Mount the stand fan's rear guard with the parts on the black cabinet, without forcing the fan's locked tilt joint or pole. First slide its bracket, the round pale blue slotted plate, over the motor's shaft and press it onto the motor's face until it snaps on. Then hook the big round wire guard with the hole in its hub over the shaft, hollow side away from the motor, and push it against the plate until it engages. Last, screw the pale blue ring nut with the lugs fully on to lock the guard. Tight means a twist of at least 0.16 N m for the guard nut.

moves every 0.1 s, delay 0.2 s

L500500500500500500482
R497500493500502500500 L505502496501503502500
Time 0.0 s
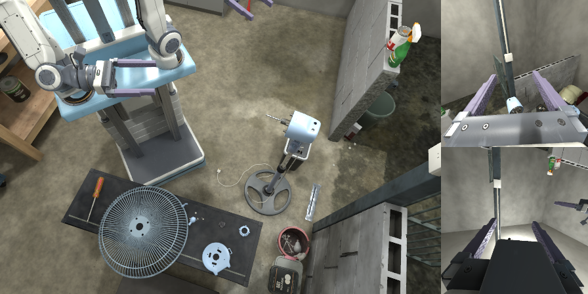C564 R458637368600507507493496600080e359596417 L534643440569507428428502431080e445596447

R492501483500505500500 L512506489502507504500
R483502466501511500500 L524513477503513507500
R474504450501516501500 L534520465505518510500
R470504447501518501500 L540526453507521512500
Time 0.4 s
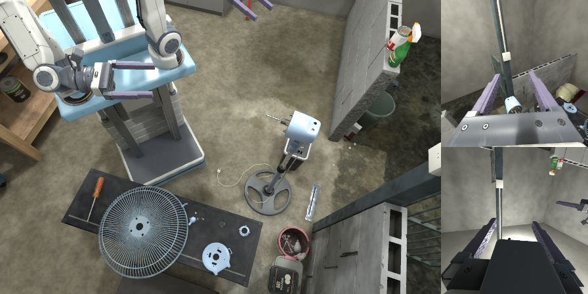C564 R456637363600507502498496600080e360596417 L538644437564511424423500436062e448595450

R473503454501515501500 L541530444508522512500
R481502470501511500500 L537532439509521510500
R490501484 L533533436509519509500
L527533433509517507500
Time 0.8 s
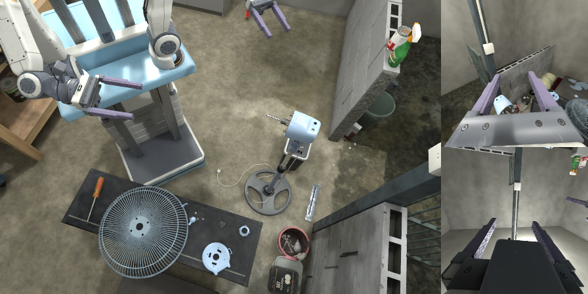C564 R447638349599508486515495599080e362596417 L550652423543523413411494454062e462597456

L523533432509516506500
L517534430509515505500
L513534430509514504500
L507534429508513503500
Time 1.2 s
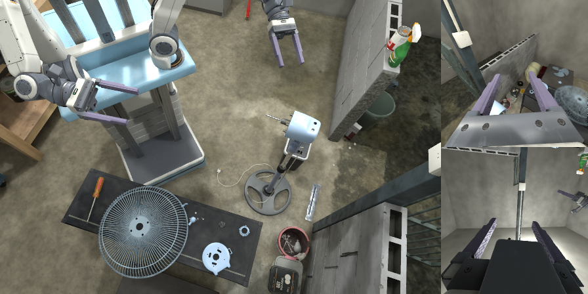C564 R446638346598508482518494598080e362596417 L559664400521536409404489473062e481602454

L503534428508513502500
L498534428507513501500
L494534428507512500500
L489534429507511500500
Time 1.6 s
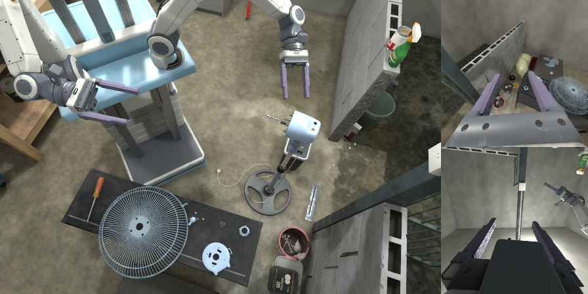C564 R446638346598508482518495598080e362596417 L562675376505545411401488488062e494610444

L485533430507510499500
L481533431506510499500
L477533432505510498500
L474533433505510498500
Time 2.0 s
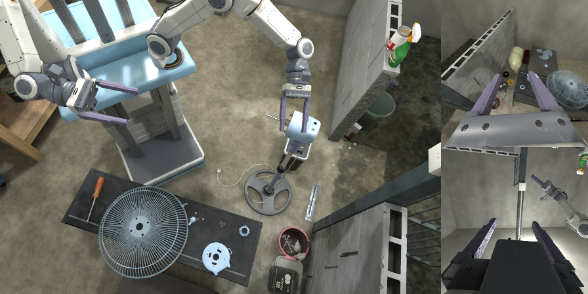C564 R446638346598508482518495598080e362596417 L558688348492553416401488502062e503620427

L470533434505510498500
L466532436505510498500
L463532438504509497500
L460532440504509497500
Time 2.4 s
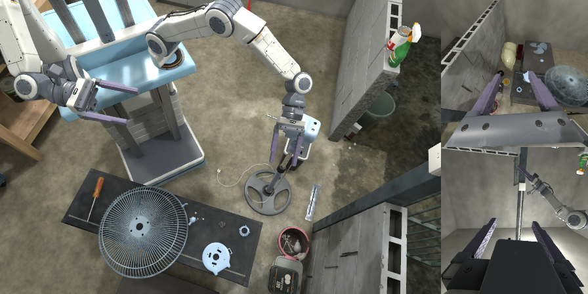C564 R446638346598508482518495598080e362596417 L548700326483559421401490514062e504630413

L457532442503508497500
L454532444503508497500
L451531447502508497500
L448530449502508496500
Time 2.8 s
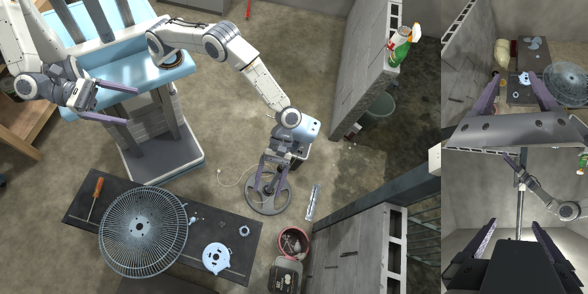C564 R446638346598508482518495598080e362596417 L536709308478563425403492522062e502638402

L445530452502508496500
L443529454502508496500
L441529457501508497500
L439529460501508497500
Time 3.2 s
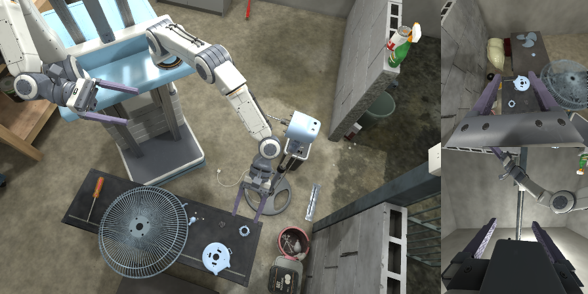C564 R446638346598508482518495598080e362596417 L516721288473566430406496533062e494650387

L438528463500508497500
L444524469500506497500
L455519477500505498500
L472512486500503498500
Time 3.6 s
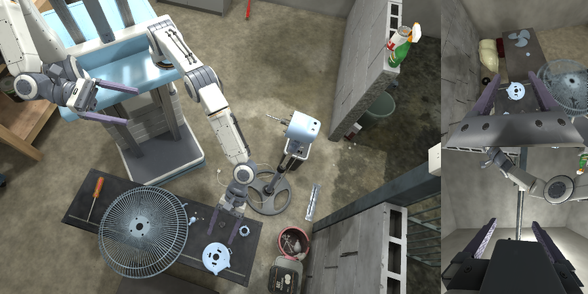C564 R446638346598508482518495598080e362596417 L498730276469568433409498541062e487658380

hold
L495502498
hold
hold
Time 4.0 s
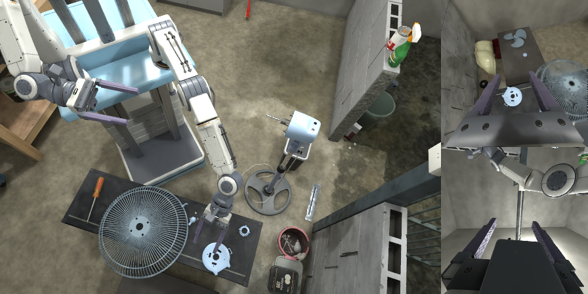C564 R446638346598508482518495598080e362596417 L488734271468569435410500544062e481664376

hold
R500501500 L501500500
R500504500e500504500 L501503500e500503500
R500508500e500508500 L500508500e500508500
R500513500e500514500 L500513500e500513500
R500517500e500518500 L500517500e500517500
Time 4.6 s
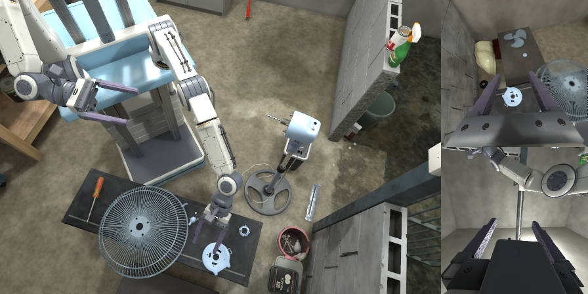C564 R446638346598508482518495598080e362596417 L488734271468568434410500544062e481664376

R500522500e500522500 L500521500e500521500
R500526500e500525499 L500526500e500525500
R500530500e501526497 L500530500e500529500
R500531500e501526497 L500532500e500530500
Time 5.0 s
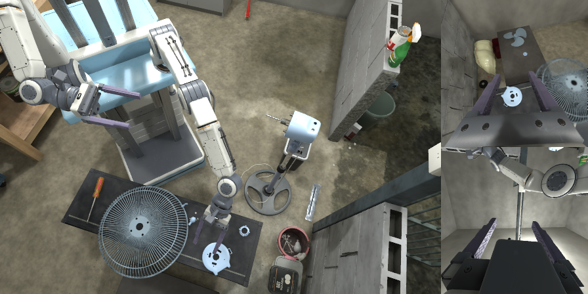C564 R446644346598508482518495598080e362602417 L488740271468568435410500544062e481669376

R500530500e501526497 L500530500e500529500
R500527500e500526499 L500528500e500527500
R500526500e500526500 L500526500e500526500
R500526500e500526500 L500526500e500526500
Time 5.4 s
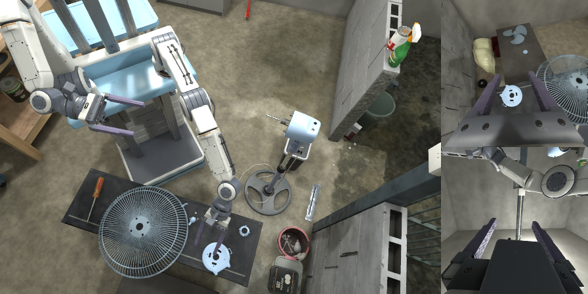C564 R446655346598508482518494598080e363611416 L488750271468568435410500544062e481679375

R500525500e500526501 L500525500e500525500
R500525500e500526500 L500526500e500525500
R500525500e500526501 L500525500e500525500
R500526500e500526500 L500526500e500526500
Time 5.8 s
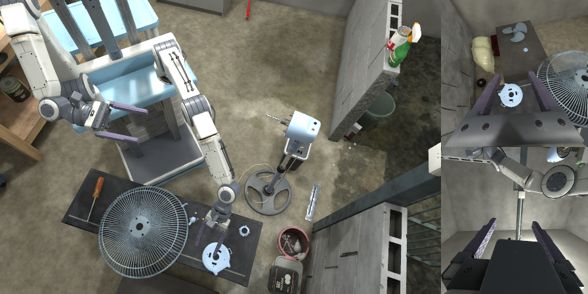C564 R446664346598508482518494598080e363619416 L488759271468568434410500544062e481688375

R500526500e500526500 L500526500e500526500
R500525501e500526501 L500525500e500525500
R500525501e500526501 L500525500e500525500
R500525500e500526501 L500524500e500524500
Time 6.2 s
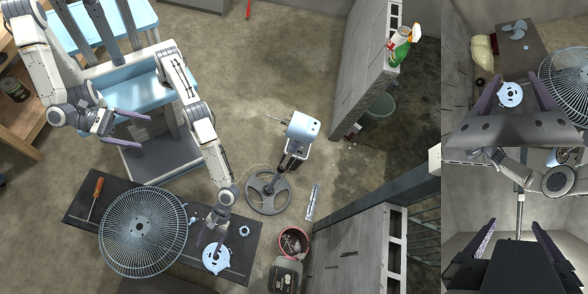C564 R446673346598508482518495598080e363630416 L488769271468568434410500544062e481699375

R500526500e500526500 L500526500e500526500
R500526500e500526500 L500526500e500526500
R500525500e500526500 L500526500e500526500
R500525500e500526501 L500525500e500525500
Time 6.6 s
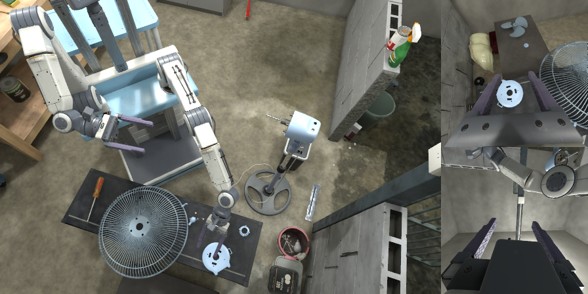C564 R446682346598508482518495598080e363639416 L488778271468568434410500544062e481708375

R500526500e500526500 L500526500e500525500
R499526500e500526500 L500525500e500525500
R499526500e500526500 L500526500e500525500
R500524500e500526501 L500525500e500525500
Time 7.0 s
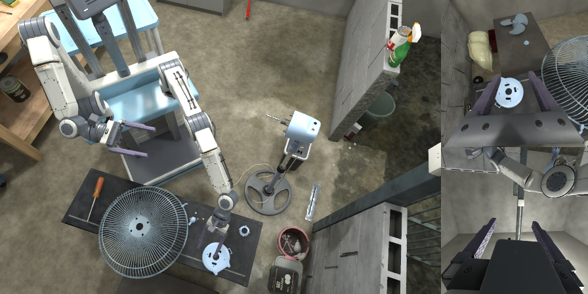C564 R446691346598508482518495598080e363648416 L488787271468568434410500544062e481717375

R500525500e500526501 L500525500e500525500
R500525500e500526501 L500525500e500525500
R500527500e500526500 L500526500e500526500
R500527500e500526500 L500527500e500526500
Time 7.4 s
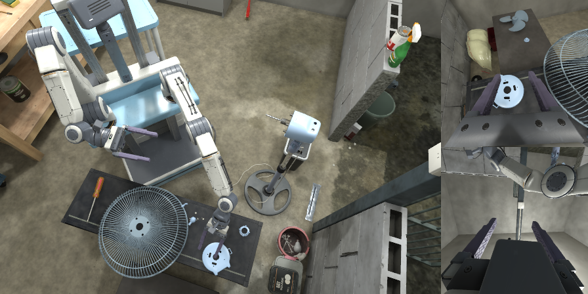C564 R446699346598508482518494598080e363655416 L488795271468568434410500544062e481723375

R500526500e500526500 L500526500e500526500
R500526500e500526500 L500526500e500526500
R500525500e500526501 L500525500e500525500
R500525500e500526500 L500526500e500525500
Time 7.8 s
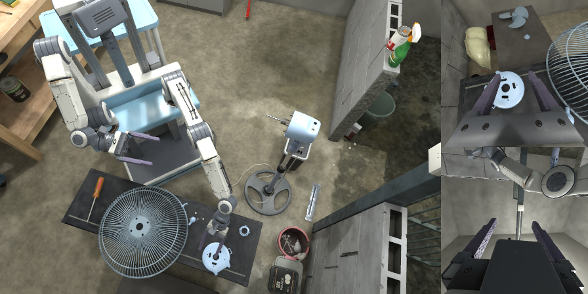C564 R446708346598508482518495598080e363664416 L488804271468568434410500544062e481732375

R500524500e500526501 L500524500e500524500
R500522501e499526503 L500521500e500522501
R500517500e499525504 L500517500e500519501
R500512500e499518503 L500512500e500514501
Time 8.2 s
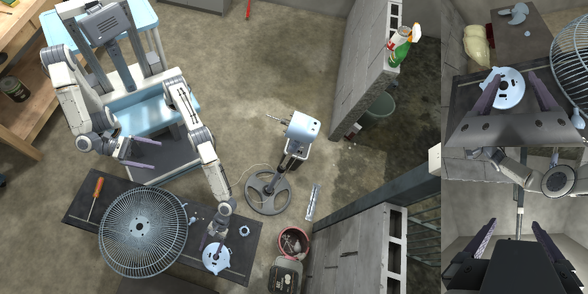C564 R446717346598508482518494598080e363675416 L488813271468568434410500544062e481743376

R500507500e500510501 L500507500
hold
hold
hold
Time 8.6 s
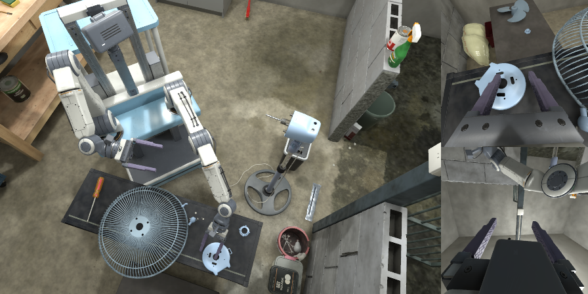C564 R446721346598508482518495598080e362679417 L488817271468568434410500544062e481747376

hold
L500503500
L500504500
L500506500
L500506500
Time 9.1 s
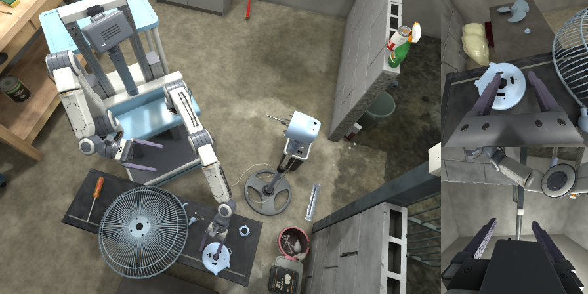C564 R446721346598508482518495598080e362679417 L488818271468568435410500544062e481747376

L500506500499501500500
L500507500
L500507500
L500507500
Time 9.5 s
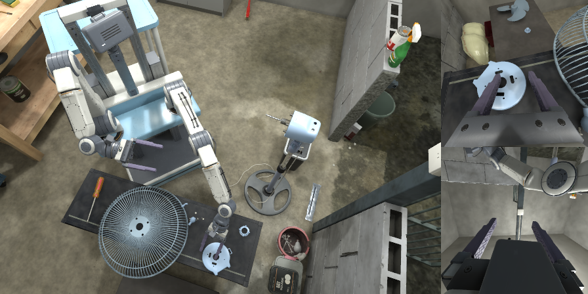C564 R446721346598508482518494598080e362679417 L488819271468568434410500544062e481748375

L500507500
L500507500
L500507500
L500507500
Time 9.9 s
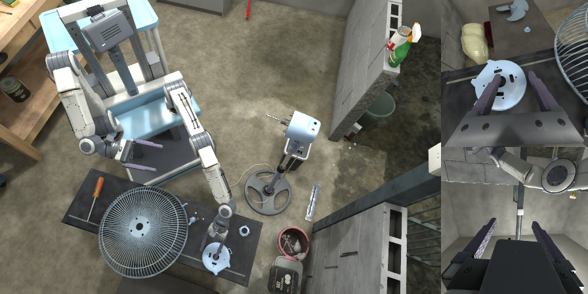C564 R446721346598508482518495598080e362679417 L488822271467568434411500545062e481750375

L500507500
L500507500
L500506500
L500505500
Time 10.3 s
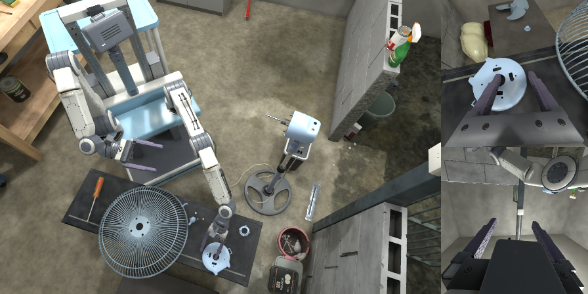C564 R446721346598508482518495598080e362679417 L488824271467568434411500545062e481753375

hold
hold
hold
L500500500500500500460
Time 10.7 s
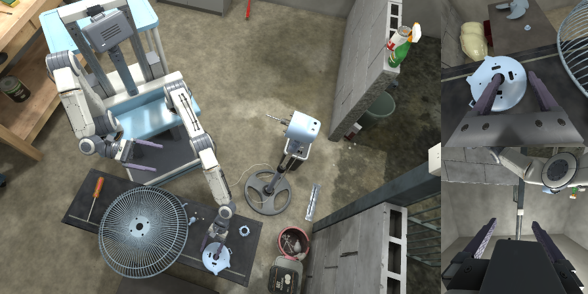C564 R446722346598508482518494598080e362679417 L488826271467568434411500545062e481754375

L500500500500500500460
L499501501500500500460
L500501501500500500490
L500501500500500501490
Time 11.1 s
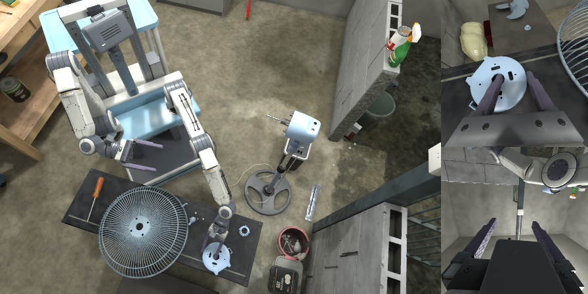C564 R446721346598508482518495598080e362679417 L488826271467568434411500545053e481754375

L500501500500500501490
hold
L499500500
L499498500
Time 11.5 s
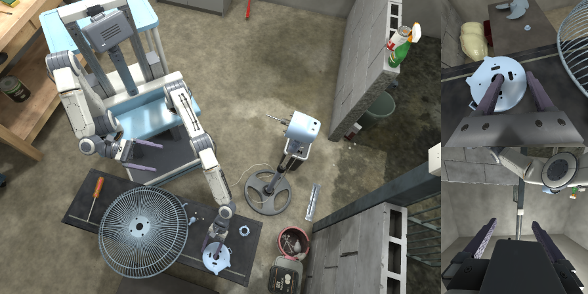C564 R446722346598508482518495598080e362679417 L488826271467568434411500545053e481754375

L496496501500497501500
L493494503500494501500
L487493508499488500500
L483495513499483500500
L481498518500481500500
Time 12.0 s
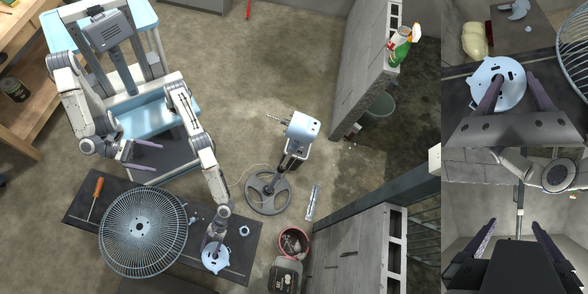C564 R446722346598508482518494598080e362679417 L486825272469567433409499541053e480750375

L483501521502481499500
L487502519502483499500
L489502516502486500500
L492503511501490500500
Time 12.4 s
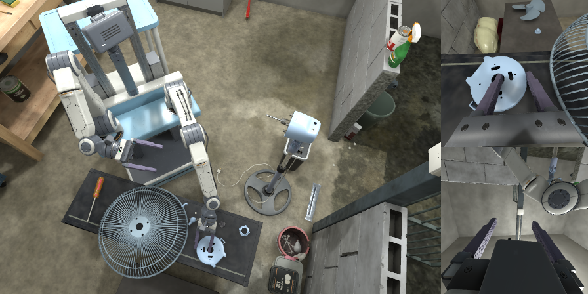C564 R446722346598508482518495598080e362679417 L480824278487567427402500518053e472732377

L494504508501493500500
L497504504
L499504502
hold
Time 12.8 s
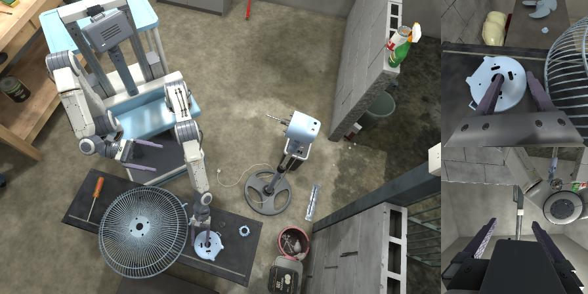C564 R446722346598508482518494598080e362679417 L478825281494568427400500508053e468729377

hold
hold
L500500500500500500510
L500500500500500500509
hold
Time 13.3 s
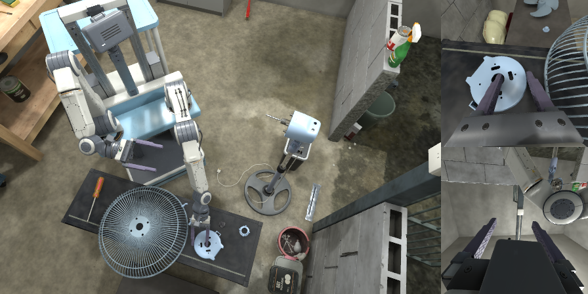C564 R446722346598508482518495598080e362679417 L478826281494568427400500508053e468729377

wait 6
L500497502
L501495505
L501491509
L502489513
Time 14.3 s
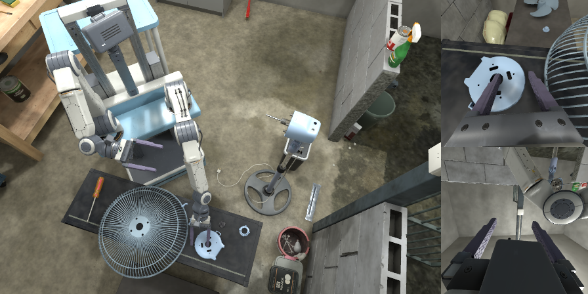C564 R446722346598508482518494598080e362679417 L478826282494568427400500508062e468729377

L502484515499501500500
L504480513498502500500
L508472499493508500500
L513466484489515501500
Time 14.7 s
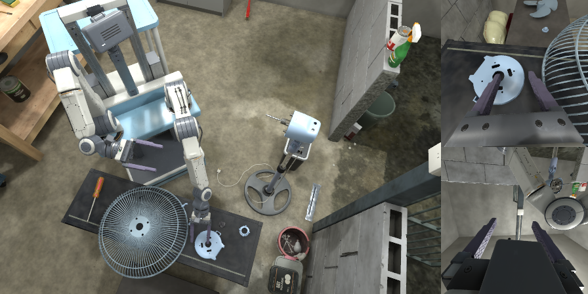C564 R446722346598508482518494598080e362679417 L478821286494568427400500508062e468722380

L517467479488524501500
L522474487491529500500
L528487506499530498500
L535501523506529497500
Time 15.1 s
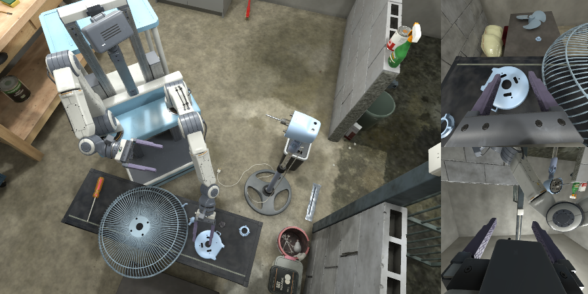C564 R446722346598508482518494598080e362679417 L482812282483560422403501522062e474723382

L539514535512523495500
L538523538514517495500
L527525528511510495500
L514522515
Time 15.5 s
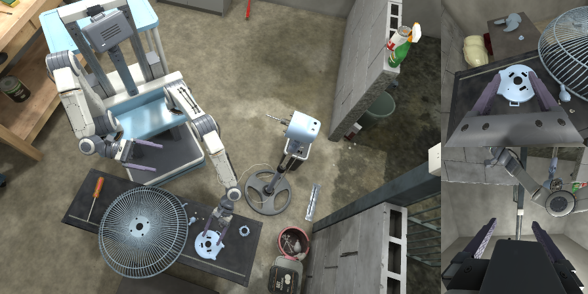C564 R446722346598508482518494598080e362679417 L492810287460563433415502553062e486731384

L504514505
hold
L500501500500500500500
L500500500
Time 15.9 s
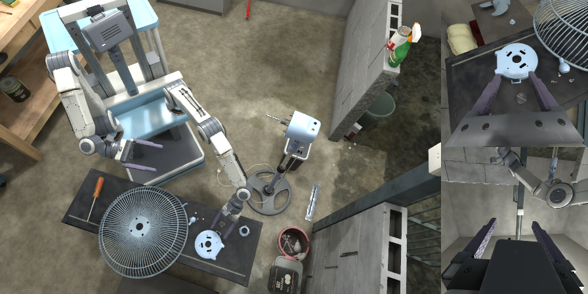C564 R446722346598508482518495598080e362679417 L499817294457571444421500561062e491737384

hold
L500500500500500500480
L500502500
L500503500500499500500
L500505500500498500500
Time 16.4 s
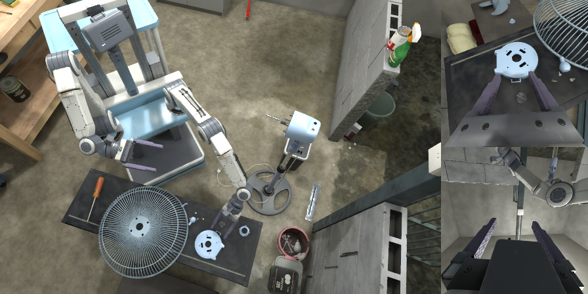C564 R446722346598508482518494598080e362679417 L499818294457571444421500561045e491737384

L500506501
L500506501500498500500
L500507501500498500500
L500506500
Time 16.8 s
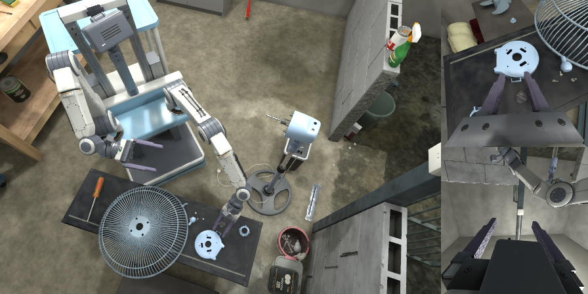C564 R446722346598508482518494598080e362679417 L499819294458571443420500559042e491738384

L500506500
L500506500500499500500
L500507500
L500507500
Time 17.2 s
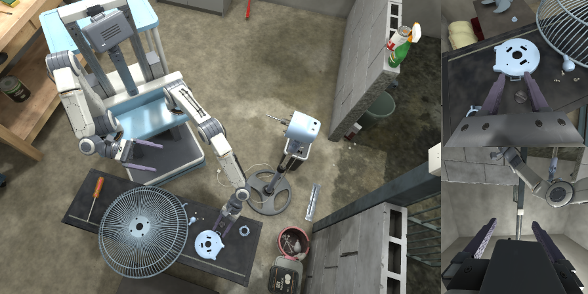C564 R446722346598508482518495598080e362679417 L499821294459571442419500558042e491738384

L500507500
L500506500
L500506500
L500505500
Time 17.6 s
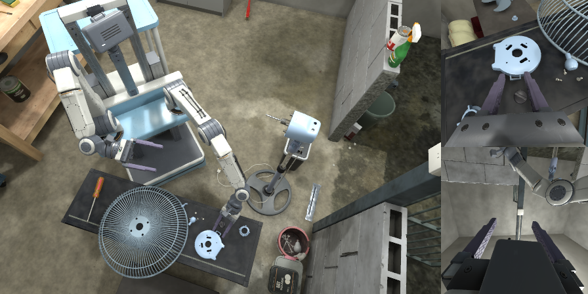C564 R446722346598508482518495598080e362679417 L499824295459571442418500557042e491739383

L500505500
L500504500
L500504500
hold
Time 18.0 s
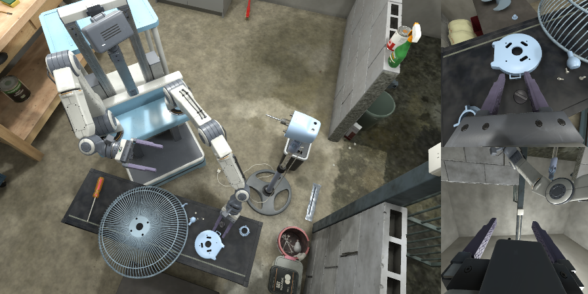C564 R446722346598508482518495598080e362679417 L499826294459571442418500557042e492741383

L500504500
L500500500
hold
hold
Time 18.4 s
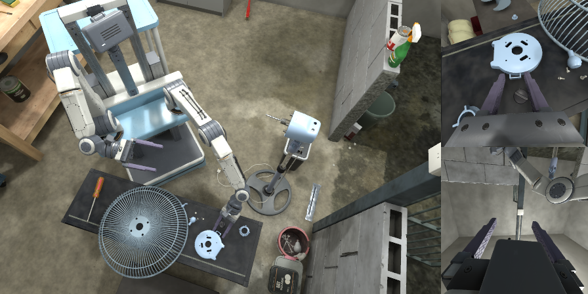C564 R446721346598508482518495598080e362679417 L499826295459570442418500558042e492741383

hold
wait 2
L500500500500500500460
L500500500500500500460
L500500500500500500475
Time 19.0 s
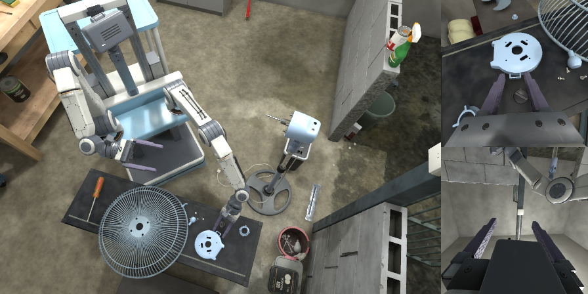C564 R446722346598508482518495598080e362679417 L499826294459571442418500557039e492741383

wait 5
L500498500
L500496500
L500490500
L500485500
L500476500
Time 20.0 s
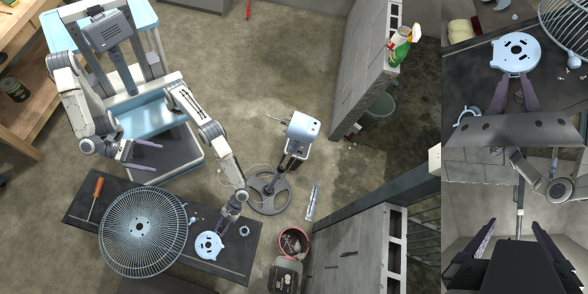C564 R446722346598508482518494598080e362679417 L499825295459571442418500557025e492741383

L500470500
L500464500
L500463500
L500468500
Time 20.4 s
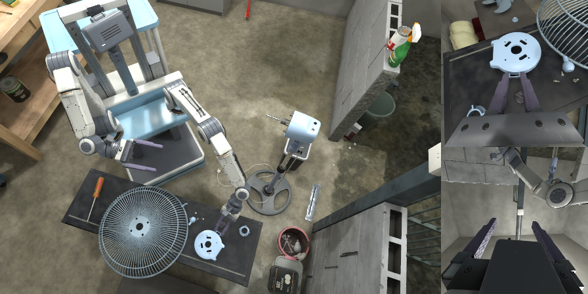C564 R446722346598508482518495598080e362679417 L499819294459571442418500557025e491736384

L500476500
L500486500
L500493500
hold
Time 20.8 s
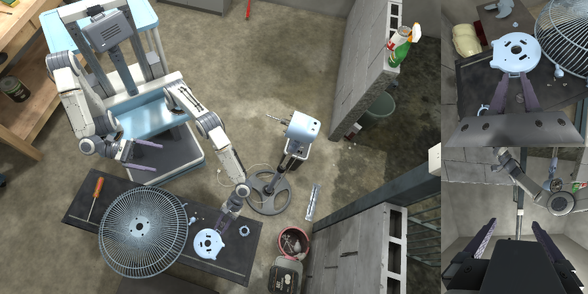C564 R446722346598508482518494598080e362679417 L499807295459571442418500557025e489729386

hold
L495499511502506497500
L490498525505513493500
L484496547510524487500
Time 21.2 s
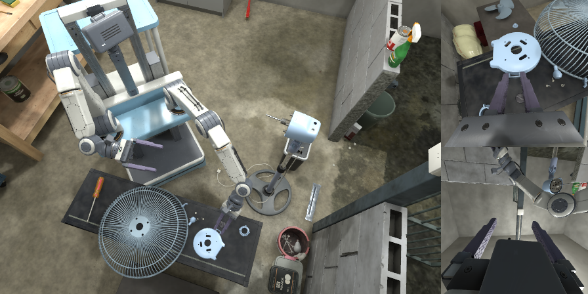C564 R446722346598508482518494598080e362679417 L499806295459571443419500558025e489728387

L482494565513532483500
L484492579516537482500
L489489585518538482500
L496486588520537483500
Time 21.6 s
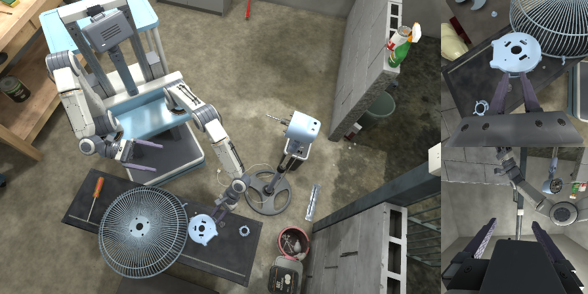C564 R446722346598508482518494598080e362679417 L493804314458584466442504581025e485718391

L502482588520536484500
L509478587521534485500
L513475585521532485500
L518471583522531486500
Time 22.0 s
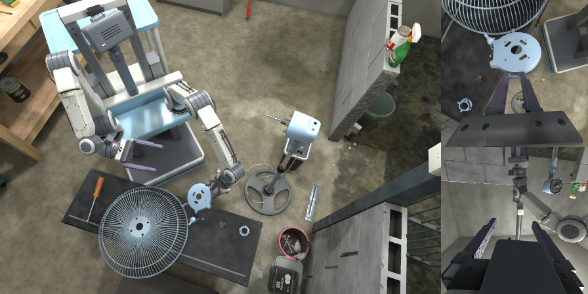C564 R446722346598508482518494598080e362679417 L492800340467594498475493597025e481708396

L521468581522530486500
L528465577523529486500
L534462573523528484500
L542459567523528481500
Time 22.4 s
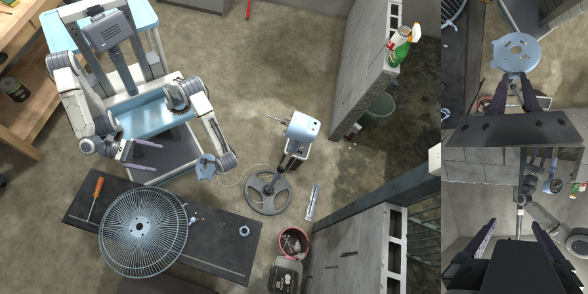C564 R446722346598508482518494598080e362679417 L499789371491594533511468594025e473696406

L548455560522528479500
L553450552522529477500
L554444546523529476500
L553437538524530475500
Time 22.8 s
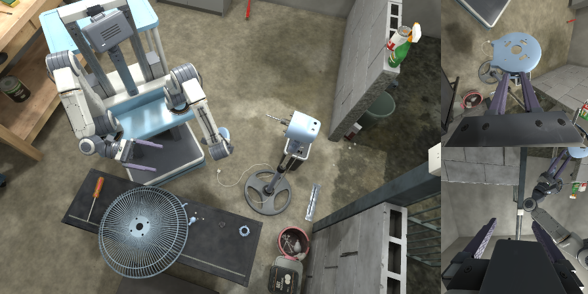C564 R446722346598508482518494598080e362679417 L512777390521583552528444578025e468690413

L550431531525530475500
L545425522526530474500
L540420515527530473500
L532417505527530472500
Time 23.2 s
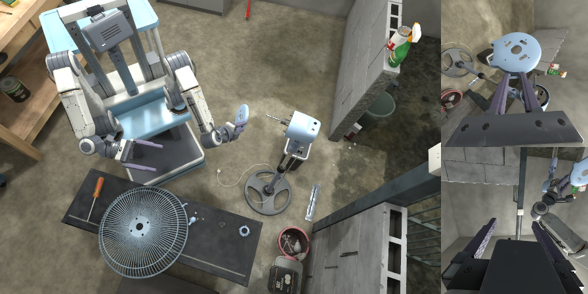C564 R446722346598508482518494598080e362679417 L531752404564552556530415544025e461684425

L523418498526528472500
L513431493522523476500
L505448492516517481500
L501470494510510489500
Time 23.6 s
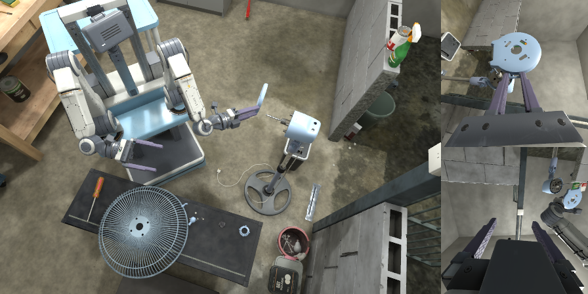C564 R446722346598508482518494598080e362679417 L540728406589516543512401512025e456681434

L500486497
hold
L500499500500500499500
hold
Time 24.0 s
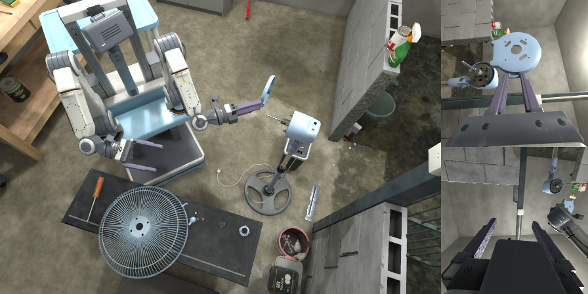C564 R446722346598508482518494598080e362679417 L541718404595500532500400500025e453680439

hold
L501511500
L502523499
L503540499500499500500
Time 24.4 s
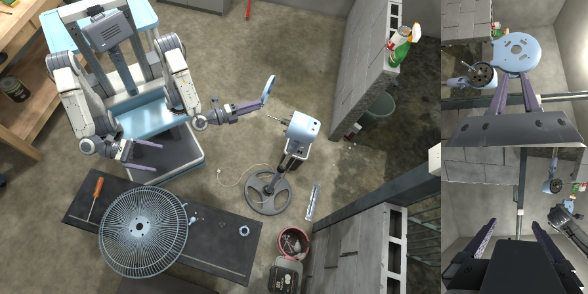C564 R446722346598508482518495598080e362679417 L541718404595499533500400500025e453680439

L503549498
L502556498
L502558498500499501500
L502557499500498501500
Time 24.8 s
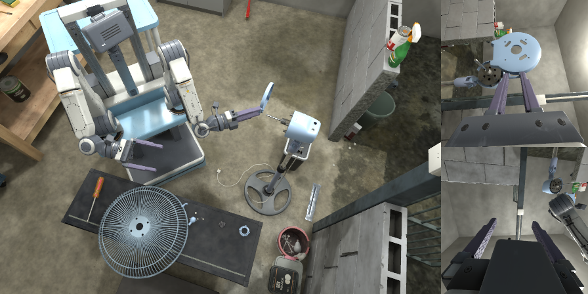C564 R446722346598508482518495598080e362679417 L542731403594499533499400500025e457681432

L503554499
L503546499
L503536498
L506524497
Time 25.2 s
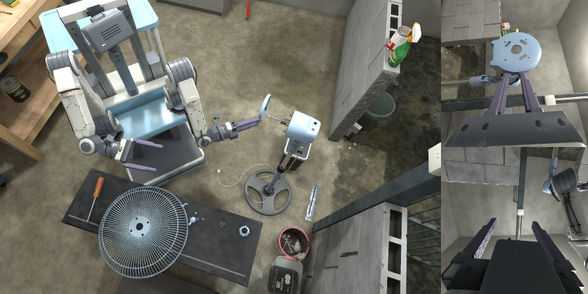C564 R446722346598508482518495598080e362679417 L543750403594500535500400500025e464687417

L511514495
L517507492
L520502490
L523500488
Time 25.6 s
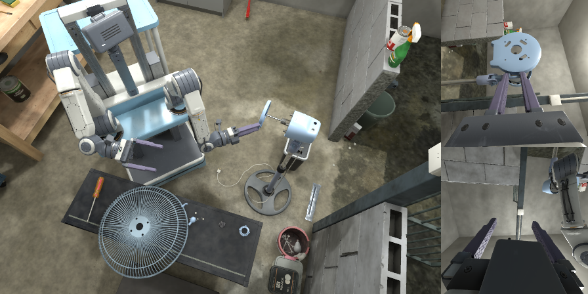C564 R446722346598508482518495598080e362679417 L545758401594500535500400500025e469693409

L525499488
L527500488
L527500488
L523500489
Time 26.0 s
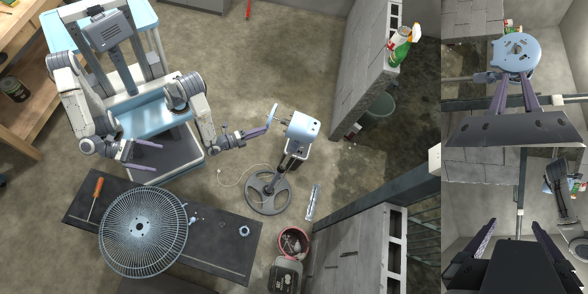C564 R446722346598508482518494598080e362679417 L554759397594500535500400500025e474696407

L519500491
hold
L506500497
hold
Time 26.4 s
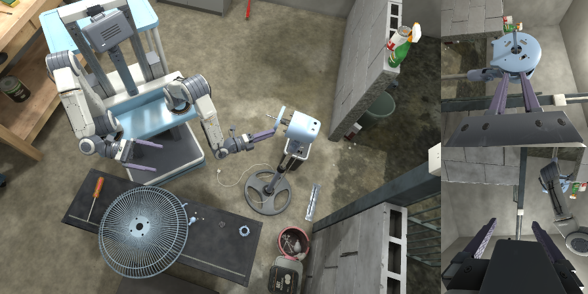C564 R446722346598508482518494598080e362679417 L561759394594500535500400500025e477698406

hold
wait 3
L501500499500499499500
L503500499
L505500498
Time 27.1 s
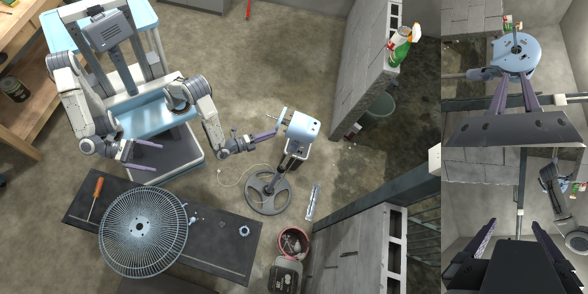C564 R446722346598508482518495598080e362679417 L562759394594500535500400500025e478699406

L505500498
L505500497
L504500498
L503499499
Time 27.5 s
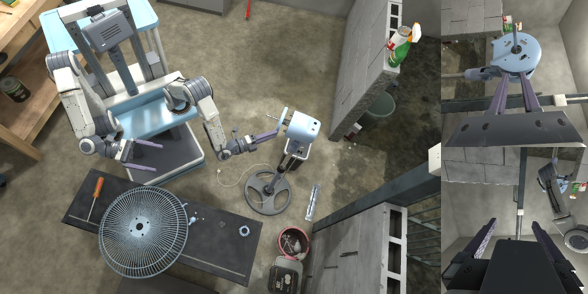C564 R446722346598508482518494598080e362679417 L563759393593499536499400500025e479700405

L503499499
hold
L502500499
L502500499
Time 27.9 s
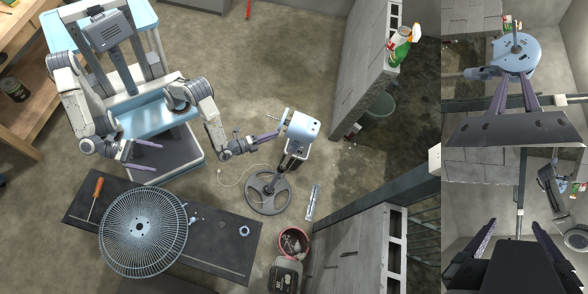C564 R446722346598508482518495598080e362679417 L564759392593499536499400500025e480700405

L503500499
L503500498
L504500498
L505500498
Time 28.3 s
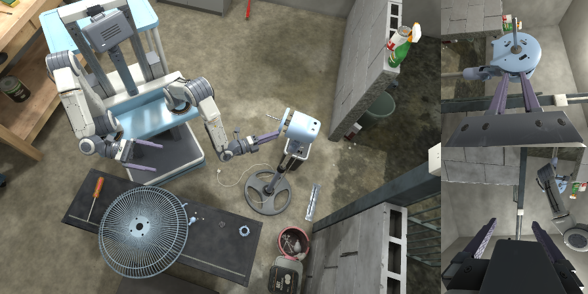C564 R446722346598508482518495598080e362679417 L565759392593499536499400500025e480700405

L506499498
L506499497
L506499497
L506500497
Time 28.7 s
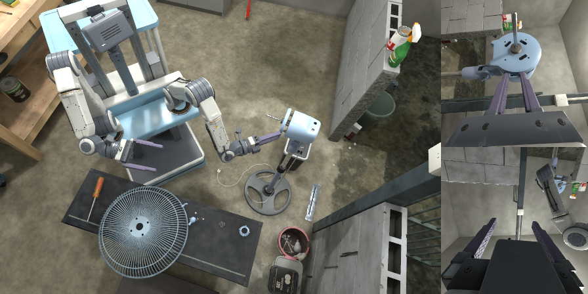C564 R446722346598508482518494598080e362679417 L567759391593499536499400500025e481701405

L506500497
L505500497500501500500
L504500498
L503500499500502500500
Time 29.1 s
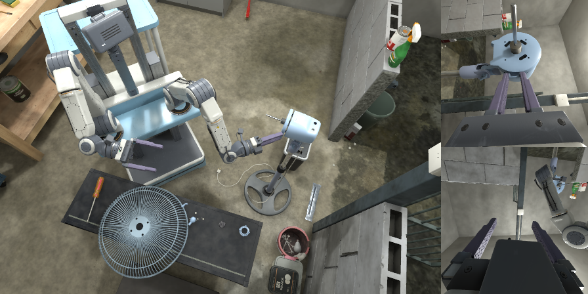C564 R446722346598508482518494598080e362679417 L569759390593499536499400500025e482702404

L503500499500502500500
L503499498
L500500500500501500500
hold
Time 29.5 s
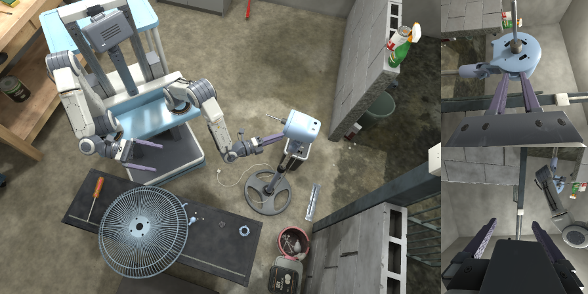C564 R446722346598508482518495598080e362679417 L570759390594500535500400500025e482702404

L499500500
hold
hold
hold
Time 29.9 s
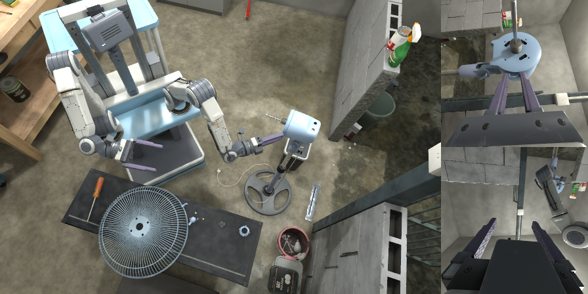C564 R446722346598508482518495598080e362679417 L570759390594500534500400500025e482702404

L500499499500501500517
hold
hold
L500500500500501500500
hold
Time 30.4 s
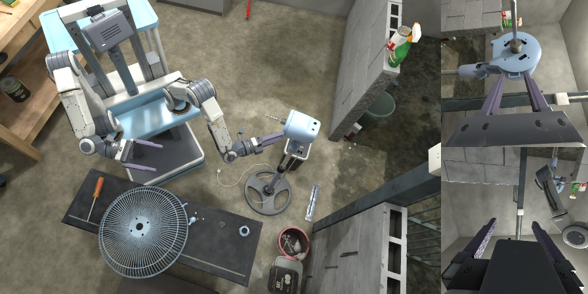C564 R446722346598508482518494598080e362679417 L570759390594500534500400500042e482702405

hold
hold
hold
hold
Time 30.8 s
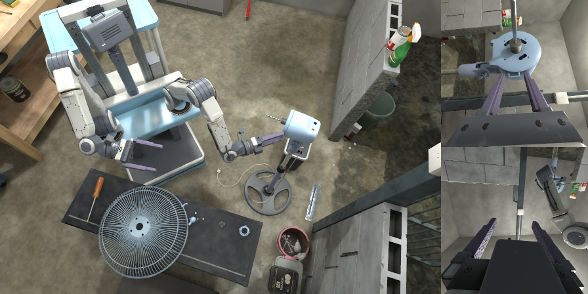C564 R446722346598508482518495598080e362679417 L570759390594499533500400500042e482701405

L498500499
L495500498
L492500497
L487500496
L481500494
L475500491
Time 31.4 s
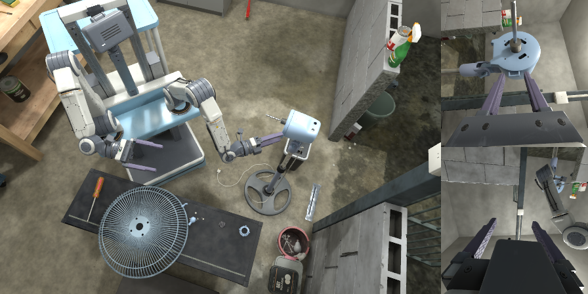C564 R446722346598508482518495598080e362679417 L568759389594499533499400500042e481701404

L469500489
L469500489
L474500492
L482499495
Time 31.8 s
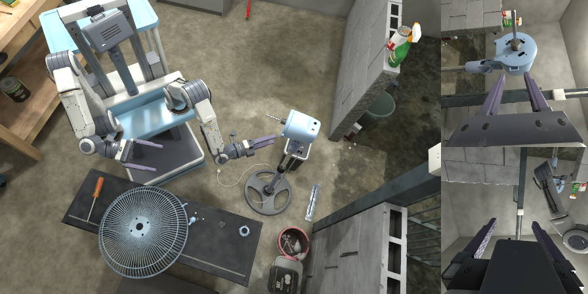C564 R446722346598508482518495598080e362679417 L559759386594500533500400500042e477700403

L490500497
hold
hold
hold
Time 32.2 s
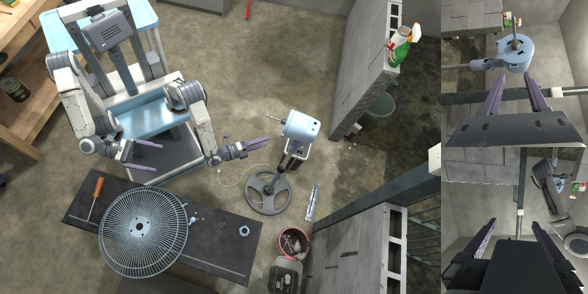C564 R446722346598508482518495598080e362679417 L553759384594500533500400500042e473700401

R500507497494499504460
R500515493488497509460
R499529487477495516460
R498539483469492522460
R496546480463489525500
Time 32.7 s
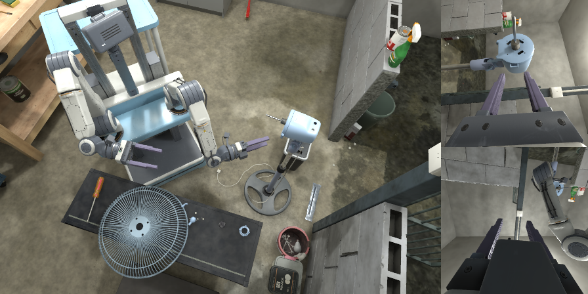C564 R446723345598511483517501598040e363679416 L553759384594500533500400500042e473700401

R493549478461486527500
R489549478461483527500
R486548477462481526500
R484547477463479525500
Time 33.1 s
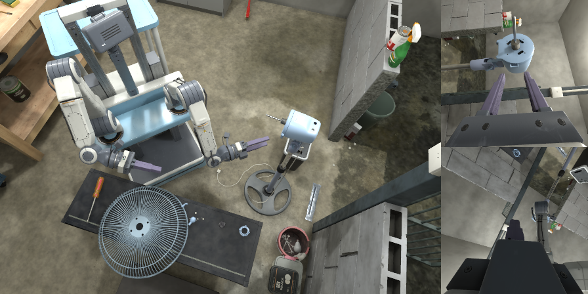C564 R445738339594530486501541591000e366679407 L553759384594500533500400500042e473700401

R482547477463478525500
R480546477464476524500
R478545476465474524500
R476544475467471523500
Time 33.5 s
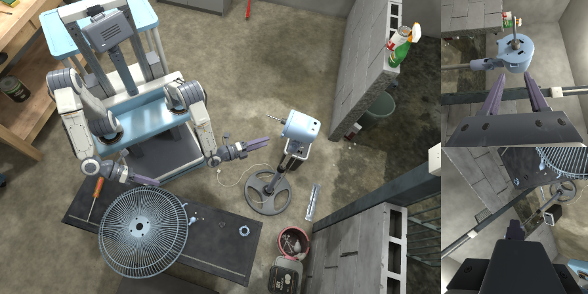C564 R439756330583554489460573555000e369680394 L553759384594500533500400500042e473700401

R475543475468470523500
R473542475469468523500
R472541475469467522500
R471539474471465522500
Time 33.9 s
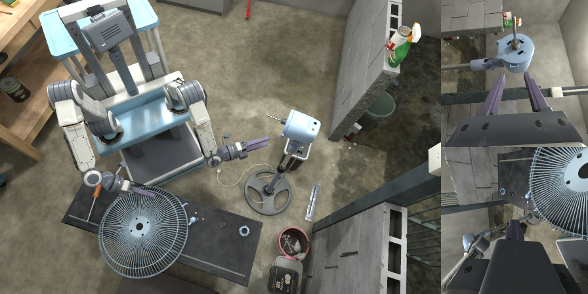C564 R431771321570570490430571506000e372682383 L553759384594500533500400500042e473700401

R470538474472464521500
R470536474474463521500
R470535474475463521500
R470534473477462520500
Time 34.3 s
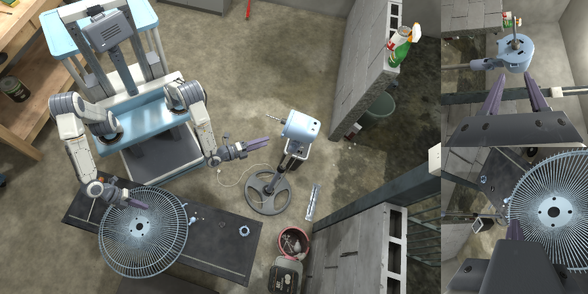C564 R422783314557582490423549460000e373685376 L553759384594500533500400500042e473700401

R471532474479462519500
R475526478483468516500
R482518484487476512500
R490510491492486507500
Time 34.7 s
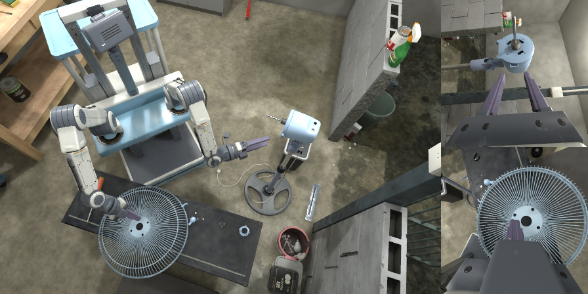C564 R412795305542590488443516420000e374690367 L553759384594500533500400500042e473700401

hold
hold
R499500500500500501500
hold
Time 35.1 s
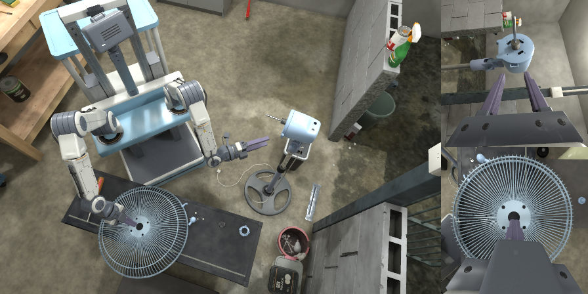C564 R407800300535592485461500408000e374692363 L553759384594500533500400500042e473700401

hold
hold
R501500500
R501501500
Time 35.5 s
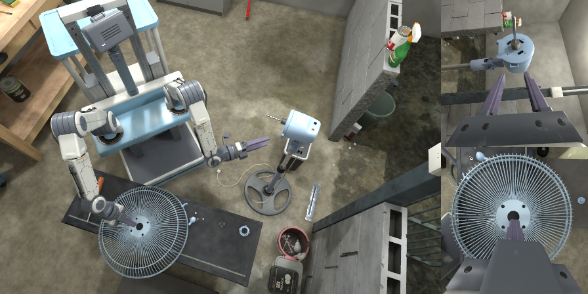C564 R407800300534593485461500408000e374692363 L553759384594500533500400500042e473700401

R502503500
R502505501
R502506501
R502506501
R503507500
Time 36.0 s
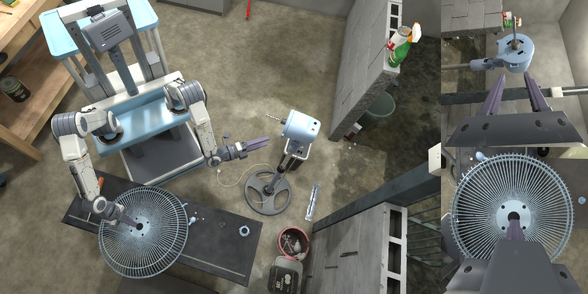C564 R408801300534593486461500408000e375692363 L553759384594500533500400500042e473700401

R503507501
R503507500500501500500
R502506500
R502506499
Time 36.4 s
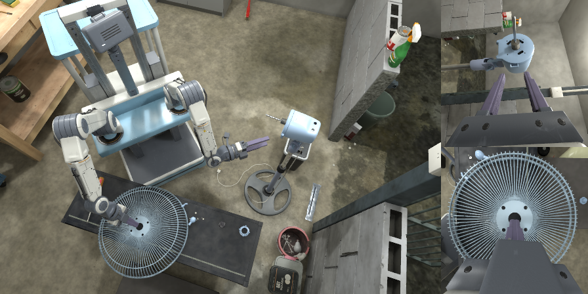C564 R409803300534593486461500408000e376693362 L553759384594500533500400500042e473700401

R502506499
R503506499
R503506499
R503506499
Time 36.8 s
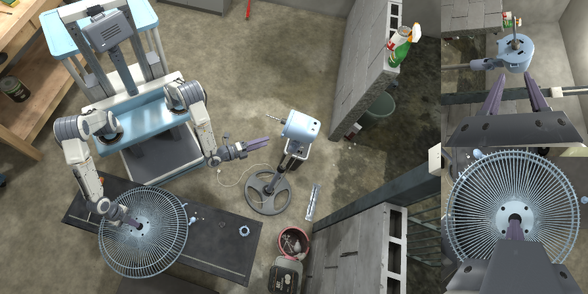C564 R409806300534593485460500408000e376694360 L553759384594500533500400500042e473700401

R502506499
R502506499
R502506499
R502506499
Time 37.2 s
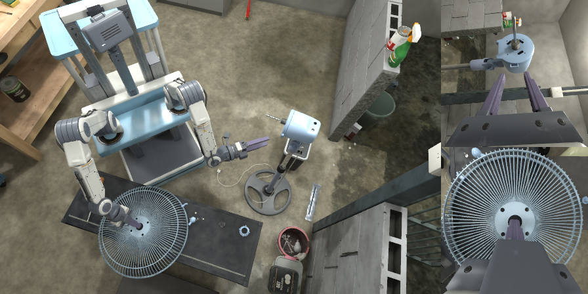C564 R410808300534593485460500408000e377695359 L553759384594500533500400500042e473700401

R502506499
R502505499
hold
R501501500
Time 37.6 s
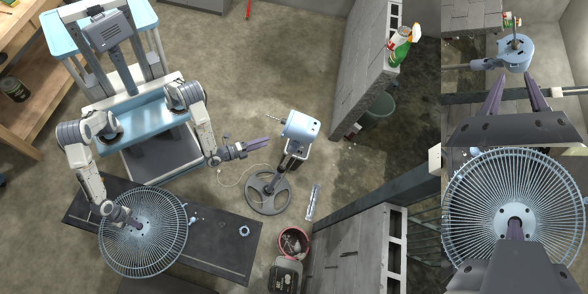C564 R411810300534593485461500408000e378696357 L553759384594500533500400500042e473700401

hold
hold
R500500500500500500523
hold
hold
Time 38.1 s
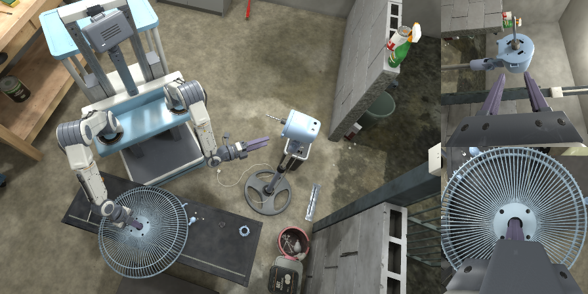C564 R411810299534593485460500408000e378697357 L553759384594500533500400500042e473700401

hold
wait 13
R499498500
R499495500
R499491500
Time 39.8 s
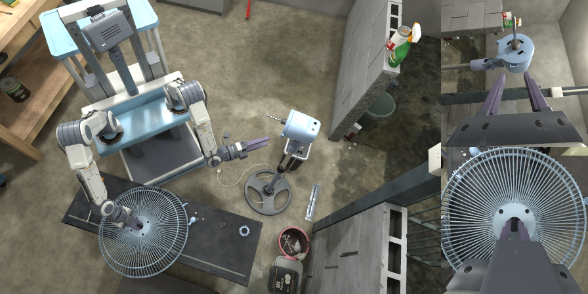C564 R411810299534593485460500408014e378697357 L553759384594500533500400500042e473700401

R500485500
R500478500
R500471500
R500461499
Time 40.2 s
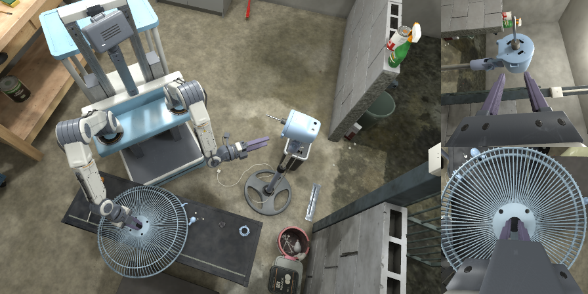C564 R411807299534593485460500408014e377696358 L553759384594499533500400500042e473700401

R500453500
R500447500
R500446500
R500447499
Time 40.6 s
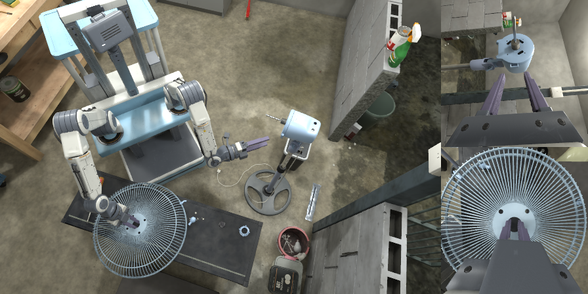C564 R411794299534593485460500408014e376691364 L553759384594499533499400500042e473700401

R500449500
R499458500
R499468500
R500482500
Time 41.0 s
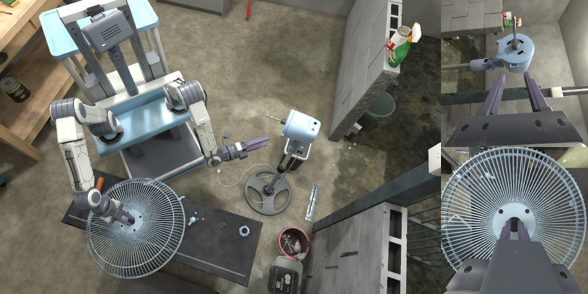C564 R411777299534593485460500408014e374687373 L553759384594499533499400500042e473700401

hold
hold
hold
hold
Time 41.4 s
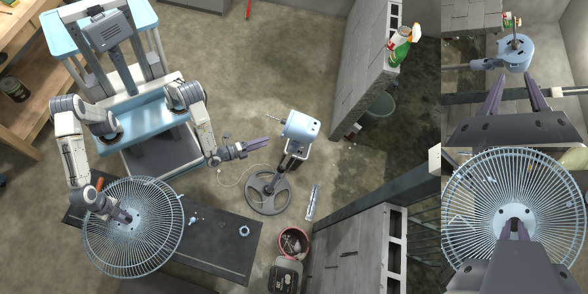C564 R411771299534593485460500408014e373685376 L553759384594500533500400500042e473700401

hold
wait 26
R505500502505504496500 L501502491499504505508
R511501505511508492500 L502505478498509511500
R521501508520514485500 L499507457497517519500
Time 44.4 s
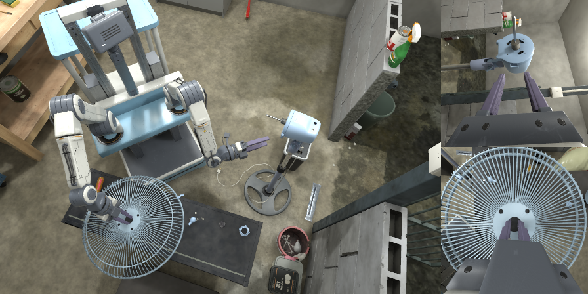C564 R411771299535593486460501408015e373686375 L553759383595501532501400500050e473700401

R530499509527518480500 L495506439496525524500
R536495508532521476500 L486500426496531525500
R538489506534521474500 L477493421497535523500
R537481502535519473500 L468485422497536519500
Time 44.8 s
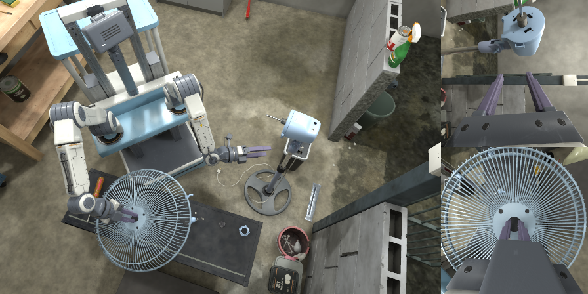C564 R420771302552585503447535423015e374689367 L552761366596525508525403501050e468694408

R535473498535517472500 L462479427497537516500
R531466492536515471500 L456473432497537512500
R526460488535513469500 L451468438497537509500
R517456483534510468500 L447463444497536506500
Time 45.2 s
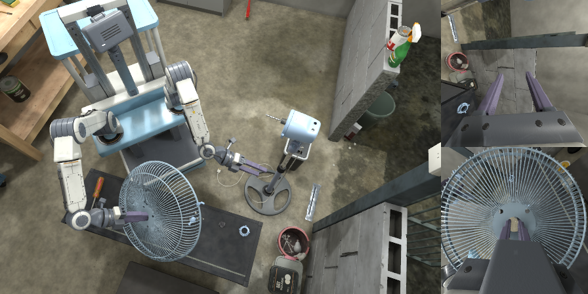C564 R433763302578559520452578459015e373697356 L541755340585543469542410490050e462687417

R509453480532508468500 L444459450496535503500
R501459481526505472500 L442456456496534501500
R497468484519503479500 L439455462496534499500
R497481490510502487500 L438453469495533498500
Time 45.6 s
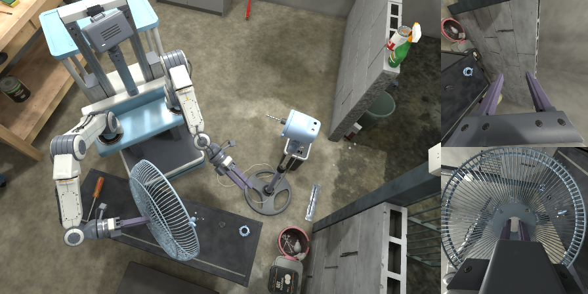C564 R437749296595517526483598499015e371706346 L523742322563545436539411476050e458683425

L436451475494533497500
R500497499 L435449481494532496500
L434449487493531494500
R500499501500500500500 L434448493493530493500
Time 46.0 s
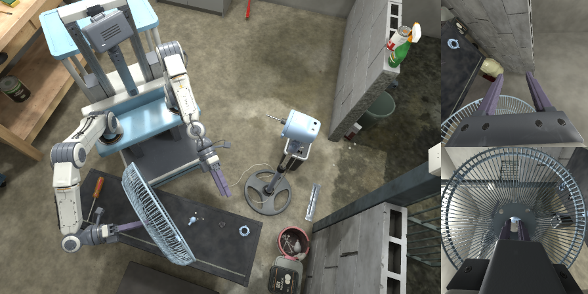C564 R436744294597504526494599508015e370709343 L504728313539540417527409469050e455681431

L434448499492530492500
L434448505491530491500
L434450510490529491500
L435452515490528491500
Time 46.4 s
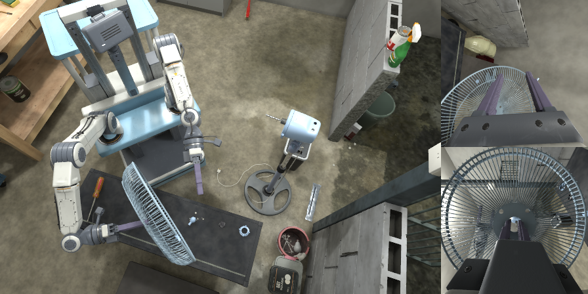C564 R436744294597504526493599508015e370709343 L482711311510531405508405470050e452680439

L438455519490527491500
L450464519492522492500
L463474516494516493500
L479485510496509496500
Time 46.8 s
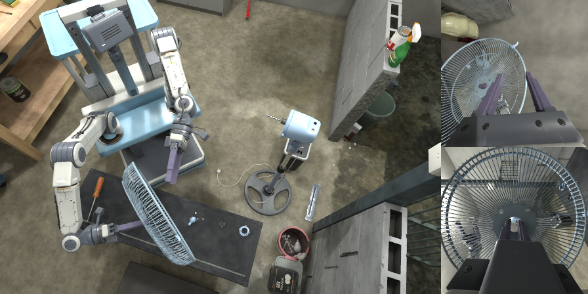C564 R436744294597505526493599508015e370709344 L458693317479519404488402483050e449679447

hold
L498498502499502500500
L500500500
hold
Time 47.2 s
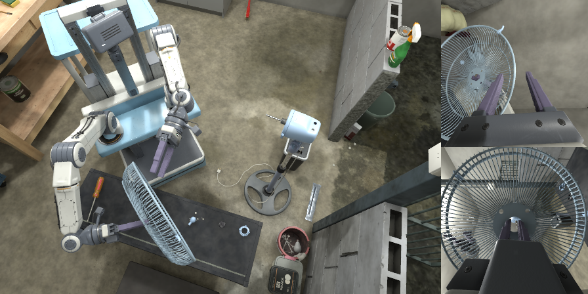C564 R436744294597505526493599508015e370709344 L452690319472517405483402488050e448679449

hold
hold
hold
hold
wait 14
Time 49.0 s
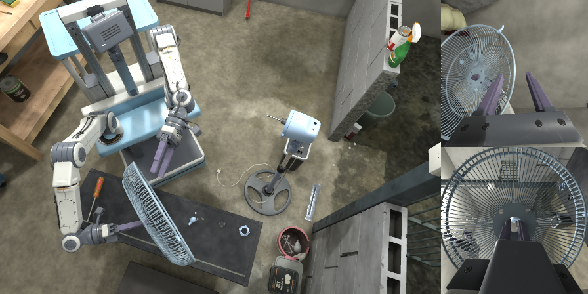C564 R436744294597505526493599508015e370709344 L452690319471517406483402488050e448679449

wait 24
L499500496
L497502490
L493503481
L491505475500500501500
L490505472
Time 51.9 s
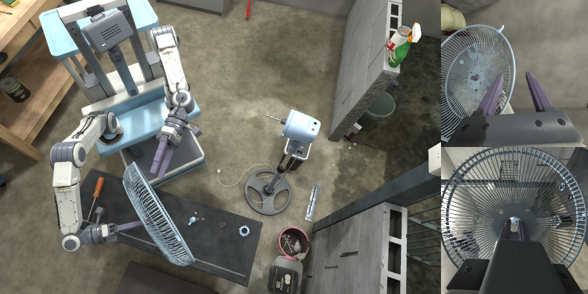C564 R436744294597505526493599508015e370709344 L452690318471517406483402488050e448679448

L491505473
L492504477
L493503481
L495502484
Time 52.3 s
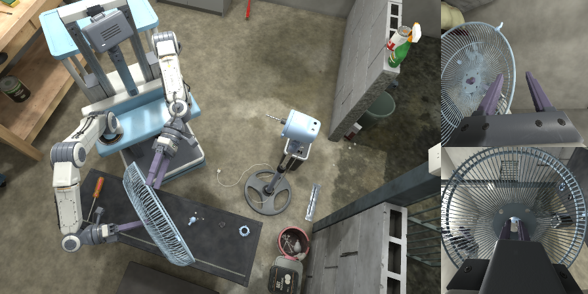C564 R436744294597505525493599508015e370709344 L449692309471517406484402488050e450679440

L495502485
L495502486
L495503487
L497502489
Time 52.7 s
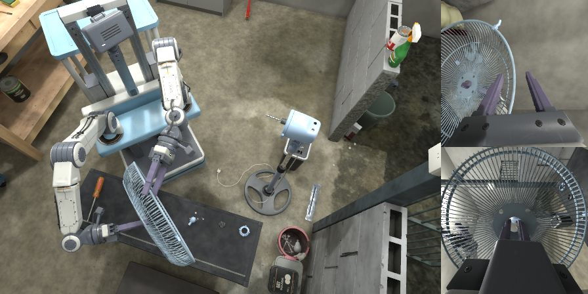C564 R436744294597505526493599508015e370709344 L447693302471517406484402488050e451680434

L498501492
L499500495
hold
hold
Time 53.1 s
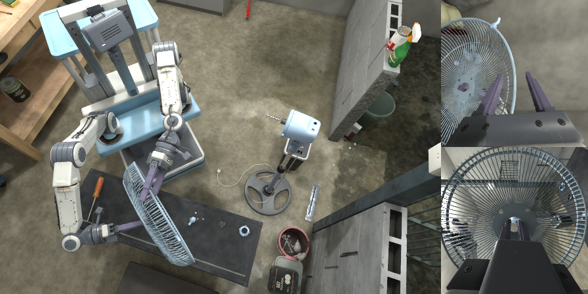C564 R436744294597505526493599508015e370709344 L446694298471517406484402488050e451681431

hold
L500500500500501500500
hold
hold
hold
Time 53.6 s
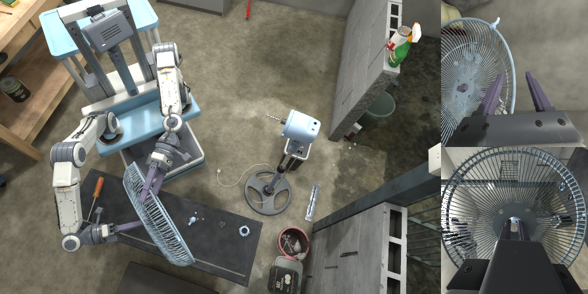C564 R436744294597505526493599508015e370709344 L446693298471516406484402488050e451681430

L500500501500500500460
L500500501500500500460
L500500501500500500465
hold
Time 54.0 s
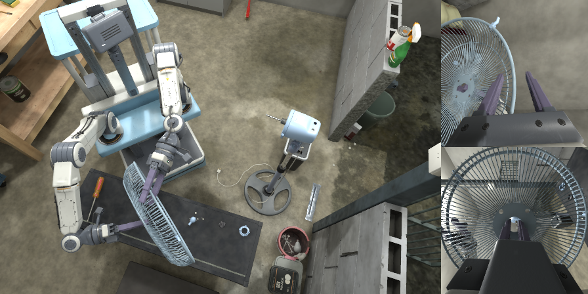C564 R436744294597505526493599508015e370709344 L446694298470516406484402488035e451681430

R500500499
hold
hold
hold
hold
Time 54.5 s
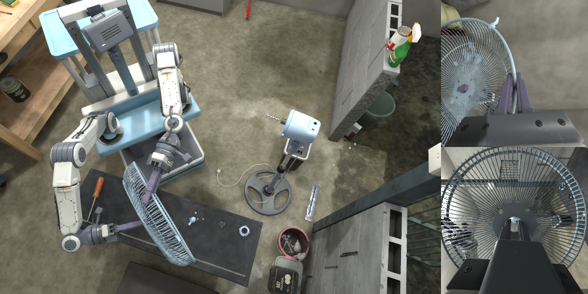C564 R436744294596504526493599508015e370709343 L446694298471516406483402489007e451681430

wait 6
R500500500500500499493
R500500500500500499493
R500500500500500499495
L499499500500500501500
hold
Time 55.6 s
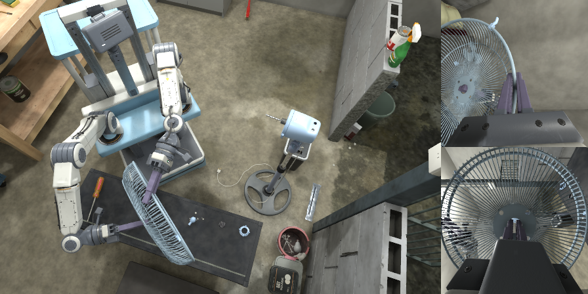C564 R436744294596504526494599508000e370709343 L446694298471516406483402488007e451681430

hold
hold
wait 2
R498499500
R496499499
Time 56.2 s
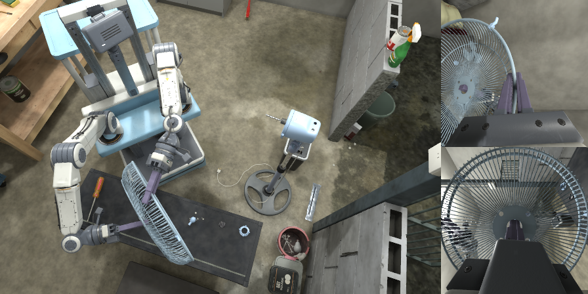C564 R436744294597503526494599508000e370709343 L446694298471517406484402488007e451681430

R493499498
R489499497
R484499496
R479499495
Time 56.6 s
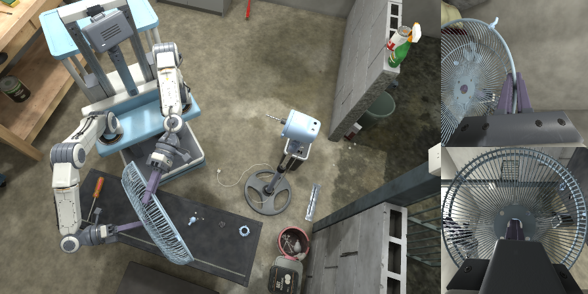C564 R435744293597504526494599508000e370710343 L446694298471517406484402488007e451681430

R473499493
R469499492
R470499492
R476499494
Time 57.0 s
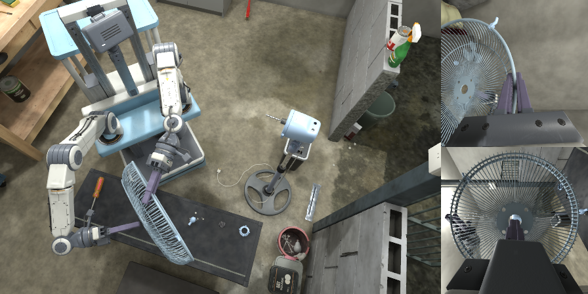C564 R426743291597504526494599508000e365711342 L446694298471517406484402488007e451681430

R485499497
hold
hold
hold
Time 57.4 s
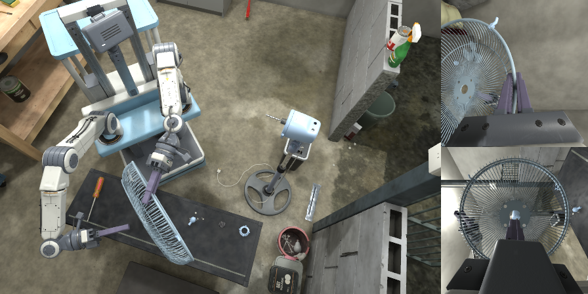C564 R420743289597504526494599508000e362713341 L446694298471517406484402488007e451681430

L505499500500497501500
L511500500500494501500
L522502500500489502500
L532503501501484503500
L544505504502478504500
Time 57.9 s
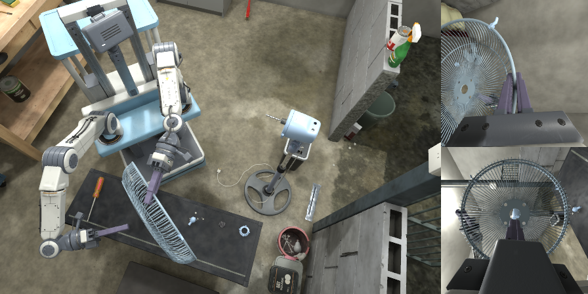C564 R419743289596503526494599508000e362713341 L448694298474517405485402487007e451681431

L552508508502474505500
L558510513502471505500
L559512518503470505500
L556513524503471505500
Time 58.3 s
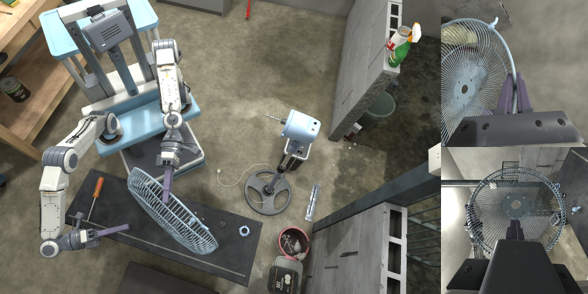C564 R420743289596503526494599508000e362713341 L463696299499518402493402482007e451680434

L553512527502472504500
L550512532502473504500
L549512536502473503500
L547513541503473503500
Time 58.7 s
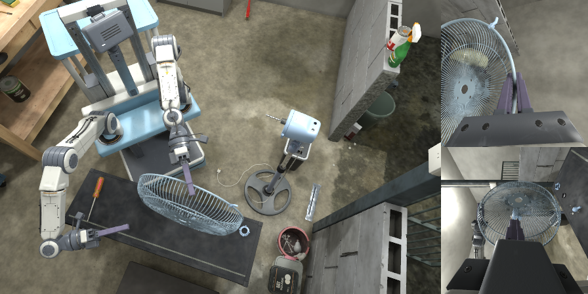C564 R420743289596503526494599508000e362713341 L482701307531522408505402479007e450680438

L545513544503473503500
L541513547503473503500
L538512550502474502500
L534513552503474501500
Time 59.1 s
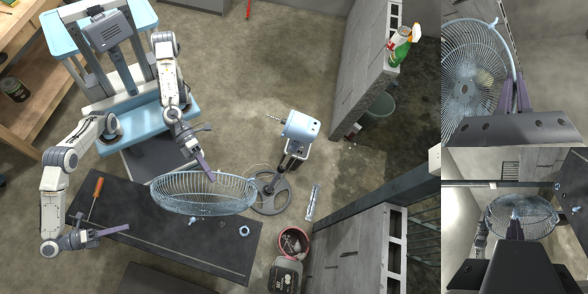C564 R420743289596503526494599508000e362713341 L498705321558526423515404478007e449679442

L531512555503475501500
L527511557503475501500
L524510558503475501500
L521508560503475500500
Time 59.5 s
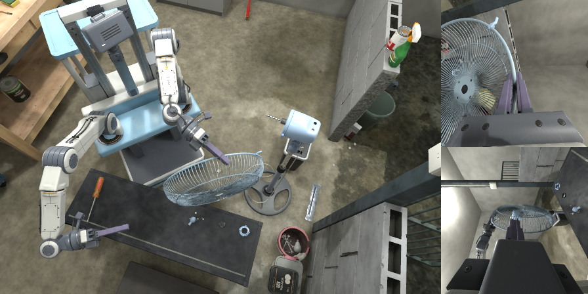C564 R420743289596503526494599508000e362713341 L510711342580531448523405480007e448679447

L518507560503476499500
L514506562504476499500
L511505563504476499500
L507504563504476499500
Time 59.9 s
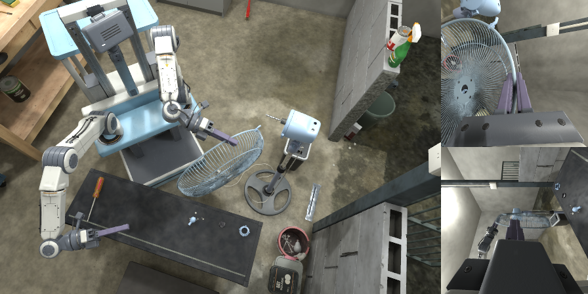C564 R420743289596503526494599508000e362713341 L516713360590531471528405483007e448679449

L504502563504477498500
L503500561504478497500
L503498557504479497500
L507496551503480496500
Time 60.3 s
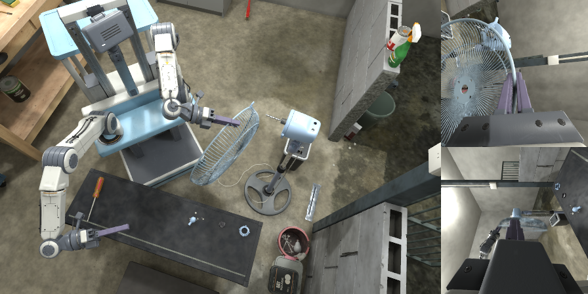C564 R420743289596503526494599508000e362713341 L519715381595531498531406486007e447679453

L511494545503482496500
L517492539502484496500
L522490534501485496500
L525489531501486496500
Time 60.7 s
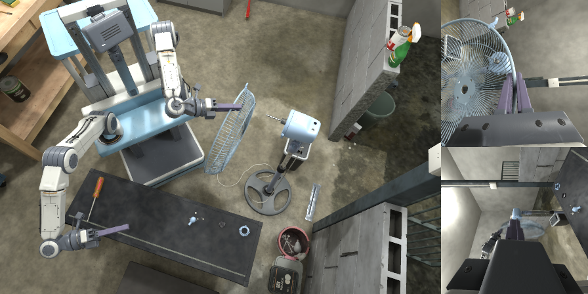C564 R420743289596503526494599508000e362713341 L521714399594527522529405489007e447679455

L526489530501487496500
L525489530501488496500
L523489530501489496500
L520490527501490496500
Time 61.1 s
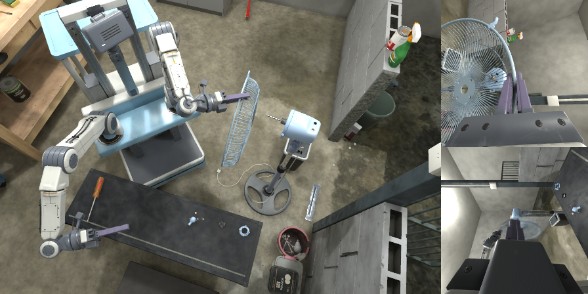C564 R420743289597503526494599508000e362713341 L530710411590522539527404492007e447679452

L516491524501491497500
L512494518500493498500
L508495513500495498500
L504497507
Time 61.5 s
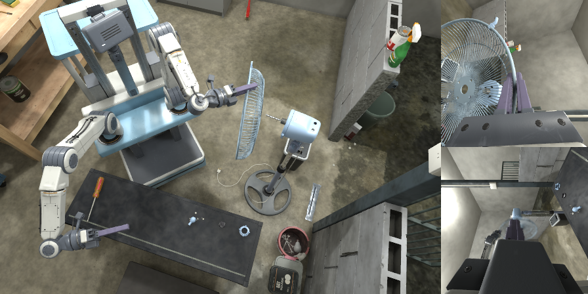C564 R420743289597503526494599508000e362713341 L536707419586518548524403494007e447679451

hold
hold
hold
L504498498
L509497496501500499500
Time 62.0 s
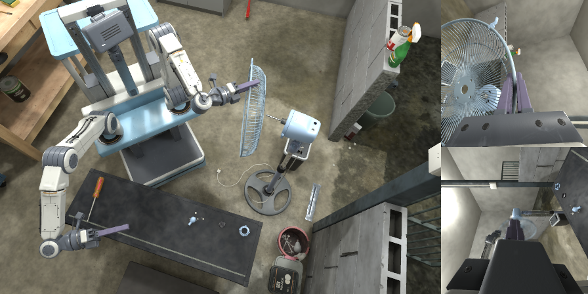C564 R420743289596503526494599508000e362713341 L538707422584517551523403495007e447679451

L516497493501501499500
L521499492501502499500
L526499492500507499500
L530499493500513500500
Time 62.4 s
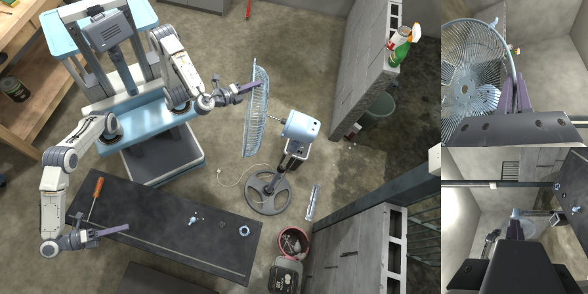C564 R420743289597503526494599508000e362713341 L541706420585516551523403494007e449679449

L531499494500518500500
L530499495500519500500
L526499495500517500500
L520499496500514500500
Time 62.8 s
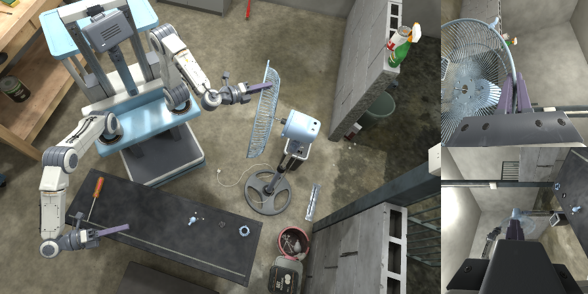C564 R420743289596503526494599508000e362713341 L551706418591516538521403491007e449679449

L512499498501509500500
L505499499
hold
hold
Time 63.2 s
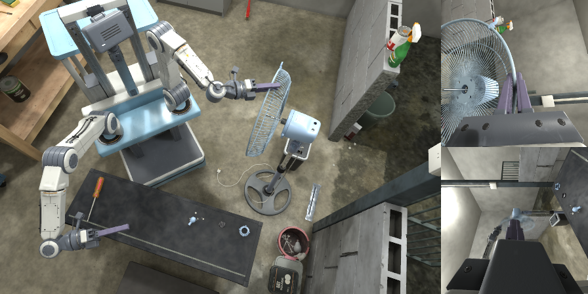C564 R420743289596503526494599508000e362713341 L558706417596516523520403487007e446679452

hold
hold
hold
L500498500
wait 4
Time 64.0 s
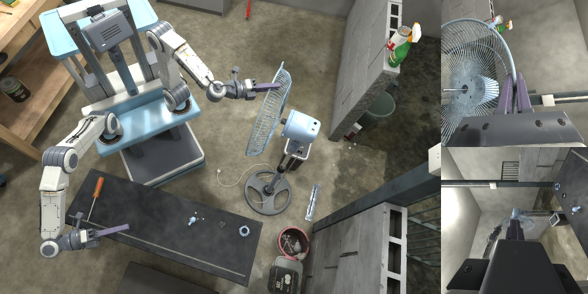C564 R420743289596503526494599508000e362713341 L558706416596516523520403487007e446679452

L501500500499501500500
L502500499
L503500499
L504499498499500499500
L504499498
L504499498
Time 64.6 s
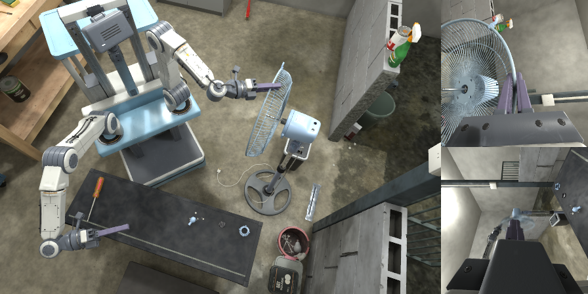C564 R420743289596503526494599508000e362713341 L559706416596517522520403488007e446679452

hold
L502499499
L502499499
L502499499
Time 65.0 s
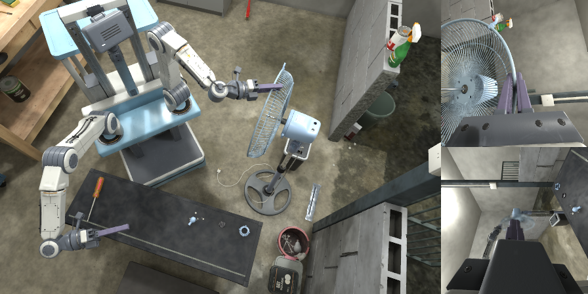C564 R420743289597503526494599508000e362713341 L560706416596517522520403488007e447679451

L502499499
L502499499
L504499499
L505499498
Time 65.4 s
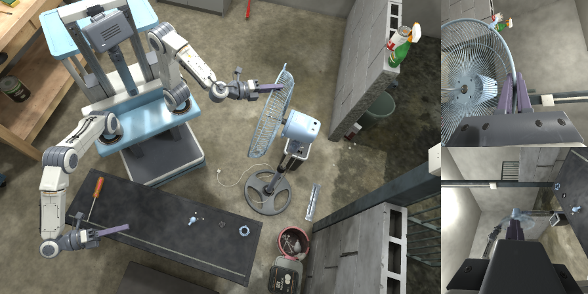C564 R420743289596503526494599508000e362713341 L561706415596517522520403488007e448679450

L505499498
L505499497
L505499497
L506499497
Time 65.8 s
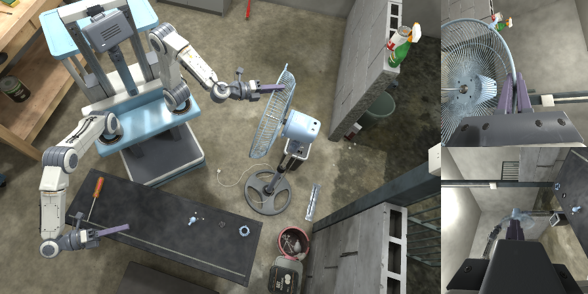C564 R420743289596503526494599508000e362713341 L562706415596517522520403488007e449679449

L505499498
L504499498
L503500499500500499500
L502500499
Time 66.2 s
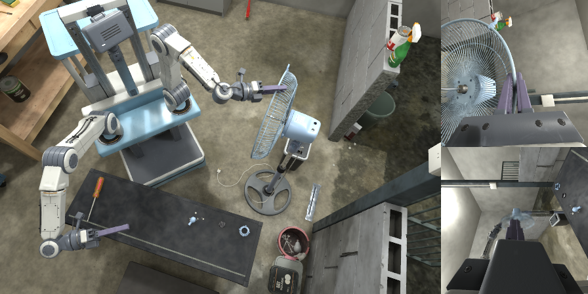C564 R420743289597503526494599508000e362713341 L564706414596517522520403488007e450679448

L500500500500500500500
L499499500500500499500
L499498500
hold
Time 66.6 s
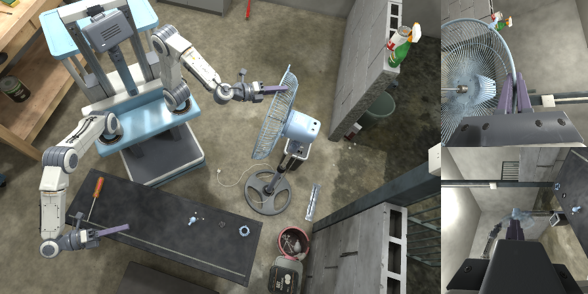C564 R420743289596503526494599508000e362713341 L565706413596517522520403488007e451679447

hold
hold
hold
hold
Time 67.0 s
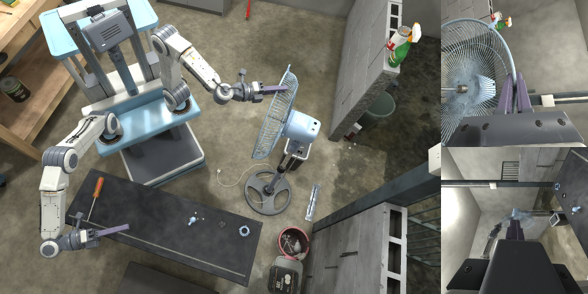C564 R420743289596503526494599508000e362713341 L565706413596516522519403488007e451679448

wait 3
L499499500500500499500
L499498500500500498500
hold
L499498501499500497500
hold
hold
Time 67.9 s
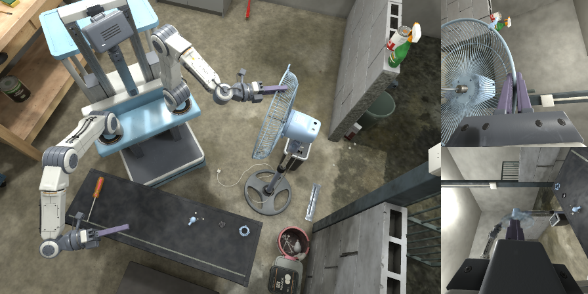C564 R420743289596503526494599508000e362713341 L564706413596515522518402488007e450679448

L500498500
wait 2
L499498500
L497498501
L494498502500500499500
L492499504
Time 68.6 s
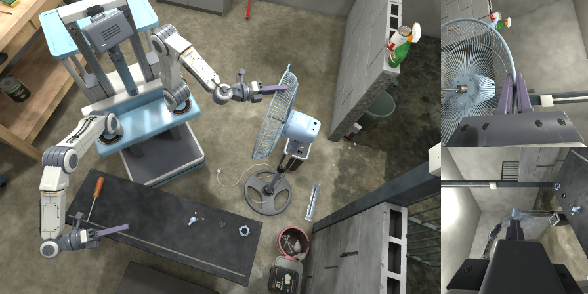C564 R420743289596503526494599508000e362713341 L564706414596515522518402488007e450679448

L491500504501500500500
L491500505
L492499504
L494499503500500500500
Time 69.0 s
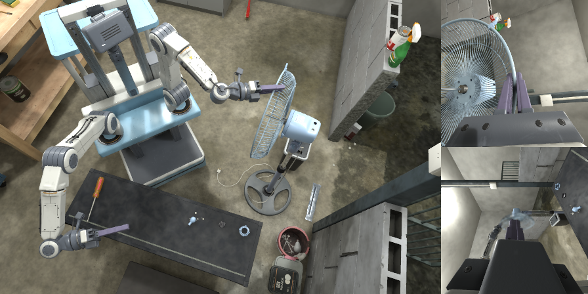C564 R420743289596503526494599508000e362713341 L561706415596515522518402488007e449679449

hold
hold
hold
L499500500500500500500
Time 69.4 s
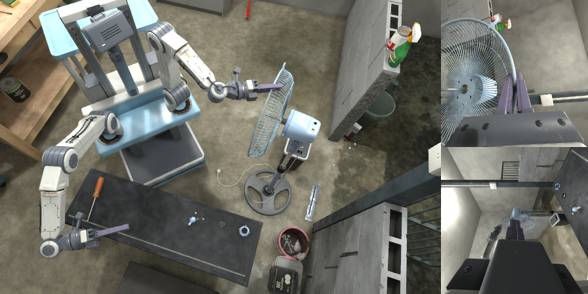C564 R420743289596503526494599508000e362713341 L560706416596515522518402488007e447679451

L499500501500499501500
L498500501
hold
L499499500500500500500
hold
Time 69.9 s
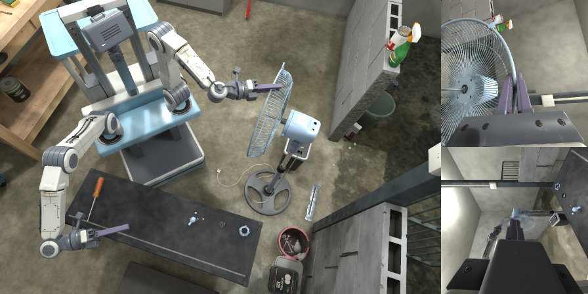C564 R420743289596503526494599508000e362713341 L559706416596516523520403488007e447679451

hold
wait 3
L501499500500501499500
L502499500
L503499500
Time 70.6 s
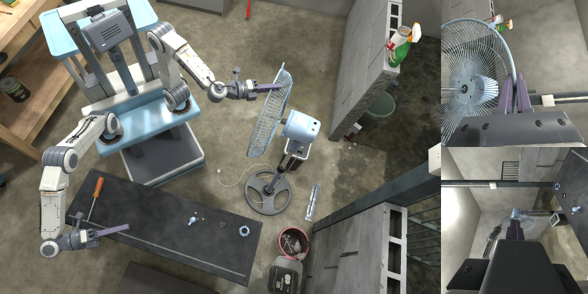C564 R420743289596503526494599508000e362713341 L559706416596517523520403487007e447679451

L502499499
L502499499
L502499499
L502499499
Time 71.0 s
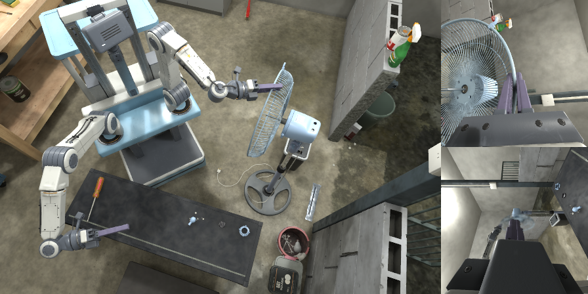C564 R420743289596503526494599508000e362713341 L560706416596516522519403487007e447679451

L502499499
L502499499
L503499498
L505499498
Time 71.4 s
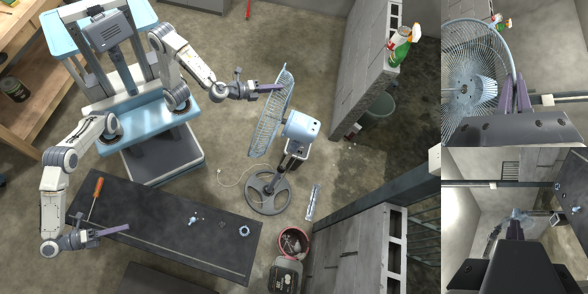C564 R420743289596503526494599508000e362713341 L561706415596516522519403487007e447679450

L506499498
L506499498
L505499497
L505499497
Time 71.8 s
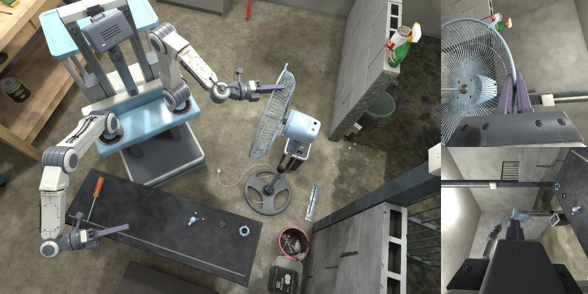C564 R420743289597503526494599508000e362713341 L562706414596516522519403487007e449679449

L505499498
L504500498
L503500499
L502500498500500499500
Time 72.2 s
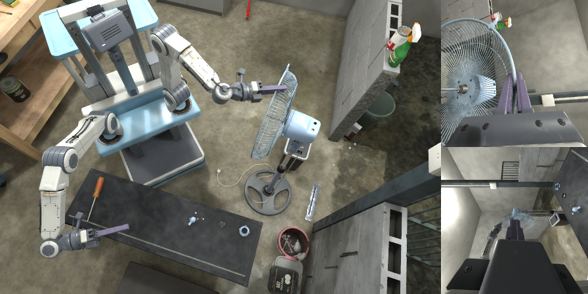C564 R420743289597503526494599508000e362713341 L564706414596516522519403487007e450679448

L502499499
L500499500500500500500
L500499501500500499500
hold
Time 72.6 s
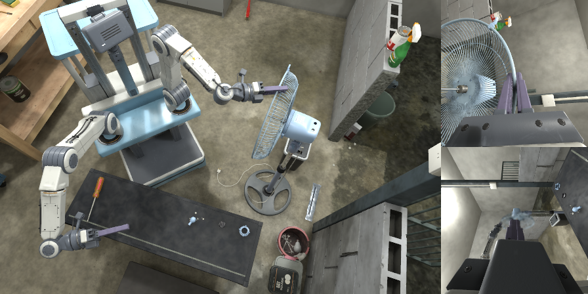C564 R420743289596503526494599508000e362713341 L565706413596516522519403487007e451679447

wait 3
L499498500499500499513
hold
hold
L500500500500500499500
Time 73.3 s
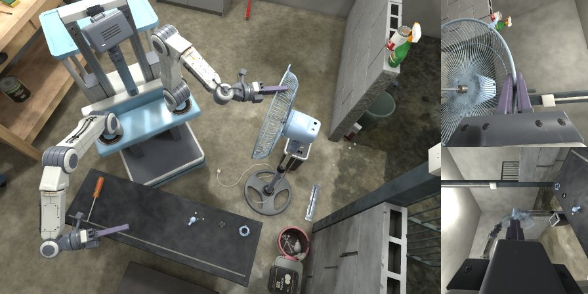C564 R420743289596503526494599508000e362713341 L565706413596516522519403488019e451679447

hold
hold
hold
hold
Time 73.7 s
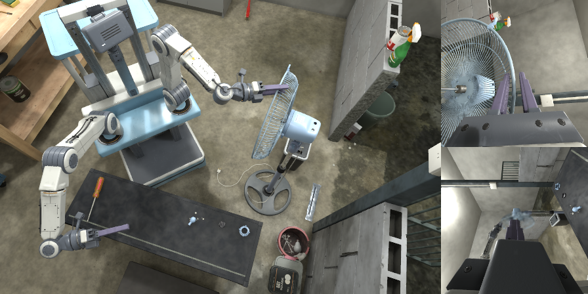C564 R420743289596503526494599508000e362713341 L565706413596515522518402488020e450679448

hold
L500501499
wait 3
L498500500
L495499499
L490498498
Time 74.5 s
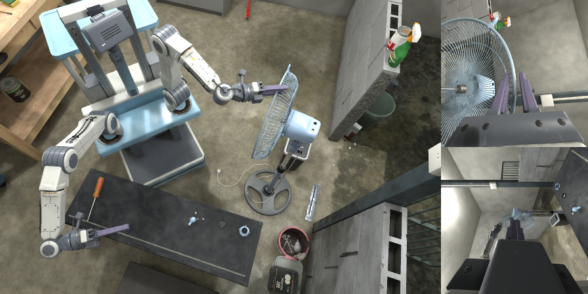C564 R420743289597503526494599508000e362713341 L565706413596515522518402488020e451679447

L486497497
L482497497
L478497496
L474496495501500501500
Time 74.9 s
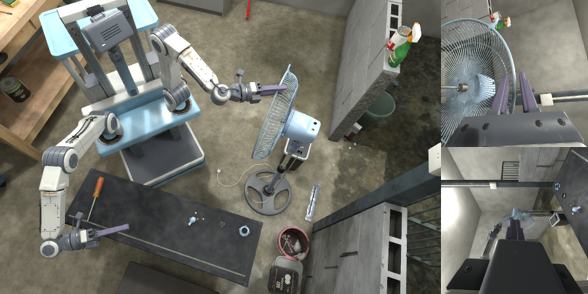C564 R420743289596503526494599508000e362713341 L561705412596515522518402488020e449679449

L471496494
L473496494
L479497496500500501500
L488498498
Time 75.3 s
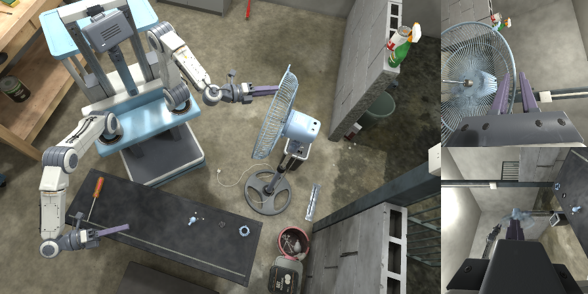C564 R420743289596503526494599508000e362713341 L554704411596515522518403487020e446679452

hold
hold
hold
L498500497499499504540
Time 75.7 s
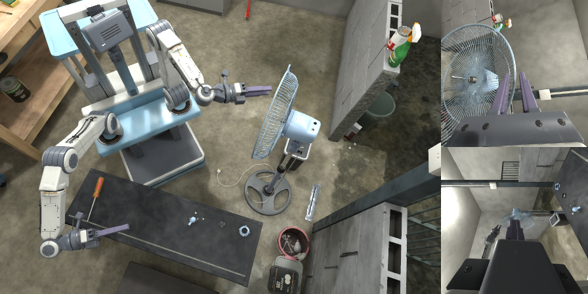C564 R420743289596503526494599508000e362713341 L548704410596516522519403487020e445679454

L495500492497500508540
L488500482493502515533
L482500472490505520500
L475500456488510524500
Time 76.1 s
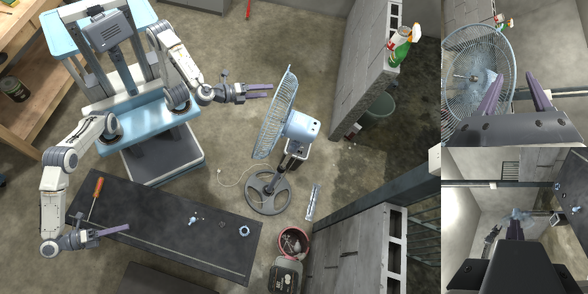C564 R420743289596503526494599508000e362713341 L547704409595520522523403489060e445679454

L472501442490515525500
L477504433496519522500
L486510431503520516500
L500519431510520509500
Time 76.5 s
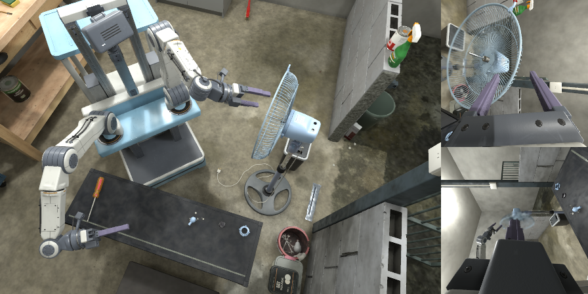C564 R420743289597503526494599508000e362713341 L539704393587549507549413496068e447679451

L509528433515519503500
L514535435518518500500
L514540437519518498500
L512544438520518498500
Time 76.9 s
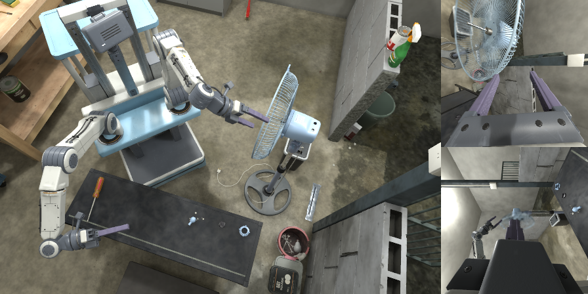C564 R420743289597504526494599508000e362713341 L539711370581558494555421474068e455680436

L510547439519518498500
L507550442519518498500
L506552444518518498500
L503555447518518498500
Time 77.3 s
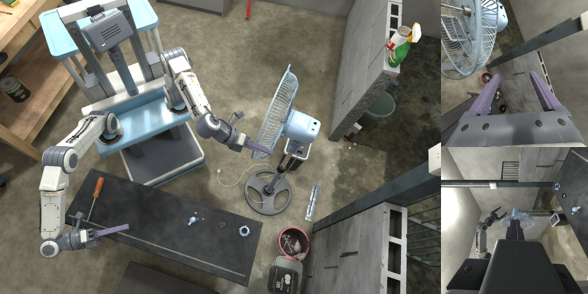C564 R420743289597504526494599508000e362713341 L543726349580559491546429446068e462686419

L501557448518518498500
L499559451518518499500
L496561454518518499500
L494563457517517499500
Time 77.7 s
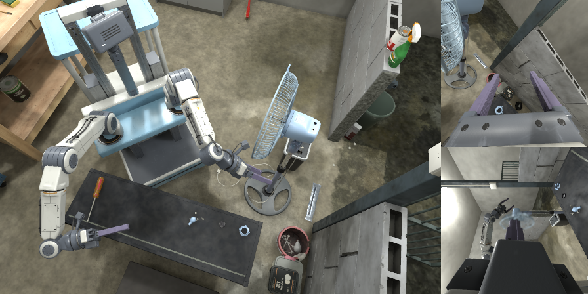C564 R420743289597504526494599508000e362713341 L544742332579559488533441426068e466693407

L492565460517517498500
L490567462517518498500
L489568465517518498500
L488569469516518499500
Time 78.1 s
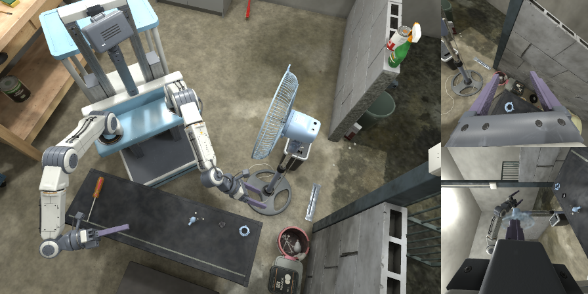C564 R420743289597504526494599508000e362713341 L542766315577562485513461409068e469709390

L486570472516518499500
L484571475516518499500
L483570478516517499500
L483565483514515499500
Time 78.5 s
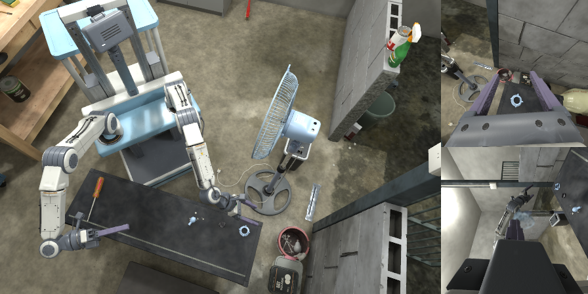C564 R420743289597504526494599508000e362713341 L539787306575564482495477403068e470719383

L485556487512514499500
L488542492508511499500
L492529495506507499500
L495516497503504500500
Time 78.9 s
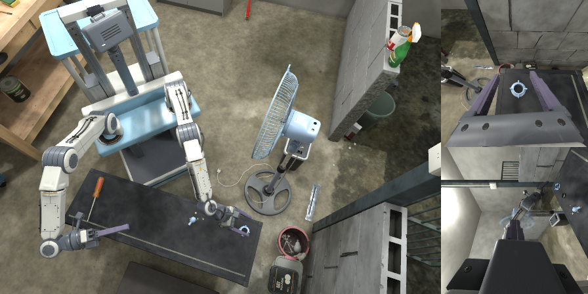C564 R420743289597504526494599508000e362713341 L533811299572567479475497403068e469736374

hold
hold
hold
hold
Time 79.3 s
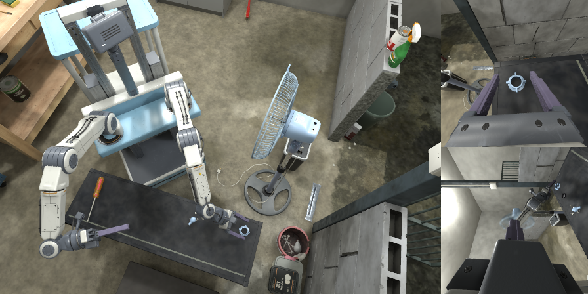C564 R420743289596503526494599508000e362713341 L531817298571567478470500405068e469739373

hold
L500501500
L500503500
L499505500
L499506500
L499505499499500499500
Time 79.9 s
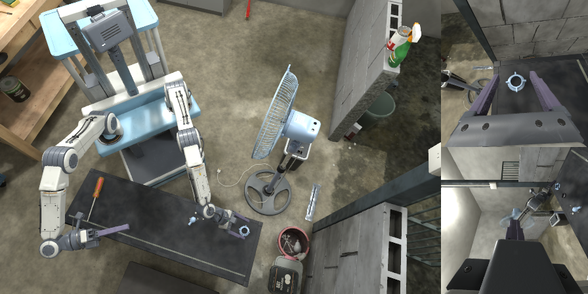C564 R420743289596503526494599508000e362713341 L531818298571567478470500405068e469739373

L499505499
L499506500
L499507500500501500500
L500507500
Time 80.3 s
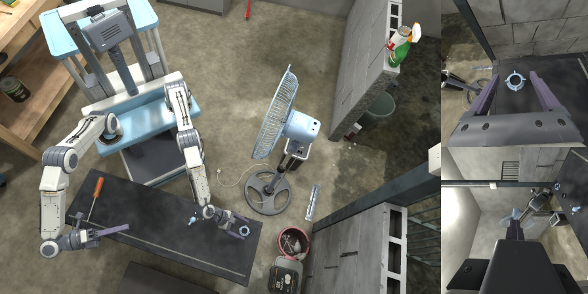C564 R420743289596503526494599508000e362713341 L531820298571567478470500405068e469740373

L500506500
L500506500
L500506500
L500507500
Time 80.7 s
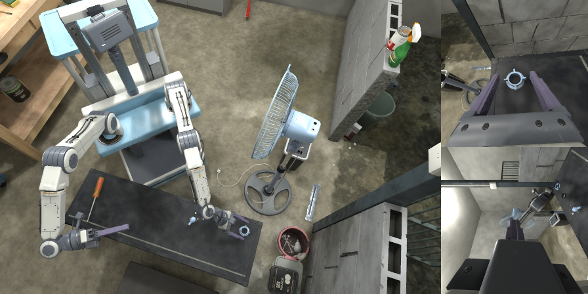C564 R420743289596503526494599508000e362713341 L531822298571567477469500405068e469741373

L500506500
L500506500
L500505500
L500504500
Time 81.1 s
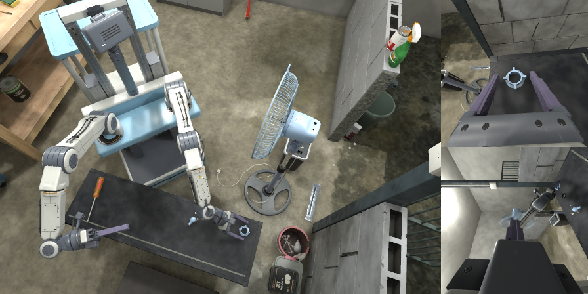C564 R420743289597503526494599508000e362713341 L531824298571567477469500405068e469743372

hold
hold
hold
L500500500500500500460
L500500500500500500460
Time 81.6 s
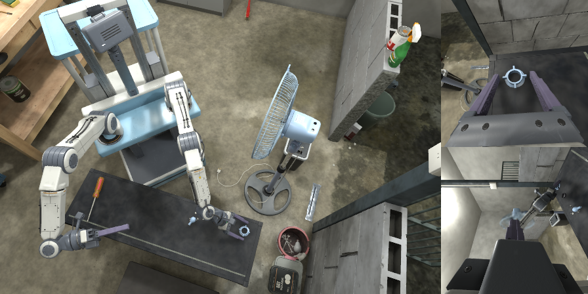C564 R420743289597503526494599508000e362713341 L531826298571567477469500405068e469744372

L500500500500500500460
L500500500500500500490
L500500500500500500490
L500500500500500500490
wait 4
L500498500
L500496500
L500490500
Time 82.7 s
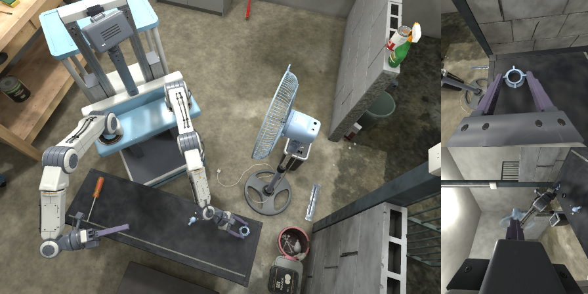C564 R420743289596503526494599508000e362713341 L531826298571567477469500405053e469744372

L500484501
L500476501
L500469501
L500464500
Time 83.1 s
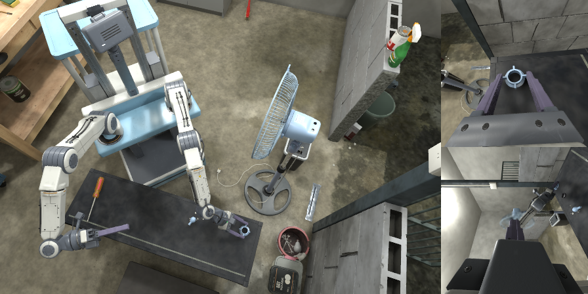C564 R420743289596503526494599508000e362713341 L531822298571567477469500405053e469742373

L500462500
L500468500
L500476500
L500487500
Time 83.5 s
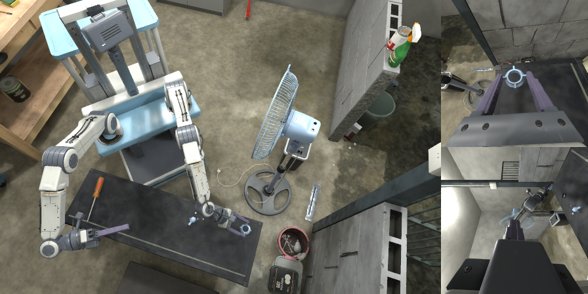C564 R420743289596503526494599508000e362713341 L531810298571567477469500405053e468735375

hold
hold
hold
L500497505498496501500
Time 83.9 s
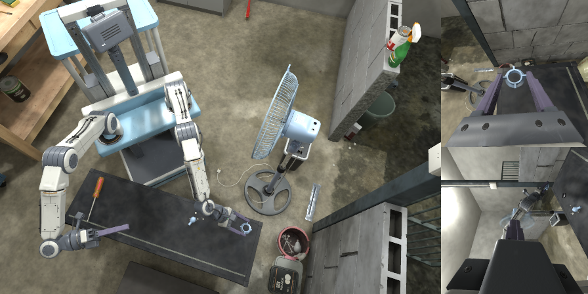C564 R420743289596503526494599508000e362713341 L531806298571567477469500405053e468731376

L500494512495491503500
L499488523490483506500
L498483534486476508500
L496478546482468509500
L495475556479462510500
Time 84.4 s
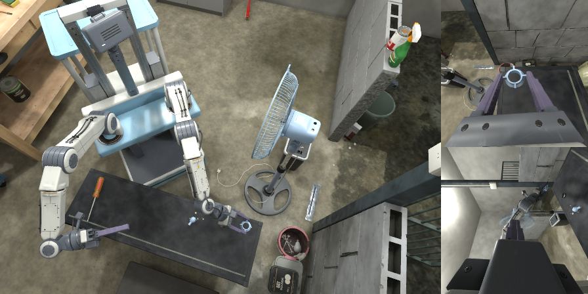C564 R420743289596503526494599508000e362713341 L531804301571568480478494403053e468728377

L493474563478458509500
L491474567478456508500
L488475570478456506500
L486476573478455505500
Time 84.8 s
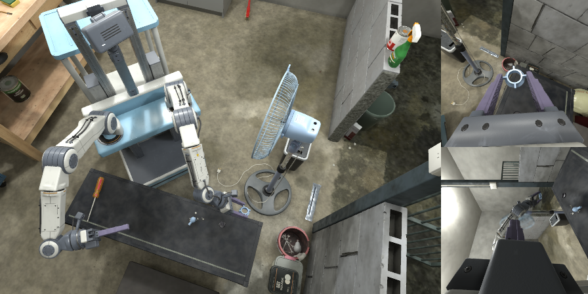C564 R420743289596503526494599508000e362713340 L529796318569572491519471406053e467714385

L483477576479455503500
L481479577480454501500
L480481578481455499500
L482482577483456497500
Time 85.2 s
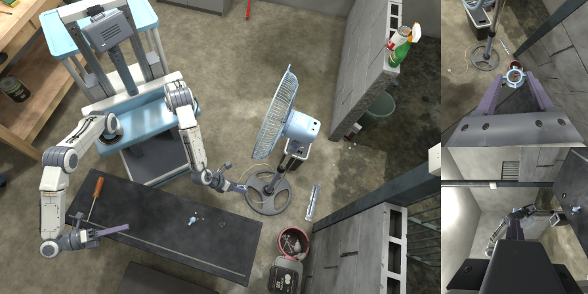C564 R420743289596503526494599508000e362713340 L524788342565576507563452439053e464700397

L488484572485460495500
L497485566488465492500
L509485557492472489500
L520485549495478486500
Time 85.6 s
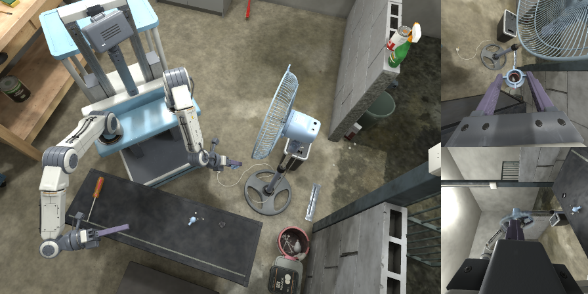C564 R420743289596503526494599508000e362713340 L518781368560577522580441488053e461690411

L528484543497483484500
L533483540498485483500
L533481539498487482500
L533480539497488481500
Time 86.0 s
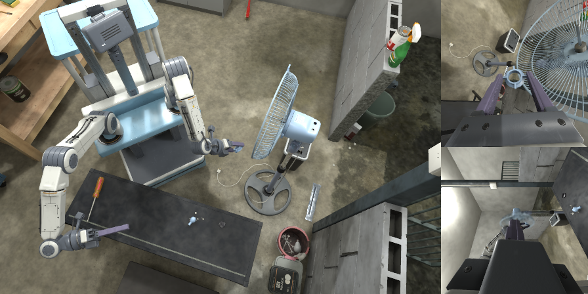C564 R420743289596503526494599508000e362713341 L523776386563571533570430516053e461686418

L532479539497489480500
L531478539497489479500
L529477539496490479500
L527475539495491478500
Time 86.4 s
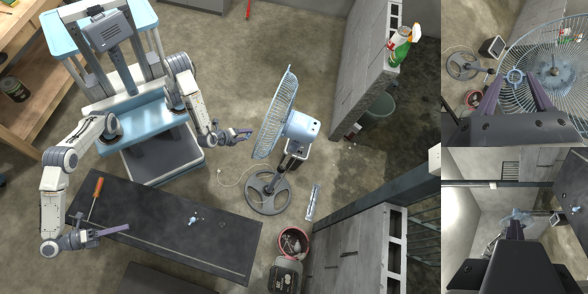C564 R420743289596503526494599508000e362713341 L534770399571557541550418527053e463685422

L524476536495493480500
L520479531496494482500
L515484523497496486500
L510488516497497490500
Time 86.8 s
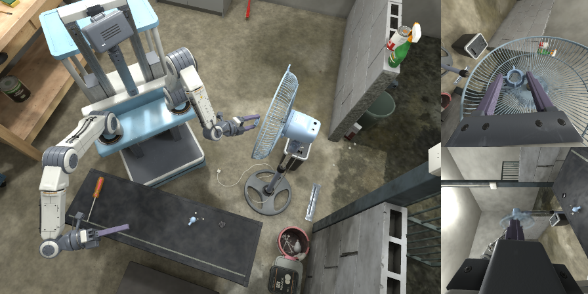C564 R420743289596503526494599508000e362713341 L545761414579539547523410537053e465684427

L505493509498499494500
hold
hold
hold
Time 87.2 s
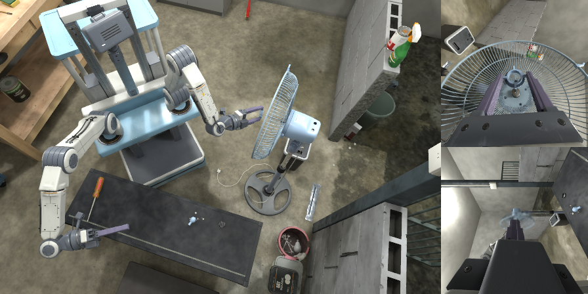C564 R420743289596503526494599508000e362713341 L548757419582531549511409541053e465684428

L504499499501499500500
L508499498
L515499495
L520499492500501500500
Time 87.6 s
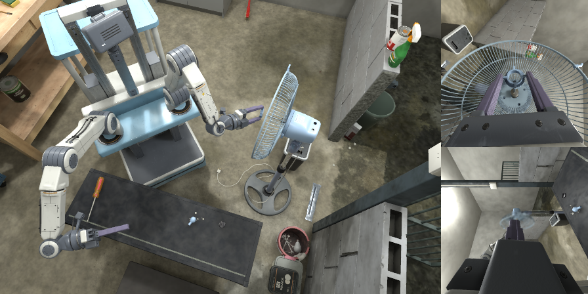C564 R420743289596503526494599508000e362713341 L549757419581531549510409540053e466684427

L524499489500504500500
L527500487500507500500
L529499487500510500500
L530500486500511500500
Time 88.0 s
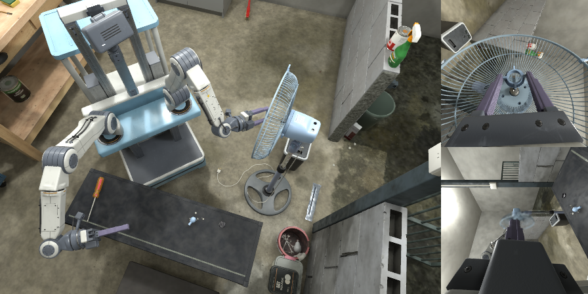C564 R420743289597503526494599508000e362713341 L555757417582531548511409540053e468685426

L527500487500511500500
L521500489500509500500
L513500493500506500500
hold
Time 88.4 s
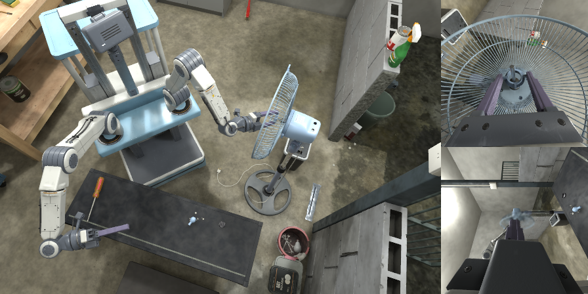C564 R420743289597503526494599508000e362713341 L565757412587531538516409538053e472686426

hold
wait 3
L500500499
L501501498499500500500
L502501497
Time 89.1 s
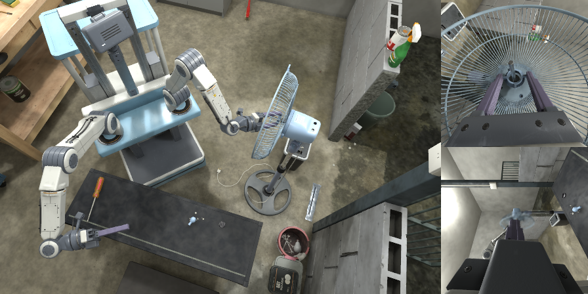C564 R420743289596503526494599508000e362713341 L567757411589531535517409537053e473686426

L502501498
L502500498
L502500499500501500500
L502500499
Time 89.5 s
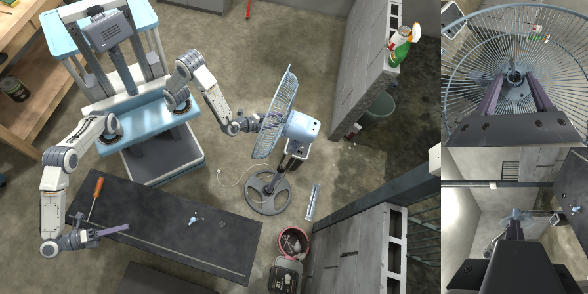C564 R420743289596503526494599508000e362713341 L568757410589531534517409538053e473687425

L502500499
L502500499
L503500499
L503500499
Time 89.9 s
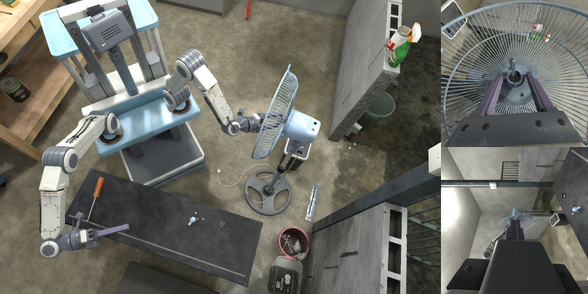C564 R420743289596503526494599508000e362713341 L569757410589531534517409538053e474687425

L504500499
L504500498
L504499498
L503499498
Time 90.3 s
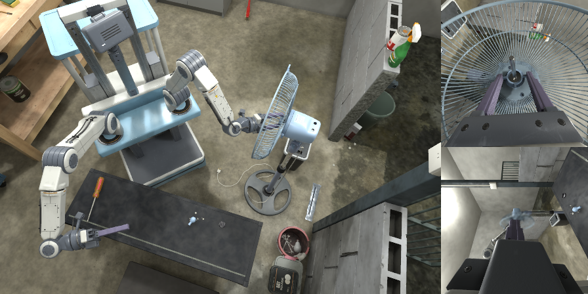C564 R420743289597503526494599508000e362713341 L570757409589531534517409538053e474687425

L502500499
L502500499
L503500499
hold
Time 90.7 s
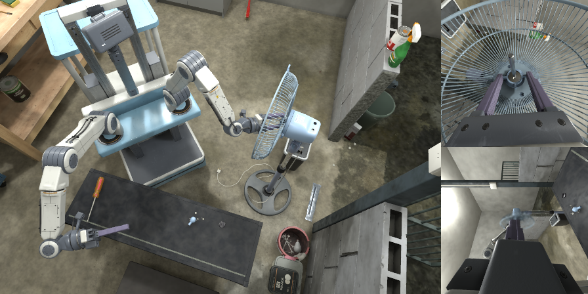C564 R420743289596503526494599508000e362713341 L571757409589531534517409538053e475688425

L503500499
L500500500
hold
hold
hold
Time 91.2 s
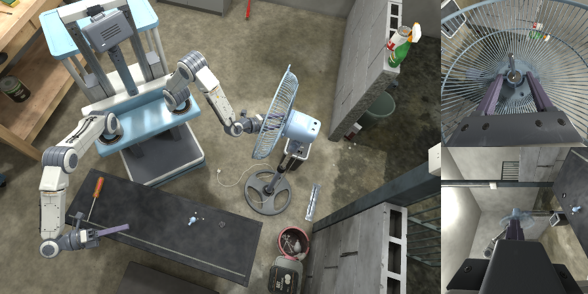C564 R420743289596503526494599508000e362713341 L571757409589531534517409538053e475688424

hold
hold
L500500500500500500513
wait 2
L500500500
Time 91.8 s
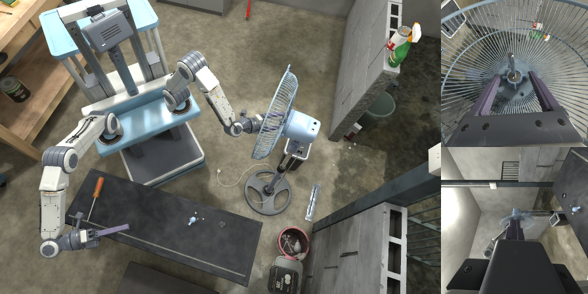C564 R420743289597503526494599508000e362713341 L571757409589531534517409538066e475688424

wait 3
L497499499
L492497497
L485494494
L479493493499500500500
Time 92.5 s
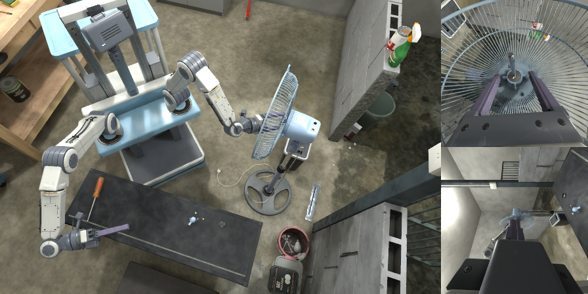C564 R420743289596503526494599508000e362713341 L571757409589531534517409538066e475688424

L474492494496499500500
L472492498490497500500
L476495507480494500500
L481500515469491500500
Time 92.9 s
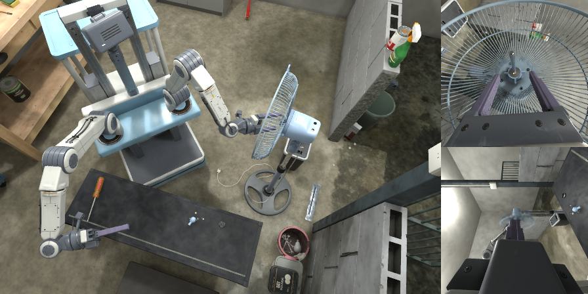C564 R420743289596503526494599508000e362713341 L565755407589531533517410539066e471686425

L485503522462488500500
L485506523458486500500
L485514522457484502500
L484524519457482505500
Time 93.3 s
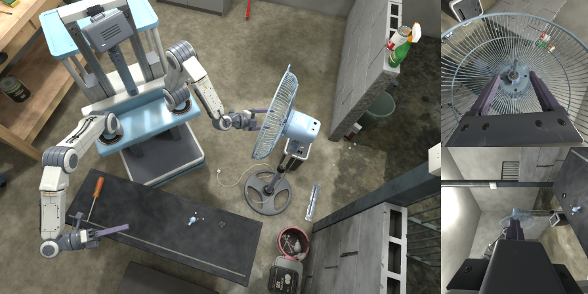C564 R420743289596503526494599508000e362713341 L557754410586541530512426566066e464682433

L484535515458480509500
L484541511459478512500
L484543506459476513500
L484540502459475512500
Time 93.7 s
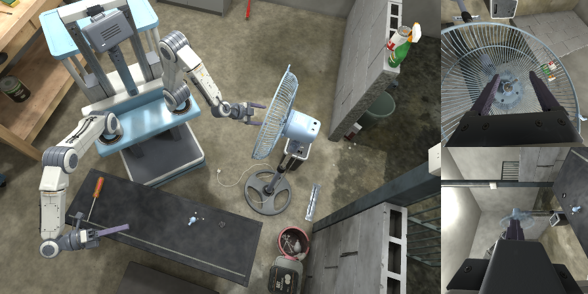C564 R419743289596503526494599508000e362713340 L552761417579557522497467594066e458680441

L486534499460474511500
L488527497460473510500
L491521496461472508500
L494516494461471507500
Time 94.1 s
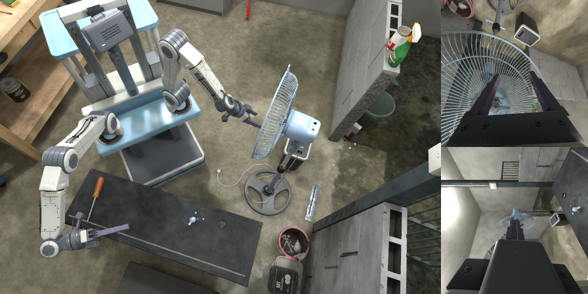C564 R420743289596503526494599508000e362713341 L546776418563577508467518593066e459680443

L498511494462470506500
L501507494464472505500
L503503496473479503500
L503501498483487502500
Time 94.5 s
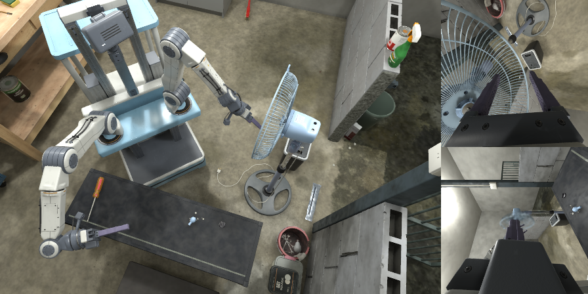C564 R420743289596503526494599508000e362713341 L544781417557582494440547565066e459680444

L502499500490492501500
L502499500493494500500
L502499500494495500500
L502499500494495500500
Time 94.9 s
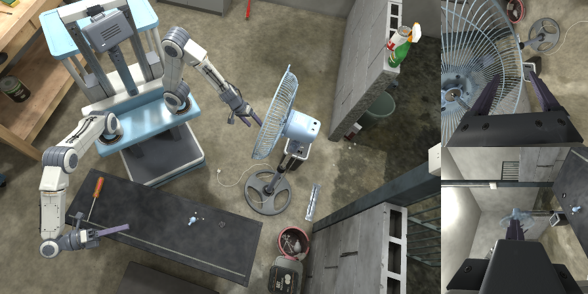C564 R420743289596503526494599508000e362713341 L545782415557580484428559537066e460680445

L502499500494495500500
L502499500493494500500
L501499499493494501500
L501499500493494501500
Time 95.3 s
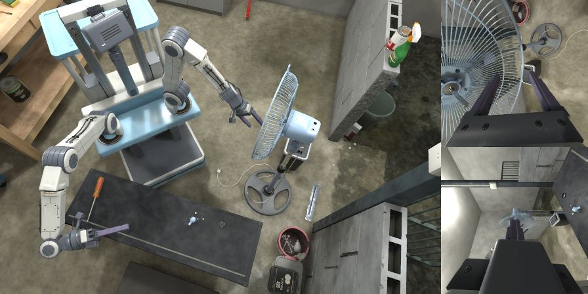C564 R420743289596503526494599508000e362713341 L546781416558579481425561527066e460680446

L502498500493494500500
L507495502486487500500
L512492504476479499500
L517487508467472499500
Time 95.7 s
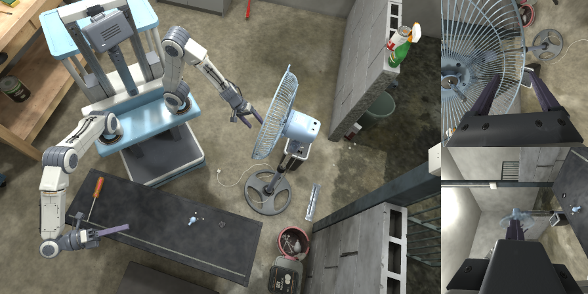C564 R420743289596503526494599508000e362713341 L547781415559578479424562517066e460680446

L520483512464468498500
L523479515464469497500
L524478516465471495500
L525478508467478492500
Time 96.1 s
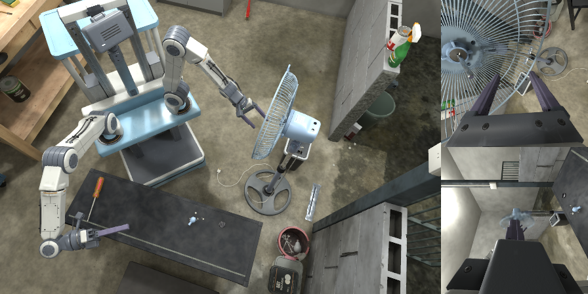C564 R420743289596503526494599508000e362713341 L551778417566570473425561475066e460680447

L525479496470486489500
L525479481474494485500
L525478472476499481500
L522475470476500477500
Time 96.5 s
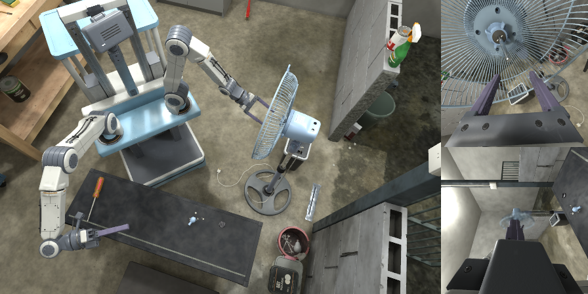C564 R420743289596503526494599508000e362713341 L561769420581549468444546431066e466681447

L518472474476500475500
L512474482479499477500
L507479489484499482500
L503487495491499488500
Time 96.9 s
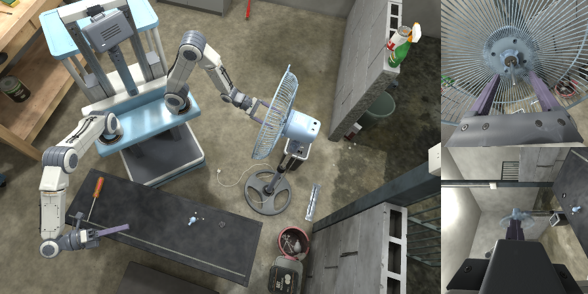C564 R420743289597503526494599508000e362713341 L568761410590517459456538419066e480686443

hold
hold
hold
L501499499
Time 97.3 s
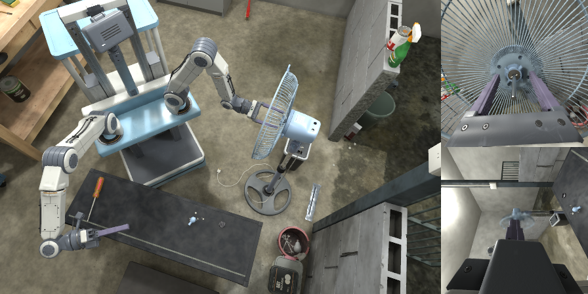C564 R420743289597504526494599508000e362713341 L570757409591500459462534414066e485688441

L503499499
L505498498499500500500
L506498498
L506499498
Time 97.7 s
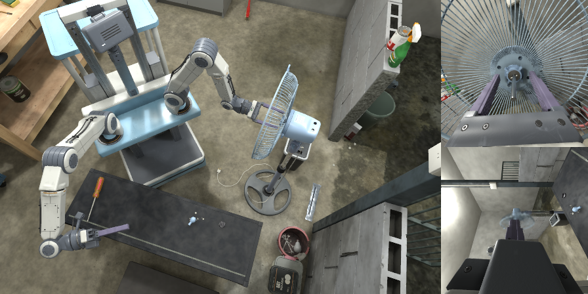C564 R420743289597503526494599508000e362713341 L570757408591500459462535414066e485688441

L505499498
hold
hold
hold
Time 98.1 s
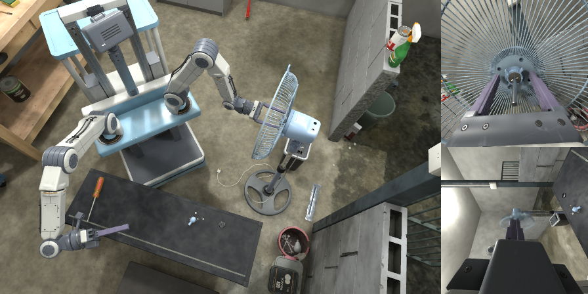C564 R420743289596503526494599508000e362713341 L572756408591499459462534414066e486689441

L500500500500500500460
L500500500500500500460
L500500500500500500460
L500500500500500500490
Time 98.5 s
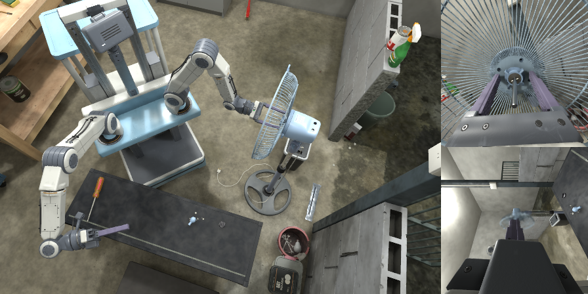C564 R420743289596503526494599508000e362713341 L572756407591499459462534414044e486689440

L500500500500500500490
L500500500500500500490
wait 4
L500500500520500491500
L500500500541500482500
L500500500557500474500
L501499500561500472500
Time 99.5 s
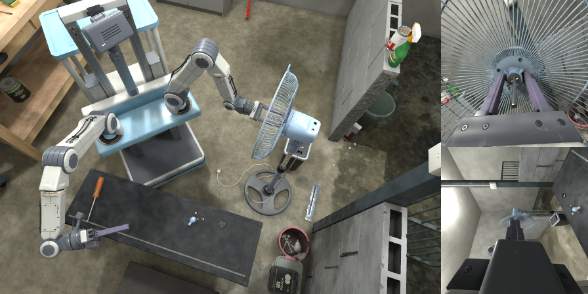C564 R420743289596503526494599508000e362713341 L572756407591499459465552422044e486689440

L501499501562500472500
L501499501563500471500
L500498501563500471500
L500498501563499471500
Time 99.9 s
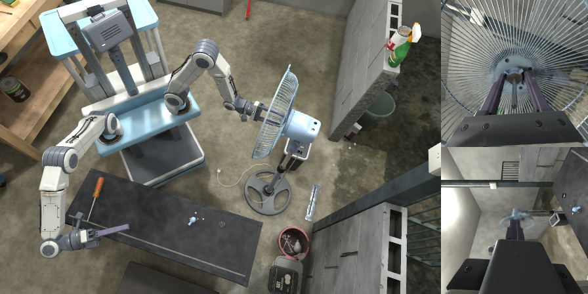C564 R420743289597503526494599508000e362713341 L572756407591500459487595470044e486689440

L500497501562499471500
L500496500562499471500
L500496501562499471500
L500495501562499471500
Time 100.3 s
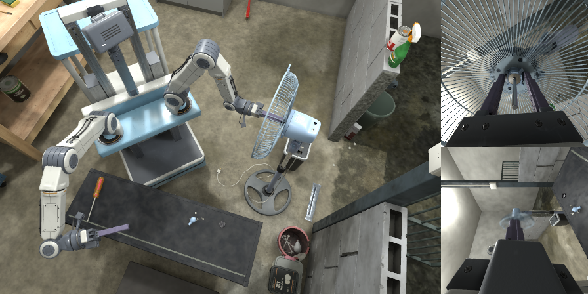C564 R420743289596504526494599508000e362713341 L572757407591500458520589542044e487689440

L500495501562499471500
L500495500562499470500
L500494500562499470500
L500494500562499469500
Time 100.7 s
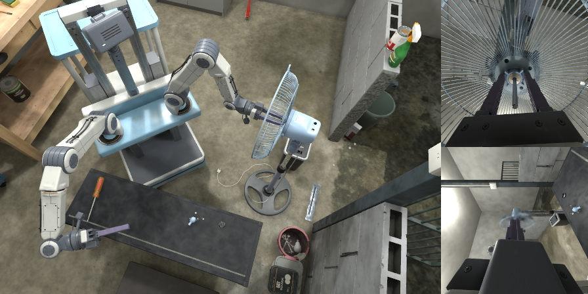C564 R420743289596504526494599508000e362713341 L572757407591501458540528587044e487689441

L500494500562500469500
L500494500561500469500
L500495500561501469500
L500495499561501470500
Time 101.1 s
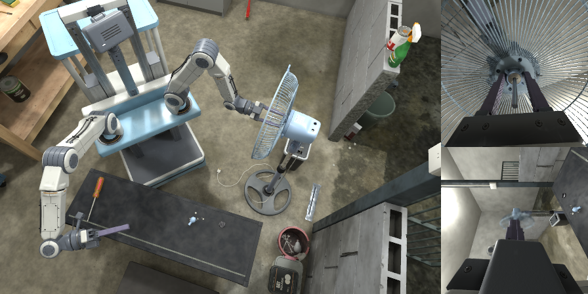C564 R420743289596504526494599508000e362713341 L573757408591502459536450579044e486689441

L500495499562501470500
L499496499562501470500
L499496499562501470500
L499497499562501471500
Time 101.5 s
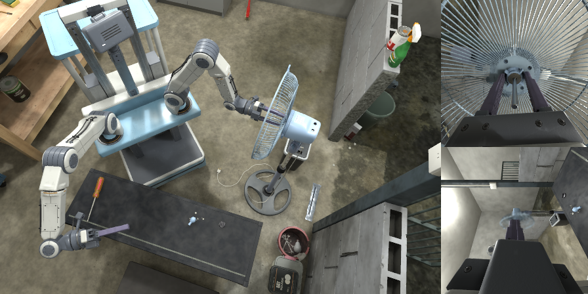C564 R420743289596504526494599508000e362713341 L573757408591500459510403522044e486689440

L499497498562501471500
L499498499562500471500
L500498499562500471500
L500499499559500473500
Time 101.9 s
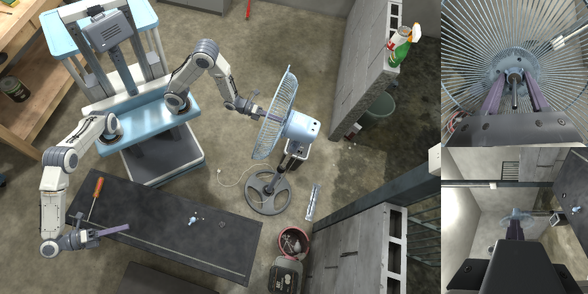C564 R420743289597504526494599508000e362713341 L573756407591500459478416451044e486689441

L500499500542500481500
L500499500523500490500
hold
hold
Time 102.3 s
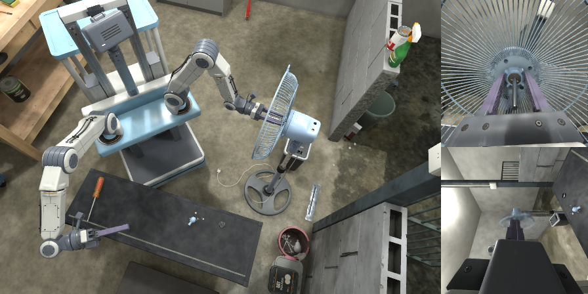C564 R420743289597504526494599508000e362713341 L573756407591500459461468414044e486689440

hold
L500500500500500500520
hold
L499503500
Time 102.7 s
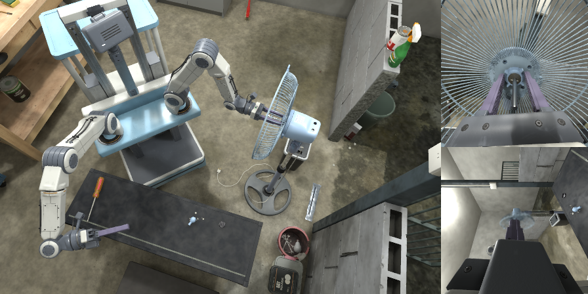C564 R420743289596503526494599508000e362713341 L573755407591499459460472413063e486689441

hold
hold
hold
L500500500496500501500
L500500500480500509500
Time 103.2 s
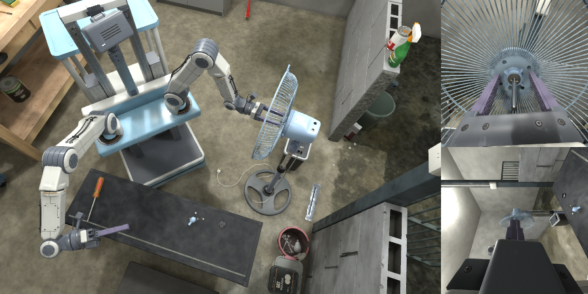C564 R420743289596503526494599508000e362713341 L573756407591500459460472413064e486689441

L500500500461500518500
L500500500447500525500
L500500500441500527500
L500500500440500528500
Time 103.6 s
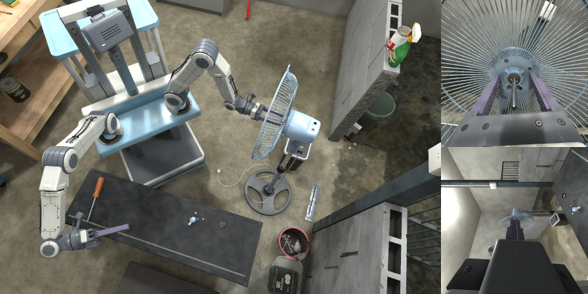C564 R420743289596503526494599508000e362713341 L573756407591500459465445424064e486689440

L500500500439500528500
L500500501439500528500
L500500501439500528500
L500500500439500528500
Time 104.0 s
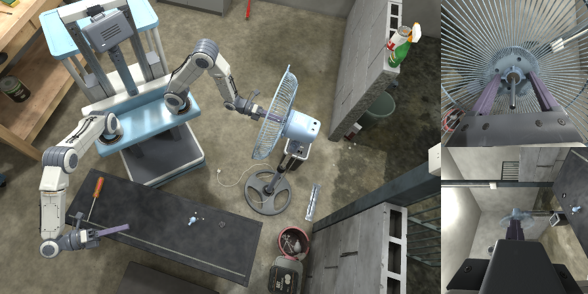C564 R420743289596503526494599508000e362713341 L573756407591500459487405473064e486689440

L500500500440500528500
L500500500440500528500
L500499500440500528500
L500499500439500528500
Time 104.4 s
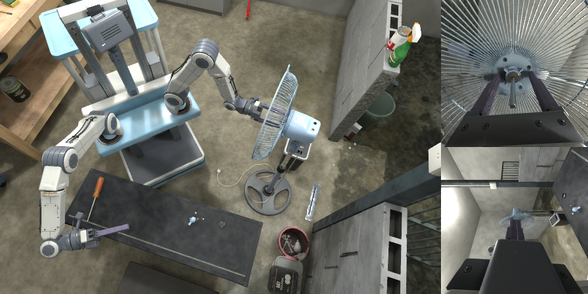C564 R420743289596503526494599508000e362713341 L573756407591500459519411542064e486689440

L500499500439500528500
L500500500439500527500
L500500500439500527500
L500500500439501528500
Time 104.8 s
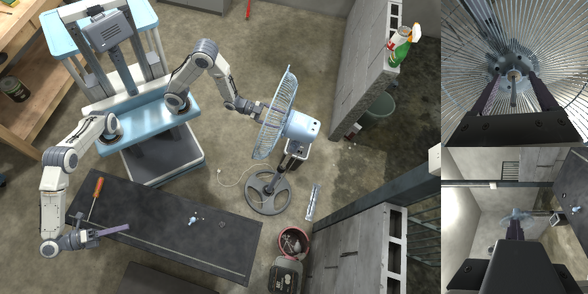C564 R420743289596503526494599508000e362713341 L573756407591500459539470587064e486689440

L500500500439501528500
L500500500440501528500
L500500500440500528500
L500500500440500528500
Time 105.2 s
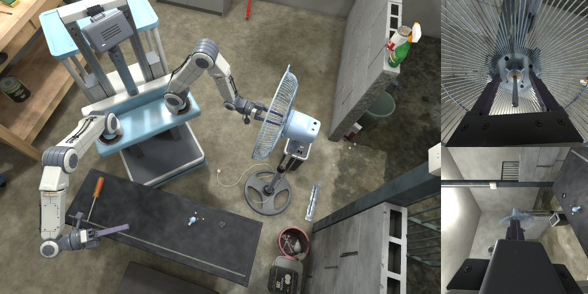C564 R420743289596503526494599508000e362713341 L573756407591500459537547581064e486689440

L500500500439500528500
L500500500439500528500
L500500500442500526500
L500500500459500519500
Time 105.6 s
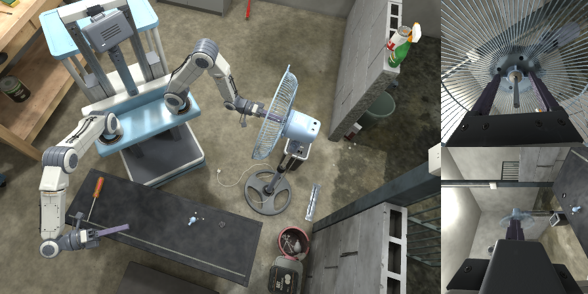C564 R420743289596503526494599508000e362713341 L573756407591500459509598519064e486689440

hold
hold
L500499501499500500500
hold
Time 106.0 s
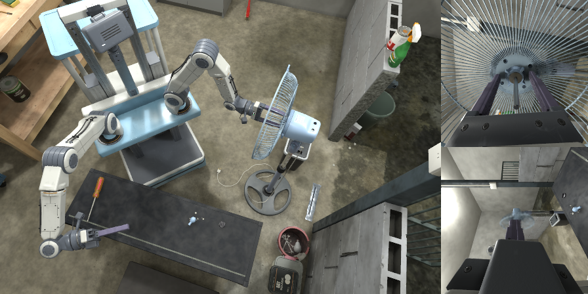C564 R420743289596503526494599508000e362713341 L573756407591500459489596475064e486689440

hold
L500500500500500500460
L500500500500500500460
L500500500500500500460
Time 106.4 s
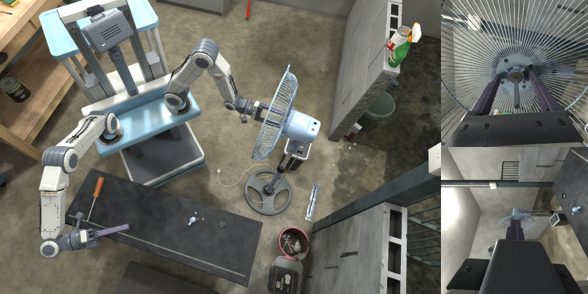C564 R420743289596503526494599508000e362713341 L573756407591500459489596474064e486689441

L499497500500500499490
L500497500500500499490
L500497500500500499490
L500497501503500498500
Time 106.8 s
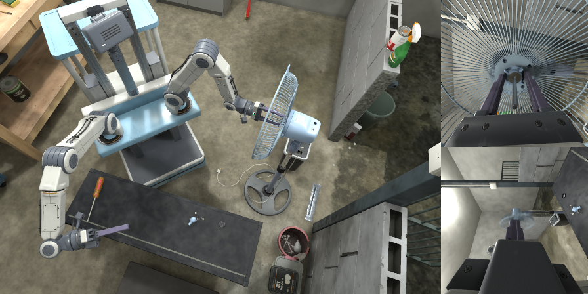C564 R420743289596504526494599508000e362713341 L573757407591500459488596474044e486689440

L500497501519500490500
L500497500538500481500
L500497500553500474500
L500497500559500472500
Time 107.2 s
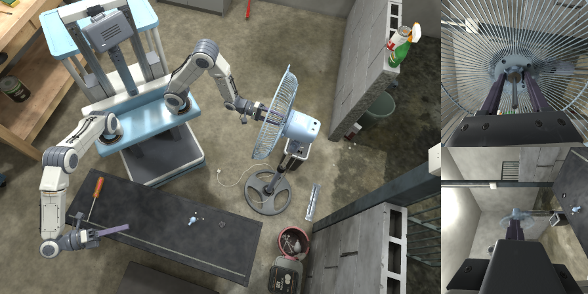C564 R420743289596504526494599508000e362713341 L573757407591501459493599485044e486689440

L500497500560500471500
L500497500560500471500
L500497500560500471500
L500497500560500471500
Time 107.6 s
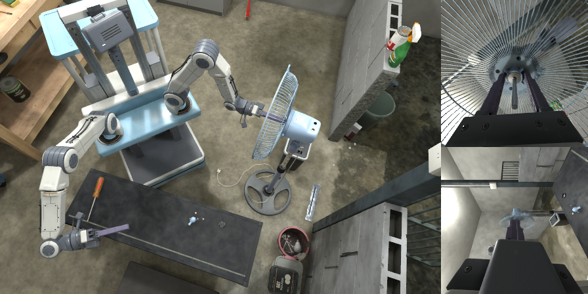C564 R420743289596504526494599508000e362713341 L573757407591500459522583551044e487689440

L500497500561500471500
L500497500561500471500
L500497500561500472500
L500497500560500472500
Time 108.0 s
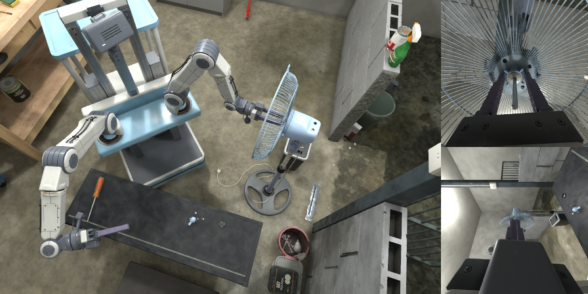C564 R420743289596504526494599508000e362713341 L573757407591500459541510591044e487689440

L500497500560500472500
L500497500560500471500
L500497500561501471500
L500497500561501471500
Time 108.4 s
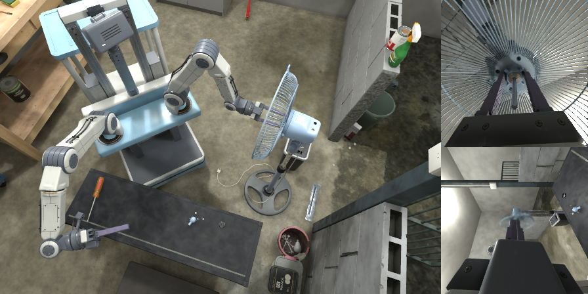C564 R420743289596504526494599508000e362713341 L573757407591501459532437571044e487689440

L500497500561501471500
L500497500560500472500
L500497500560500472500
L500497500560500472500
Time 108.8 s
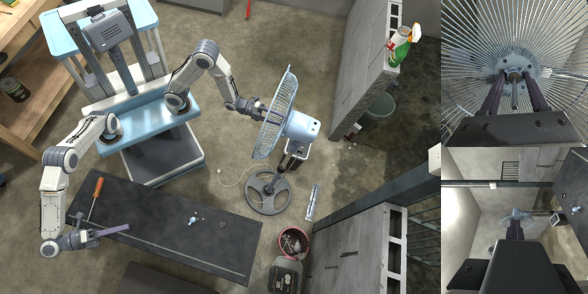C564 R420743289596504526494599508000e362713341 L573757407591500459504400509044e487689440

L500497500561500472500
L500497500561500472500
L500497500561500472500
L500497500557500473500
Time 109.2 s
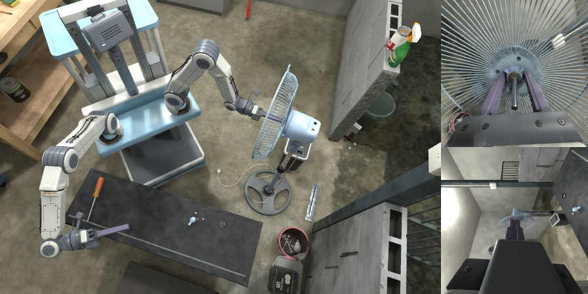C564 R420743289596504526494599508000e362713341 L573757407591500459477417450044e487689440

L500497500541500481500
hold
L500497500507500496500
hold
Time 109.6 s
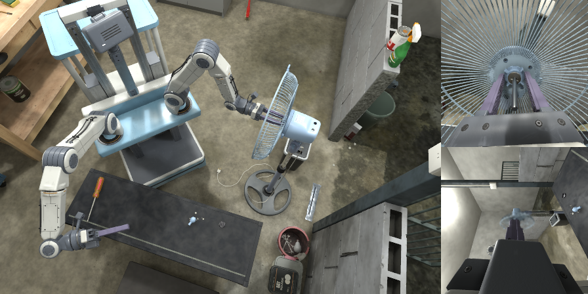C564 R420743289596504526494599508000e362713341 L573757407591501458461470413044e486689441

hold
L500499500500500500500
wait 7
L500500500500500500520
hold
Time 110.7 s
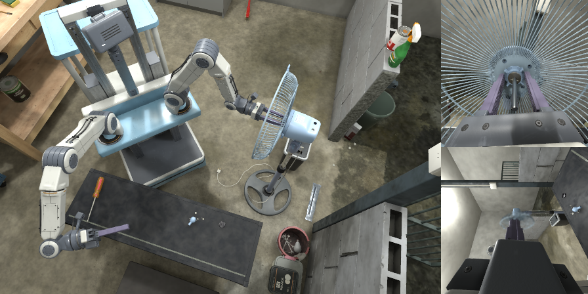C564 R420743289596503526494599508000e362713341 L573757407591501458460472413044e486689441

hold
hold
hold
hold
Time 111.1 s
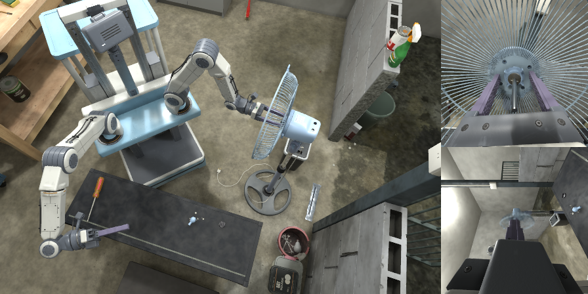C564 R420743289596503526494599508000e362713341 L574756407591501458460472413064e486689441

hold
L500499500487499505500
L500498500468499513500
L499497500450499522500
L500498500442500526500
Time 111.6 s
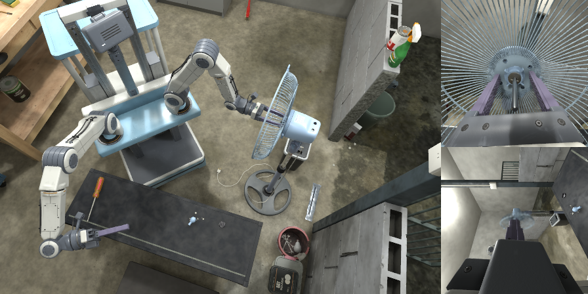C564 R420743289596503526494599508000e362713341 L573756407591500459463458417064e487689440

L500499500440500528500
L500500500440500528500
L500500501440500528500
L500499501439500528500
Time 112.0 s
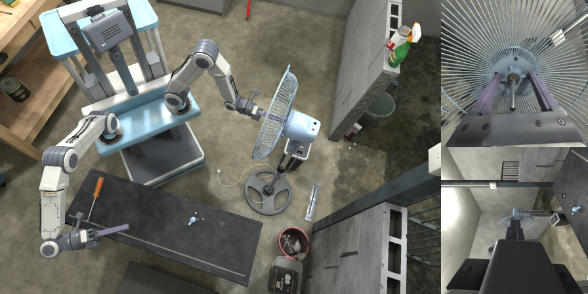C564 R420743289596503526494599508000e362713341 L573756407591500459481411458064e487689440

L500500500439500528500
L500500500439500528500
L500500500439500528500
L500500500440500528500
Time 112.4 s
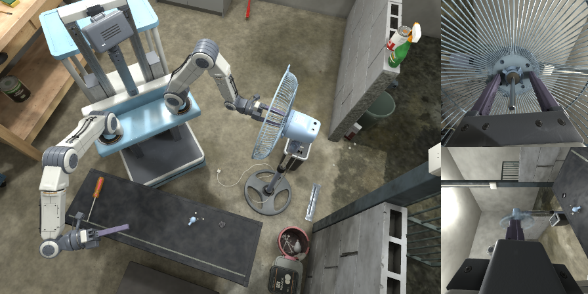C564 R420743289596503526494599508000e362713341 L573756407591500459516408536064e486689440

L500500500440500528500
L500500500440500527500
L500499500439500527500
L500500500439500528500
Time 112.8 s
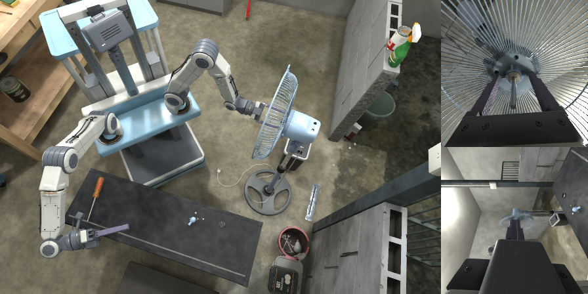C564 R420743289596503526494599508000e362713341 L573756407591500459536453581064e486689440

L500500500452501522500
L500500500471501514500
hold
hold
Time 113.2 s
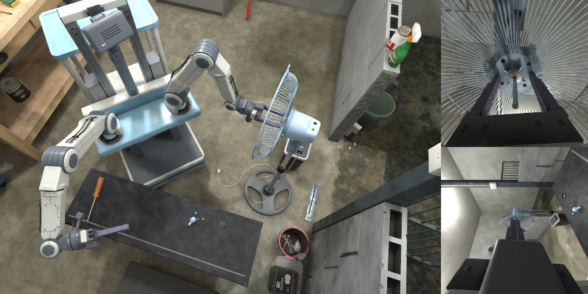C564 R420743289596503526494599508000e362713341 L573756407591500459540523589064e487689440

hold
L500499500500500500460
L500499500500500499460
L500500500500500500460
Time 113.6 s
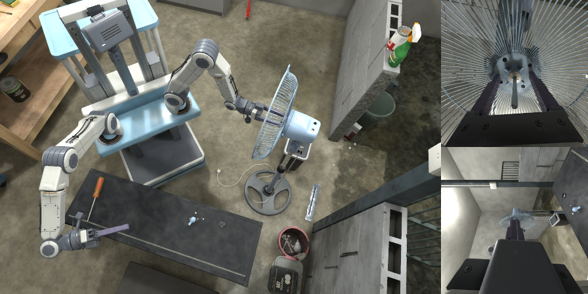C564 R420743289596503526494599508000e362713341 L573756407591500459540529587061e486689441

L500500500500500500490
L500500500500500500490
L500500500500500500490
hold
L500500500507500497500
L500500500517500492500
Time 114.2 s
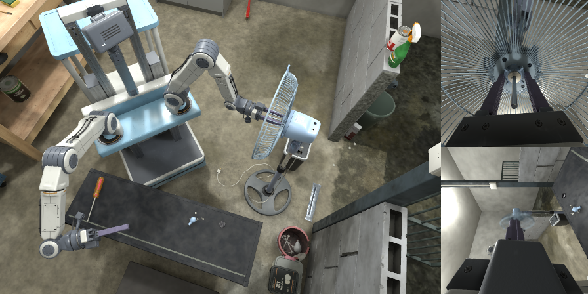C564 R420743289596503526494599508000e362713341 L573756407591500459540529587044e487689440

L500500500526500488500
L500500500531500486500
L500500500532500485500
L500500500532500485500
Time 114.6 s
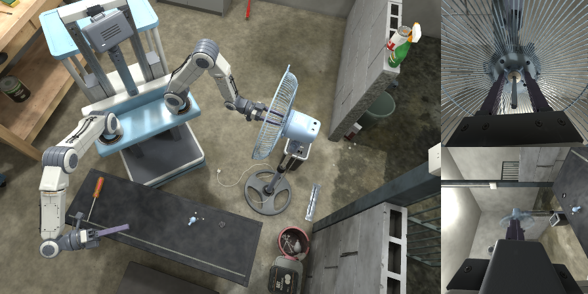C564 R420743289597503526494599508000e362713341 L573756407591500459541502591044e486689440

L500500500532500485500
L500500500532500485500
L500500501532500485500
L500500501532500485500
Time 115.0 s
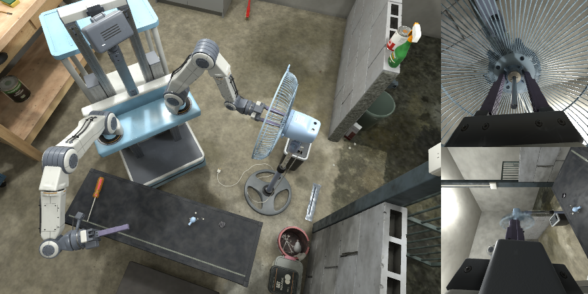C564 R420743289597503526494599508000e362713341 L573756407591500459538461584044e487689440

L500499501532499485500
L500499501532499485500
L500499501532499485500
L500499501532499484500
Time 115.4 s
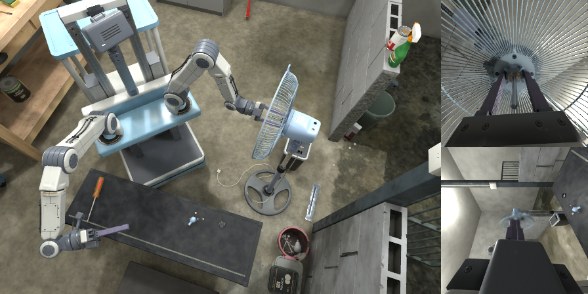C564 R420743289596503526494599508000e362713341 L573756407591500458529427562044e487689440

L500499501532499484500
L500498501532499484500
L500498502532499484500
L500498502532499484500
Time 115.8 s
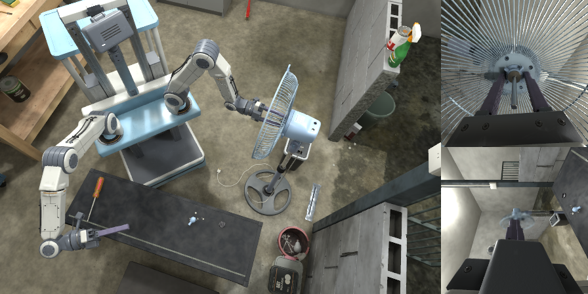C564 R420743289596503526494599508000e362713341 L573757406591500458514405530044e487689440

L500497502532499484500
L500497502532499484500
L500497502532499484500
L500496502532499484500
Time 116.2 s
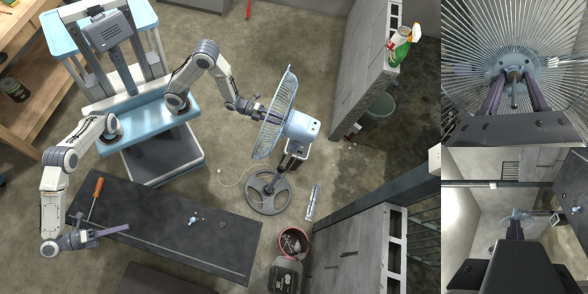C564 R420743289596504526494599508000e362713341 L573757406591500458497400492044e487689440

L500496502528499486500
L500496501522499489500
L500499500499500500500
hold
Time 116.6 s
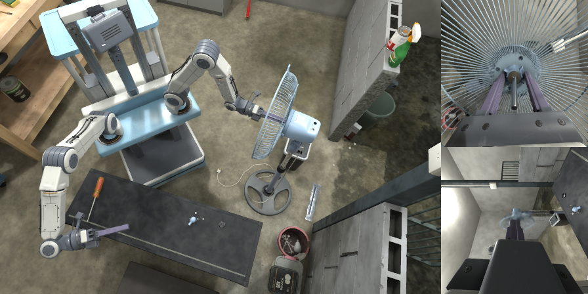C564 R420743289596504526494599508000e362713341 L574757407591501459483410460044e487689440

hold
hold
hold
L500500500500500500500
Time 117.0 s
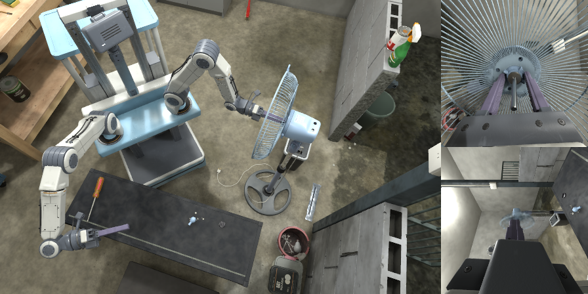C564 R420743289596503526494599508000e362713341 L574757407591500459485407465043e487689440

L500500500502500499500
L500500500503501498500
L500500500505501498500
L500500500505500497500
L500500500505500497500
L499500500505500498500
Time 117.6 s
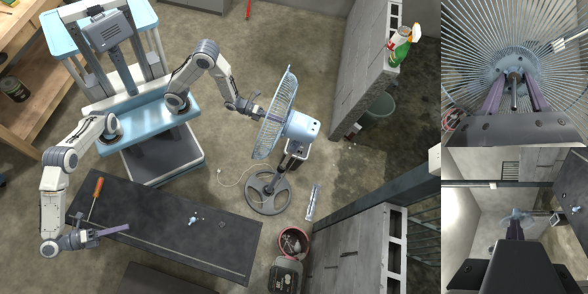C564 R419743289597503526494599508000e362713341 L574757407591500458483409463043e487689440

L500500500
L500500500503500499500
L500500500502500499500
L500500500502500499500
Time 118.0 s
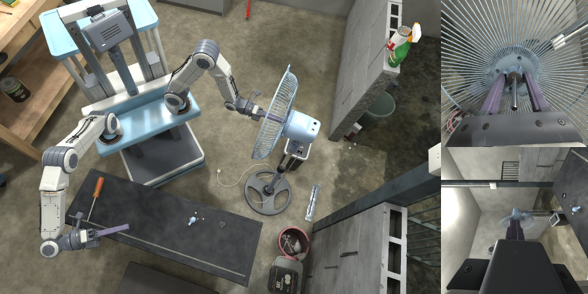C564 R420743289597503526494599508000e362713341 L573757407591500458482411459043e487689440

L500500500502500499500
L500500500503500498500
L500500500504500498500
L500500500505500498500
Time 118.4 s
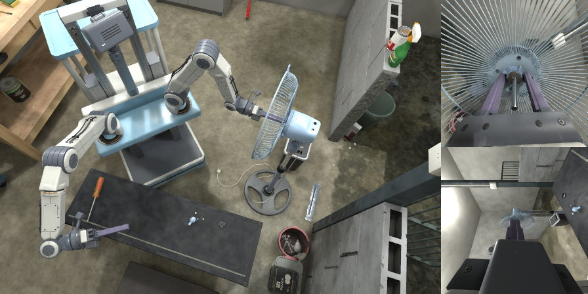C564 R420743289596503526494599508000e362713341 L574757407591500458481412458043e487689440

L500500500505500498500
L500500500505500498500
L500500500505500498500
L500500500505500498500
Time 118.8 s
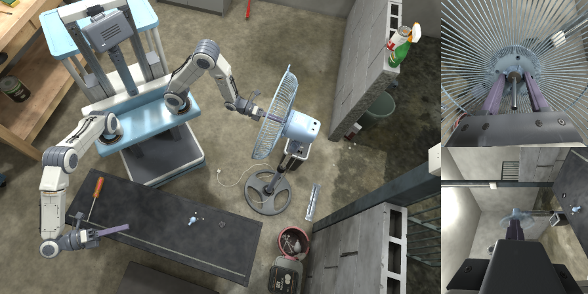C564 R420743289596503526494599508000e362713341 L573757407591500458479414453042e487689440

L500500500505500498500
L500500500505500498500
L500500500505500498490
L500500500505500498500
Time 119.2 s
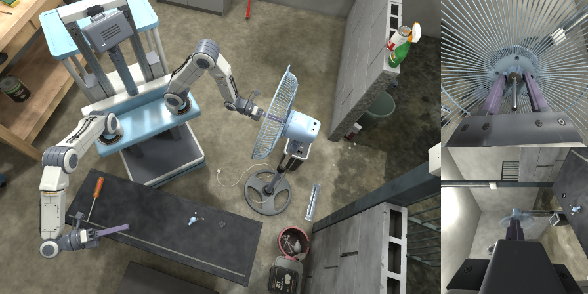C564 R420743289596503526494599508000e362713341 L573757407591500458477417449042e487689440

hold
L500500500503500499500
L500500500503500499500
hold
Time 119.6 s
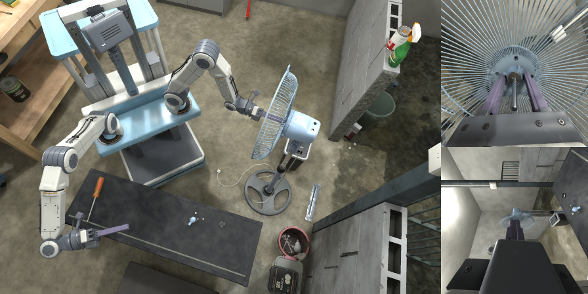C564 R420743289597503526494599508000e362713341 L573757407591500459475420445041e487689440

L500500500503500499500
hold
L500500500503500499500
hold
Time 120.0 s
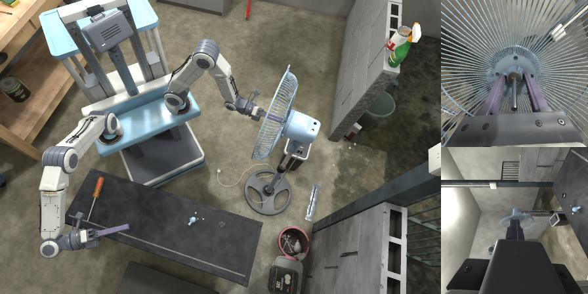C564 R420743289597503526494599508000e362713341 L574757407591500458475421444041e487689440

L500500500503500499500
hold
L500500500503500499500
L500500500500500500500
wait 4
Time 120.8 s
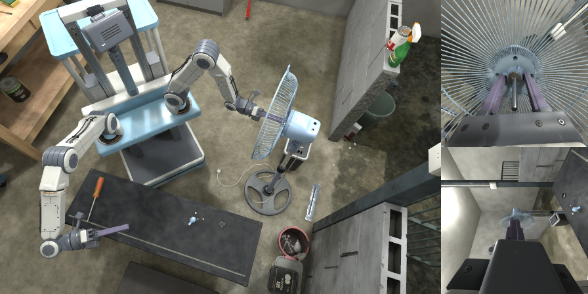C564 R420743289596503526494599508000e362713341 L574757407591500458474422443041e487689440

L500500500500500500524
hold
hold
hold
hold
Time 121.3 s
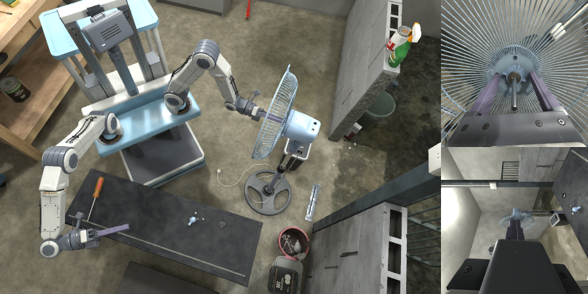C564 R420743289597503526494599508000e362713341 L574757407591500458474422443065e487689440

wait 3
L499500500
L497500501
L494499503
L490497506501503502500
L486494510503506504500
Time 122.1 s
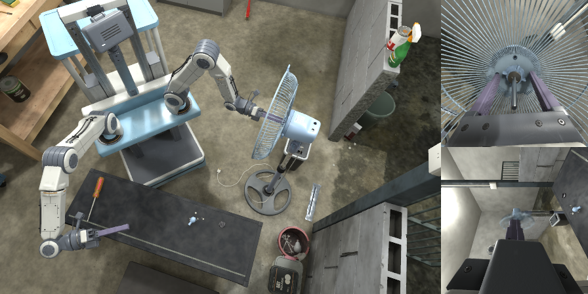C564 R420743289596503526494599508000e362713341 L573757407591500458474422443065e487689440

L483490516507510506500
L480487523512513507500
L476483531516514504500
L472481536518514500500
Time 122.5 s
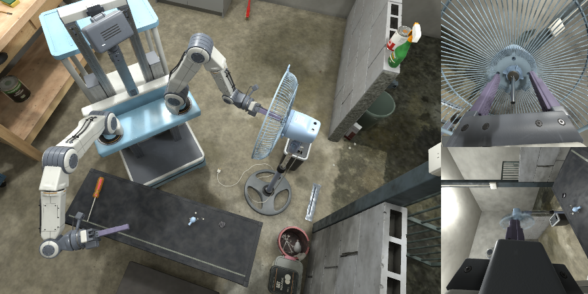C564 R420743289596503526494599508000e362713341 L568755411587506452473423442065e481686445

L467484539519514497500
L463489539520514497500
L459498539521513499500
L460503536520511501500
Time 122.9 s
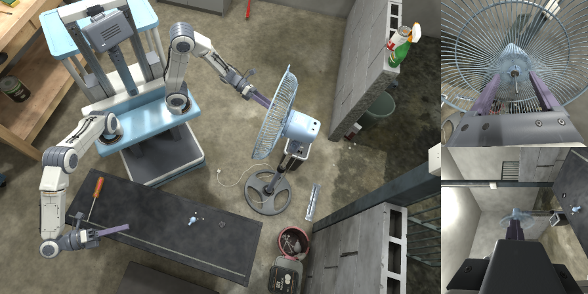C564 R420743289596503526494599508000e362713340 L558749423579518441463437432065e465681452

L466507529517508503500
L476507521512505503500
L487505511507503502500
hold
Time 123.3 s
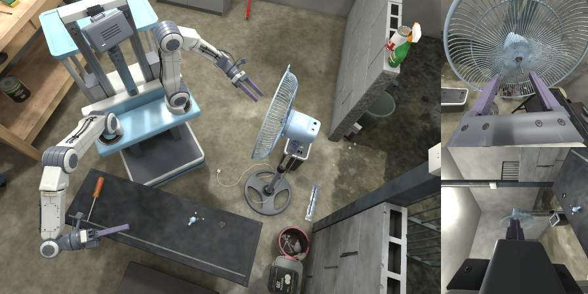C564 R419743289596503526494599508000e362713341 L545750435571534438455453424065e451679452

hold
hold
R500500500500500500540
R500500500500500500540
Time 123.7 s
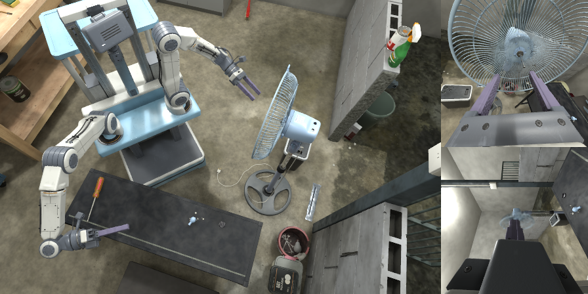C564 R420743289596503526494599508000e362713341 L543750436570536438454455423065e450679451

R500500500500500500540
R500500500500500500540
R500500500500500500533
hold
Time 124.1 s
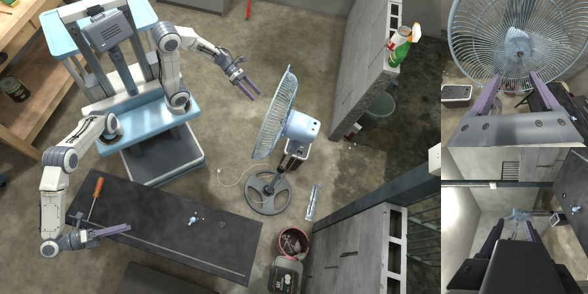C564 R420743289596503526494599508076e362713341 L543750436570536438454455423065e450679451

hold
hold
hold
hold
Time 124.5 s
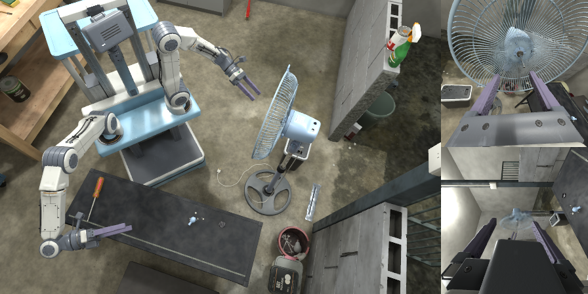C564 R420743289596503526494599508080e362713341 L543750436570536438454455423065e450679451

hold
hold
hold
hold
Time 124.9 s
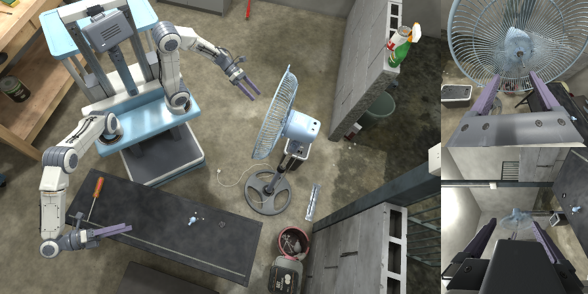C564 R420743289596503526494599508080e362713340 L543750436570536438454455423065e450679451

done
